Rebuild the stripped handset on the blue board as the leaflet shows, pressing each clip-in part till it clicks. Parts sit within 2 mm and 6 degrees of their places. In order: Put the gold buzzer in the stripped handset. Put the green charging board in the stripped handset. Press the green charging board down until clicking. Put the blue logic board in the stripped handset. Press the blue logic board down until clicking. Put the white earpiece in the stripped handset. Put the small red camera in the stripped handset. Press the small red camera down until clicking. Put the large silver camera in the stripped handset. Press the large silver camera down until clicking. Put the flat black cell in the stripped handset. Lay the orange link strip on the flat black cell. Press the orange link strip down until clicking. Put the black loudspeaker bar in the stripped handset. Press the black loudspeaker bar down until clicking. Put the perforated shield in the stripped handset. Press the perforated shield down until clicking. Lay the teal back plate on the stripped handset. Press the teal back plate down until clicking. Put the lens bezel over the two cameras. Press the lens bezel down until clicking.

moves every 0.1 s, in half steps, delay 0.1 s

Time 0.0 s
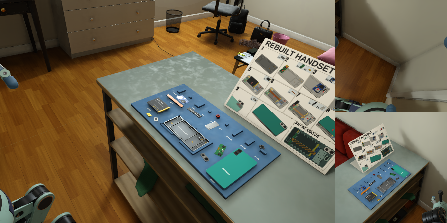C539 R416565329551560439424498435142t500418647i571541647m429541647e303556364

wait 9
Rt500501500i499500500m501500500
R499504504500500502500t500512500i490494500m510494500e504486426
R499504508e513476364
R502500502500500498500t500510499i491495499m509495499e516482402
Rt500507499i491495499m509495499e509494468
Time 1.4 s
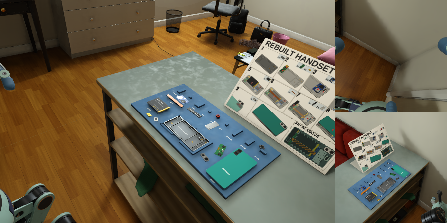C539 R416565329552560439425498434125t500429647i561535647m439535647e305553346

Rt500506500i490495500m510495500
Rt500505500i490494500m510494500
Rt500506500i489494500m511494500
Rt500507500i490494500m510494500e500498502
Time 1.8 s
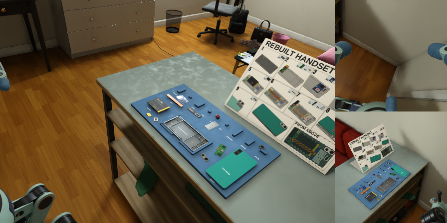C539 R416565330552560439424499435102t500437647i550529647m450529647e305553345

R500494500t500508500i490494499m510494499e502490489
R498482498t500509500i490494495m510494495e509472460
R497466496t500509500i490494491m510494491e519454432
R499454496t500509500i488493488m512493488e525444431
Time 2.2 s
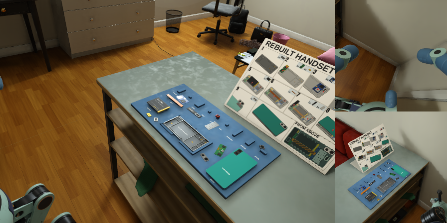C539 R416562329552560439424499435075t500447646i536521643m464521643e307548337

R500452500t500512495i490494491m510494491e528442436
R500460502t500512491i490494495m510494495e530446440
R500464500t500512488i491495498m509495498e528450449
R500462500500500500500t500512491i495497499m505497499e523450459
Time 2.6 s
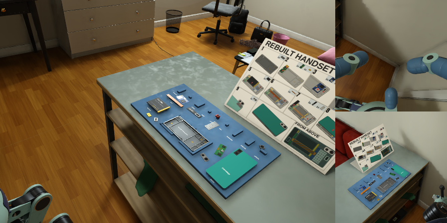C539 R416552329552560439424499435045t500463640i523513633m477513633e313536324

R500464502t500509495i496498500m504498500e522448466
R500464502t500507498e520448472
R502460502t500505499e515450481
R502462500t500504500e510454490
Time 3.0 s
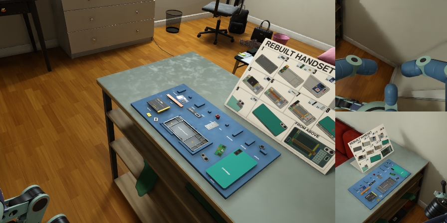C539 R416543329552560439424499435030t500474633i519511633m481511633e317525317

R502462500t500504500e506456497
R502468502500500502500e505456495
R502482502e505466493
hold
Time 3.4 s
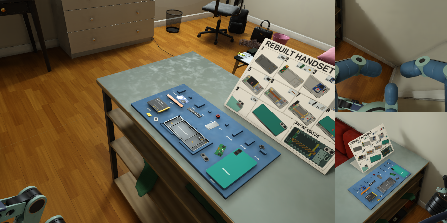C539 R416536329551560439424499435026t500478633i518511633m482511633e318518317

hold
hold
hold
hold
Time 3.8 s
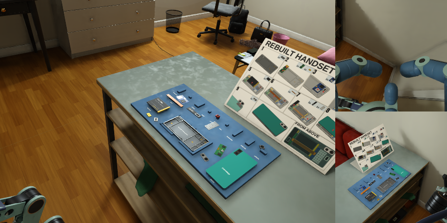C539 R417536329551560439424498435026t500479632i518511633m482511633e318516316

R500500502
R508504509499494504500
R523510527498484511500
R537520548495474519500
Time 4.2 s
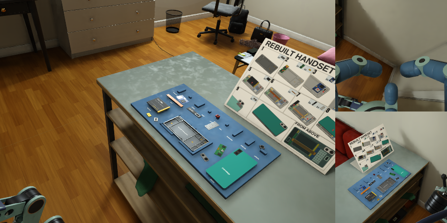C539 R419537332552562441428495431026t500479632i518511633m482511633e319515317

R549532573494464525500
R559542593493452532500
R562554613494442536500
R563566631494434538500
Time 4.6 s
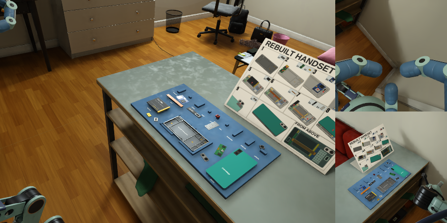C539 R429545349554570453453479414026t500479632i518511633m482511633e329509321

R560578650495426539500
R553588663497422539500
R541594669500420536500
R530602675501418532500
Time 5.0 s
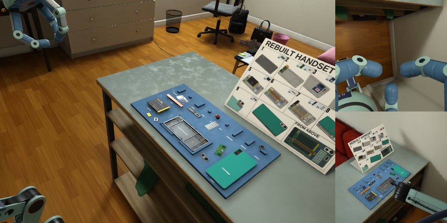C539 R442563383549584478512469406026t500479632i518511633m482511633e348502334

R517604672505422528500
R507606667506424523500
R499604657509430519500
R490598642511436514500
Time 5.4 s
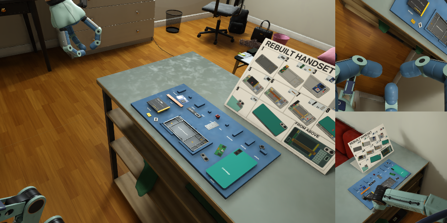C539 R444586421536593503567477429026t500479632i518511633m482511633e368501353

R486592628512442510500
R485584610511452506500
R485570590511462504500
R488558569511470502500
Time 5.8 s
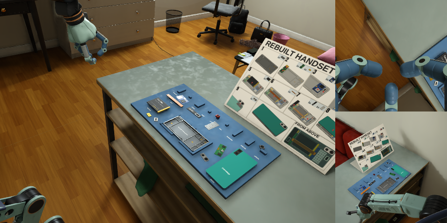C539 R441607449523595522592487462026t500479632i518511633m482511633e383507373

R490542548508476501500
R493526530504486499500
R496512513504494499500
hold
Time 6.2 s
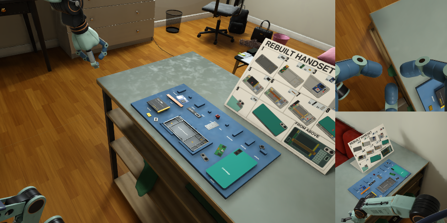C539 R439614457520594528595488473026t500479632i518511633m482511633e386510378

hold
hold
hold
B500499500
B501496498
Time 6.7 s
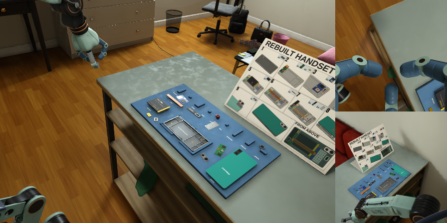C539 R439614457520594528595488473026t500479632i518511633m482511633e386510378

B503492497
B505488495
B506484494
B507480493
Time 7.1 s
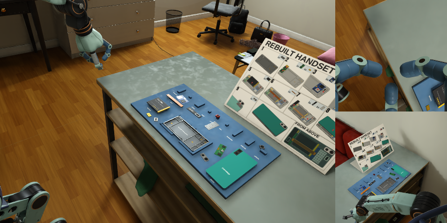C539 R446614454520594528595488471026t500479632i518511633m482511633e391510376

B508477491
B509474490
B510471489
B511469488
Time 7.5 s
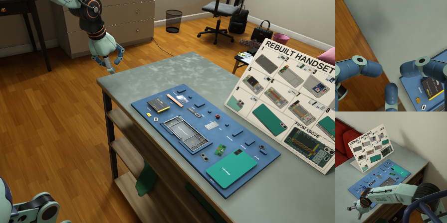C539 R460614447521594528594488469026t500479632i518511633m482511633e403510371

B512467487
B512465487
B513464486
B513462485
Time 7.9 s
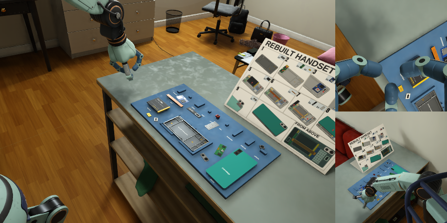C539 R479614437522594527593488465026t500479632i518511633m482511633e419510363

B513462485
B513463486
B513463486
B513463486
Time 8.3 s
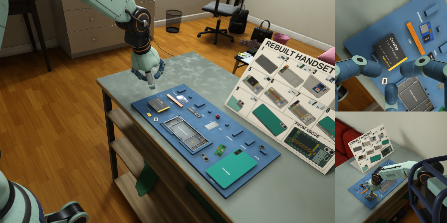C539 R497614427523594526591488461026t500479632i518511633m482511633e432510357

B513465487
B512466487
B511468488
B510471488
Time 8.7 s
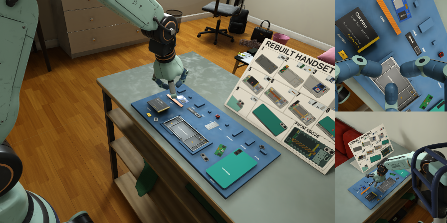C539 R517614415524594525590488457026t500479632i518511633m482511633e451510346

B509474490
B508477491
B507480492
B506484494
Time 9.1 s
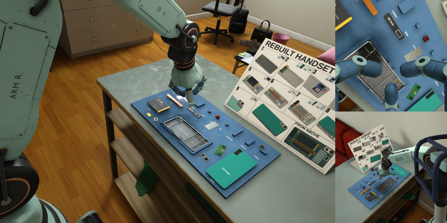C539 R529614406525594524588488454026t500479632i518511633m482511633e461510339

B505487495
B503491497
B502495498
hold
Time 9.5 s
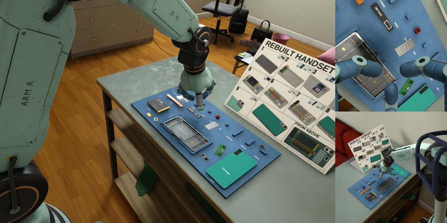C539 R534614403525594524588488453026t500479632i518511633m482511633e465510337

hold
hold
hold
hold
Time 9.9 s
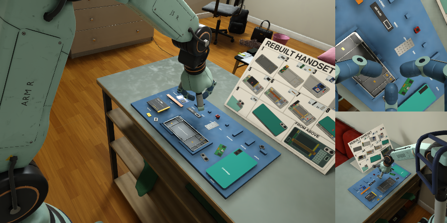C539 R534614403525594524588488453026t500479632i518511633m482511633e465510337

R498492500t500502500i498499500m502499500
R492484503500502500500t500502499i496497498m504497498
R477480508503508504500t500502500i499499500m501499500
R458480515505518507500t500503498i495497497m505497497
R439486523510530510500t500500501i501501501m499501501
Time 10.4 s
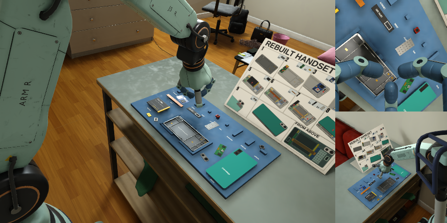C539 R530610404525594524586490449021t500481632i516509632m484509632e462508335

R426494527513540516500
R416508529514546520500t500499501
R414522531510548523500
R420536530497546529500
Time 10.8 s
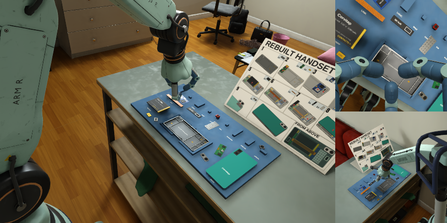C539 R516610409522594525569503428021t500481633i516510633m484510633e458507334

R426550529485542533500
R436566529477536530500
R447578523472528525500
R464578516479518518500
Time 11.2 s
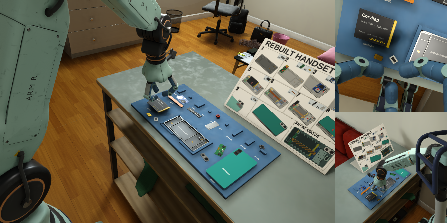C539 R498623416506599508539506408022t500481632i516510633m484510633e463514349

R479566508489508508500
R490550502494502503500
R496536501
R498520502
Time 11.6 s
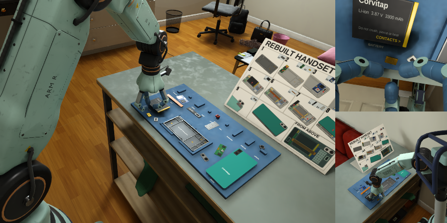C539 R493636417500600499533499406022t500481632i516510633m484510633e466520357

R500510500
hold
hold
R500500500
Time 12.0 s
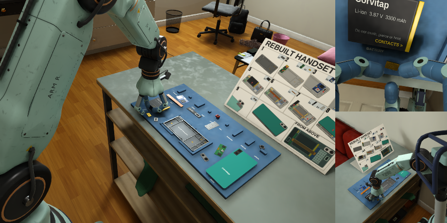C539 R493638417500600499533499406022t500481632i516510633m484510633e466520357

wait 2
R500506502
R501514504502498500500
R500520502
R500522500
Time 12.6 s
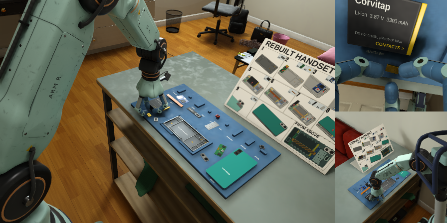C539 R493641418500600500534500406022t500481632i516510633m484510633e467521359

R500520500
R500514500
R500508500
R498506500
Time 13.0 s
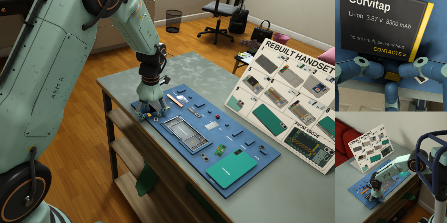C539 R493644418500600500534500406022t500481632i516510633m484510632e468522360

hold
R500504500
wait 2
Rt500505500i496497500m504497500
hold
Rt500505500
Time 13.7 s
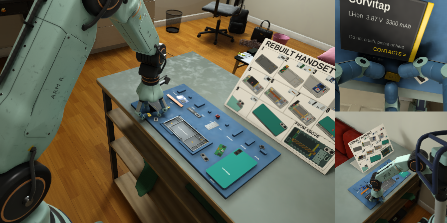C539 R493644418500600500534500406016t500485632i514508632m486508632e468522360

Rt500504500i496498500m504498500
Rt500504500i496498500m504498500
Rt500499500i499500500m501500500
Rt500501498i497498497m503498497
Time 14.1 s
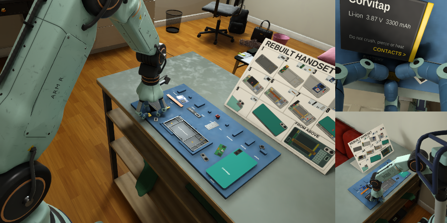C539 R493644418500600500534500406012t500487633i513507633m487507633e468522360

Rm504498497
hold
Ri497499499m503498499
hold
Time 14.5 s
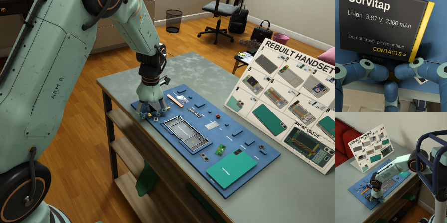C539 R493644418500600500534500406012t500488631i513506632m487507632e468522360

hold
R498498500i497500499
R500490500
R506476499502500500500
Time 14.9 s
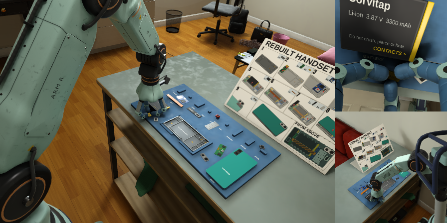C539 R493643418500600500534500406011t500488631i513506632m487506632e468522360

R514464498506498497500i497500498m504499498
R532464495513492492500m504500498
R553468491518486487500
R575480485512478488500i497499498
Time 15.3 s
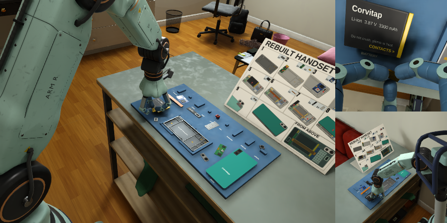C539 R500636417506599509540506408011t500488631i513507632m487506632e467517353

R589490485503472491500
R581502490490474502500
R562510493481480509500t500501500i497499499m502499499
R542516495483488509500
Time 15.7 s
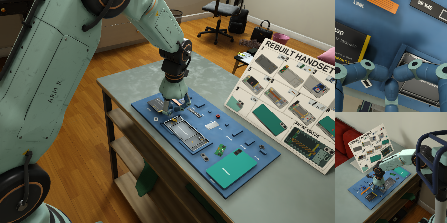C539 R517635414503600505556502417007t500488631i510506630m491506631e474522355

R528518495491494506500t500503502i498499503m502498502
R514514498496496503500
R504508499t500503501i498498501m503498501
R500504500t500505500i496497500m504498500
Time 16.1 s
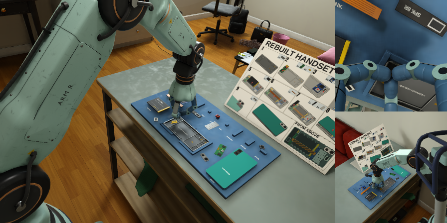C539 R521638413500600501559501419002t500491633i508505633m492504633e478526357

Ri495497500m504498500
Rt500502498i497498498m503498498
Rt500503498i495497497m505497497
R500498500t500503498i496498497m504498497
R500492500t500494501i505503501m495503501
R498482500t500480504i518511505m482510505
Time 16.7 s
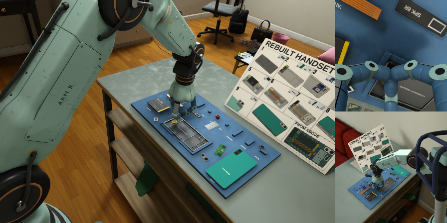C539 R521638413500600501559500419000t500492634i507504634m493504634e477526357

R494466501t500476506i525515506m475514506
R486454500506500497500t500478503m479512504
R470448501516500489500t500488501m488507502
R458456501527500481500
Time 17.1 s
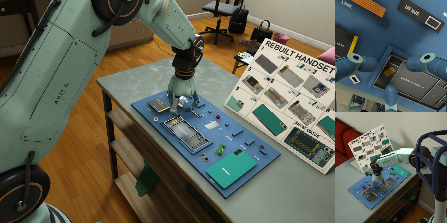C539 R519630414502600504559502419052t500466639i530517640m470517639e472519352

R456472502531500478500i502501500
R460488501527502481500
R468498503520500486500
R476502504511500492500t500499501
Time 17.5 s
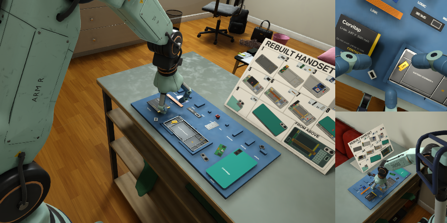C539 R510625415517595525559510420059t500464639i532519640m467519640e463511342

R486502500
R494502499502500500500t500499501
hold
hold
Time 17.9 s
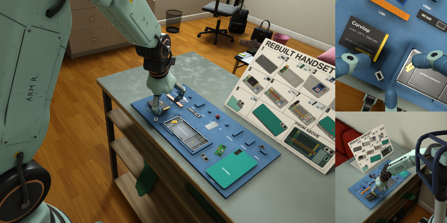C539 R507625415520594528560511421059t500462640i533519640m467519640e462510341

R502500502498494498500t500499501i502501503m498501503
R506500501497486496500t500497504i504502505m496502505
R508498501495474493500t500497504m497502504
R512498500492460487500t500497503
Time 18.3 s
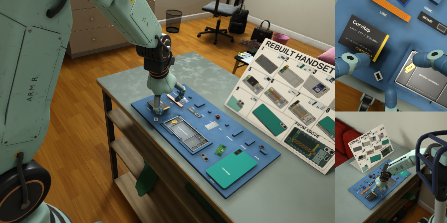C539 R508625415519594528566509425066t500460643i536521643m464521644e462510341

R516498499487444482500
R518498499484432478500
R520498501482422477500
R522498500481416475500
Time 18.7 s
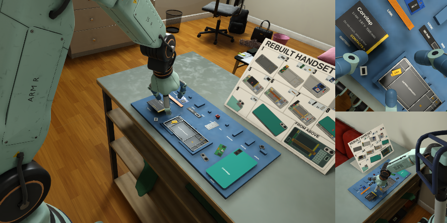C539 R511625415520594527592491462069t500458644i537521645m463521644e463511342

R522502500481414473500
R522504500479414473500
R520508501479414473500
R520512501481418475500
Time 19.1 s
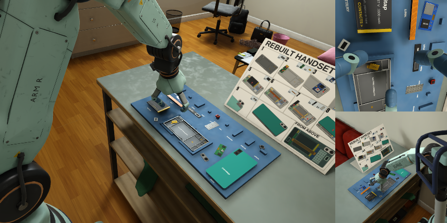C539 R516625415521594526594473521069t500458644i537521645m463521644e465512343

R518516499484430480500
R514518500487448486500
R510522500492468491500
R506522499497484494500
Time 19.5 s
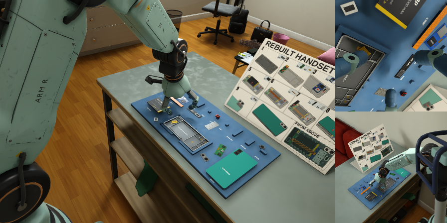C539 R520629415521594526563467570069t500458644i537521645m463521644e468515346

R502516500
R500508500
R500504500
hold
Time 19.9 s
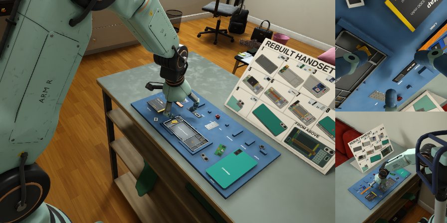C539 R520632415521594526560466573069t500458644i537521645m463521644e469515347

hold
hold
R505506503
R509514505
R507516503
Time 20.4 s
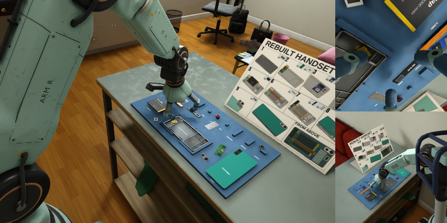C539 R522634416521594526560466573069t500458644i537521645m463521644e470516348

R502514500
R500510498500500498500
R500508500
hold
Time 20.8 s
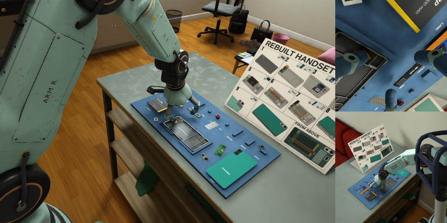C539 R522636416522594526560466573068t500458644i537521645m463521644e471517349

R500504500
R498504500500498500500
R498502500500494500500
R496502501500488500500
R494502501500482500500
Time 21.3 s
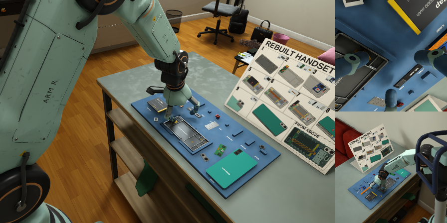C539 R521636416521594526557466575067t500459644i537521645m463521644e471517349

R492502499502478500500
R489502498502476500500t500497501
R487502498500474500500
R487502498500472500500t500496501
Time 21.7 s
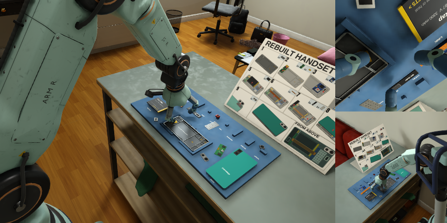C539 R519636415516594530544466583067t500460644i537521645m463521644e471517348

R487502498500472500500
R487502498500476502500t500495501
R492502499500484502500
R498502500500492500500t500495500
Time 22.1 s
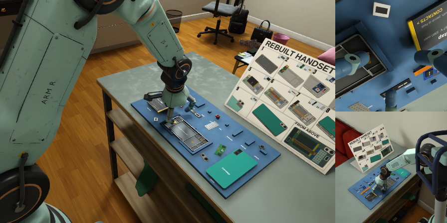C539 R516636415510594532527466590068t500459644i537521645m463521644e471517347

Rt500496500
hold
R498502498
R498498500
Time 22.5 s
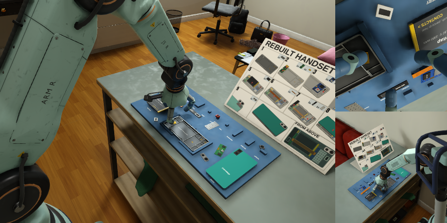C539 R516636415509594532525467591069t500457644i537521645m463521644e471517347

R500496500
R500494500t500500501
R500490498500498500500t500502500
R499486496500496498500t500503500
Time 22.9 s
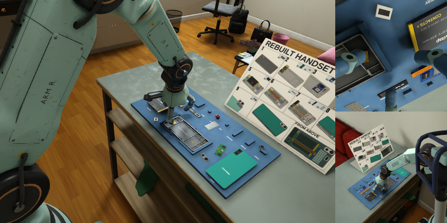C539 R516635415509594532525467591070t500455645i537521645m463521644e471516347

R498482488491488497500
R495478481481478495500
R496482478474472492500
R496490478470472493500
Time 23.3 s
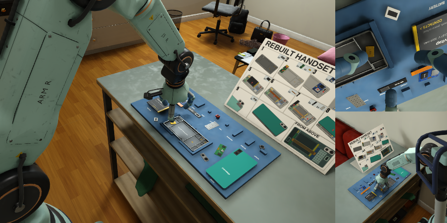C539 R516631412509596526515473595069t500458645i537521645m463521644e469515345

R497494480475476496500
R497496484483482497500
R498498490491488497500
R499500494
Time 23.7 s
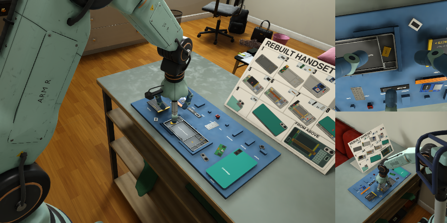C539 R515630407509599511496490599069t500458645i537521645m463521644e468515346

R500500498500498500500
hold
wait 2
Rt500494502i505503502m495503502
Rt500482504i516509504m484509504
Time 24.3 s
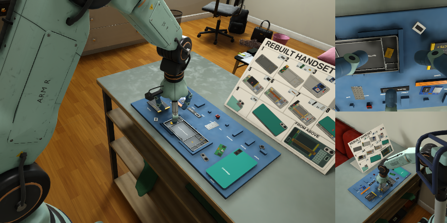C539 R515629407509599510494490599069t500458645i537521645m463521645e468515346

Rt500469503i527515503m473515503
Rt500472501i528516500m472516500
Rt500479498i519511498m481511498
Rt500489498
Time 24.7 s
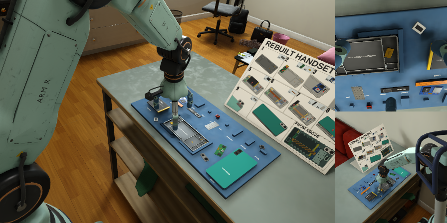C539 R515629407509599510494490599127t500428649i562536649m438536649e468515346

hold
hold
R500502500498496500500t500506500i495497499m505497499
R502506500494492501500t500513500i490494500m510494500
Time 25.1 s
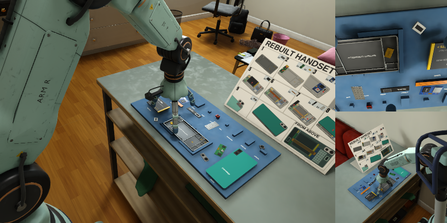C539 R515630407509599510494490599142t500417647i571541647m429541647e468515346

R502506500494492501500t500512500i491495500m510495500
R500506498494492501500t500509500i491495500m510495500
R500506498492490501500t500506500i491495500m509495500
R502506500492488501500t500505500i491495500m509494500
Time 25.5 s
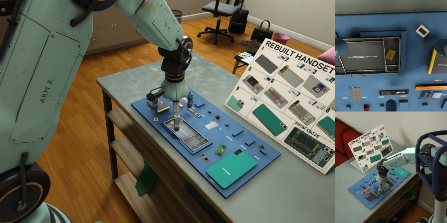C539 R515631406508600506487495599118t500432647i558533647m443533647e470516348

R502508500492486501500t500505500i491495500m509494500
R502508498490486502500t500507500i491495500m509494500
R502508498490488502500t500508500i491495500m510495500
R502508498492488501500t500508500i491495500m510495500
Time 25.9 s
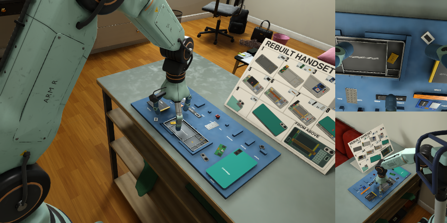C539 R515632406506600500477502597096t500440647i547527647m454526647e471518351

R502508500492488499500t500508500i490494500m510494500
R502506500492488499500t500508500i490494500m510494500
R502508500492488501500t500508500i489494500m511494500
R502508498490488502500t500511499i489494499m511494499
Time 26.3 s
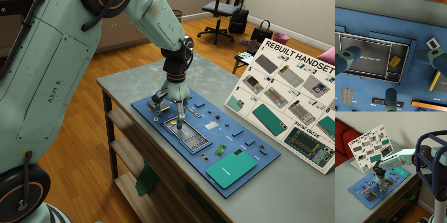C539 R516634406506600494468507594071t500450647i536520647m466520647e472520353

R502508498490486502500t500512499i489493499m511494499
R500508500492488501500t500512500i489493500m510494500
R500506500494492501500t500512500i496497500m504498500
R502502500496494501500t500512500i495498500m504498500
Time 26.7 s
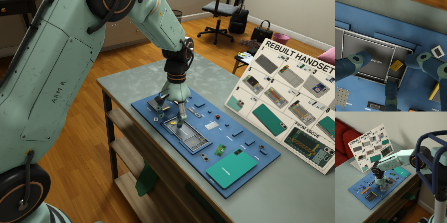C539 R516636405505599488460513591042t500465647i523513647m478513647e473522356

Rt500507500i498499500m501499500
Rt500504499i490495497m510494497
Rt500504500i498499500m501499500
Rt500507498i493496497m507496497
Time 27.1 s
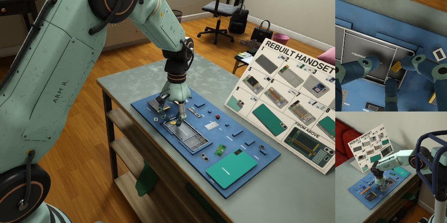C539 R516636405505599487458514590030t500474646i519511646m481511646e474523356

Rt500503500i503502501m497502501
hold
Rt500499501
Ri502501501
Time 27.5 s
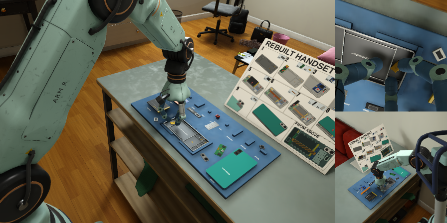C539 R516636405505599487458514590026t500478646i518511646m482510646e474523356

hold
hold
R500506498
R500510498
R500512498
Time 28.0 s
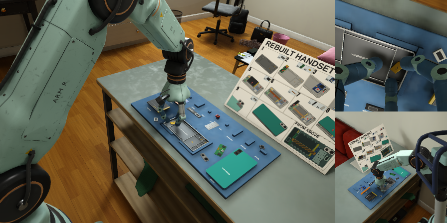C539 R516637405505599487458514590028t500478646i519511647m481511646e474523356

R500514498
R498512500
R498508500
R498506498
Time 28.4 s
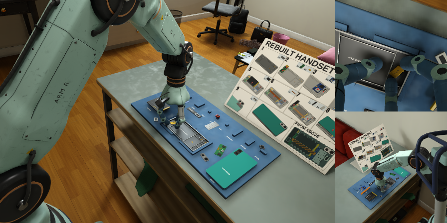C539 R516639405505599487458514590028t500478646i519511647m481511646e474524357

R498508498
hold
hold
Rt500504500i497499501m503499501
hold
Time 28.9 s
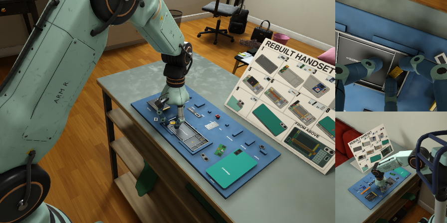C539 R516639405506599488458513590027t500478646i518510646m481510646e474524357

Rt500504500i496499500m503499500
Rt500504500i496498500m504498500
Rt500504500i496498500m504498500
Rt500504501
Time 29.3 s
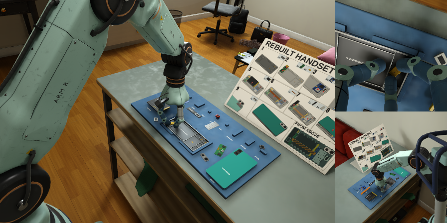C539 R516639405506599488458513590016t500485646i514507646m486508646e474524357

Rt500504500i496499500m499501500
Rt500505500i496498500m499502500
Rt500506499i496498500
Rt500505500i501501500
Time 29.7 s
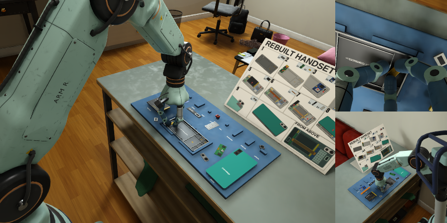C539 R516639405505599488458513590011t500491646i512506646m484508646e474524357

Rt500505500m500501500
Rt500500499i498500500m501501500
Rt500502498i493497498m504498499
Rm505498498
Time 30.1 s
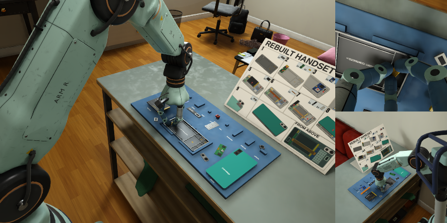C539 R516639405505599488458514590009t500494646i513506646m484508646e474524357

R502506498m505498498
hold
hold
hold
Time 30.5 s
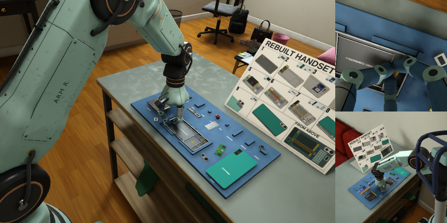C539 R516639405505599488458513590007t500495645i512505646m484508646e474524357

hold
hold
hold
hold
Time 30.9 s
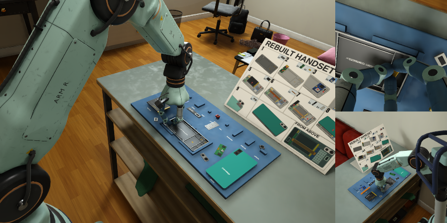C539 R516639405505599488458514590007t500495645i512504646m485508646e474524357

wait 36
R500504498
R500502498
R500498498
R500496498
R500492498
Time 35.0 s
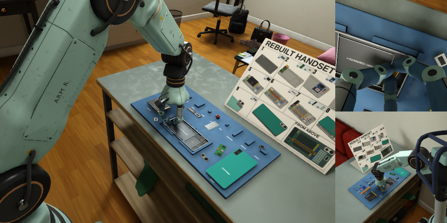C539 R516639405505599487458514590007t500495645i512504646m484508646e474523357

R500490500
R500488500
R500488500
R500488500
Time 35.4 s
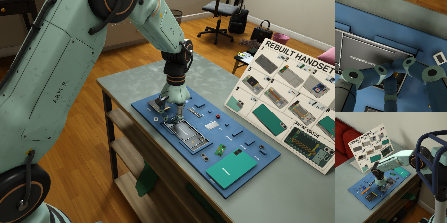C539 R516636404505599487458514590007t500495645i511504646m484508646e473522356

R500492500
R500496500
hold
hold
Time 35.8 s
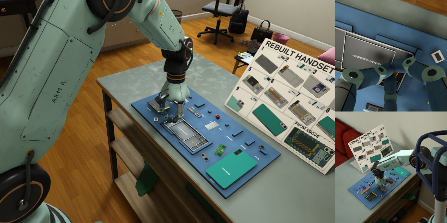C539 R516635404505599487458514590007t500495645i511504646m484508646e473522355

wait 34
R502498502500504498500
R503498504502510498500
R503498504502520500500
R503498506502530500500
R505500507504542499500
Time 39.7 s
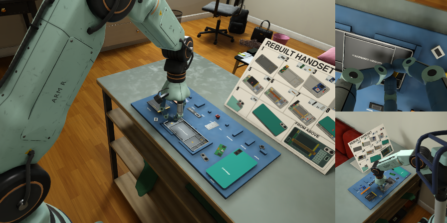C539 R516635405505599487466514593007t500495645i511504646m484508646e473522355

R508500509504552501500
R508500509505564503500
R510500510505576505500
R510502512503586508500
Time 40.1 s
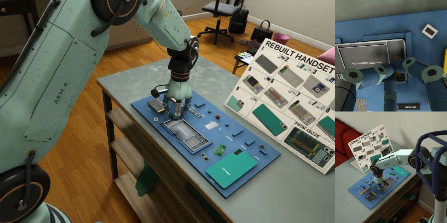C539 R517635407499599490512510599007t500495645i511504646m484508646e476524357

R510502512502592510500
R510502512499582508500
R508502511499566506500
R505504507499548504500
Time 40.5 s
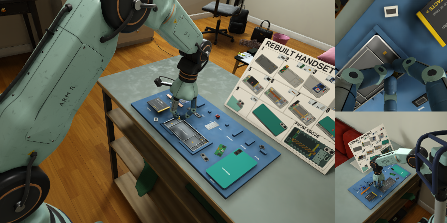C539 R519635410488599495568512572007t500495645i511504646m484508646e480528358

R505504505496532503500
R503502504498518500500
R500502502500508500500
hold
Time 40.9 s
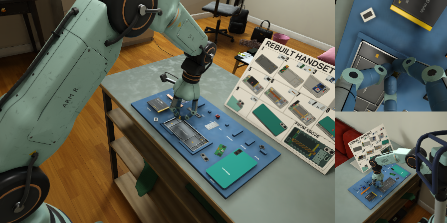C539 R520636411485599496582514556007t500495645i511504646m484508646e481529358

hold
R500500502
hold
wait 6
R500502502500502500500
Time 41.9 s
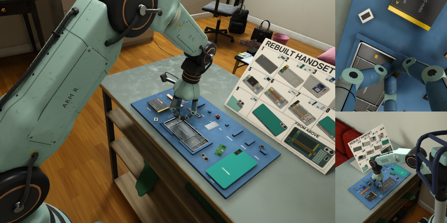C539 R520636411485599496582514555007t500495645i511504646m484508646e481529358

R500506502
R500508502
R500508500
R500506500
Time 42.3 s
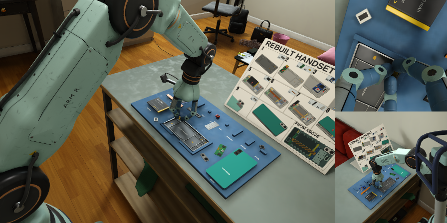C539 R520637412485599496583514555007t500495645i511504646m484508646e482530359

R500504500
R500504500
hold
hold
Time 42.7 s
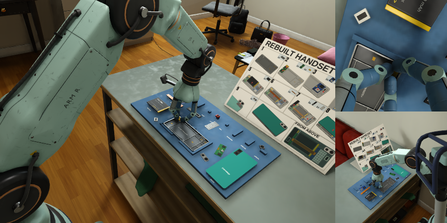C539 R520638412485599496583514555007t500495645i511504646m484508646e482530359

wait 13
Rt500496501i498502499m503500499
R498500500t500487502i505506500m497503500
Rt500480502i512510501m493506501
Rt500482501i513509501m492506501
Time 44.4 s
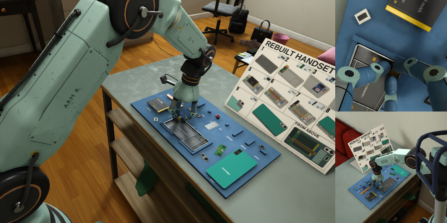C539 R520638412485599496583514555020t500483647i514508645m482510646e482530359

Ri513508501
hold
Ri506504501m497502501
Ri501501501m496503501
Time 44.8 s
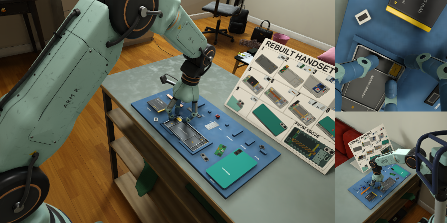C539 R520638412485599496583514555040t500472647i526515646m478512646e482530359

Ri498499501
Ri497498500
Rm496504501
hold
R502498500
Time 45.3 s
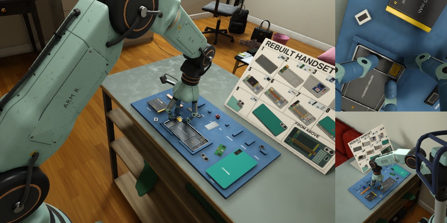C539 R520638412485599496583514555039t500472647i524514647m476513646e482530359

R502496500m497504501
R500492502
R500488502m498504501
R500480500m499502501
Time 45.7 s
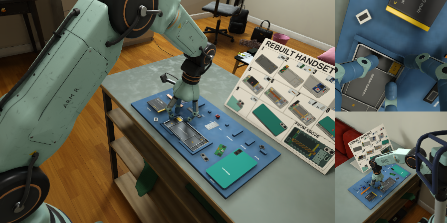C539 R520637412485599496583514555041t500472647i524514647m474516647e481529359

R500474498m502499500
R500474500m502497499
R500478500500500502500m502497499
R500486500
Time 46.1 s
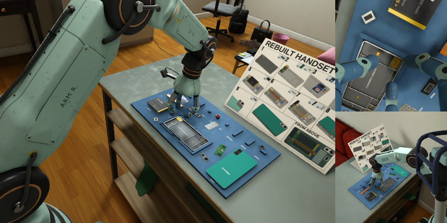C539 R520631412485599497583514555041t500472647i524514647m475515647e480527357

hold
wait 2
Rt500498500i501501500m499501500
Rt500488503i510506503m490506503
Rt500469505i527516505m474516505
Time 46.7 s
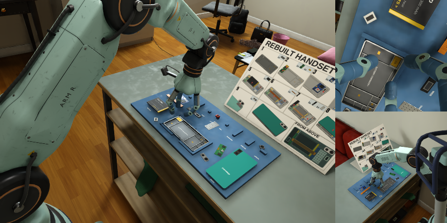C539 R520630412485599497582515555042t500471647i525514647m475514647e480527357

Rt500459502i539522501m462522501
Rt500463497i536520496m465520496
Rt500476495m478513495
hold
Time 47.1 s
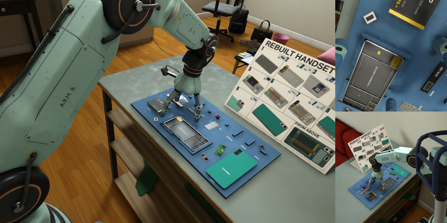C539 R520630412485599497582515555139t500423648i568539648m433539648e480527357

hold
hold
hold
R500494500t500509500i492496500m508495500
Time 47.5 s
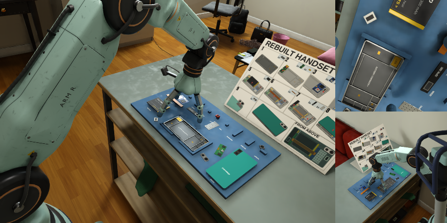C539 R520630412485599497582515555142t500418647i571540647m430541647e480527357

R503488495502502498500t500512500i490494500m510494500
R510480488507502491500t500511499i490495499m509495499
R519476480511502484500t500508499i491495499m508495499
R529478469516504475500t500506500i490495500m509494500
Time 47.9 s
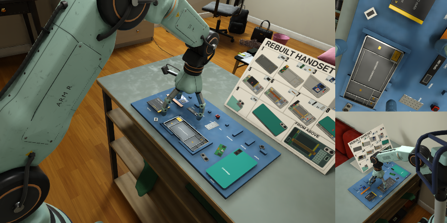C539 R522626410491600502584507554119t500432647i558533646m442534647e477523352

R538480459521506468500t500505500i489494500m510494500
R544484452524506463500t500505500i489494500m510494500
R550488447522506464500t500507500i490494500m510494500
R555492444515506469500t500508500i489494500m510494500
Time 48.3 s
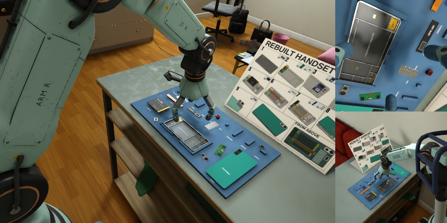C539 R533623400517597518584476549095t500439647i545526646m454526647e470513340

R561496443506506479500t500509500i491495498m510495498
R565502440500506488500t500509500i496497500m504498500
R566508438495506493500t500509500i497498498m504498498
R566512438493504495500t500510498i499499499
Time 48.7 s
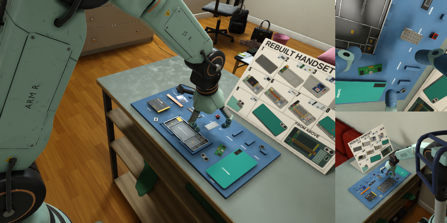C539 R547623387528594519583466545075t500451647i537522646m462522646e472512336

R563518440495504495500t500504499i492496497m509495497
R550522451497504496500t500503499i500500499m500500499
R539526465498504498500t500502499i501501500
R525524478m497502501
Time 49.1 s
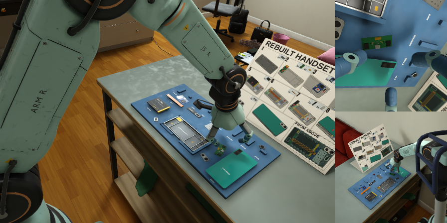C539 R558628376531594516583466544066t500457645i535520644m465520644e478516336

R512520488500502500500
R503514495
R502508500
R500504500
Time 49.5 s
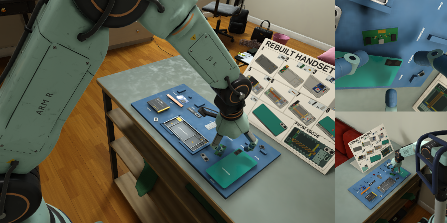C539 R560631374531594516583466543067t500458645i536521644m464521644e481517336

hold
hold
hold
R498510502
R496520503
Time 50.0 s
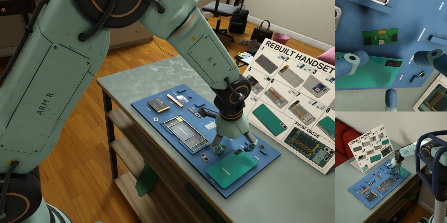C539 R560632374531594516583466543067t500458645i536521644m464521644e481517337

R496522503
R498520500
R500516500
R500510500
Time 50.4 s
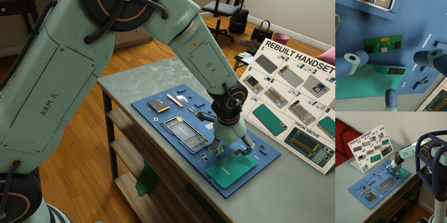C539 R559636375531594516583466543067t500458645i536521644m464521644e483519338

R500506502
R503504504
R505502507
R508502513
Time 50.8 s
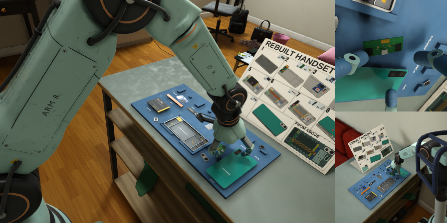C539 R559637375531594516584466543067t500458644i536521644m464521644e483519338

R511502516
R512502520
R514502522
R512502520
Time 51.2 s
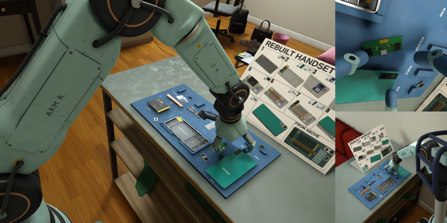C539 R562637379530594515584466543067t500458644i536521644m464521644e485522340

R508502513
hold
R502498502
R500494500
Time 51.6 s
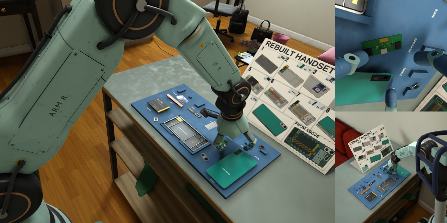C539 R563637381530594515584466543067t500458644i536521644m464521644e486522341

R500488498
R500486498
R500490498
R500496500
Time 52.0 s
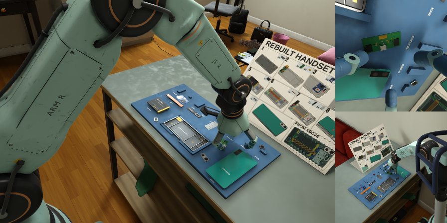C539 R563634381531594516583465543067t500458644i536521644m464521644e485521340

hold
hold
R498496500498496500500t500506495i490494489m510494488
R496490501496492501500t500511490
R492490501491480506500t500511489i491495491m509495491
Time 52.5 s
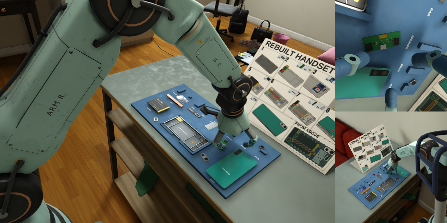C539 R563633381530594515582466546050t500465639i527516636m472516636e484521340

R486492502484466511500t500508493i493496497m507496497
R484498501475454521500
R482504503473444529500t500503499
R482512503476446528500t500502501i499499500m501500500
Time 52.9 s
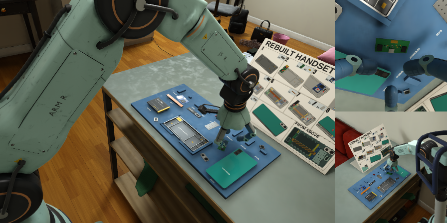C539 R559633381512599506565487575035t500473633i521512633m479512633e488524342

R484518503484456523500t500498501i494497497m505497498
R488522502492472514500t500503500i500499500m501499500
R492522501497486505500i501500500
R496516501498494500500
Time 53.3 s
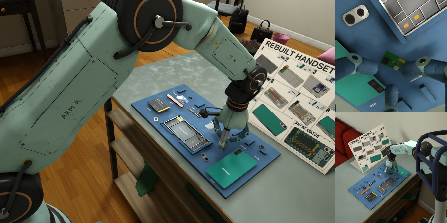C539 R556637381500600500546500589030t500475633i519511632m481511632e492529345

R500508500500498500500
hold
hold
hold
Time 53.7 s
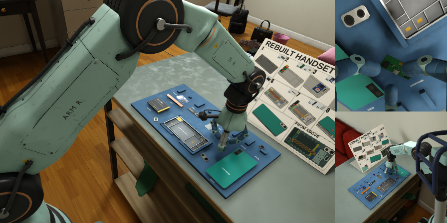C539 R556638381500600500545500589030t500476633i520512632m480511632e492530345

R498508500
R498516500
R500520500500498500500
R500522500
R500520498
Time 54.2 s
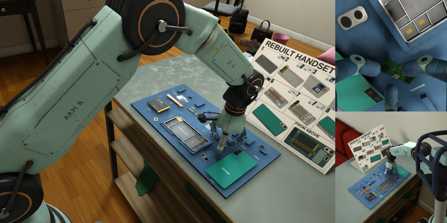C539 R556642381500600500544500590030t500476633i520512632m480511632e494531346

R500516500
R500510500
R500508500
hold
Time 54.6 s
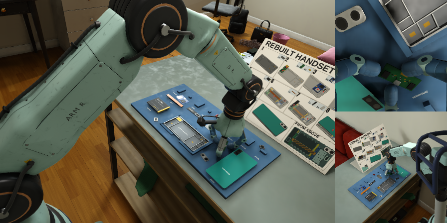C539 R556644381500600500544500590030t500477632i521512632m480511632e494532347

Rm499501501
Ri500500501
hold
Rt500504501i496498501m503498501
Rm504498501
Rt500504500
Rt500504500i496498500m504498500
Rt500504500i499500500m501500500
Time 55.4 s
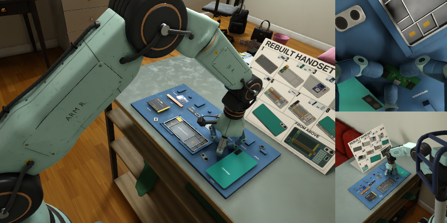C539 R556644381500600500544500590025t500480633i519510633m482510633e494532347

Rt500499500
Rt500500499i496498498m504498498
Rt500501499i495498498
Rt500501499m505498498
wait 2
R498502498
R498494500
R494480503500496500500
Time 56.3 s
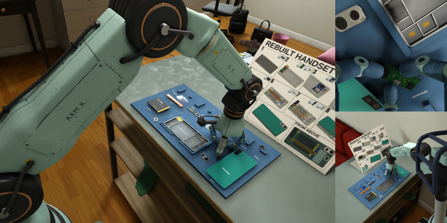C539 R555643381500600500544500590024t500481632i518510633m482509633e494532346

R491464506502490498500
R482462511506472489500
R472470517507454483500
R463476523506436479500
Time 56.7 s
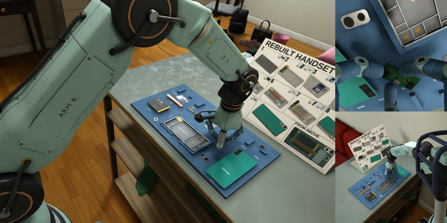C539 R552636384507600504525494597024t500481632i518510633m482509633e487524344

R458480528506422475500
R454484530501412471500
R452488531497408472500
R452492531494406475500i495498497
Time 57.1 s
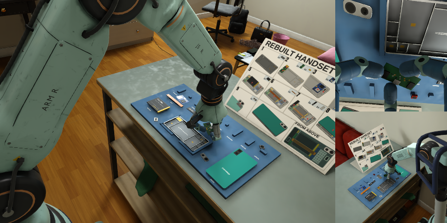C539 R544633390520597514468493594024t500481632i518510633m482509633e479518342

R455494532488406478500
R455496532483406483500
R455500532478404488500
R455502532475406494500
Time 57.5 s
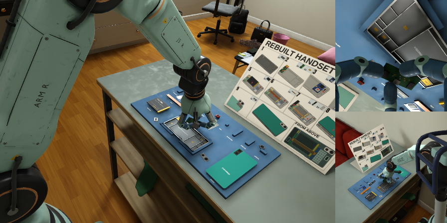C539 R532632398522596519409512540024t500481632i518509633m482509633e472514342

R455504534474406500500
R457508534472406505500
R459512533473410509500
R462514529478424512500t500501500
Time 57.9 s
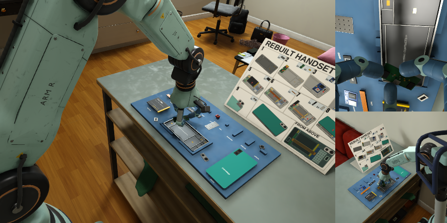C539 R523633404510599511404512477024t500481632i518509633m482509633e472516346

R472516523482444511500
R480518516489464508500
R486520511495478505500
R493514505496490503500
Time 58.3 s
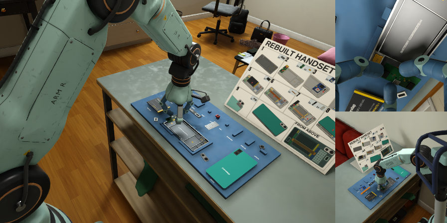C539 R517637408500600501420501440024t500481632i519509633m482509633e475522354

R496508503
R498504500
hold
hold
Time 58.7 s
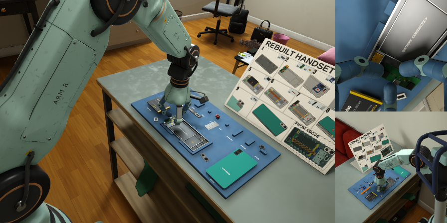C539 R517639408500600500421500439024t500481632i519509633m482509633e475523355

hold
R502504500502500500500
R504508501502498500500
R504512501
R502514502
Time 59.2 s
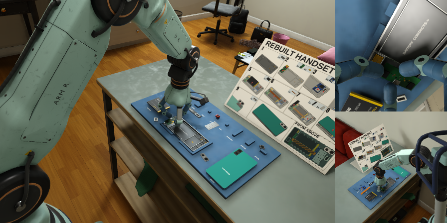C539 R517640409500600500421500438024t500481632i519509633m482509633e476524355

R500512500
hold
R500502500
R500502500
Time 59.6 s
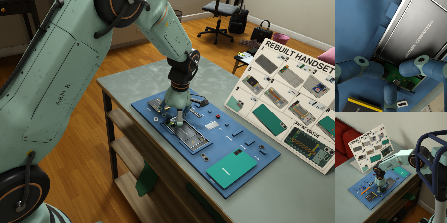C539 R517642409500600500421500438024t500481632i519509633m482509633e477524356

hold
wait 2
R498502500
hold
hold
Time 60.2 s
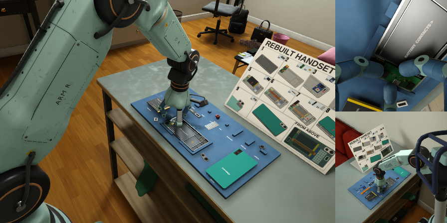C539 R517642409500600501421500438024t500481633i519509633m482509632e477524356

hold
R500500500t500501500i497500499m502500499
R500498500t500501500i499500500m501500500
Rt500498500i502501500m498501500
R500496500t500495500i504502500m496502500
R500494500t500489500i509506500m491506500
R500488500500502500500t500487506i517511512m483511512
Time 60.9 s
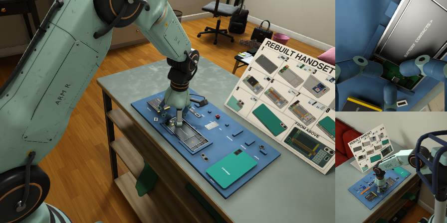C539 R517641409500600500421500438030t500477633i521510633m480510632e476524356

R500478500500506500500t500484511
R500470502502510500500t500488510i509506508
R502470502506524497500t500493505
R502472502513542492500
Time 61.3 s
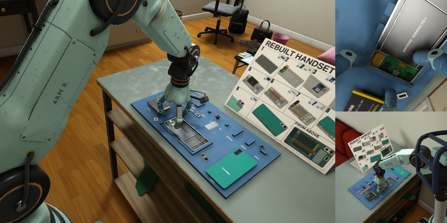C539 R517637409500600501419501442066t500461643i537520644m464520644e475522354

R500478502522556488500
R500486502530564487500
R500494502532564488500
R501498504531556493500
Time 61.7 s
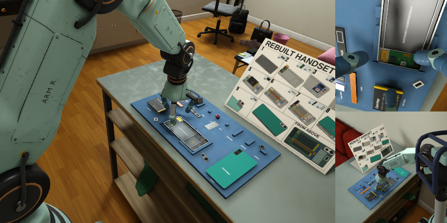C539 R518632410514598517402516486068t500458644i537521644m464521644e469515346

R501502504524542498500
R502506502514530502500
R502506500506518501500
R500506500
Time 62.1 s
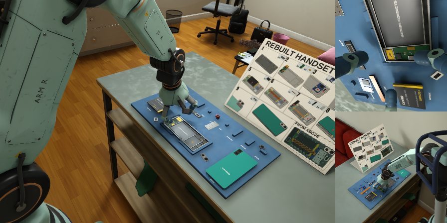C539 R518633411521594527403517516068t500458644i537521644m464521644e468514345

hold
R500502500500500500500
hold
R500500500
R500500502
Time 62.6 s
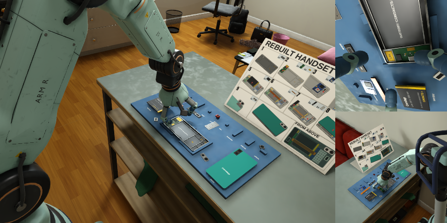C539 R518633411522594527403517519068t500458644i537521644m464521644e468514345

R506502511
R511504518500500502500
R511506516
R508508511
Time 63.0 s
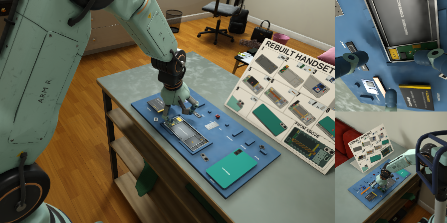C539 R520634414521594527403516519068t500458644i537521644m464521644e469516347

R503508506
R500510502
R500510500
R500510500
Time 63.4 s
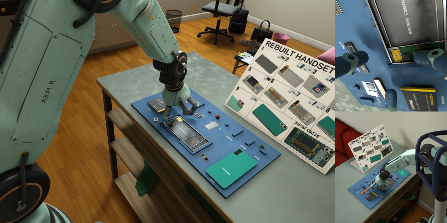C539 R520636414521594527403516519067t500458644i536521644m464521644e470517348

R500514498
R500516500i501501501
R500516500
R500518500i504502503
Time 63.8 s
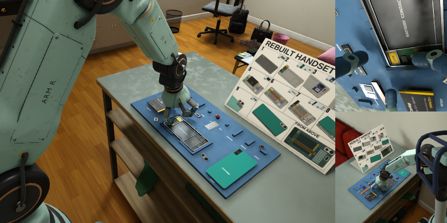C539 R520637414521594526403516519065t500458644i533519642m464521644e471517349

Ri505503504
R503516504i507504505
Ri509505505
Ri510506506
R505510505i511507506
R505504505i512508506
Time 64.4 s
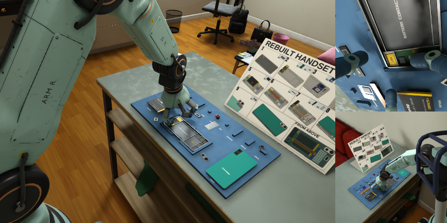C539 R519638413520594526403516519064t500458644i532518641m464521644e471517349

R505498505i512508505
R503494504i512508504
R497490496
R492486489
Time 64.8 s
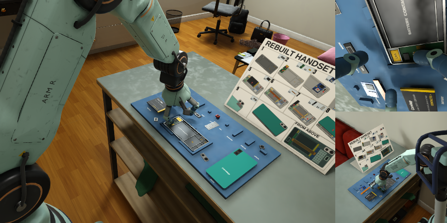C539 R520636414521594526403516519068t500458644i537521646m464521644e470517348

R487488486
R487490486i495497498
R492496489i492495497
hold
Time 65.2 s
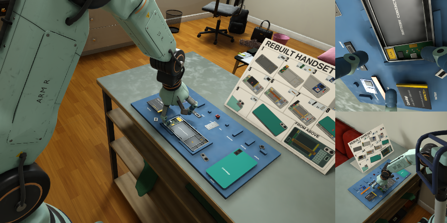C539 R518633411521594527403517519072t500458644i542525646m464521644e468514345

hold
hold
R500492502
R501484506500502500500
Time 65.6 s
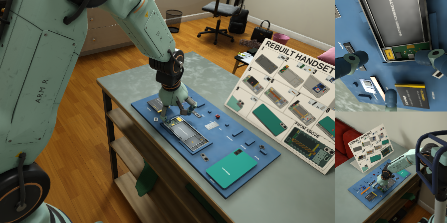C539 R518632411521594527403517519068t500458644i537522645m464521644e467514345

R501476520503514504500
R504472534506528509500
R506476548511546514500
R508482557515562518500
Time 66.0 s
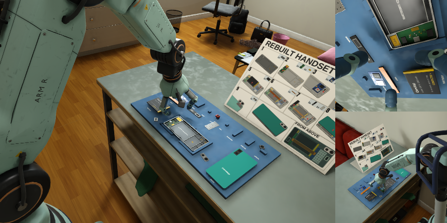C539 R518627417521594526407511534068t500458644i537522645m464521644e467514345

R507486564518572521500
R507490566519576525500
R508494568519578527500
R508498568519580527500
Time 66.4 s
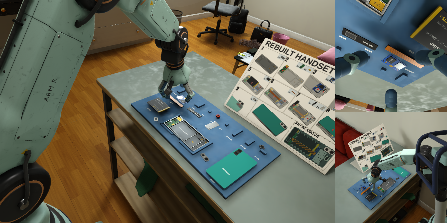C539 R520624433520594527446487583068t500458644i537522645m464521644e470519354

R507500566519580525500
R508504568519580525500
R508508568519580525500
R509512565517576526500
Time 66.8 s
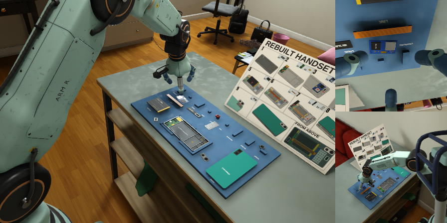C539 R522625446518594528499472596068t500458644i537522645m464521644e472525361

R508516556514564520500
R506520544511548514500
R503520530508530509500
R501520520505516505500
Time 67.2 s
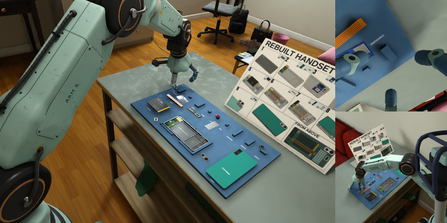C539 R524629457518594528544467583068t500458644i537522645m464521644e475534370

R502514510
R501510504
hold
hold
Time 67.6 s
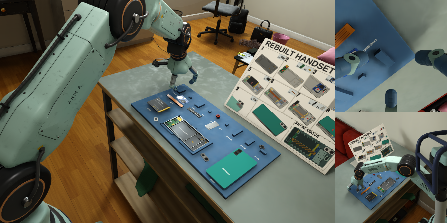C539 R524632459518594529548466581068t500458644i537522645m464521644e475537372

hold
R500488498
R500478498
R500472500
R500474500
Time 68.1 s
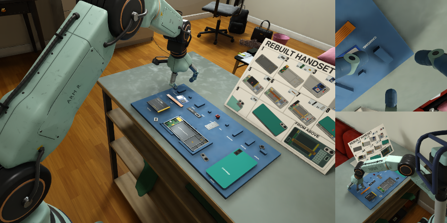C539 R524627459518594529548466581068t500458644i537522645m464521644e475536371

R500480500
R500488502
hold
R500500500
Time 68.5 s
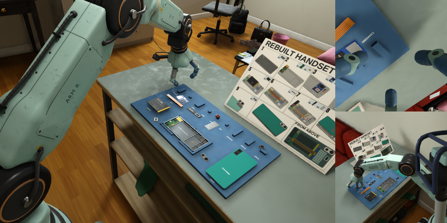C539 R524625459518594529548466581068t500458644i537522645m464521644e474535370

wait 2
R502510500
R504524499500502500500
R504534499
R502538500
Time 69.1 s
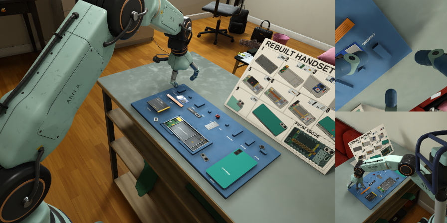C539 R524628459518594529549466581068t500458644i537522645m464521644e475536371

R500536500
R500530500
R500524500
R500518500
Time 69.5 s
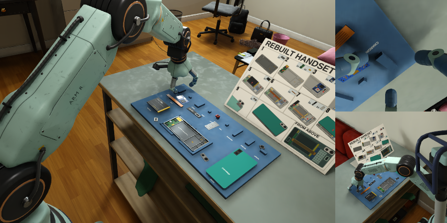C539 R524636459518594529549466581068t500458644i537522645m464521644e476539373

R502510498
R501504496
R505502491
R508502486
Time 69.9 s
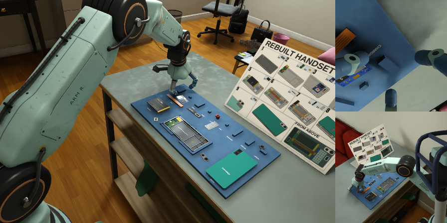C539 R525637459518594529549466580068t500459644i537522645m464521644e477539373

R509502482t500498501
R509502482
R506502487t500497501
R505502491t500496501
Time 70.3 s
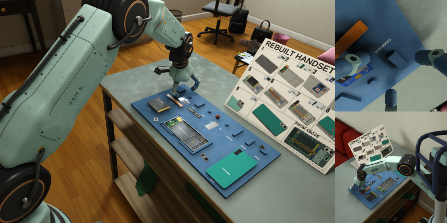C539 R526637455518594529549466580067t500460644i537522645m464521644e477538371

hold
Rt500495501
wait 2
R502502498t500495501
R503502493
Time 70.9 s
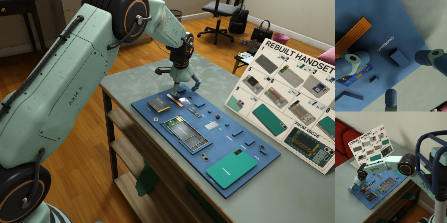C539 R527637454518594529549466580067t500460644i537522645m464521644e477537371

Rt500494501
R501502496
R502498498t500494500
R500494500
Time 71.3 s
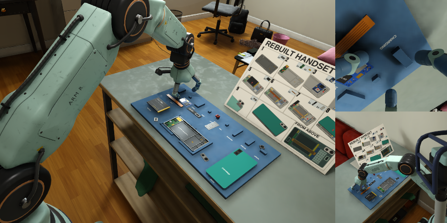C539 R527637453518594529549466580069t500457644i537522645m464521644e478537370

R502492498
R503492493500502500500t500502500
R509494484497504505500t500504500
R514496477491506508500t500504500
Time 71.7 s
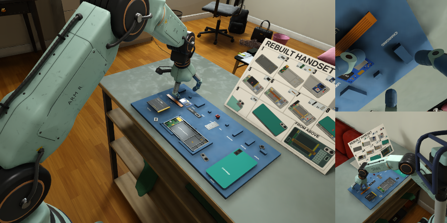C539 R528635452517595528550468580070t500456644i537522645m464521644e478536369

R517500471484508511500
R519504468482510511500
R518504473485508509500
R512506478491506506500
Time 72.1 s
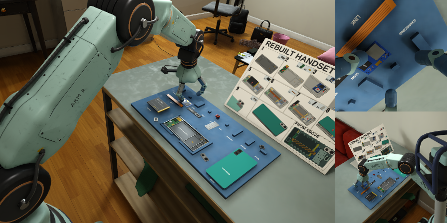C539 R532636445511598516557481580069t500458644i537522645m464521644e481539370

R508506486
hold
hold
R500500500
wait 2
R502504500
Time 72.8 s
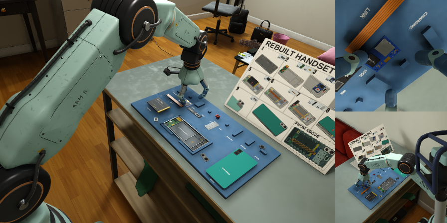C539 R533637443510598514559483579069t500458644i537522645m464521644e482540370

R506508499
R504508499
R502508500
R500506500
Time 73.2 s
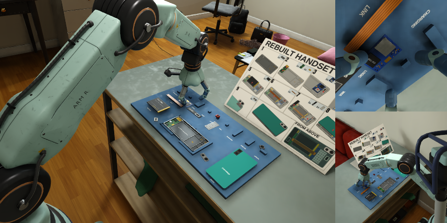C539 R534638443510598514559483579069t500458644i537522645m464521644e482540370

R500504500
R502502502
R505502503
R509502505
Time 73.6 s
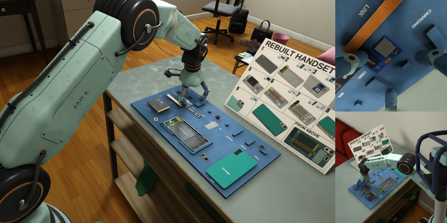C539 R534639443510598514559483579069t500457644i537522645m464521644e483541370

R515502506
R519502507t500501500
R520500509
R515500507
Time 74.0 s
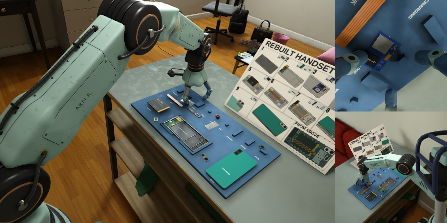C539 R538639445510599514559483579069t500458644i537522645m464521644e484544371

hold
R502498500
R498494500
R498488500
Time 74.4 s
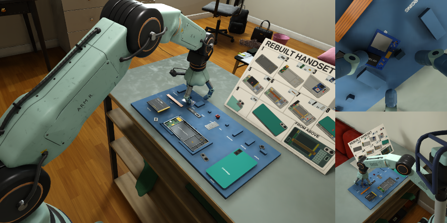C539 R539638445510598514559483579068t500458644i537522645m464521644e485545372

R500484500
hold
R500498500
hold
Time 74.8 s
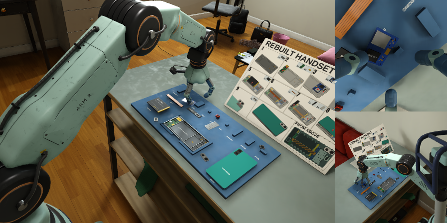C539 R539636445510598514559483579068t500458644i537522645m464521644e484544371

hold
R498496498500504500500t500503496i494496493m505497493
R498492498500512502500t500509492i489493488m510494488
R496490499501528504500t500511489i490494490m510495490
R492492499501544508500t500508496i499499500m501499500
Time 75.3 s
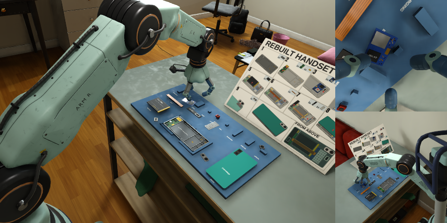C539 R538635445510599514564483575051t500465638i528516636m472516636e484543371

R490496500500562512500t500505499i495497500m506497500
R490498500498576514500t500497501i498499498m502499498
R487500498496586515500t500497497i499500497m501500497
R486500498496592515500t500501497i501501498m499500498
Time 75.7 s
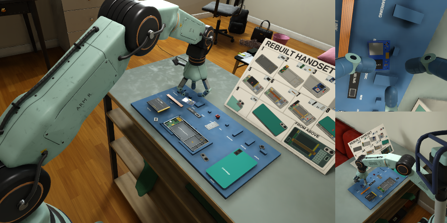C539 R535634444507599508596492526043t500468635i525514633m476514633e484545373

R487502498494594513500
R489506498492592512500
R489510498493578507500
R489512498497560505500
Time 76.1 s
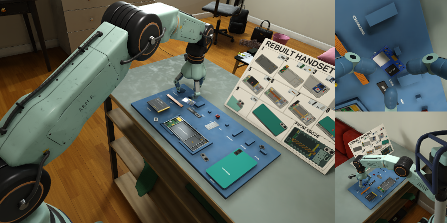C539 R533635444502600501594499466042t500471633i525515633m475514633e484548375

R494512499498542502500
R496512499500526500500
R498510498500512500500
R498506500500504500500
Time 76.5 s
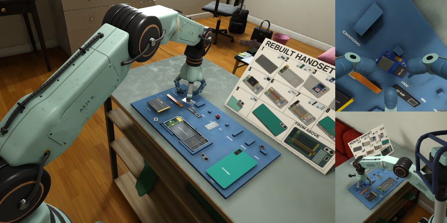C539 R532638443500600500580499440042t500471633i525515633m475514633e484550376

hold
hold
hold
R500508500
R500516502
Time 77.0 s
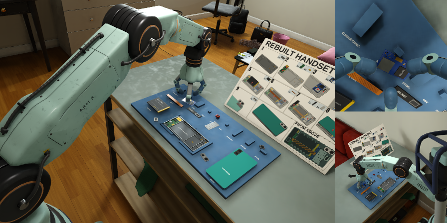C539 R531639443500600500580499440042t500471633i525515633m475514633e484550376

R500522502500500502500
R500522502
R502520500
R502516500
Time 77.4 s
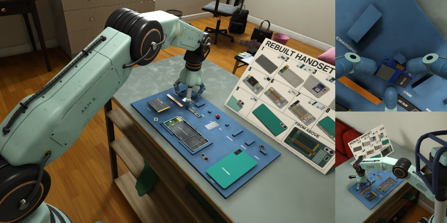C539 R532643444499600500580500440042t500471633i525515633m475514633e485553377

R500510500
R500508500
Rm500501501
Ri500500501
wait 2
Rt500505500i496498501m504498501
hold
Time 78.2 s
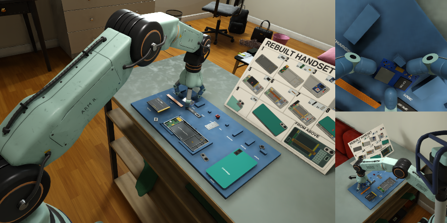C539 R532644444500600500580500440041t500472633i525515632m475514632e485553377

Rt500505500
Rt500503500i496497500m504498500
Rt500499500i499499500m502500500
R498510500t500500498i496498498m504498498
hold
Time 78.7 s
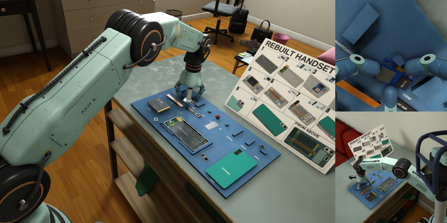C539 R532644444500600500580500440036t500476632i523513632m477513632e485553377

Rt500501499m505498498
Rm505498499
hold
Ri495498499
R498504500
R498500500
R498488498
R497474494502498500500
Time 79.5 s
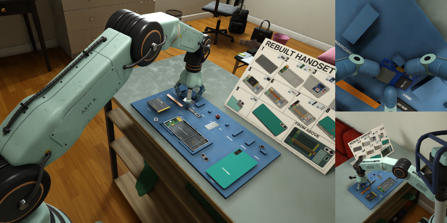C539 R532644444500600500580500440036t500476632i523513632m477512632e485553377

R499464482505492495500
R500462464510482490500
R499466447516472485500
R499472435517460479500
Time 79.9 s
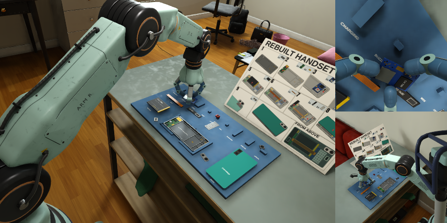C539 R532636438505600506586499448035t500476632i523513633m477512633e482537368

R497478425516452475500
R496484417510448474500
R497488413502444475500t500501500
R500494415495442481500
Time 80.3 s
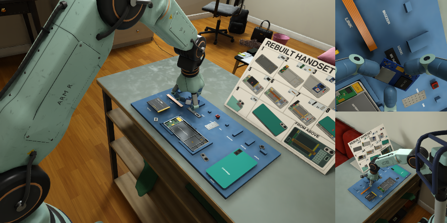C539 R531632421518596521597485483035t500476632i523513633m477512633e475521352

R498498415485444486500
R500500415477444494500
R500506417472444503500
R500512419469446511500
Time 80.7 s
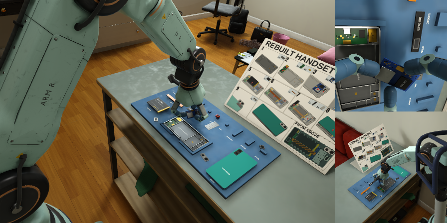C539 R531631405519596519595477522035t500475632i523513633m477512633e473516345

R502516427472454517500
R502518441477466518500
R501520459484478515500
R500522474490488510500
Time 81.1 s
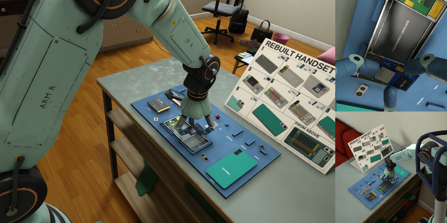C539 R530635387503600503581496558035t500475632i523513633m477512633e477518343

R500520486
R501514494
hold
hold
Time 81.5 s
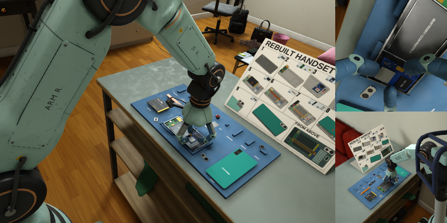C539 R530638384500600500579500561035t500475632i523513633m477512633e479519344

R500500500
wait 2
R498504498
R495508497
R497512496
R500514498i495498498
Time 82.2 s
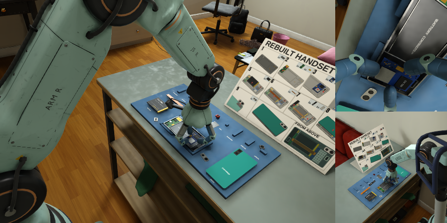C539 R530640384500600500579500561035t500475632i523513633m477512633e479520345

R500512500
R500508500
R500506500
hold
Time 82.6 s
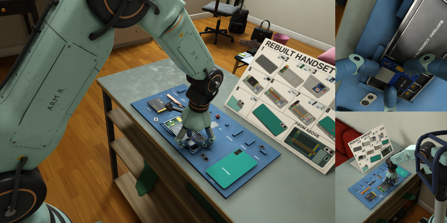C539 R530642384500600500579500561035t500475632i523513633m477512633e480520345

Rm505499497
hold
hold
R500500500i498499499m503499499
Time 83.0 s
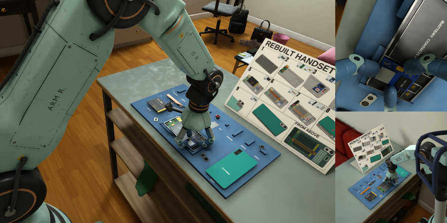C539 R530642384500600500579500561035t500476632i523513633m477512632e480520345

Rt500499500i499500500m500500501
R500498500t500498500i502501500m498501500
R500496500t500495500i504502500m496502500
R500494500t500493502i509505506m491505506
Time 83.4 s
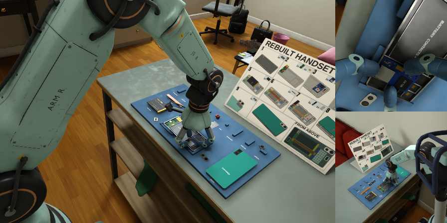C539 R530642384500600500579500561036t500475632i523513633m476512633e480520345

R500490500t500491509i512507512m488508512
R500482500t500488512i509506510
R502472502500498498500m493505507
R507466505505498491500m494504504
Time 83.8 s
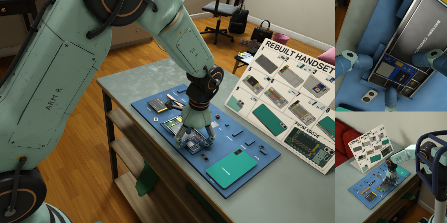C539 R529639384500600500579500561060t500464641i536520643m468518642e479519344

R510464508513500483500t500497501m498501501
R514472512522500474500t500499499m500500499
R516486511525500467500
R514498510522500472500m501500499
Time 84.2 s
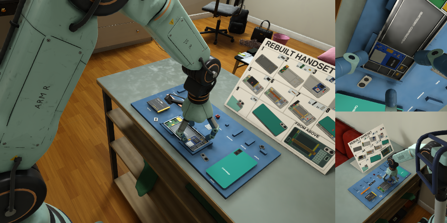C539 R533632386516598512577480560068t500458644i536521644m463521645e471513338

R510504510515500481500
R507506507
R502506502
hold
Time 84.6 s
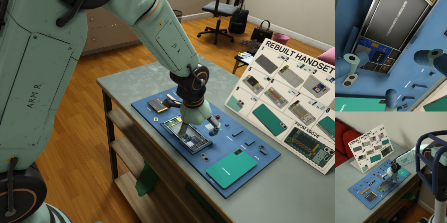C539 R535633388527594520574466558068t500458644i536521644m464521644e471512338

hold
hold
R512504508
R519508517502498500500
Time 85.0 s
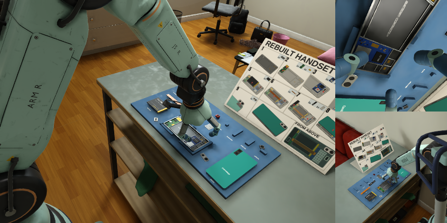C539 R536633389527594521574466558068t500458644i536521644m464521644e471513339

R517510513
R509508507
R505508503
R503510504
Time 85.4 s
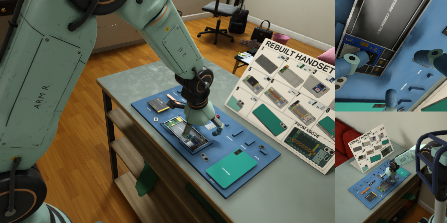C539 R538635391527594521574466558068t500458644i536521644m464521644e474515340

R502510502
R500510500
R498512498
R498516498t500498501
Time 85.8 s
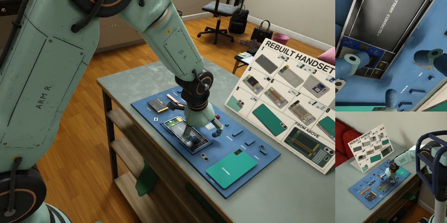C539 R538637391527594521574466558066t500461643i536521644m464521644e475515341

R500520498t500496502
R500522500t500494503
R502520502t500492503
R502520502t500490504
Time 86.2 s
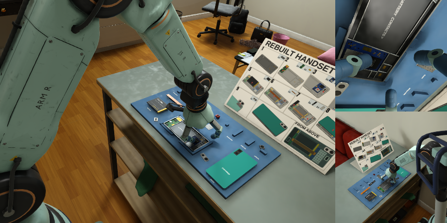C539 R538638390526594521574467558064t500464642i536521644m464521644e475516341

Rt500488504
Rt500487505
R505512503t500485505
R507506505t500484505
R505498503t500484504
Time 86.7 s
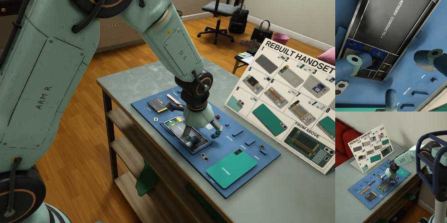C539 R538637391526594520574467558066t500461644i536521644m464521644e475516341

R502494502t500485503
R495490497
R488486492t500491500
R483488487
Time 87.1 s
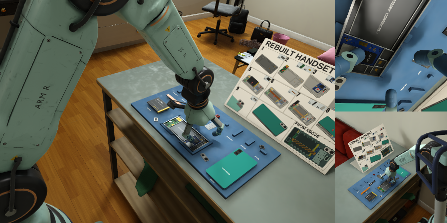C539 R537634390526594521574466558074t500449647i536521644m464521644e473514340

R483490487t500505499
R490496492t500510498
Rt500509498
Rt500505499
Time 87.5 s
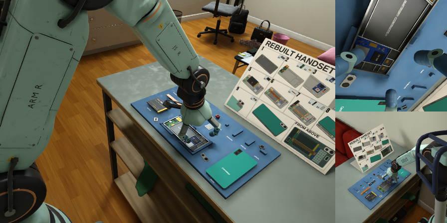C539 R535633388527594522574466558070t500455645i536521644m464521644e471513338

hold
R500498500t500505496i495497493m505497493
R496492503t500510492i490494488m511494488
R493486505498498498500t500512489i490494490m510494490
R480480512495488497500t500510492i491495495m509495495
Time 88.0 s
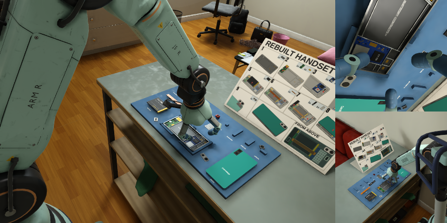C539 R535632389527594522574466558056t500463640i531517638m470518638e470512338

R463478523495476495500i491495499m508495499
R445480534493464495500i495497499m505497499
R432488542491452493500t500503500i495497500m505497500
R423496548489444496500t500505500
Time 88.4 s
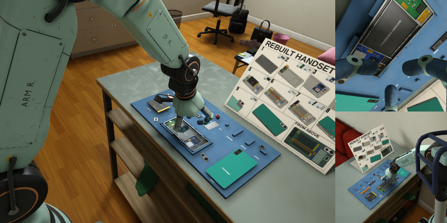C539 R527628393526594522561466571033t500473633i520512633m480512633e465510336

R421504548486442498500t500503499i498499499m501499499
R423514550475442508500t500506497i493496495m506496496
R431522546465446520500t500501499i497498498m503498498
R446528540465458522500t500505498i492496496m508496496
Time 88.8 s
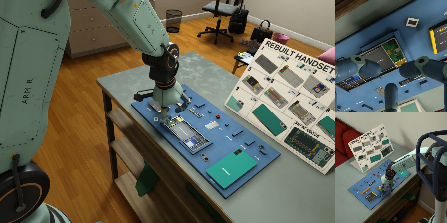C539 R508629405515598516520481596021t500479631i515508630m484509631e464512343

R460532529473470519500t500500501i500500501m500500501
R474532517484482513500t500504499i496498498m504498498
R485528509493492507500t500499502i506503503m495503503
R494518503
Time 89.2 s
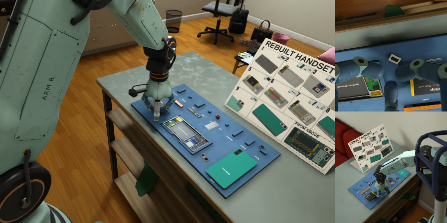C539 R500636410501600500501500600014t500482631i512507629m488507629e468518353

R498510500i505503503
R500504500500500500500
hold
hold
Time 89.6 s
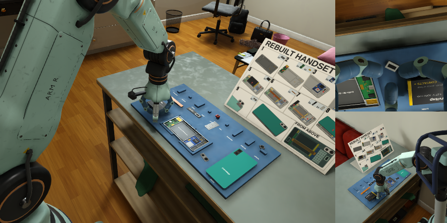C539 R500638410500600500501500600023t500480632i517510632m483510632e468518354

hold
R502506500
R502514498
R500520498
R500522500
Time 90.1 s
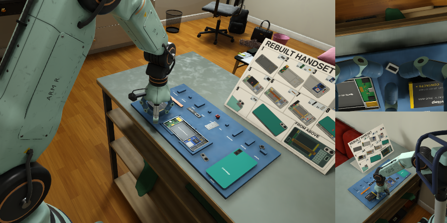C539 R500640410500600500501500600024t500480632i517510632m483510632e469519354

R500518500
R500512500
R500506500
R500504500
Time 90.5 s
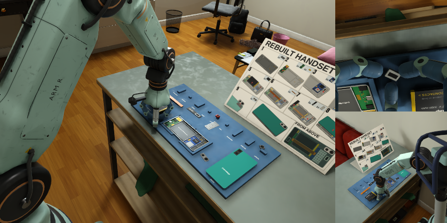C539 R500643410500600500501500600024t500480632i517510632m483510632e470521356

hold
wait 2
Rt500506500i496498500m504498500
hold
Rt500505500i496498500m504498500
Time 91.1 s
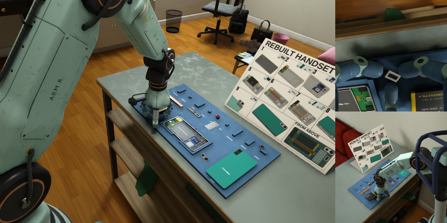C539 R500644410500600500501500600022t500481633i516509633m484510632e470521356

Rt500504500i496497500m504498500
Rt500504500i496497500m504498500
Rt500504500i500500499m499500500
Rt500499500i498500499m501500499
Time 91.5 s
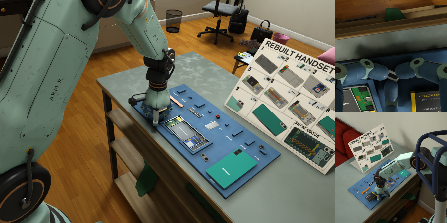C539 R500643410500600500501500600012t500488633i513507634m487507633e470521356

Rt500501499i495498497m504498497
Rt500501499m506497497
Rm505497497
Rm505498497
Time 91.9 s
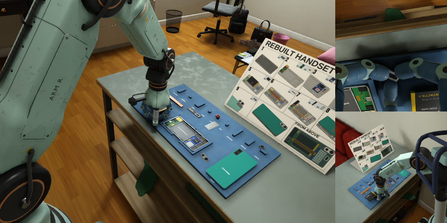C539 R500644410500600500501500600011t500489632i513506633m486507633e470521356

Ri495498497
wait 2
R500496500
R502488500
R506474497502502500500
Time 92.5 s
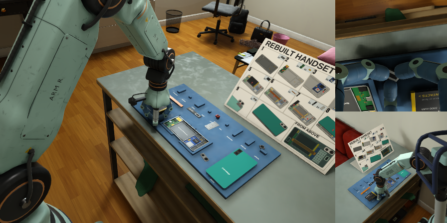C539 R500643410500600500501500600011t500489632i513506633m486507633e470521356

R512464490506508497500t500501499
R525464478515516491500
R537468467524526486500i495499497
R551474455528538483500
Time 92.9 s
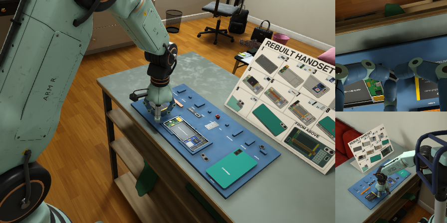C539 R504636407505600508510492599011t500489632i513506633m486507633e467514346

R562480447528546483500
R569488441521552490500
R577494438510556500500m506499497
R579502440494556515500
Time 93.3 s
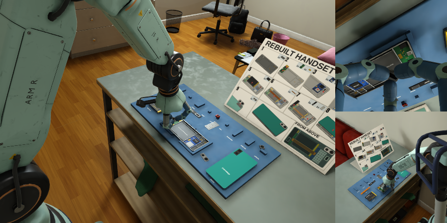C539 R516632397519596521538474589011t500489632i513506633m486507633e465510339

R576510444484552527500
R562516457480540528500
R547518468482530523500
R531520478487520517500
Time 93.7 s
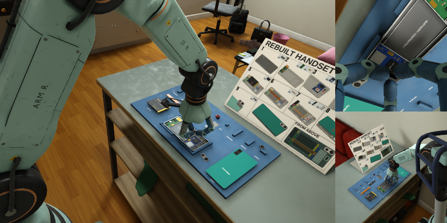C539 R532634385508599507571489569011t500489632i513506633m486507633e475515341

R520522486492512510500
R509518492
R502510498
Ri494500497
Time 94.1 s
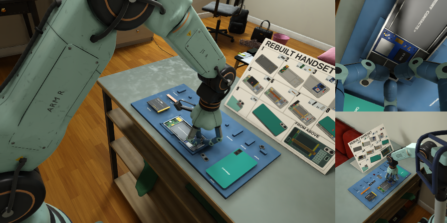C539 R536638381500600500579500562011t500489632i513506633m486507633e482521344

R500500500
hold
hold
R498504498500502500500
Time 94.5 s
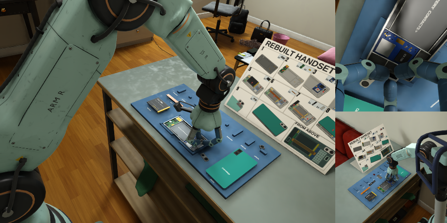C539 R536639381500600500579500562011t500489632i513506633m486507633e482521344

R498508498
R498512498
R500514500
R500510500
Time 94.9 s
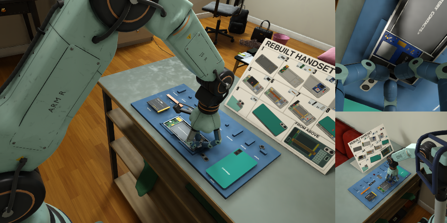C539 R536641381500600500579500561011t500489632i513506633m486507633e482521344

R500506500
R500504500
R500504500
hold
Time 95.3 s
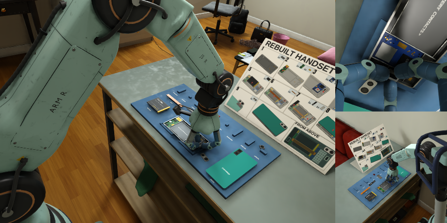C539 R536642381500600500579500561011t500489632i513506633m486507633e483522344

hold
hold
R500500500t500500501i497500498m503499498
Rt500499500i499500500m501500500
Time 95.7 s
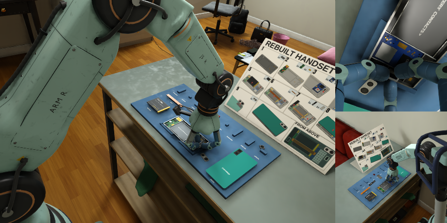C539 R536642380500600500579500561011t500489632i513506633m486507633e483522344

R500498500t500498500i502501500m498501500
R500496500t500495500i504502500m496502500
R500492500t500491500i507505500m493505500
R500490500t500492500m495504500
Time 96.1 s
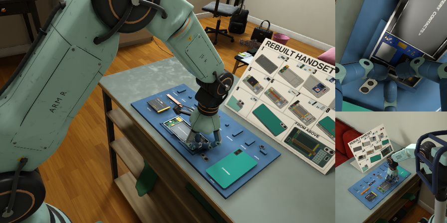C539 R536641380500600500579500561020t500483632i516508633m483509633e482521344

Rt500494501
R500498500i501501500
hold
hold
R500492502t500501500i499500500m501500500
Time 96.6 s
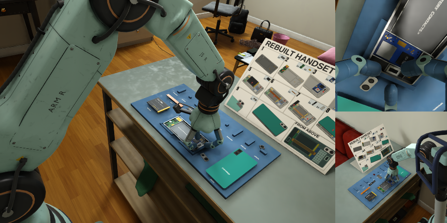C539 R536640380500600500579500561029t500477633i520511633m480511633e482521344

R503482504502500500500t500504498i495498497m505498497
R509474515507500493500t500503500i497499500m503498500
R515468528513498483500t500504498i495497497m505497497
R524468545520498472500t500499501i501500501m499500501
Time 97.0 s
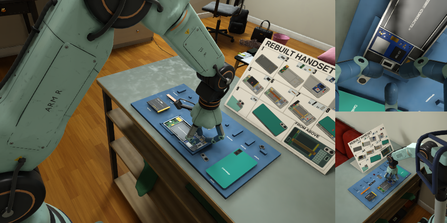C539 R538635384506600505579492561021t500481632i516509632m484509631e479518342

R533474559525498467500t500499501i501500501m499500501
R542482576522500474500t500499501
R549490587514500487500
R552500592497500507500
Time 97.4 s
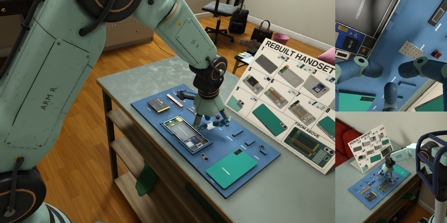C539 R546630398523596518575470559023t500480633i517509632m483509632e477518343

R552508590482500523500
R543516572479500530500
R529520550480500526500
R518520531485498519500
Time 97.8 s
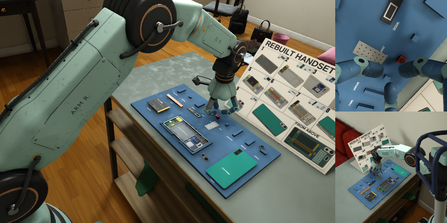C539 R556632415507600506578491561023t500480633i517509633m483509632e490535357

R509520519492498510500
R506516509
R502510502
R500504500500500500500
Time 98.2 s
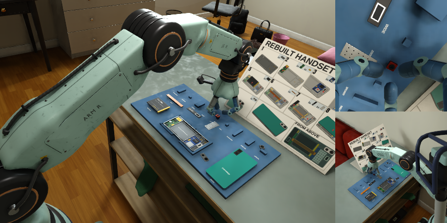C539 R558636418500600500578500562023t500480633i517509633m483509632e496548363

hold
hold
hold
R504506501500502500500
R506512501500504500500
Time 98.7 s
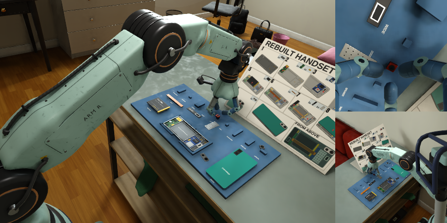C539 R558636418500600500578500562023t500480633i517509633m483509632e496548364

R504518501
R500520500
R498516500
R500512500
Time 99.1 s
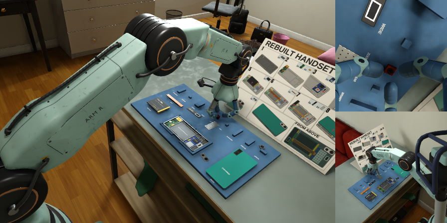C539 R559640419500600500579500561023t500480633i517509633m483509632e497551364

hold
R500504500
hold
hold
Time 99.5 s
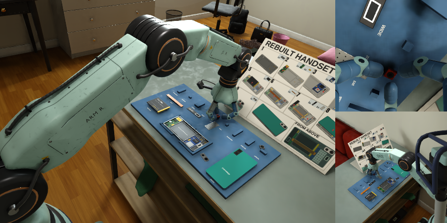C539 R559642419500600500579500561023t500480633i517509633m483509632e497551364

hold
Rt500505500i496498500m504498500
hold
Rt500505500i496498500m504498500
Rt500504500i496498500m504498500
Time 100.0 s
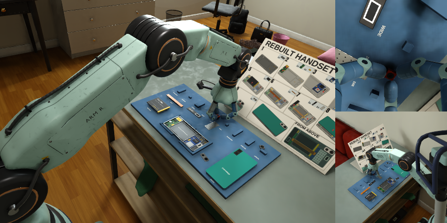C539 R559642419500600500579500561014t500485633i513508633m486507632e497551364

Rt500504500i496498500m504498500
Rt500500499i499499499m501500499
Rt500501498i496498497m503498497
hold
Rt500503499m504498498
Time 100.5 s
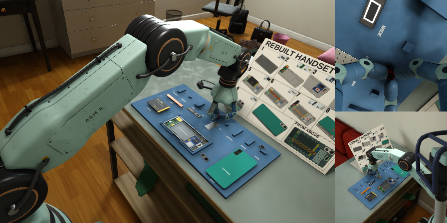C539 R559642419500600500579500561011t500487632i512507632m488506632e497551364

hold
hold
R500496500
R500490500
R497480494502502498500
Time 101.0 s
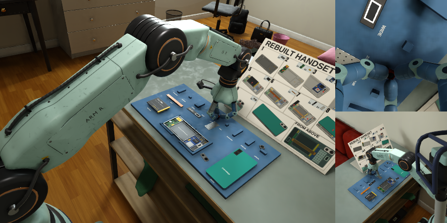C539 R558641419500600500579500561011t500487632i512507632m488507633e497551364

R492472487505502493500
R483470474512500486500
R475474460517500481500
R463480441519500479500
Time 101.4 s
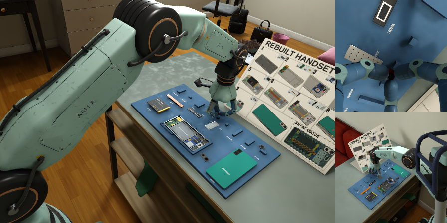C539 R555635413510599508579487560011t500487632i512507633m488507633e490536357

R455486429515500481500
R450494423501500496500
R451504425486500515500
R461514440482500523500
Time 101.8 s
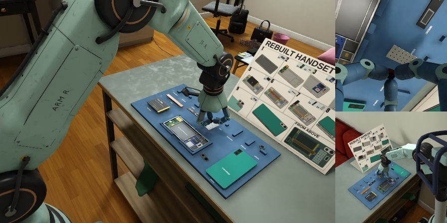C539 R545634397514598511578482560011t500487632i512507633m488507633e481522347

R472518456482500523500
R483520471485500519500
R491520483490500512500
R495514493
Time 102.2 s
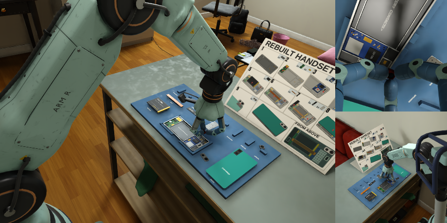C539 R540638390501600501579499561011t500487632i512507633m488507633e484524347

R497508496
hold
hold
hold
R500506500500498500500
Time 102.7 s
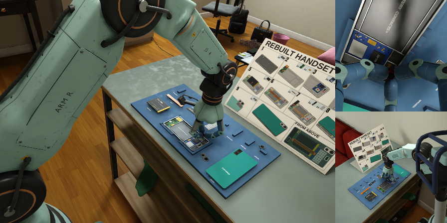C539 R540639389500600500579500561011t500487632i512507633m488507633e484524348

R500510498498496500500
R499512496
R500512498
R500512500
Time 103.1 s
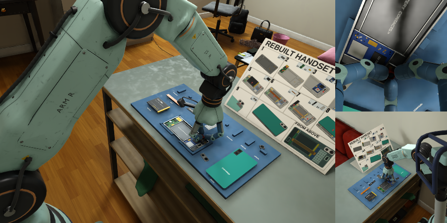C539 R540641389500600499578500562011t500487632i512507633m488507633e485525348

R498508500t500501499m505498497
R498504500
R500504500
hold
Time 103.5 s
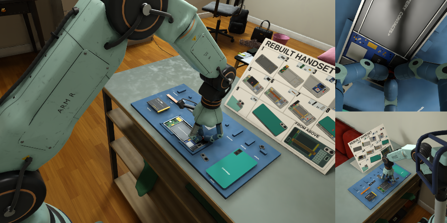C539 R539642389500600499578500562011t500487632i512507632m488507632e485526349

hold
R500502500m503499498
R500500500t500501500i499500500m501500500
Rt500499500i501501500m499501500
R500498500t500496500i503502500m497502500
R500496500t500494500i505503500m495503500
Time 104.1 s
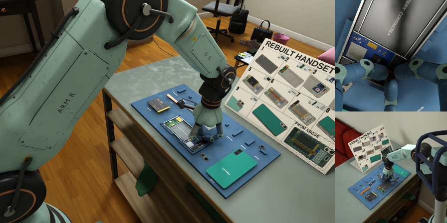C539 R539642389500600499578500562012t500486632i512507632m487507632e486526349

R500490500t500484500i514508500m486508500
R500480502t500482506i522513512m478513512
R502472502502500498500t500480511
R505464503507502493500t500488509
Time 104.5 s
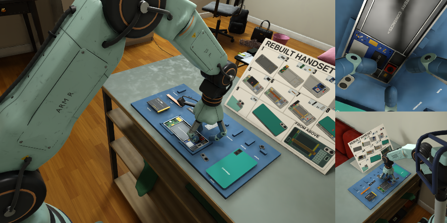C539 R540639389500600499578500562050t500469636i529517640m470517640e485525348

R507462505511502484500t500494505
R509472507520502474500
R512482508527502467500
R511494506522502472500t500498500
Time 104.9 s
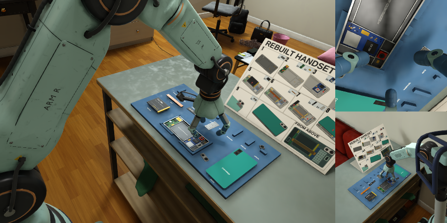C539 R542632391518597514577477559067t500460644i536521644m464521644e477517342

R509504505515502481500
R505508505508502490500
R502506502
hold
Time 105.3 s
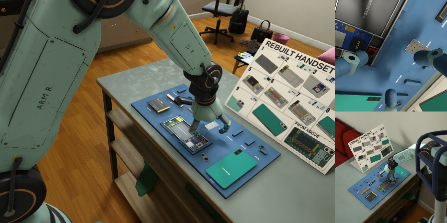C539 R544632392527594521575466556068t500458644i536521644m464521644e475516341

hold
hold
R507502507
R517506513
R514508512
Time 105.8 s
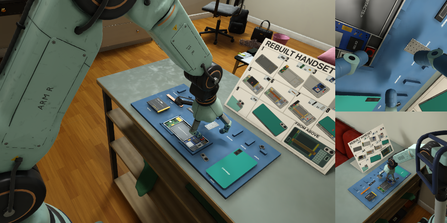C539 R545633393527594520575466556068t500458644i536521644m464521644e477517342

R510508508
R505510503
R502512502
R500510500
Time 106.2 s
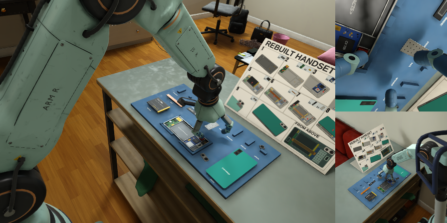C539 R547635394527594520575466556067t500459644i536521644m464521644e479519343

R500510500
R500514500500500498500
R500516500
R500518500t500496502
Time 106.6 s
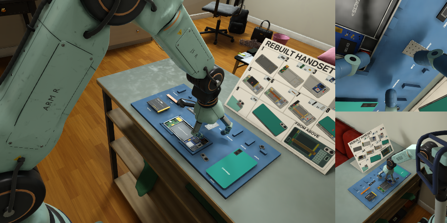C539 R546636394527594520575466557065t500461642i536521644m464521644e479519344

R502518502
R502520502t500493503
hold
Rt500490504
Rt500489504
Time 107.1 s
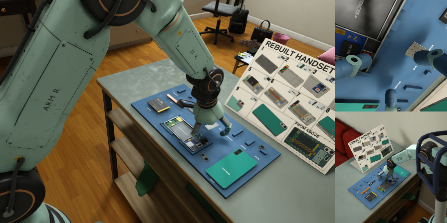C539 R546637394526594519576467557064t500463642i536521644m464521644e479519344

R505514503t500488505
R505508503t500487505
R505502503t500487504
R505496503t500487503
R498492498
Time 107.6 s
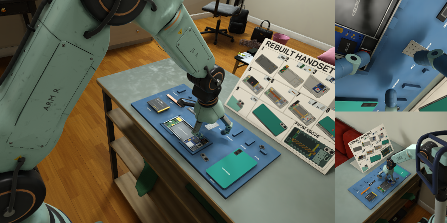C539 R547635394527594519575467557067t500458645i536521644m464521644e479519343

R488488492t500491500
R483488487
R483490487t500506498
R491496493t500509498
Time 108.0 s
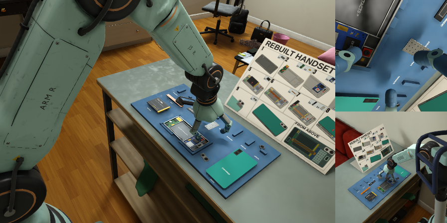C539 R545633393528594520575466556074t500448646i536521644m464521644e476517342

hold
R500500500t500504499
hold
R500498500t500504496i495497493m505497493
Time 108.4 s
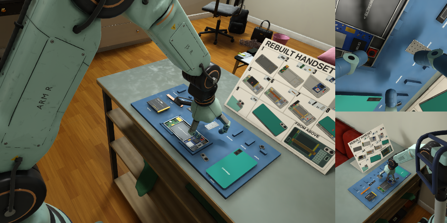C539 R543633392528594520575466556068t500458644i536521644m464521644e475516341

R502492500t500509493i490494489m510494489
R508484499500502502500t500512490i490494490m510494490
R528478495502508502500t500510492i491495494m509495494
R547476492503514504500i492496498m508495498
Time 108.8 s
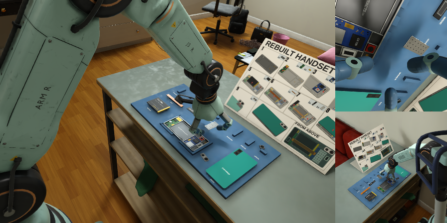C539 R545630392527594520576466555045t500469635i526515634m474515634e475515340

R571478488505524503500t500503498i495497499m505497499
R589486487505532503500t500503500i496498500m504498500
R603496484503534508500t500506500
R609504483502536512500t500502500i500499500m501500500
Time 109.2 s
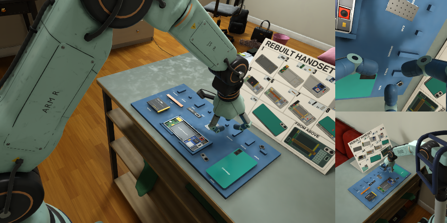C539 R565626389527595517588468535030t500475633i519511633m481511633e484521341

R605514484494534521500t500504498i495497497m505497497
R595524486487530531500t500502500i499500500m501500500
R575530489485524533500t500503499i495497498m505497498
R559534492487518529500t500501501i502501501m499501501
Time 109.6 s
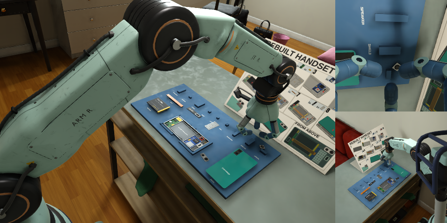C539 R585631385509600504599491514023t500479632i516510631m483510631e505544346

R536534496491510518500i502501501
R520534497495506509500
R508522499498502502500
R504512499
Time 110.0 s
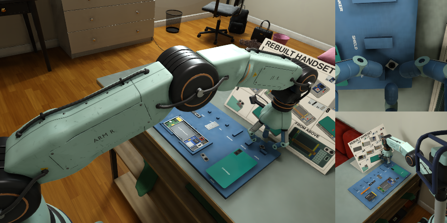C539 R590637384499600500600501509025t500479633i518510632m483510632e513561348

hold
hold
R502508500
R506514497500500498500
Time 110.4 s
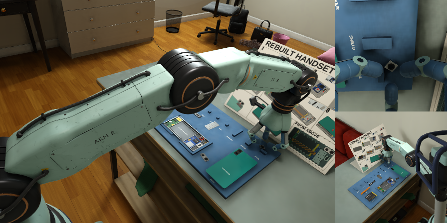C539 R591638384500600500600500509025t500479633i518510632m482510632e513561348

R506520497
R500522500
R500520500
R500514500
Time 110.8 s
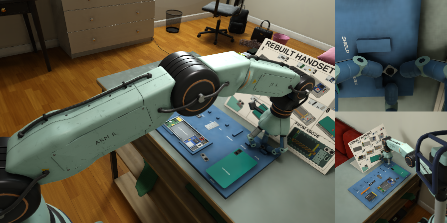C539 R591642383500600499600500509025t500479633i518510632m482510632e514562348

R500508500
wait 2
R500502500t500505500i496498500m503498500
hold
Ri496498500m504498500
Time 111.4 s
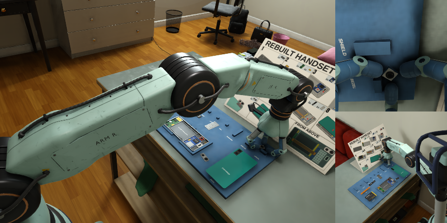C539 R591644383500600500600500509024t500480632i518510632m483510632e514563349

Rt500504500i496498500m504498500
Ri496498500m504498500
Rt500504500i496497500m501499500
Rt500500499i498499498m502499498
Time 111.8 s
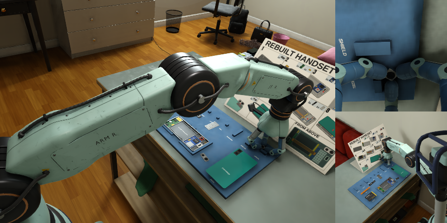C539 R591644383500600500600500509014t500486633i513508633m487508633e514563349

Rt500501498i497498497m503498497
hold
Rt500500499i498499499m502499499
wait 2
R500496500t500501500
R498488500
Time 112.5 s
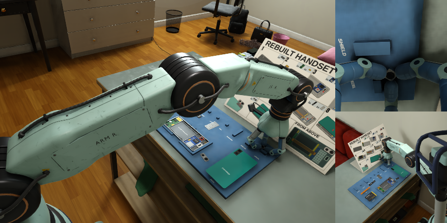C539 R591644383500600499600500509014t500485632i513507632m487507632e514563349

R494476501502498498500
R486466502503496493500
R468462501507492485500
R450466503510486476500
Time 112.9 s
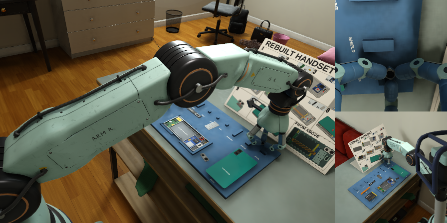C539 R588637384506600503599493513013t500485632i513507632m487507632e508550347

R429470502511478470500t500502499i498499499m502498499
R413478501511470470500
R399486501506466479500i497499498
R395494502497464492500
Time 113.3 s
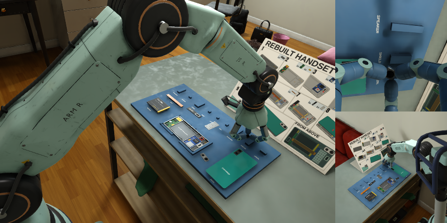C539 R570632385526596514590471532013t500485632i512507632m487507632e490526342

R397504506486462511500
R406512506478464524500
R426518505479472530500
R446520505480480528500
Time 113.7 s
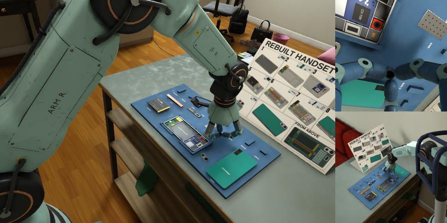C539 R549634385511599506581487557013t500485632i512507632m487507632e483522343

R464524504485486521500
R478524502492492512500
R488518500
R496510501
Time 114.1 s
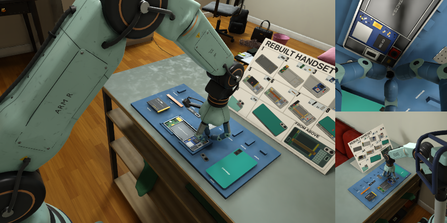C539 R543638386501600500578499563013t500485632i512507632m487507632e485524346

R500504500500500502500
hold
hold
R498502500500496500500
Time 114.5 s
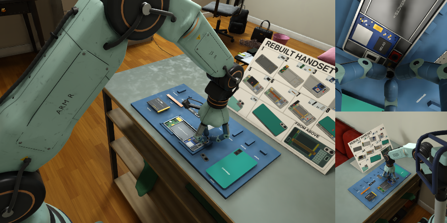C539 R543639386500600500578500563013t500485632i512507632m487507632e486525347

R496506501500492500500i498498499m503498498
R498510498
R500512500
R500510500
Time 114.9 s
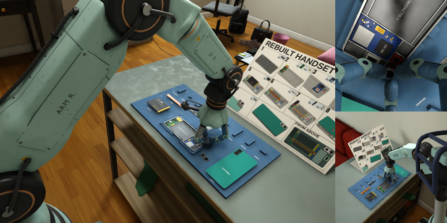C539 R543641386500600500575500566013t500485632i513507632m488507632e486526347

R500508500
hold
R500502500
hold
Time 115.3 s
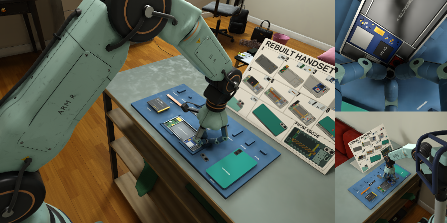C539 R543642386500600500575500566013t500485632i513507632m488507632e487526347

hold
Rt500501499i499499499m501499499
R500498500t500500499i500499500m501500500
Rt500498500i502501500m498501500
R500496500t500495500i504503500m496502500
R500494500t500490500i509506500m490505500
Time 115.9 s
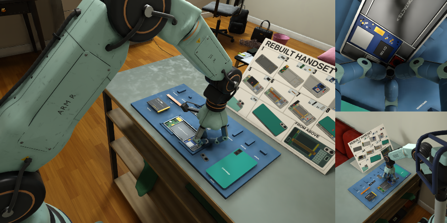C539 R543641386500600500575500566017t500483632i514507632m486508632e487526347

R500490500t500483504i518511508m481511508
R500482500t500482510i519512512m480512512
R502472502502500498500t500485511
R505464503507502491500m493504505
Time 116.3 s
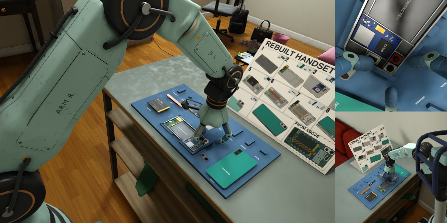C539 R543637386501600500575499566062t500462641i534520643m466520643e485524346

R505462505511506484500
R507472505520510474500
R509484507525512467500i501500500
R509494507522510472500t500499500
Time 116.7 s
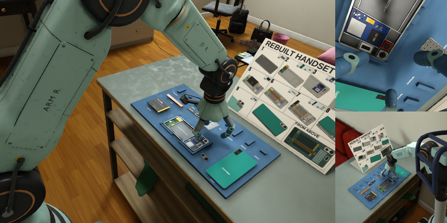C539 R545632387516598511577480560067t500459644i536521644m463521644e479519342

R507504505515506481500
R505508503508504490500
R502506502
hold
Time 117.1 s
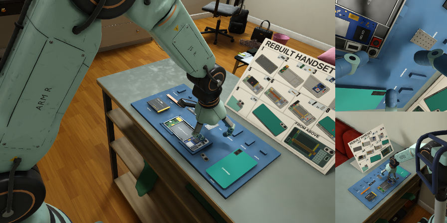C539 R546632389528594519577466554068t500458644i536521644m463521644e476516340

hold
hold
R510502508
R519506515
R517508513
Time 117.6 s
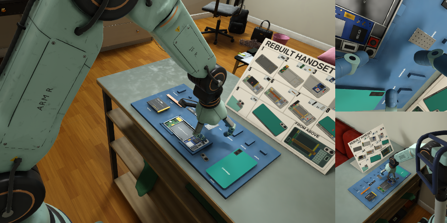C539 R548633390528594519577466554068t500458644i536521644m463521644e478517341

R510508508
R505510503
R502510502
R502510500
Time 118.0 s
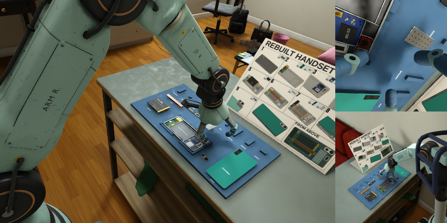C539 R550635391528594519577466554068t500458644i536521644m463521644e479518342

R500510500
R498512498t500499500
R500514498
R500516500t500496501
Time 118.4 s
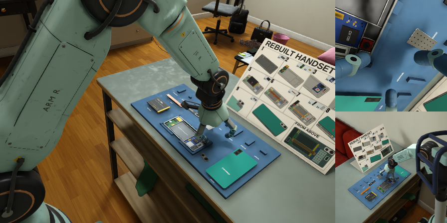C539 R549636391528594519577466554065t500462643i536521644m463521644e480519343

R500518500t500494502
R502518502t500493503
R502518502t500491503
Rt500490504
Rt500489504
R504512501t500487504
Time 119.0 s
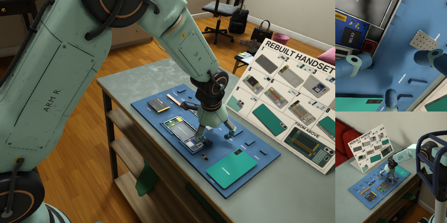C539 R549637391527594519577467554064t500464642i536521644m463521644e480519343

R505506503t500486504
R505498503t500486504
R502494502t500487503
R495490497t500489502
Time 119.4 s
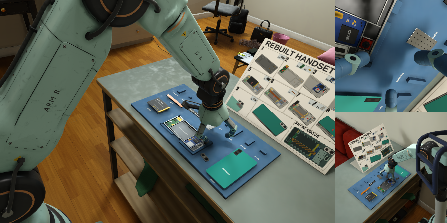C539 R550635391528594519577466554068t500457645i536521644m463521644e480519342

R488486490
R484488489t500498499
R484492489t500507498
R489496494t500509498
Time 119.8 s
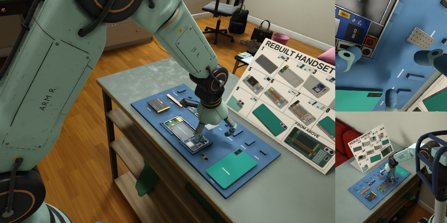C539 R547633389528594519577466554074t500449646i536521644m463521644e476516340

Rt500507499
R500500500
hold
R500498500t500497502i504502502m497502502
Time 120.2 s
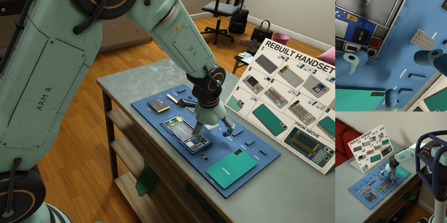C539 R546632389528594519577466554068t500457645i536521644m463521644e476516340

R498492502
R493484505500500502500i503502502
R480478516505510503500
R469476530507522507500
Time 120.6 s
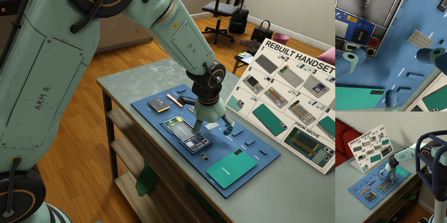C539 R544629391528594520579466551076t500454647i540523646m460523646e474514339

R455478542512538512500
R446482552519550515500
R439488557521558519500
R435492560524562522500
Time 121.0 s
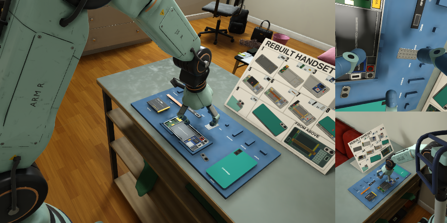C539 R533625401525594522594471516076t500454647i540523647m460523646e469513340

R434496562522564525500
R434500562519566525500
R434504562511566529500
R434510562501566532500
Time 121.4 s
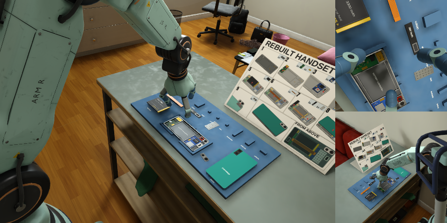C539 R518625415519595523593490465076t500454647i540523647m460523646e466513345

R436516562490564534500
R441520559483560533500
R450524549480550526500
R460528539481536518500
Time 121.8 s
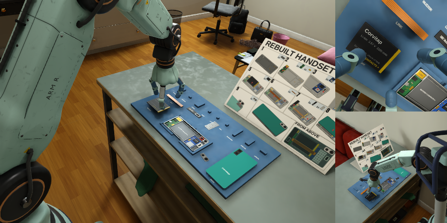C539 R505629427504600506569502428076t500454647i540523647m460523646e469521358

R474528525488520510500
R486526513495508505500
R493518505498502502500
R498510502
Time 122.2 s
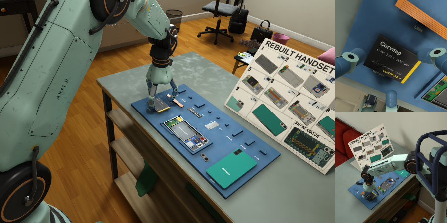C539 R501635431500600500562500421076t500454647i540523647m460523646e470527365

hold
hold
R500500500
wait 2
R502504502
R503510504500502500500
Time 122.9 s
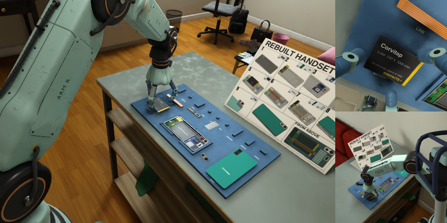C539 R501635431499600500562500421076t500454647i540523647m460523646e470527365

R503516504
R502516502
R500514500
R500510500
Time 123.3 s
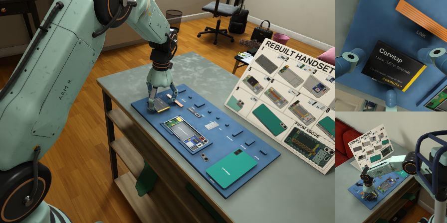C539 R501638432499600500561500421076t500454647i540523647m460523646e471529366

R500506500
hold
hold
hold
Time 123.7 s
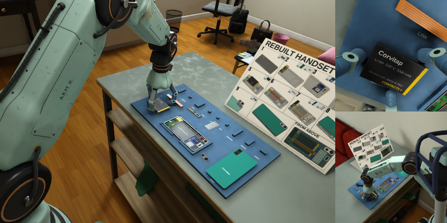C539 R501639431499600500561500421076t500454647i540523647m460523646e471529367

Rt500505496i491495491m504497497
hold
Rt500506495i495497494m505497494
Rt500505495i502501502m501500500
Rt500503500i496498500m504498500
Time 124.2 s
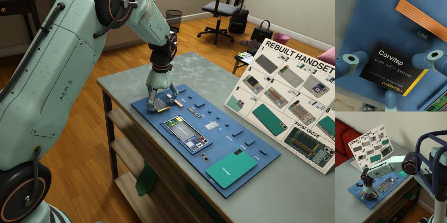C539 R501639431499600500561500421064t500460642i533519639m464520642e471529367

Rt500504502i493496499m507496501
Rm507496499
Rt500504499i493496497m507497498
R500500500i493497497
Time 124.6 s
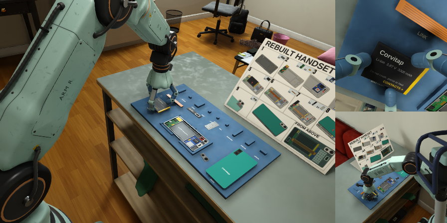C539 R501639431499600500561501421060t500463643i533518640m466519643e471529366

hold
R500500500
hold
R500502500500500498500i492497497m507497499
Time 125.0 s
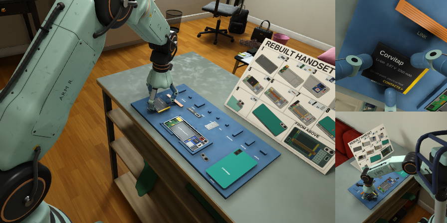C539 R501639431499600500561500421057t500465641i532517639m467518642e471529366

Rt500503499i491496496m508497498
Ri490496496m509496497
R500498500t500503499i490496496
R500494500
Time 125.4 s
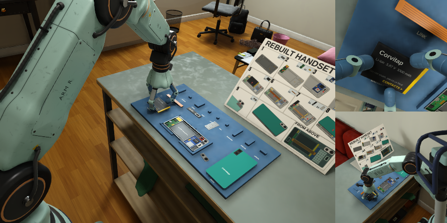C539 R501639431500600500561500421055t500466640i532516639m466517642e471529366

R501484496502500500500
R506472489506500497500t500503499
R514468477513500492500i491497497
R526472461524500484500
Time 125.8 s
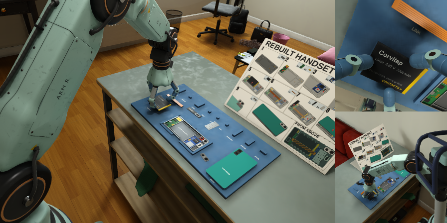C539 R503634429503600505561502421056t500466641i532516638m466516642e469524361

R537478443529500479500
R546484427527498479500
R555492417512498488500m510498497
R561502416488500502500
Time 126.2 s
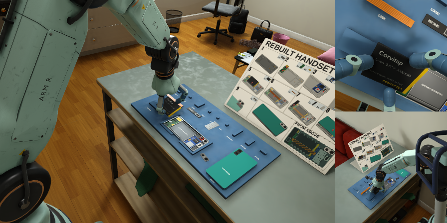C539 R511630417515596522563508422055t500466640i532516638m466516642e467515349

R556510427474500515500
R543516444471500521500
R530520462475500519500
R518520477482502513500
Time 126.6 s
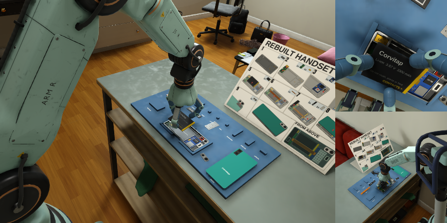C539 R523634401503600504562501422055t500466640i532516638m466516642e474518348

R510518488491502508500
R505512495
R502506498
hold
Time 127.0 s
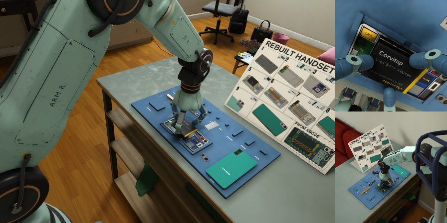C539 R524636399500600500561500421055t500466640i532516638m466516642e477521350

hold
R498504500
R496508501498500498500
R496510501m511499497
R498512500500500500500
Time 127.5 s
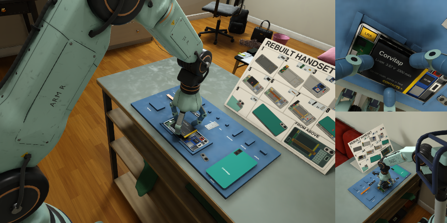C539 R524637399500600499561499421055t500466640i532516638m466516642e477521350

R500510500
R500508500
hold
R500502500
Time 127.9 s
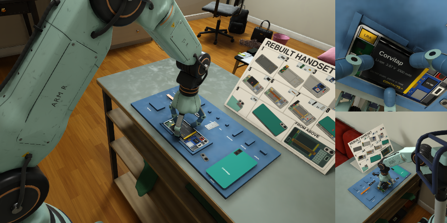C539 R523640399500600499561499421055t500466640i532516638m467517642e478522351

Rm510498498
hold
Ri490498498
hold
Ri492499498m507498498
R500500498t500501500i497499499m502499499
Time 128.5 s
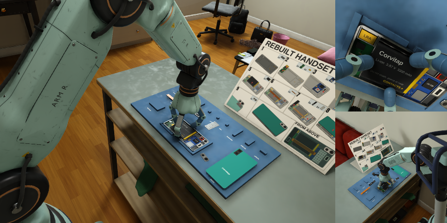C539 R523640399500600499561499421055t500467640i532516639m467517642e478522351

R500498498t500499501i501500501m499500501
R500496500t500497504i503501504m497502504
R500496500t500495506i505503506m495503504
R500496500t500493505i505504506m493505503
R500496500t500494503i503504504m492507503
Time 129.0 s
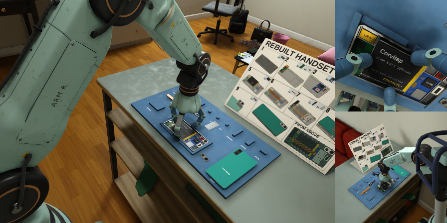C539 R523639399500600499561499421060t500463644i536517643m466517645e477522351

Rt500495500i502504502m491507502
Rt500497500m491507502
hold
Rt500499500m495504500
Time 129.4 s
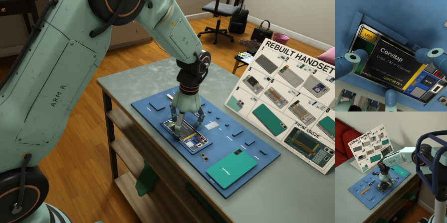C539 R523638399500600499561499421075t500456647i539522646m458524648e477521351

Rm502498499
Rm505496499
R500496500t500507493i489494486m508495496
R500490502t500511489m510494491
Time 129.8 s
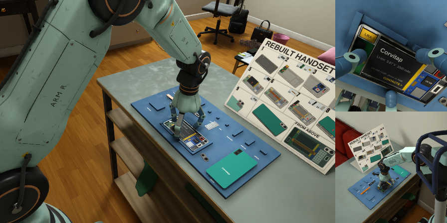C539 R523638399500600499561499421074t500456646i538522646m459524647e477521350

R500482512505492495500t500511487i502502502m499501500
R500478522510480490500t500510492
R498478535515468483500
R498482547518454477500i502501503
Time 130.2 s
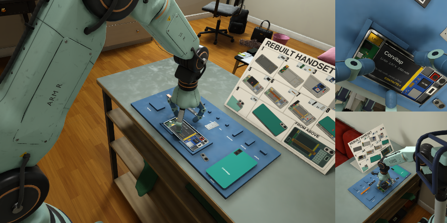C539 R523634404507599507572500431063t500472633i537522645m459524646e474518349

R500488557514442475500t500502500m500500501
R501494567507434481500t500502500
R502498573496430490500
R502504573482432501500
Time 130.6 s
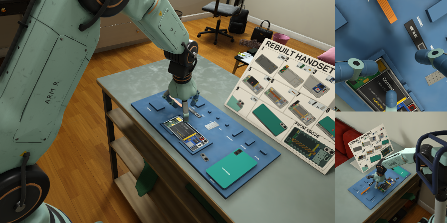C539 R524632418514598517596491472062t500474633i538522646m459524647e473520352

R501510567475440508500t500499500
R501514553476454512500
R500516536482468511500t500498503i497498500m503498500
R500518524489480508500t500497506i488493498m512493498
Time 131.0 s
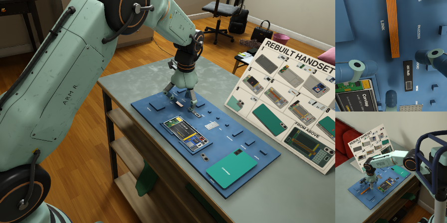C539 R524634430502600503600497510062t500473633i537522646m460523647e479532365

R500516514495490505500t500494504i491495488m509495491
R501510506t500501497i493496487m509495486
R500504502i497498490m506496489
R500502500500500500500i494496496m507496494
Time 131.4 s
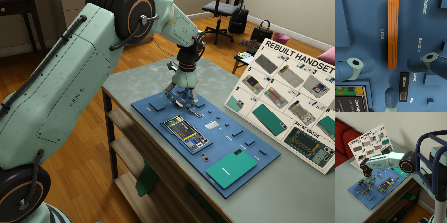C539 R524637432500600500599500514045t500471635i526515635m472516636e480536367

Rm509495498
Rt500502500m507496500
Rt500505499i496498500
Rt500507499i496498500m504498500
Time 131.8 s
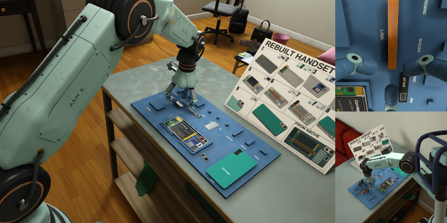C539 R524637432500600500599500514033t500474633i521512632m480511633e480536368

Ri496498500
Rt500503500
Rt500501499i496498498m504497498
R500504502t500506496i490494494m511494493
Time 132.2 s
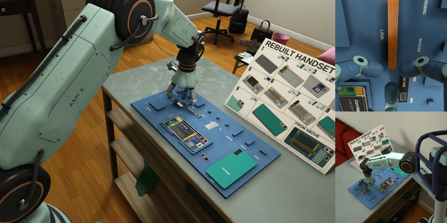C539 R524637432500600500599500514023t500480632i517510632m483510633e480536368

R501510504498502500500t500501499i497498498m503498498
R501516504t500499502i503502502m496502502
R500520502
R502518500
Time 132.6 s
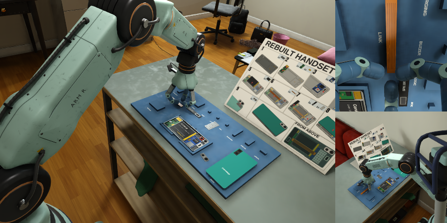C539 R524639432500600499599500513018t500481632i514508631m486508631e481538369

R502514500
R500508500
R500504500
hold
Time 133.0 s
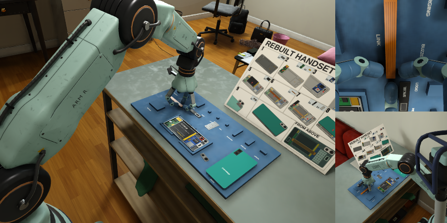C539 R524642432500600499599500513022t500481633i516510632m483509632e481539369

hold
Rt500502500m501500500
Rt500506500i496498500m504498500
hold
Rt500505500i496498500m504498500
Rt500504500i496498500m504498500
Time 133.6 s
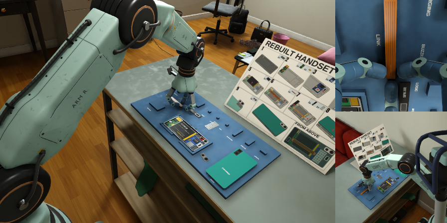C539 R524642432500600500599500513014t500486633i513508632m487508632e481539369

Rt500499500i500499500m500499500
Rt500502498i497498498m503498498
Ri497498498m503498498
hold
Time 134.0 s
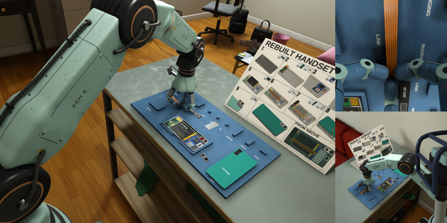C539 R524642432500600500599500513010t500488632i512507632m489506632e481539369

hold
R500494500t500501500
R500488498
R499476494502500500500
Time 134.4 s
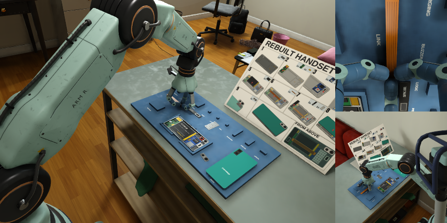C539 R524642432500600500599500513008t500488632i511506632m490506631e481539369

R501466484504500497500
R503464461510500490500
R505472436518500485500
R507478413517498483500
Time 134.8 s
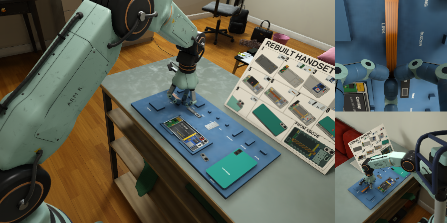C539 R525636428504600504599496513008t500488632i511506632m490506631e479532364

R511488397514498485500
R511498388501498496500
R512506390487500508500
R513514409480500516500
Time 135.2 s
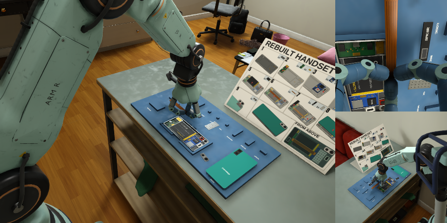C539 R527633403512599512598487514007t500488632i511506632m490505631e474517346

R510518431481502518500t500502499
R506522454486502515500i497498499m502499499
R503524473491502508500i498499499
R502518487
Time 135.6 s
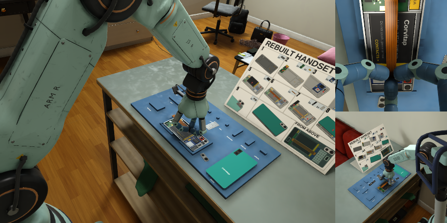C539 R528637389501600501599499514007t500488632i510506632m490506632e478519346

R501508496
hold
R500502500
hold
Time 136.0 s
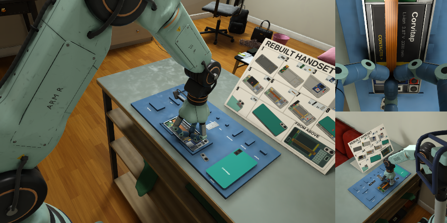C539 R529639388500600500599500513007t500489632i510506632m490506632e479520346

hold
R498504500500500502500
R498510498
R498512498
R498514500
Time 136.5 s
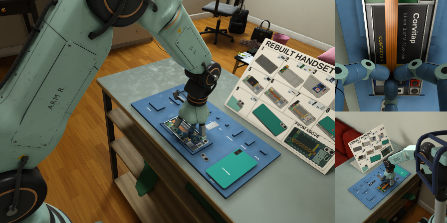C539 R528640388500600500599500513007t500489632i510506632m490506632e479520346

R500512500
R502508500
R500504500
hold
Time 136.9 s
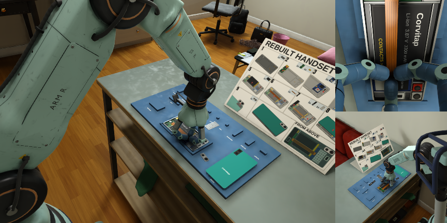C539 R528642388499600500599501513007t500489632i510506632m490506632e480521347

Rt500502499i498498499
Ri497498498
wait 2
Ri498498499
Rt500498500i501500500m499501500
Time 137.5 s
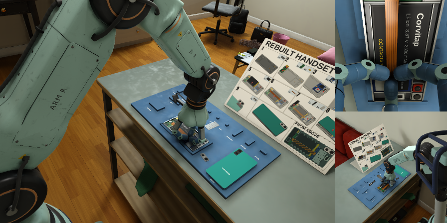C539 R528642388500600500599500513007t500489632i510506632m490506632e480521347

Rt500494500i504502500m495503500
Rt500493501i506503501m494504501
Rt500494501i506503501m495503501
Rt500496501
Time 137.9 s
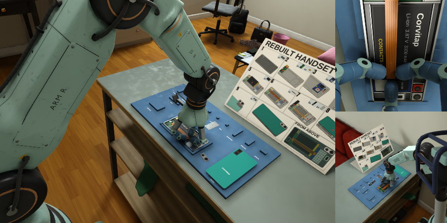C539 R528642388500600500599500513018t500483632i514508632m485509632e480521347

Rt500497501i503502501
Rt500497501
Ri502501501
hold
Ri502501501
Rt500499502i502501502
Rt500501500i499499500m502499499
R500500500t500499501i501500501m500500501
R500496500t500492507i508504506m492504506
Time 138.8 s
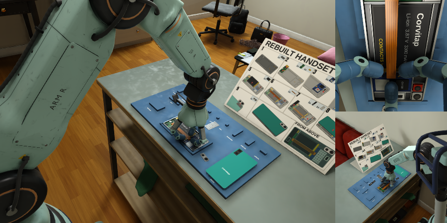C539 R528642388499600500599501513021t500481632i516509632m485509632e480521347

R500486502500498500500t500483511i517510511m483510511
R501474504500496500500t500479510i518511511m481511510
R497468509502488498500t500481506i516510507
R494464515505478493500t500488502i507504503
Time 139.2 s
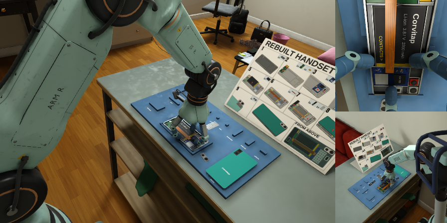C539 R528637389500600500598500518063t500460644i535520644m466520644e478519346

R494464521512464486500t500497500i502501500
R491474528518452475500t500501499
R491482530519448468500t500502500
R491490528517450469500
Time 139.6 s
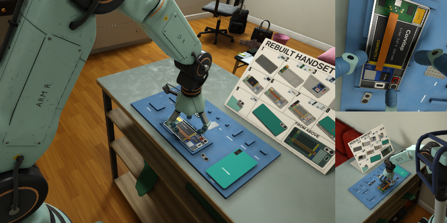C539 R527631395515598514585480548068t500458644i537521644m464521644e470514341

R492498526512460474500
R495504519505472483500
R496508513501480492500
R499508506
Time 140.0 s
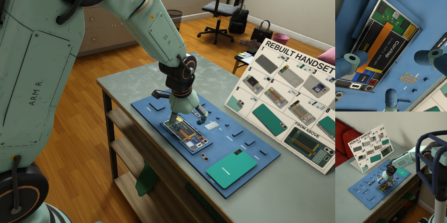C539 R526632400524594524568467566068t500458644i537521644m464521644e468512340

R500504502500498498500
hold
hold
R500500500
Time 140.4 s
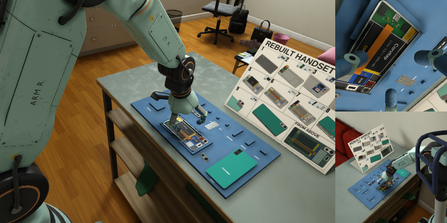C539 R526632400524594524567466566068t500458644i537521644m464521644e468512341

hold
R503502504
R510504512
R515506516
R512508510
R507508505
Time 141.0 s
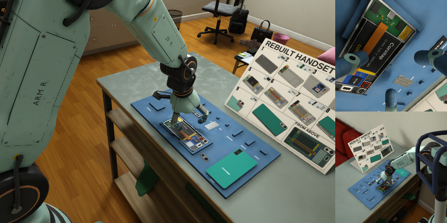C539 R527633402524594524567466566068t500458644i537521644m464521644e470514343

R503508504
R500510502
R500510500
R500510498
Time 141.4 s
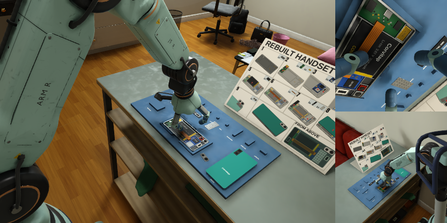C539 R528635403524594524567466566068t500458644i537521644m464521644e471515344

R498514498
R500518498t500497501
R500518500
R500518502t500494502
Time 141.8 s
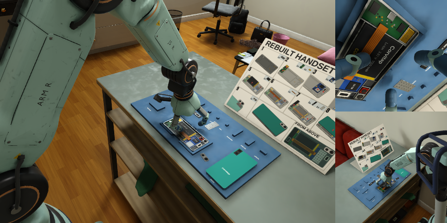C539 R528636402524594523567467566065t500463643i537521644m464521644e472515344

R502518502t500492503
R502518502t500491503
Rt500489503
R503514504t500488504
R505508503t500487504
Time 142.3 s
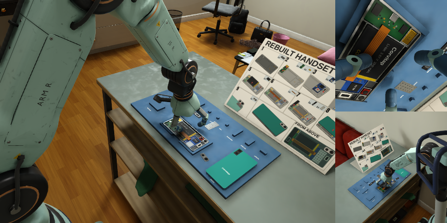C539 R528637402523595523567468567064t500464642i537521644m464521644e472516345

R505500503t500486504
R503494504t500486503
R498490498
R493486493
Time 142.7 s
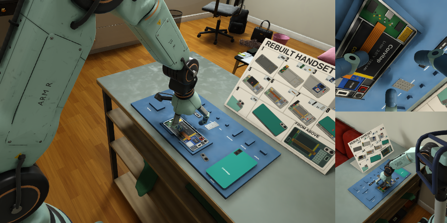C539 R528635403524594523567467566070t500454645i537521644m464521644e471515344

R490486490t500499500
R485488486t500507499
R488494488t500509499
R495498495t500507499
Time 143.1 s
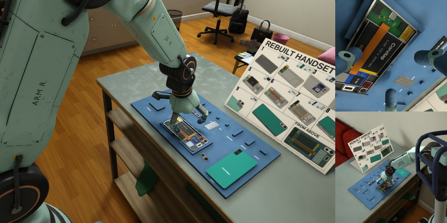C539 R526632400524594524567466566071t500453645i537521644m464521644e468512341

hold
hold
R500492502500498500500t500506494i489494488m510494488
R503486506498492498500t500511490
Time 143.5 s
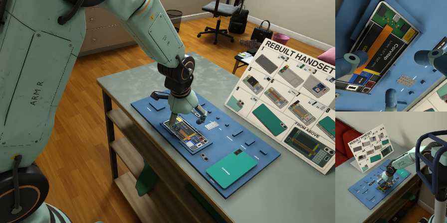C539 R525632400524594524567466566067t500458644i536521644m465521644e468512341

R510484512493478495500t500511489i491495491m509495491
R518486521488460492500t500508493i492495497m508495497
R522490531482440491500t500504497i495497499m505497499
R527494536476426492500t500503499i496497500m505497500
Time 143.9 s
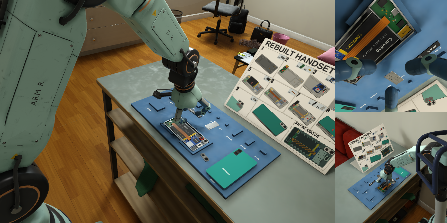C539 R528629404523595523548469582037t500472633i523513633m478513633e469513341

R529500540473416495500t500505500i496498500m504498500
R530506542471410497500t500506500
R530512544472408503500t500503499i498499498m502499498
R530518542471412509500t500506497i493496495m507496495
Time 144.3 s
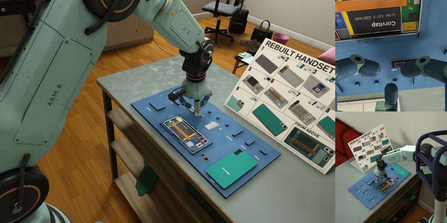C539 R535629413511599512477490597027t500478632i518511632m482510632e478523352

R526526534475428510500t500500499i498499499m502499499
R519530525484446511500t500504498i494496497m506496497
R511528516491466508500t500500501i501500502m499500502
R508526511496484503500t500500502i503502503m496502503
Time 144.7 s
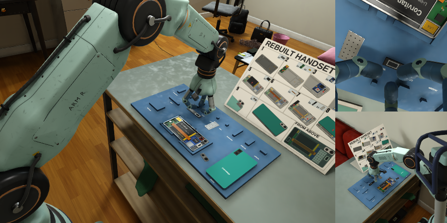C539 R540635419500600501439500579017t500481630i513507629m487507629e486536362

R503520506
R500512502
hold
R502500500500500500500i501500500
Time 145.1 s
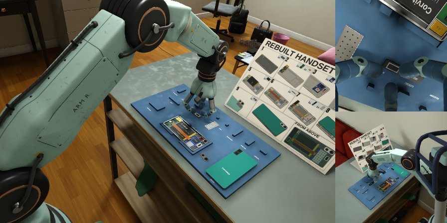C539 R540638420500600500437500578024t500480632i517510633m482510633e487538363

hold
R500500500
hold
R500506500
R502514502
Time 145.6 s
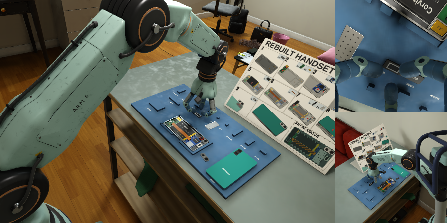C539 R540638420500600500437500578025t500480632i518510633m482510633e487538363

R502522502
R502524500
R500520500
R500514500
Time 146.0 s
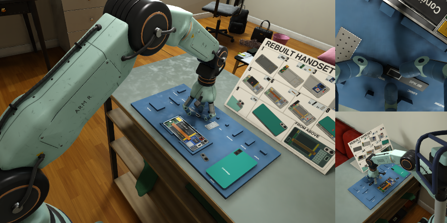C539 R540643420500600500437500578025t500480632i518510633m482510633e489540364

R500510500
hold
R500506500
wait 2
Rt500504501i496498501m504498501
hold
Rt500504500i496498500
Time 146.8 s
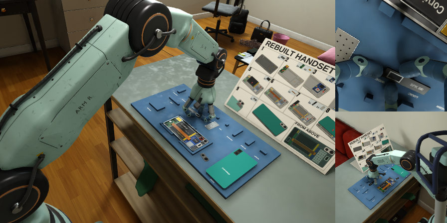C539 R541644420500600500437500578022t500482633i517509633m483510633e489540364

Rt500504500i495498500m505497500
Rt500504500i496498500
Rt500499499i499500499m501499499
Rt500501498i496498497m504498497
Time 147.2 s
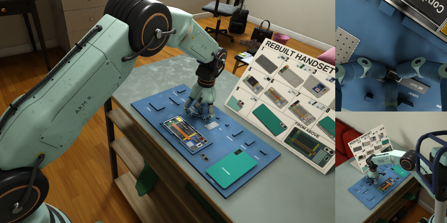C539 R541644420500600500437500578017t500485633i515508633m485508633e489540364

hold
hold
hold
R500500498
R500494498
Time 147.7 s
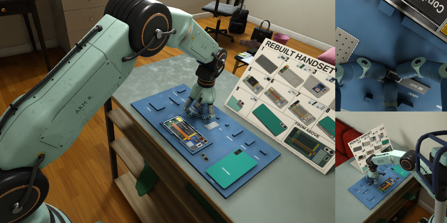C539 R540644420500600500437500578017t500484632i515508632m485508632e489540364

R498480498500502500500
R493466497502504498500
R485464493505518495500
R473470486509536494500
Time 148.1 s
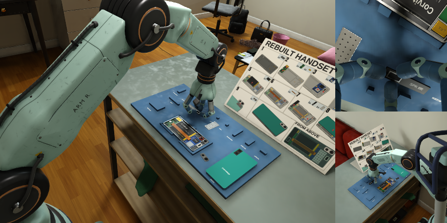C539 R539638419502600502442499582017t500484632i515508632m485508633e486535362

R464476480513554494500
R457480477515566493500
R455486475514574498500
R453492476513578504500
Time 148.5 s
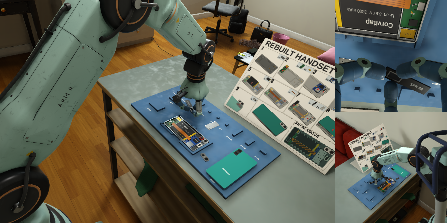C539 R530634414509599510486491599017t500484632i515508632m485508633e478524354

R451496476510580508500
R453500476504580511500
R453504476498580514500
R454508478495578517500
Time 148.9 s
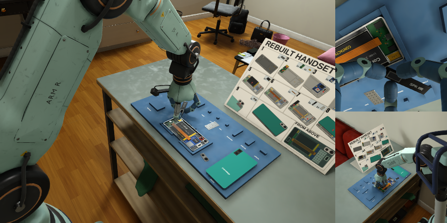C539 R519634409508599509546488588017t500484632i515508632m485508633e472518350

R460510481493564515500
R471512487492548512500
R478516490492532510500m505499498
R485518493495516507500i495499498
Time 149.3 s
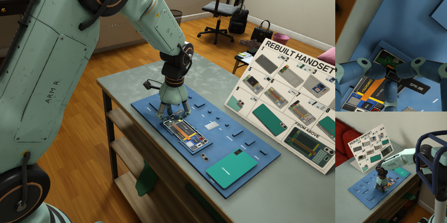C539 R512636405501600501577498564017t500484632i515508632m485508633e472519351

R491514497498508502500
R498508498m505499497
Rt500501500i495499497
hold
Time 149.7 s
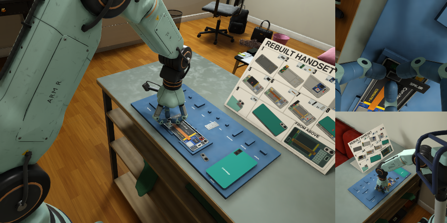C539 R511638405500600500579500561017t500484632i515508633m485508633e472519352

hold
R498504502
R496508503
R498510502
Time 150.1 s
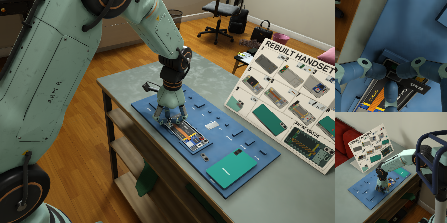C539 R511639405500600500579500561017t500484632i515508633m485508633e472520352

R500512500
R500510500
R500508500
hold
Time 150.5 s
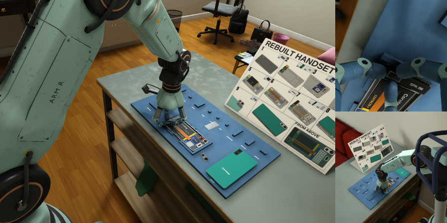C539 R510641405500600500579500561017t500484632i515508633m485508633e473521353

hold
R500500500
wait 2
Ri497500499m503499499
R500498500t500501500i499500500m501500500
Rt500498500i502501500m498501500
R500496500t500495500i504502500m496502500
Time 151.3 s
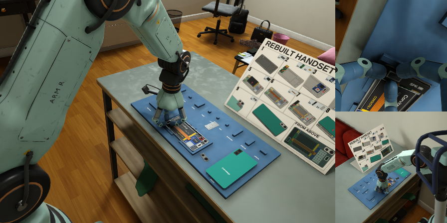C539 R510641405500600500579500561017t500485632i515508633m485508633e473521353

R500492500t500489501i509505500m491505500
R500488502t500484503i518511508m482511508
R503478504t500483509i518511511m482511511
R505468505500498500500t500485510i513508509
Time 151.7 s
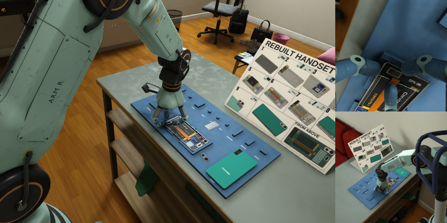C539 R510640405500600500579500561038t500473634i524513635m476513635e473520353

R510464510509490492500
R517466515517484483500t500496503
R521476519526480475500
R524488522529476471500
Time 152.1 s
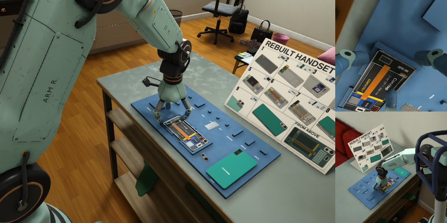C539 R513633408506600507575491566067t500459644i536521644m464521644e470516349

R522498521522480476500
R517504515513486483500
R510506510507492491500
R505506503
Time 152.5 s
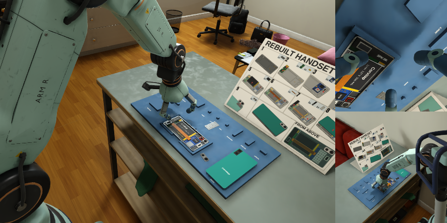C539 R518632413521594526560467573068t500458644i536521644m464521644e468514345

hold
R500502500
hold
hold
R508504509
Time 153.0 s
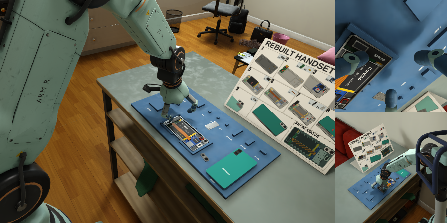C539 R519632413522594526559466573068t500458644i536521644m464521644e468514346

R513508518
R513510516
R508510511
R505510505
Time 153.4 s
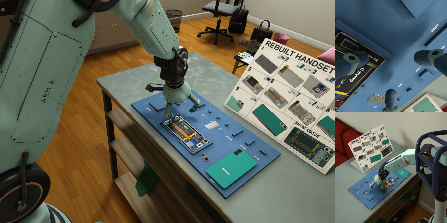C539 R521634416522594526559466573068t500458644i536521644m464521644e470516348

R502510502
R500510500
R500510498
R500514500t500498501
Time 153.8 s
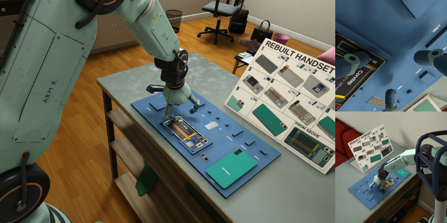C539 R521635416521594526559466573066t500460643i536521644m464521644e471517349

R500520500
R500522500t500496502
R500522500t500494503
R502522502
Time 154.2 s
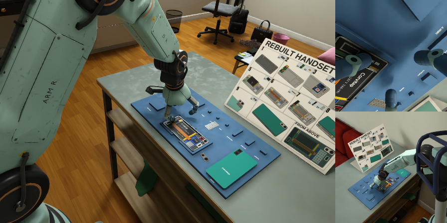C539 R521636416521594525560467573064t500463642i536521644m464521644e471518350

R502524502t500490504
Rt500488504
R503522504t500487504
R505516505t500485505
R505508505t500484505
R505502505t500483504
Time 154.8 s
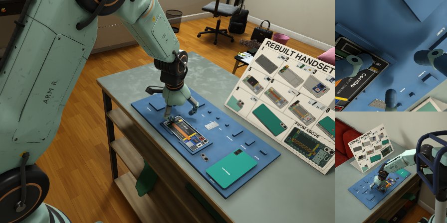C539 R521636416520595525560468574065t500463643i536521644m464521644e471518350

R502496502t500484503
R497492496
R492488489
R487488484t500495500
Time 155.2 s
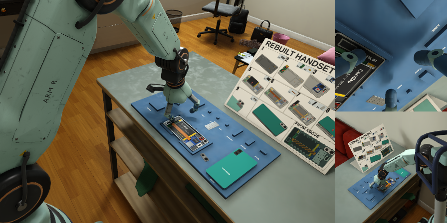C539 R521634416521594526559467573072t500452646i536521644m464521644e470517349

R487492484t500506499
R492496491t500510498
Rt500509498
R500500500t500505499
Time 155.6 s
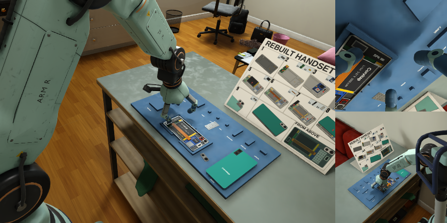C539 R519633413522594526559466573070t500454645i536521644m464521644e468515346

hold
Rt500505496i495497493m505497493
R502494500t500510493i489494489m511494489
R508486499500502502500t500512489i490494490m510494490
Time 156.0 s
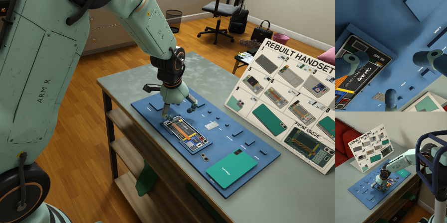C539 R519632413522594526559466573056t500463640i530517638m470518638e468514346

R523482494500506502500t500510492i491495495m509495495
R543480491501512504500i498499498m502499498
R562486485497520507500i496498499m504498499
R578496482492524512500t500503500
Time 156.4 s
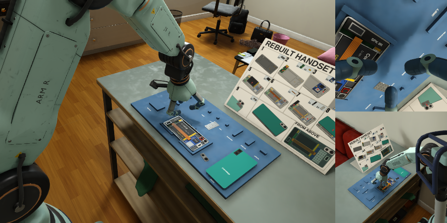C539 R528628411521595524567468567038t500473633i524514633m476514633e470515345

R584510481483524519500t500495503i496498499m504498499
R582520484476522526500t500503498i491495496m509495496
R569528488476518526500t500504498i498499499m502499499
R549534491479514522500t500509496i496497498m504497498
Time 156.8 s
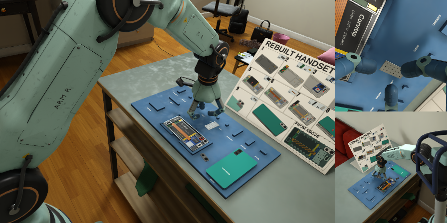C539 R545632407506600506581492558027t500475632i517510630m483510630e485528353

R525532494488508512500t500501500i504502502m496502502
R511528496495502505500
R504518499498500500500
R502510500t500499501m498501501
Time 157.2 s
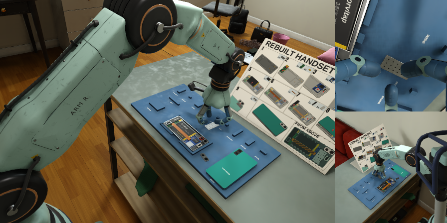C539 R548637406499600500583500555030t500476632i520511632m480511632e490535356

Ri501501501
hold
hold
R502508500
R504516499500502498500
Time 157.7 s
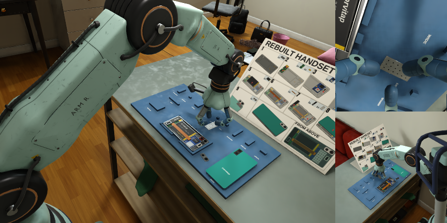C539 R548638406500600500583500555032t500476633i521512633m479512632e490535356

R502520500
R500522498
R500520498
R500516500
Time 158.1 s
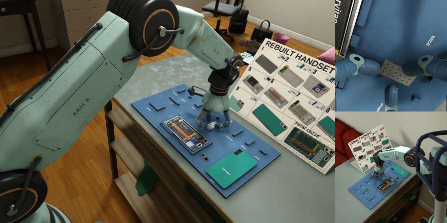C539 R549643406501600500584499555032t500476633i521512633m479512632e492537357

R500510500
R500508500
hold
hold
Rt500505501i496498501m504498501
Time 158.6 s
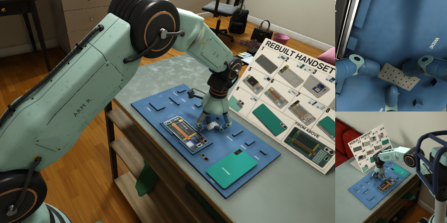C539 R549644406501600500584499555032t500476632i521512632m479512632e492538358

hold
Ri496497500
Rt500503500i500499500m501500500
Rt500499499i498499499m502499499
Rt500501499i496498498m504498498
Rt500501499
hold
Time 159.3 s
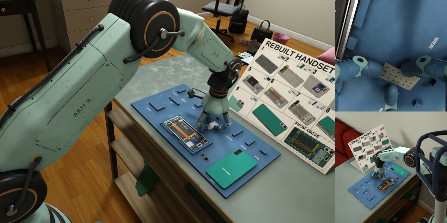C539 R549644406501600500584499555027t500479632i519511632m481510632e492538358

hold
R500502500
R500496498
R497484496
R495470495502500498500
R485464484507500493500
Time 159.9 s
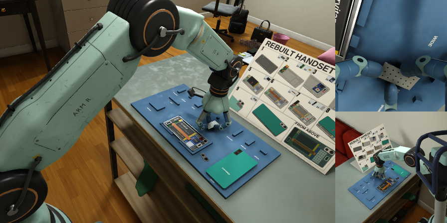C539 R549641405501600500584499555027t500479632i519511633m481510633e491537357

R475466472512498486500
R464472455515496481500
R454478443515494481500
R446490436503492493500
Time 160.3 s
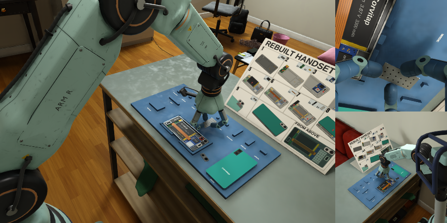C539 R541634396514598511581482556027t500479632i519511633m481510633e479520346

R447500438491492508500
R459508450485494517500
R469512463483498519500
R480518477487500517500
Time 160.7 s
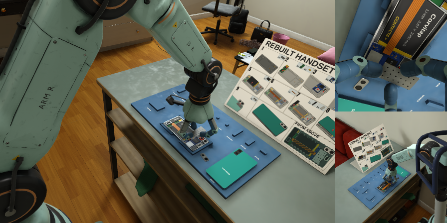C539 R531636385505600503579494561027t500479632i519511633m481510633e476517342

R489518486492500510500
R497512492497500505500
R498508498
hold
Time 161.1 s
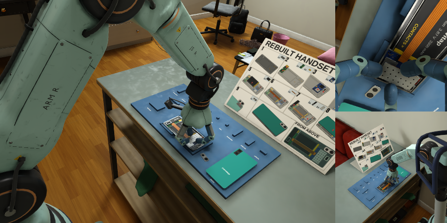C539 R529638382500600500579500561027t500479632i519511633m481510633e478518343

hold
hold
R502504498500498500500
R502508498
R500512500
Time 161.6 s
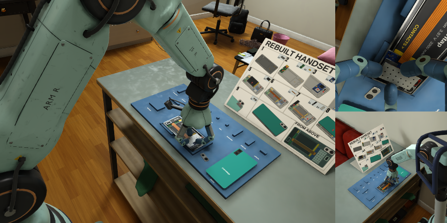C539 R529639382500600500579500561027t500479632i519511633m481510633e479519344

R500512500
R500510500i495498498
R500508500
Rm505498498
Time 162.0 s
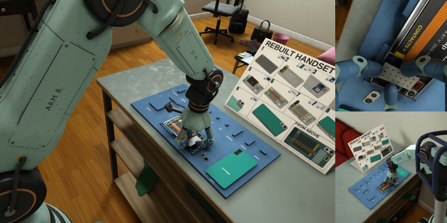C539 R529642382500600500579500561027t500479632i519510633m481510633e480520344

R500502500
hold
hold
Rt500501500i497499498m504499498
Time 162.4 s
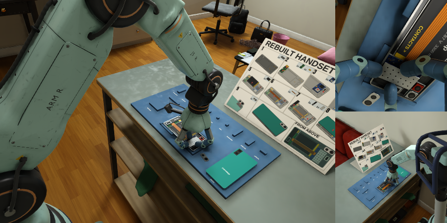C539 R529642382500600500579500561026t500479632i519510633m481510633e480520345

Ri499500499m501500499
Rt500499500i501501500m499501500
Rt500497500i503502500m497501500
hold
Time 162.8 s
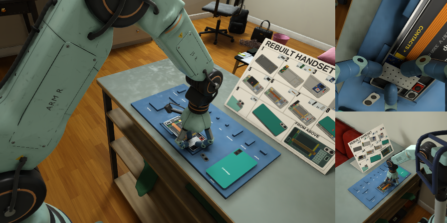C539 R529642382500600500579500561029t500478632i520511633m480511633e480520345

Ri502501500m498501500
hold
Rt500499500
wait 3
R500496500t500491502i510506505m490506505
R500490500t500488509i515509512m485509512
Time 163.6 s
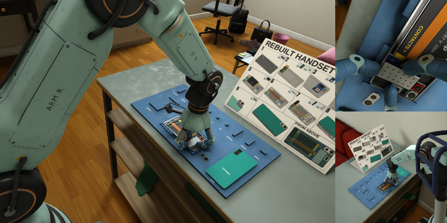C539 R529642382500600500579500561034t500476632i522512633m478512633e480520344

R500480502t500484512
R502474502502500500500i512507508m488508508
R509466505507500493500i505503503
R514460510511500484500t500497501i501500500m498501500
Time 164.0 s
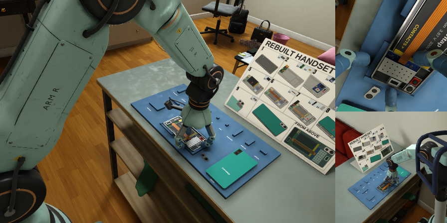C539 R529638383501600501579499561066t500459644i536521644m464520644e478518343

R514470512520500472500t500500499i498499499m501499499
R517484513527500467500t500500499
R516494511522500472500
R514504510513500482500m501500500
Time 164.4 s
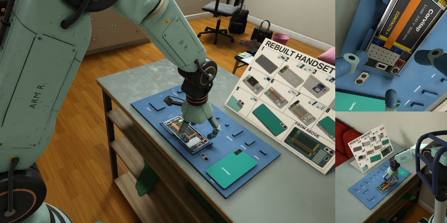C539 R534631386521596517576473559068t500458644i537521644m463521644e470512337

R509508507507500491500
R502506502
hold
hold
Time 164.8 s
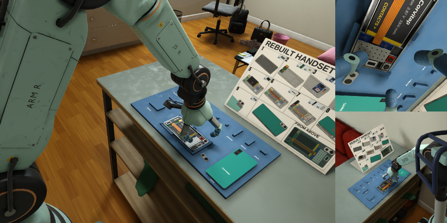C539 R535632387527594521574466558068t500458644i537521644m464521644e470512337

hold
R512504508502502500500
R519506515
R517508513
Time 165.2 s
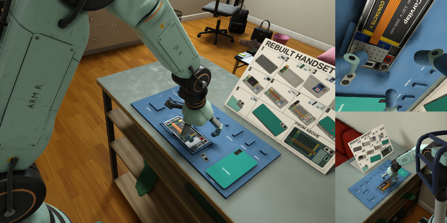C539 R538633389528594521575465557068t500458644i537521644m464521644e472513339

R510508508
R505508503
R502510502
R500510500
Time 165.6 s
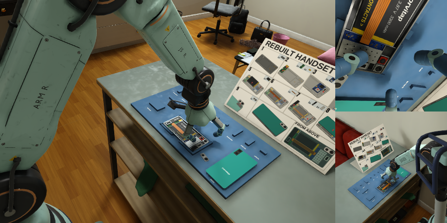C539 R539635390528594521575465557068t500458644i537521644m464521644e474515340

R500510500
R500514500
R500518500
R500520500
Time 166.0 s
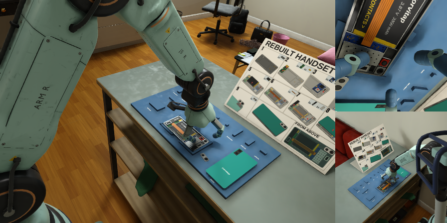C539 R539636390527594521575466557066t500461642i537521644m464521644e474515340

R500522500t500495502
R502520502t500494503
Rt500492504
R505520503t500490504
R505518503t500489505
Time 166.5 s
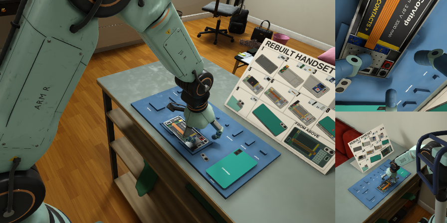C539 R538637389526594520575467557064t500464642i537521644m464521644e475515341

R505512503t500487505
R507506505t500486505
R505500505t500486504
R502494502t500487503
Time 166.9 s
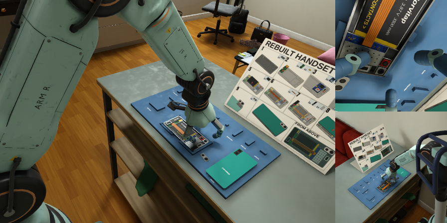C539 R539635390527594520575467557068t500459645i537521644m464521644e474515340

R495490497
R488488492t500492500
R486488488t500497499
R483492487t500507498
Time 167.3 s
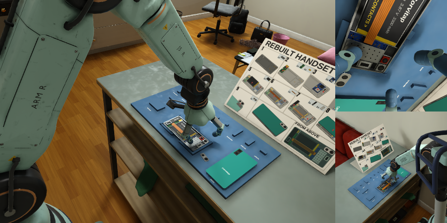C539 R538633389527594521575466557074t500449647i537521644m464521644e473514339

R490496492t500509498
hold
hold
R502492498t500495502i505503502m495503502
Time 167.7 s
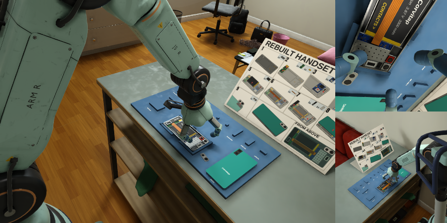C539 R536632387528594521575465557069t500457644i537521644m464521644e471512337

R503484493t500487502i512507502m488507502
R512480478498502502500
R523478457
R536482437494500499500
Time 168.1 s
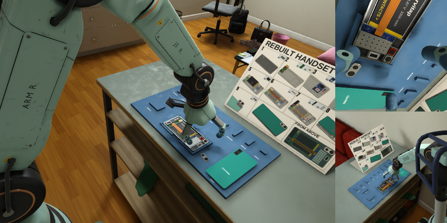C539 R538629384527594520575466556092t500445646i547527646m453527646e469511336

R545490419488498502500
R550502414482498513500
R549512417478498526500
R541520432477500532500
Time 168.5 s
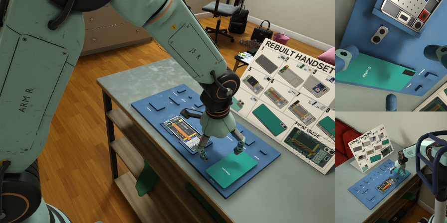C539 R547628366520597511576477560095t500444646i548528646m452528646e472511332

R532526452481500532500
R519526470489500520500
R509524484494502511500
R503518493
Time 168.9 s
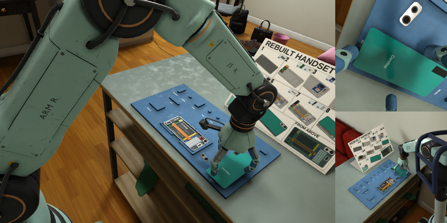C539 R553633356500600500579500562095t500444646i548528646m452528646e487520334

R502510498
hold
hold
R500500500
hold
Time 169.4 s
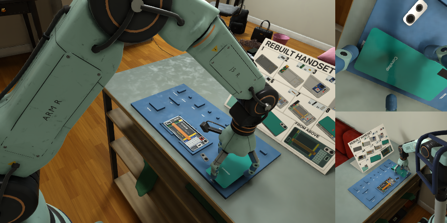C539 R553635356500600500579501561095t500444646i548528646m452528646e487521334

R500502500
R500506498
R500510498
R502514498500500498500
R502516500
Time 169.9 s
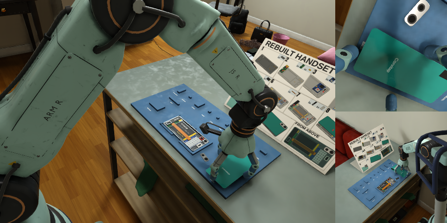C539 R553637355500600500579500561095t500444646i548528646m452528646e488521334

R500514500
R498510500
R498506500
R500504500
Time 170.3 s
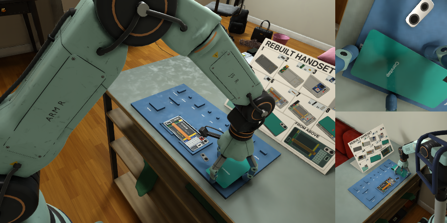C539 R553639355500600500579500561095t500444646i548528646m452528646e489522335

hold
hold
hold
Rt500513499i489494499m511493499
hold
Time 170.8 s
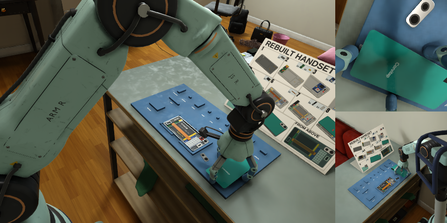C539 R553639355500600500579500561090t500447646i546527646m454527646e489522335

Rt500512497i489494497m510494497
Rt500500501i497499501m503499501
Rt500502501i495497501m505498501
Rt500511498i488493498m512494498
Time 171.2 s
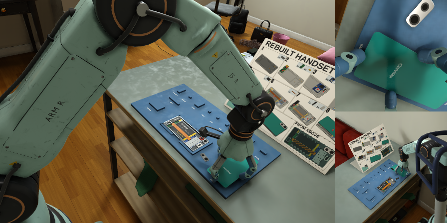C539 R553639355501600500579500561077t500453646i541523646m460522646e489522335

R500504500t500511498i488494498
R500504500
Rt500506499i488495498m512495498
R500502500t500507498i487494497m513494497
Rt500508498i486493497m514493497
R500500500
hold
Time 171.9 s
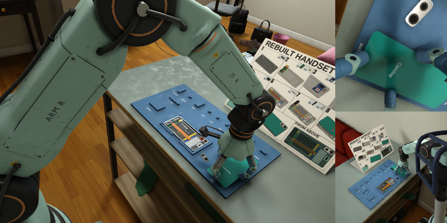C539 R553639355500600500579500561071t500459645i539521645m461521645e489522335

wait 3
R500494500
R498486500
R497474505
R492464512502506498500
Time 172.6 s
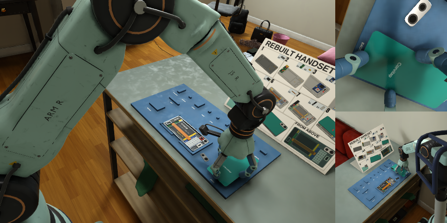C539 R553635356500600500579500561071t500459645i539521645m461521645e487521334

R482464523507522491500
R470470536510538486500
R461476547514552485500
R455482556516564487500
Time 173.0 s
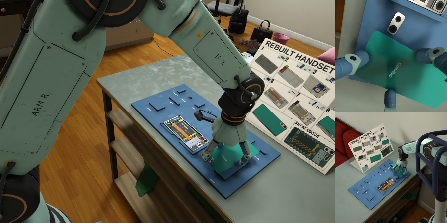C539 R547629363510599505592489538071t500459645i539521645m461521645e477514333

R452488563519574493500
R450494565522578500500
R450498565518580509500
R450502565513582516500
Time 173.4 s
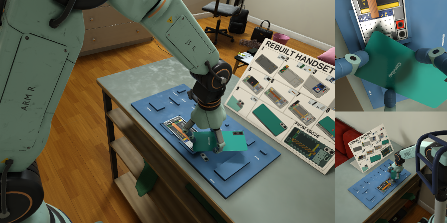C539 R538627376517598510598485487071t500459645i539521645m461521645e471511334

R451508567505580519500
R452512565500576522500
R461516555494562521500
R471520544493544517500
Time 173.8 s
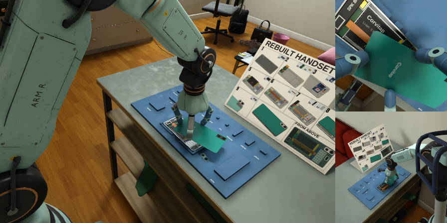C539 R526630391506600503572498431070t500459645i539521645m461521645e472515342

R479522530494528511500
R487522518497514507500
R493516509
R496510503
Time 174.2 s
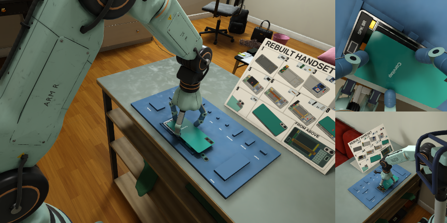C539 R523634396500600500562500422070t500459645i539521645m461521645e475518347

R498504500500500500500
hold
R502500500
hold
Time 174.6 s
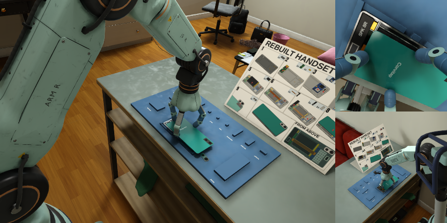C539 R522634396500600500562500422070t500459645i539521645m461521645e475519347

hold
hold
R494502513
R490504526500502500500
R489506530
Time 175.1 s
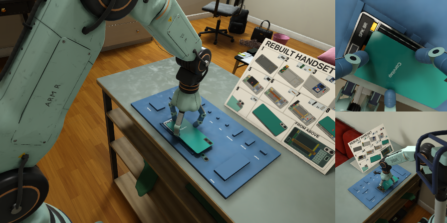C539 R522635398500600500562500421070t500459645i539521645m461521645e475519349

R490508526
R494510513
R499512504
R500510500
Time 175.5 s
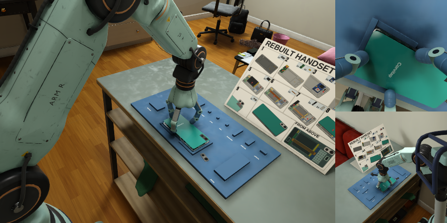C539 R520636402500600500561500421070t500459645i539521645m461521645e476521351

R500508500
hold
R500502500
hold
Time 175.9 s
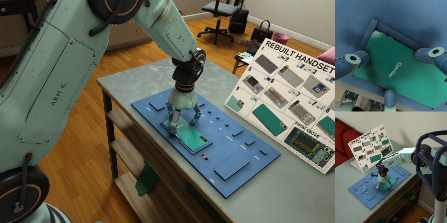C539 R520638402500600500561500421070t500459645i539521645m461521645e476521352

R500500500500500502500
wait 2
Rt500506499i489495498m511496498
R500500500t500502500i496498500m504498500
R500498500t500499501i501501501m499501501
Rt500497501i503502501m497502501
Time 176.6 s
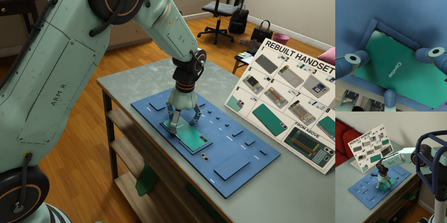C539 R520638402500600500561500421071t500459645i539521645m461521645e476521352

R500496500t500494501i505503501m495503501
Rt500490501i508505501m492505501
R500494500i505504500m495504500
R500490500i502503500
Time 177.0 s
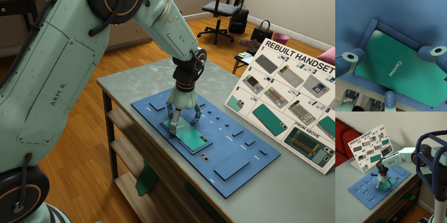C539 R520637402500600500561500421086t500450646i545525647m455525647e476521351

R502482500500502500500t500498500m500501500
R506476499500504498500
R514472500505512495500
R522474498510522490500
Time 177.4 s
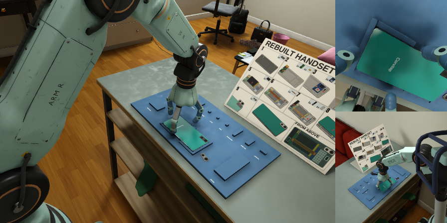C539 R521633402501600501559500419090t500447647i546527647m454526647e475519349

R528478497518530485500
R530486497525534479500
R530492497529534479500
R528498497527532481500
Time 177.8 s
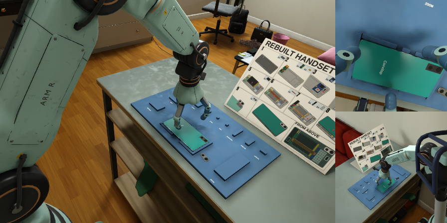C539 R528629402515598514540507408090t500447647i546527647m454526647e471515343

R524504498518524489500
R518508499510516496500
R512508500506508499500
hold
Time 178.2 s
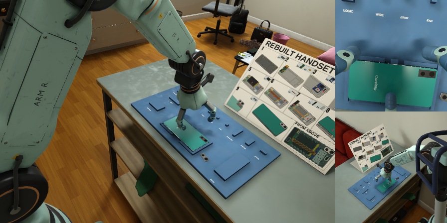C539 R533630402524594523525517405090t500447647i546527647m454526647e471514342

R500502500
R500502500
hold
hold
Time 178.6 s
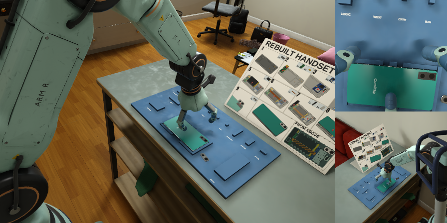C539 R533630402524594524525517405090t500447647i546527647m454526647e471514342

R507506505500502498500
R512512508
R509514507
R505512503
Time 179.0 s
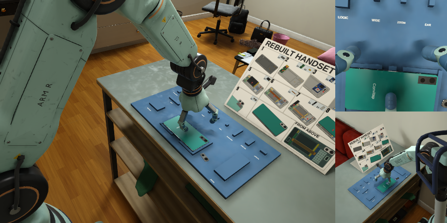C539 R535632403525594523524517404090t500447647i546527647m454526647e473515343

R500510500
R498510498
R498516498
R498520498m498502501
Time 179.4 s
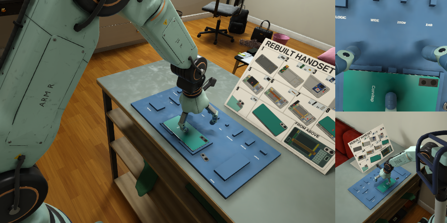C539 R535633403525594523524517404088t500447647i546527647m456525646e474516344

R500524500500500500500
R500526500m495503502
R502526502m493505503
R502524502m491506503
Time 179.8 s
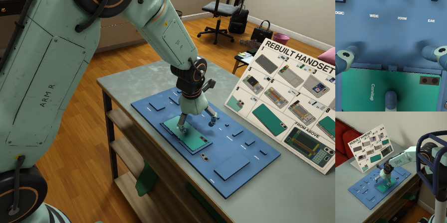C539 R534635402524595522524516404085t500447647i546527647m460523644e474517345

Rm490507504
Rm488508504
R505514503m486509504
R507506505m485509504
R507498505m484510503
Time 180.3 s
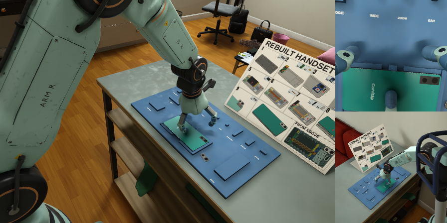C539 R534634403523595521524516404086t500447647i546527647m459524646e474517345

R504492501m485509502
R498488498m487508500
R493486495
R493488493m500500499
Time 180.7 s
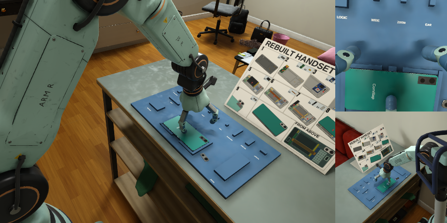C539 R534632403525594522524516404097t500447647i546527647m445532648e473516344

R493492493m508495499
R495496495m509494499
Rm507496499
hold
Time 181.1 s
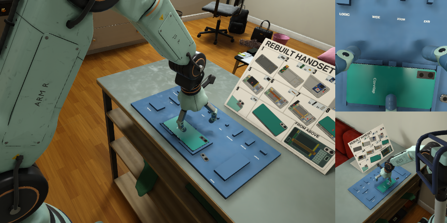C539 R533630402525594523524517404091t500447647i546527647m452528647e471514342

hold
R502494498500498498500t500504500i495497500m505497500
R501488494498494498500t500510499i490494497m510494497
R502484487493478495500t500511496i490494496m510494496
R505486483488460490500t500511492i490494491m511494491
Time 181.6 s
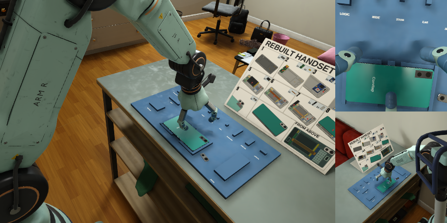C539 R533629401525594523526516405080t500452646i542524646m458524646e471514341

R506488477483440487500t500511489i488493488m512493488
R505490473479426483500t500513490i490494491m510494491
R507492470476416480500i491495495m509495495
R507496470472410480500i492495499m508495499
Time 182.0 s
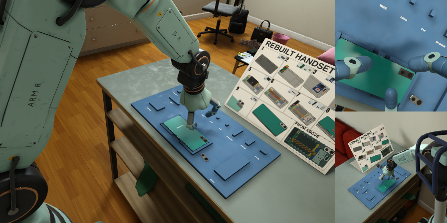C539 R535626395525594522571498429044t500470634i526515633m474515634e469511338

R507498468472406480500i495497499m505497499
R509498468472404478500t500502500i496498500m504498500
R507500470472406478500t500506500
R507502470470406481500t500503499i499499499m501499499
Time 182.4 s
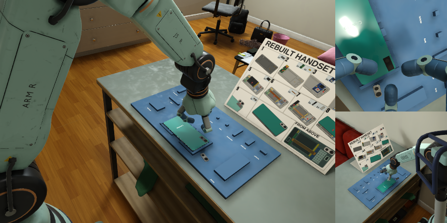C539 R536625388525595520597475496031t500474633i519511633m481511633e468510335

R507504470471406485500t500506498i493496496m507496496
R509504468469404487500t500501500i497499499m503498499
R509506468470406491500t500504498i493496497m507496497
R509508470471406495500t500500501i503502502m497502502
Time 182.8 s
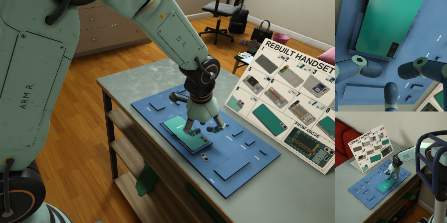C539 R538626381522596516571473565021t500479632i515509631m485509631e469511334

R507512470471406499500
R507514470472404503500
R509516470475406508500
R509522472478410512500
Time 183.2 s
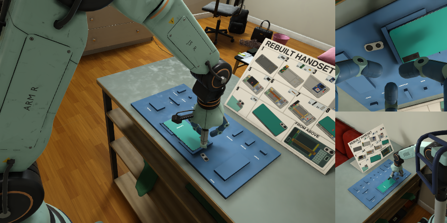C539 R539629374512599508508491599025t500479632i518510632m483510632e474513336

R508526474484426511500
R504528479490446510500
R504528485493468507500
R503526491497486505500
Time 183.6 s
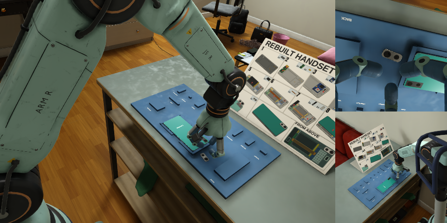C539 R540634369502600501461499592025t500479632i518510632m482510632e480517337

R502518498498494500500
R500510500
R500504500500500500500
hold
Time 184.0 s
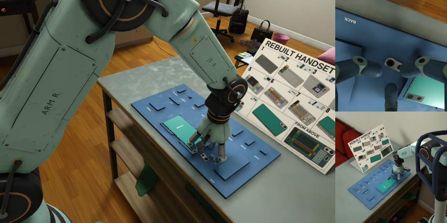C539 R540638368500600500455500589025t500479632i518510632m482510632e482519339

hold
hold
R498506498t500502499i498499499m502499499
R497514496t500505498i495497497m505497497
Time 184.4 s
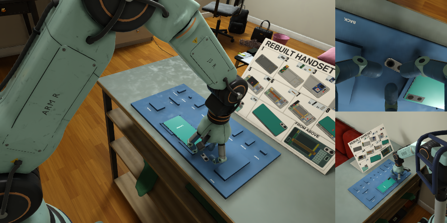C539 R540638368500600500455500589025t500479632i518510632m482510632e482519339

R497522496t500502499i498499499m502499499
R498524498t500503499i496497498m505497498
R500520500t500498502i502501502m498501502
R500514500i502501502
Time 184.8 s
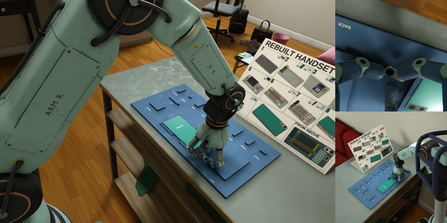C539 R540643368500600500455500589017t500483631i514508631m486508631e485521340

R500510500
R500506500
R500506500
Rm497501502
Rm497502503
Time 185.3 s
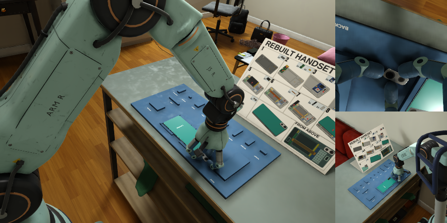C539 R540644368500600500455500589020t500481632i516509632m485509631e485521340

hold
Rt500505500i496498500m501499502
Rm502499502
Rt500505500i496498500
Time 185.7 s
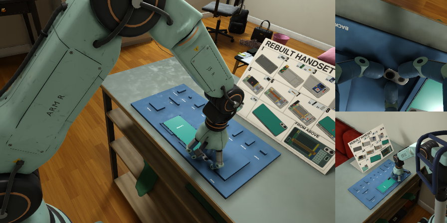C539 R540644368500600500455500589017t500484632i515508632m486508631e485521340

R500506500500500500500t500504500i500501500m503498502
Rt500499500
Rm503498502
Rm503498501
Rm503498501
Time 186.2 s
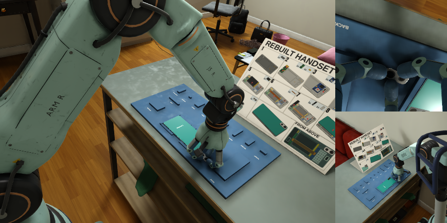C539 R540644368501600500455500589014t500485633i516508633m490506631e485521340

hold
R498506498m503498501
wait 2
Rm503499501
Ri499500500m499501501
Rt500503499i496499498m501500500
Rm502499499
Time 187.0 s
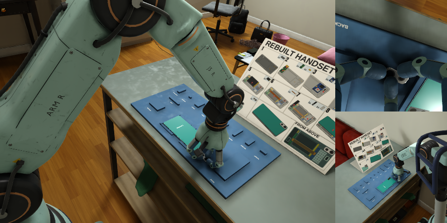C539 R540644368501600500455500589012t500485632i515508632m492504631e485521340

Ri496498498
Rt500502499
Rt500502499
Rm500500501
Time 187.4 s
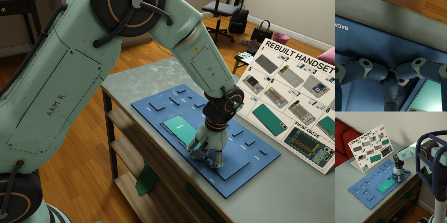C539 R540644368500600500455500589008t500486632i514508632m494503630e485521340

hold
hold
R500498500
R500492500
R501476504500498500500
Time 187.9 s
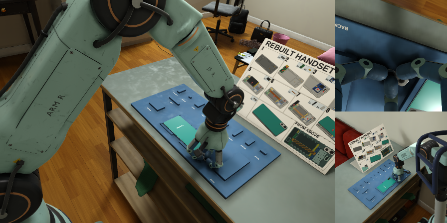C539 R540644368500600500455500589007t500487631i512507631m494503630e485521340

R500462512502496498500t500501500i499500500
R501462532503490493500t500503501i498499502m502499502
R503468550505484491500t500503501i498499502
R505482562502482498500t500504501i497498501m502499501
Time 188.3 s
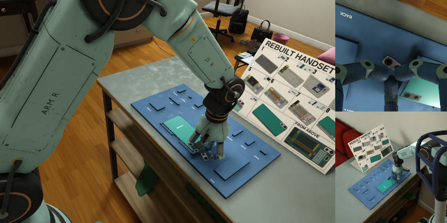C539 R540636373504600501450501587004t500489632i511506632m495503632e480518340

R505498562499482504500t500504500i496498500
R504510546497486507500t500505500i496497500
R501508520t500505500i495497500
Rt500502499i497498499
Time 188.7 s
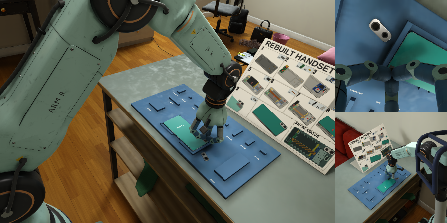C539 R541636384501600501440500580000t500492634i508505634m495504634e483522345

Rt500504497i496498497m505496497
R500498500t500502498i497499497m504497497
R500492500t500492505i507504504m493503504
R502484500500508500500t500476509i521512509m477512509
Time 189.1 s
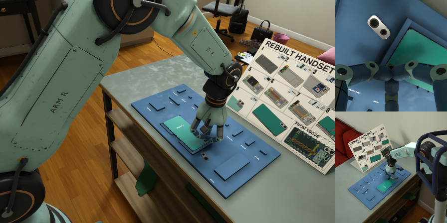C539 R541636384501600501440500580000t500492634i508504634m494504634e483522344

R505478495500522500500t500471509i527516510m470516510
R509478492504538497500t500475505m477514506
R513482492507558493500i512507502
R512486490510572490500m495503500
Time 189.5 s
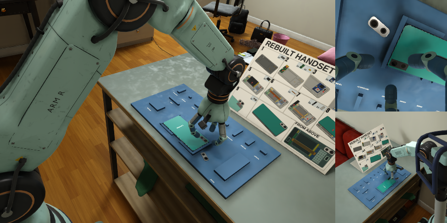C539 R543631383503600502460499592061t500461644i533519644m467519644e481519342

R512488488514578489500i502501500
R514490487518580489500
R514496487523584490500
R514498487525584492500
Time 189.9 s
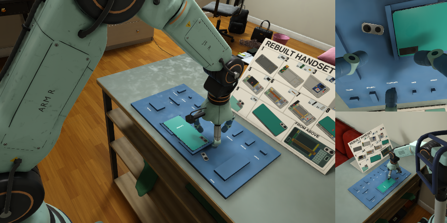C539 R546629381515598509518488598067t500458644i536521644m464521644e477516338

R514500487527582493500
R512502490527576493500
R510504490524562498500
R509506492518546501500
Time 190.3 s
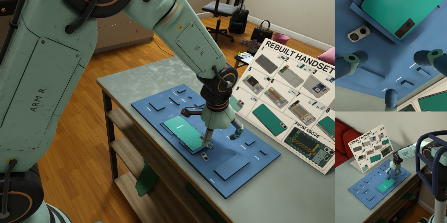C539 R549629378528595516568469567068t500458644i536521644m464521644e475514336

R509508494511532502500
R506510497507520503500
R502508498504510501500
hold
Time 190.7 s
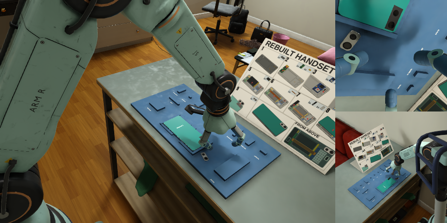C539 R551631377530594517581466547068t500458644i536521644m464521644e476514336

R500502500
hold
hold
hold
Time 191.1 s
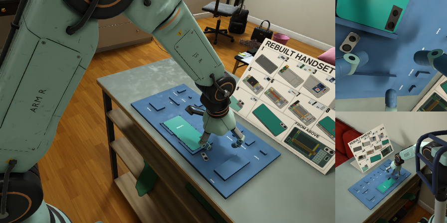C539 R551631377530594517581465547068t500458644i536521644m464521644e476514336

R500510502
R500520502498500500500
R500524502
R500520502
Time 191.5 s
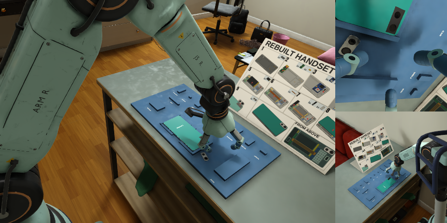C539 R551635377530594517581466547068t500458644i536521644m464521644e478516337

R500514500
R500512500
R498508498
R496504499
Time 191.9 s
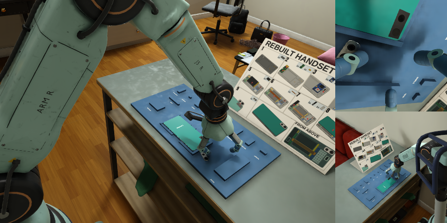C539 R551637377530594517581466547067t500459644i536521644m464521644e479517338

R491500497
R487500496
R483500495
R483500495
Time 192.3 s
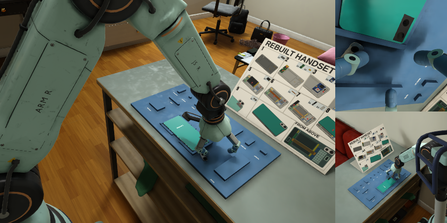C539 R548637377530594517581466547067t500459644i536521644m464521644e478516337

R489500496t500498501
R493500497
R500498500
R502494502
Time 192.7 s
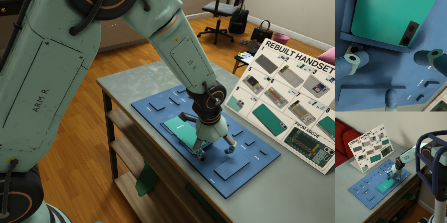C539 R547637376530594517581466547068t500458644i536521644m464521644e477515337

R502490502
R502486500
R500490500t500500499
R500496500
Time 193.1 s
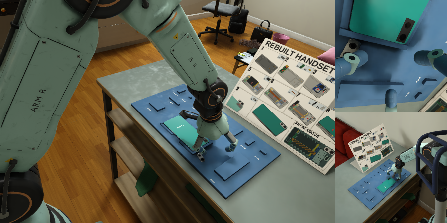C539 R547635376530594517581466547068t500457644i536521644m464521644e476514336

hold
hold
R500494498498496500500t500507495i490494488m510494488
R497490496498490498500t500512490
R493490495492476499500t500513490i491495491m509495491
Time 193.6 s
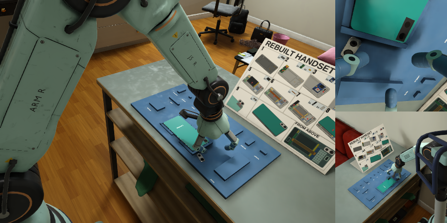C539 R547633376530594517579466550050t500465639i528516635m472516635e475514336

R488490492486462498500i492495498m508495498
R488492488480444501500i495497500m505497500
R483496487473430507500t500502499i495497500m505497500
R483500487471422511500t500505500i496498500m504498500
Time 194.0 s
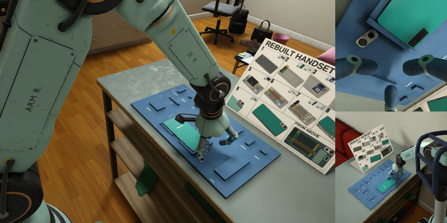C539 R543632373522597513552477582034t500473633i521512633m479512633e474513335

R483502487472414513500t500506500
R483506485476412516500t500505498i496498497m504498497
R483510485481414518500t500502500i500500499m501500500
R485512486486428513500t500502499i496497498m505497498
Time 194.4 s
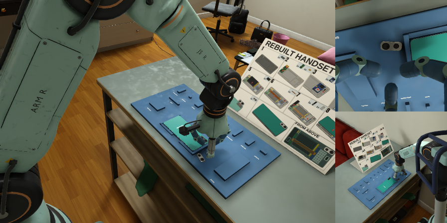C539 R539633370505600504492497600024t500479632i517510631m483510632e478515337

R488516490491444508500t500498501i501500501m499500501
R490518492495462505500t500500501
R493520493498478502500t500500501i502502501
R497514496
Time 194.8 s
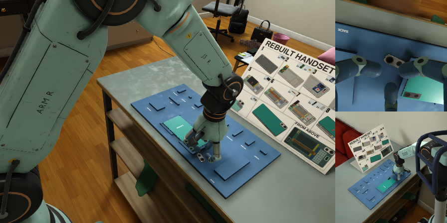C539 R537636368500600500463500593025t500478633i517510632m483510632e479517338

R500508500500498500500
hold
hold
hold
R500506498
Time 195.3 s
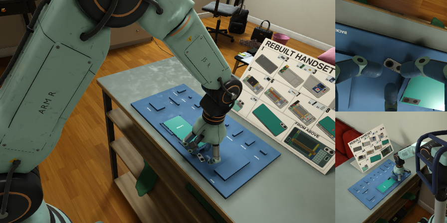C539 R537638368500600500460500592025t500479633i518511632m482510632e480517338

R499516496500502500500
R499522496
R500524498
R500520500
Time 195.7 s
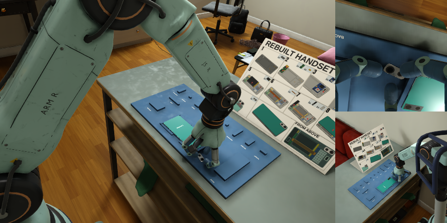C539 R537642367500600500461500592025t500479633i518511632m482510632e482519339

R500514500
R498510500
hold
R498506500
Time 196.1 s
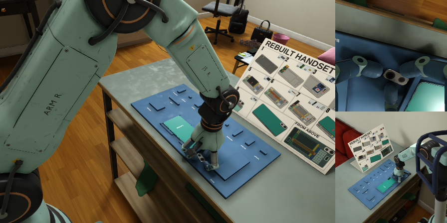C539 R537644367500600500461500592025t500479632i518511632m482510632e483520339

hold
Ri501500501m499501501
hold
Rt500505501i497498501m504498501
hold
Ri496497500
R500506500t500504500i496497500m505498500
Rt500504500i496497500m505498500
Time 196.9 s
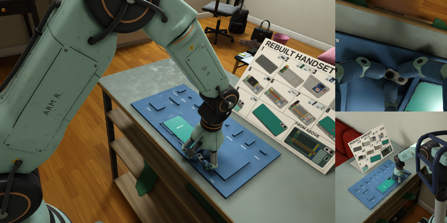C539 R537644367500600500461500592018t500484633i515509633m485508633e483520339

Rt500504500i499500500m501500500
Rt500500499i498499499m502499499
Rt500501498i495498497m505497497
hold
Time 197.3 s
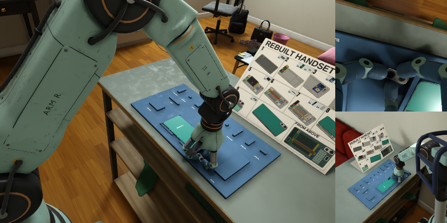C539 R537644367500600500461500592016t500485632i515508633m486508633e483520339

Rm505498498
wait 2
R500502498
R500496498
R500484500
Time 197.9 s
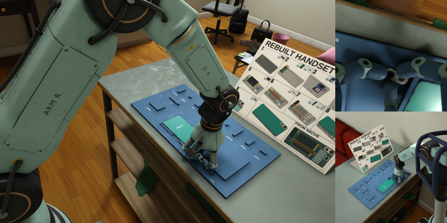C539 R537644367500600500461500592016t500485632i515508633m486508633e483520339

R501472506500498498500
R503466518501492496500
R507464531505486493500m505499497
R512472549505480493500
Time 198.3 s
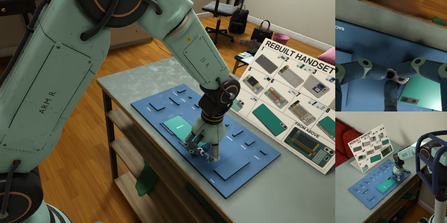C539 R537638370502600501457500590016t500485632i515508633m486508633e480518338

R514484560501476496500
R514498556498476502500
R512508549495480507500
R508512533495488507500
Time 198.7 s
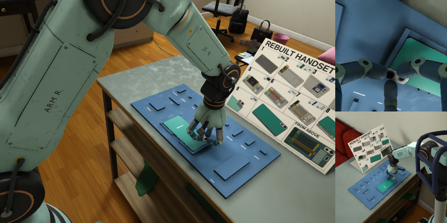C539 R541635383502600501441500581016t500485632i515508633m486508633e482521344

R505514519499494504500
R501512508
R500506502
R500502500t500501500
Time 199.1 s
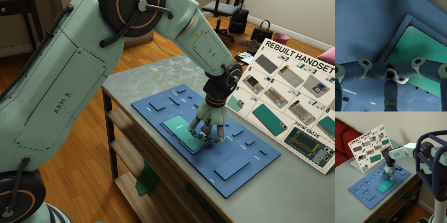C539 R541638385500600500439500579016t500485632i515508633m486508633e485524346

hold
Ri495499497
hold
R500502500
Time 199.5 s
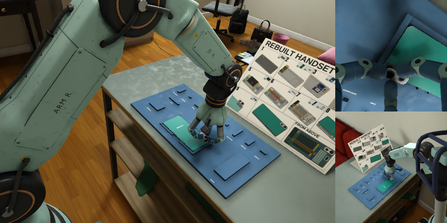C539 R541638385500600500439500579016t500485632i515508633m486508633e485524346

R502504502
R503508504498500498500
R503512504
R500514502m506499496
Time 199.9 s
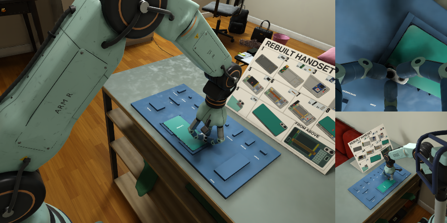C539 R542639386500600499439501579016t500485632i515508633m486508633e485524346

R500510500
R500508500
hold
R500502500
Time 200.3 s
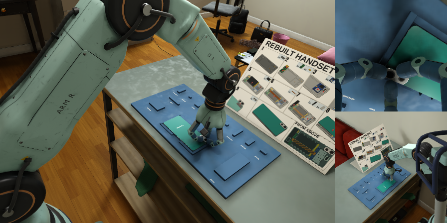C539 R542641386501600499439501579016t500485632i515507633m486508633e486525347

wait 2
Rt500500499i497500499m503499499
Rt500500501i499500500m501500500
Rt500498500i502501500m498501500
Rt500495500i504502500m496502500
Rt500493500i505503500m495503500
Ri503502500
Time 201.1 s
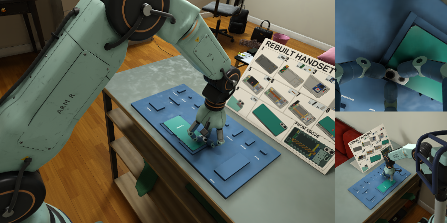C539 R542641386501600499439501579022t500482632i517509633m483509633e486526347

hold
Ri500501500
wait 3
R500496500t500490501i510506502m490506502
R500492500t500486507i517510511m483510511
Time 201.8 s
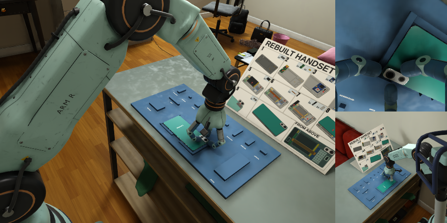C539 R542641386501600499439501579029t500477633i519511633m480511633e486525347

R500482500t500483511i515509511m485509511
R500472500500496500500i510506508
R503468504504488497500i507504504
R503464508507480491500t500498501i502501501
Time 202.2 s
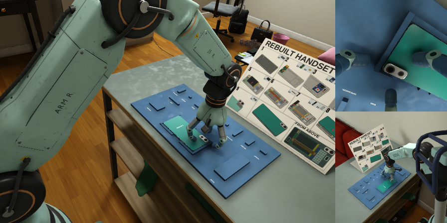C539 R542636386501600500437501578066t500459644i536520644m464521644e484523346

R504468510511468480500t500499500
R506476509515458471500
R506486509515460467500i499500500
R506494509513464467500
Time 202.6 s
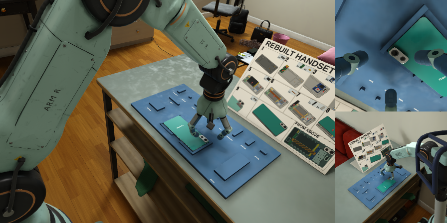C539 R544630388516598511420507559068t500458644i537521645m464521644e477517341

R505502507506470477500
R505506505502478486500
R503506504
R500506502500496498500
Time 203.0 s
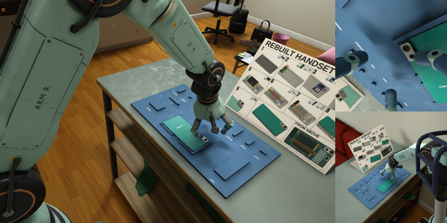C539 R545631390528594520411518542068t500458644i536521645m464521644e475515340

hold
hold
hold
R509502505502502502500
R516504511
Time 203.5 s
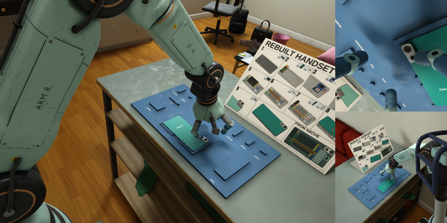C539 R545631391528594520411518542068t500458644i536521645m464521644e476516340

R514508510
R507510507
R505508503
R502508502
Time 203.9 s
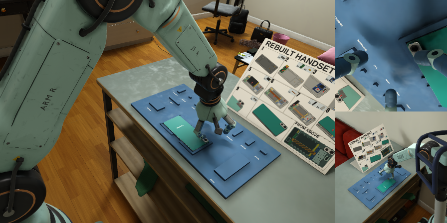C539 R548633393527594520411517542068t500458644i536521645m464521644e478518342

R500510500
R500510500
R500514500
R500518500
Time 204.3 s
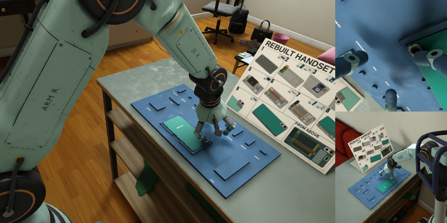C539 R548635392527594520411517542067t500458644i535520643m464521644e479518342

R500520500i503501501
R500522500i504502503
R502520502i506503504
R503518504i508504505
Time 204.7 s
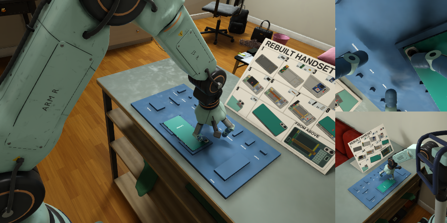C539 R547636392527594520411516542064t500458644i531518641m464521644e479519343

Ri510505505
R505518503i511506506
Ri512507506
R505516503i513508506
R505512503i514509507
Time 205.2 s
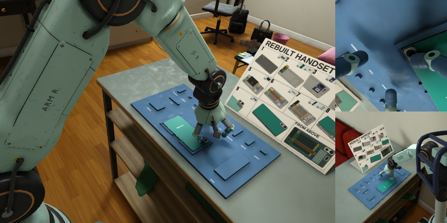C539 R547636392526595519411516542064t500458644i531518641m464521644e479519343

R507504505i515509506
R507498505i516510506
R503494504
R495490497i513508502
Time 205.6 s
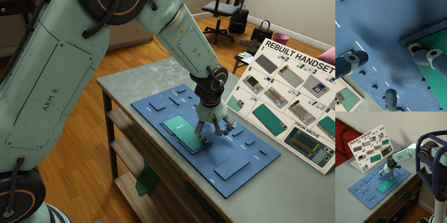C539 R548634393527594520411516542068t500458644i537521646m464521644e479518343

R488488492
R486488488i507505499
R484492489i494497498
R488496492i490494497
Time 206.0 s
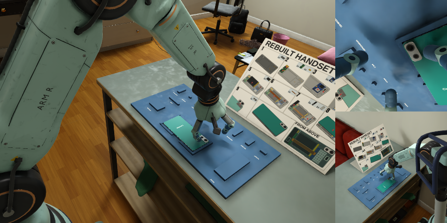C539 R545632391527594520411517542077t500458644i547528647m464521644e476516341

Ri491494498
hold
Ri497498499
Rt500494502i504502502m495503502
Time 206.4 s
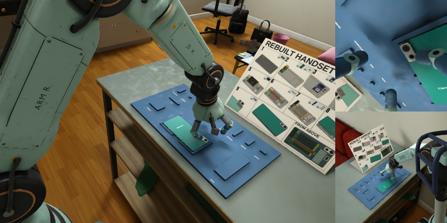C539 R544631390528594520411517542068t500458644i537521645m464521644e475515340

R500492500t500489502i509505502m491506502
R500480498
R499464494
R500448486
R496434466
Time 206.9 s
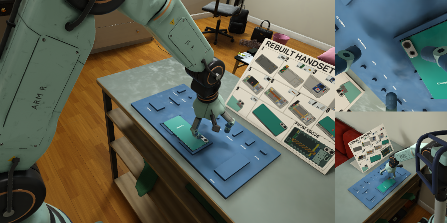C539 R544627390528594520411517542088t500448646i545526647m455526646e473513338

R494428442498500498500
R492444416493500497500
R489464402491500495500
R489484411493500497500
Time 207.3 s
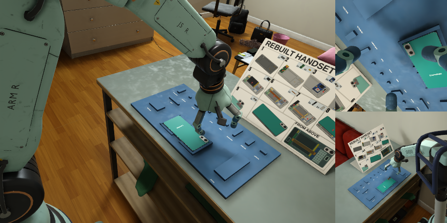C539 R543612375529594518411520542089t500447646i546526647m455526646e460506327

R491496426493502497500
R495504448
R498506464
R498504478
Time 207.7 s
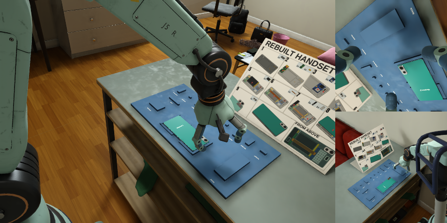C539 R541611361531594515412523542089t500447646i546526647m455526646e456504324

R500502488
hold
hold
hold
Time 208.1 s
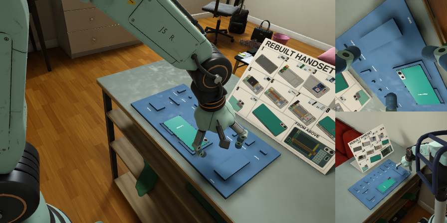C539 R541612358531594514412523542089t500447646i546526647m455526646e455504323

hold
hold
hold
hold
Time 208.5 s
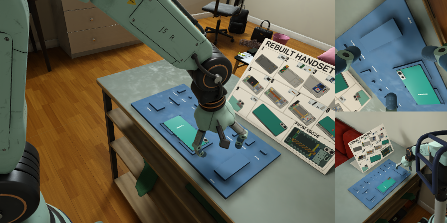C539 R541612358531594514412523542089t500447646i546526647m455526646e455504323

hold
hold
hold
hold
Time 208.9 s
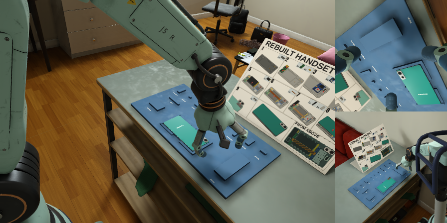C539 R541612358531594514412523542089t500447646i546526647m455526646e455504323

done
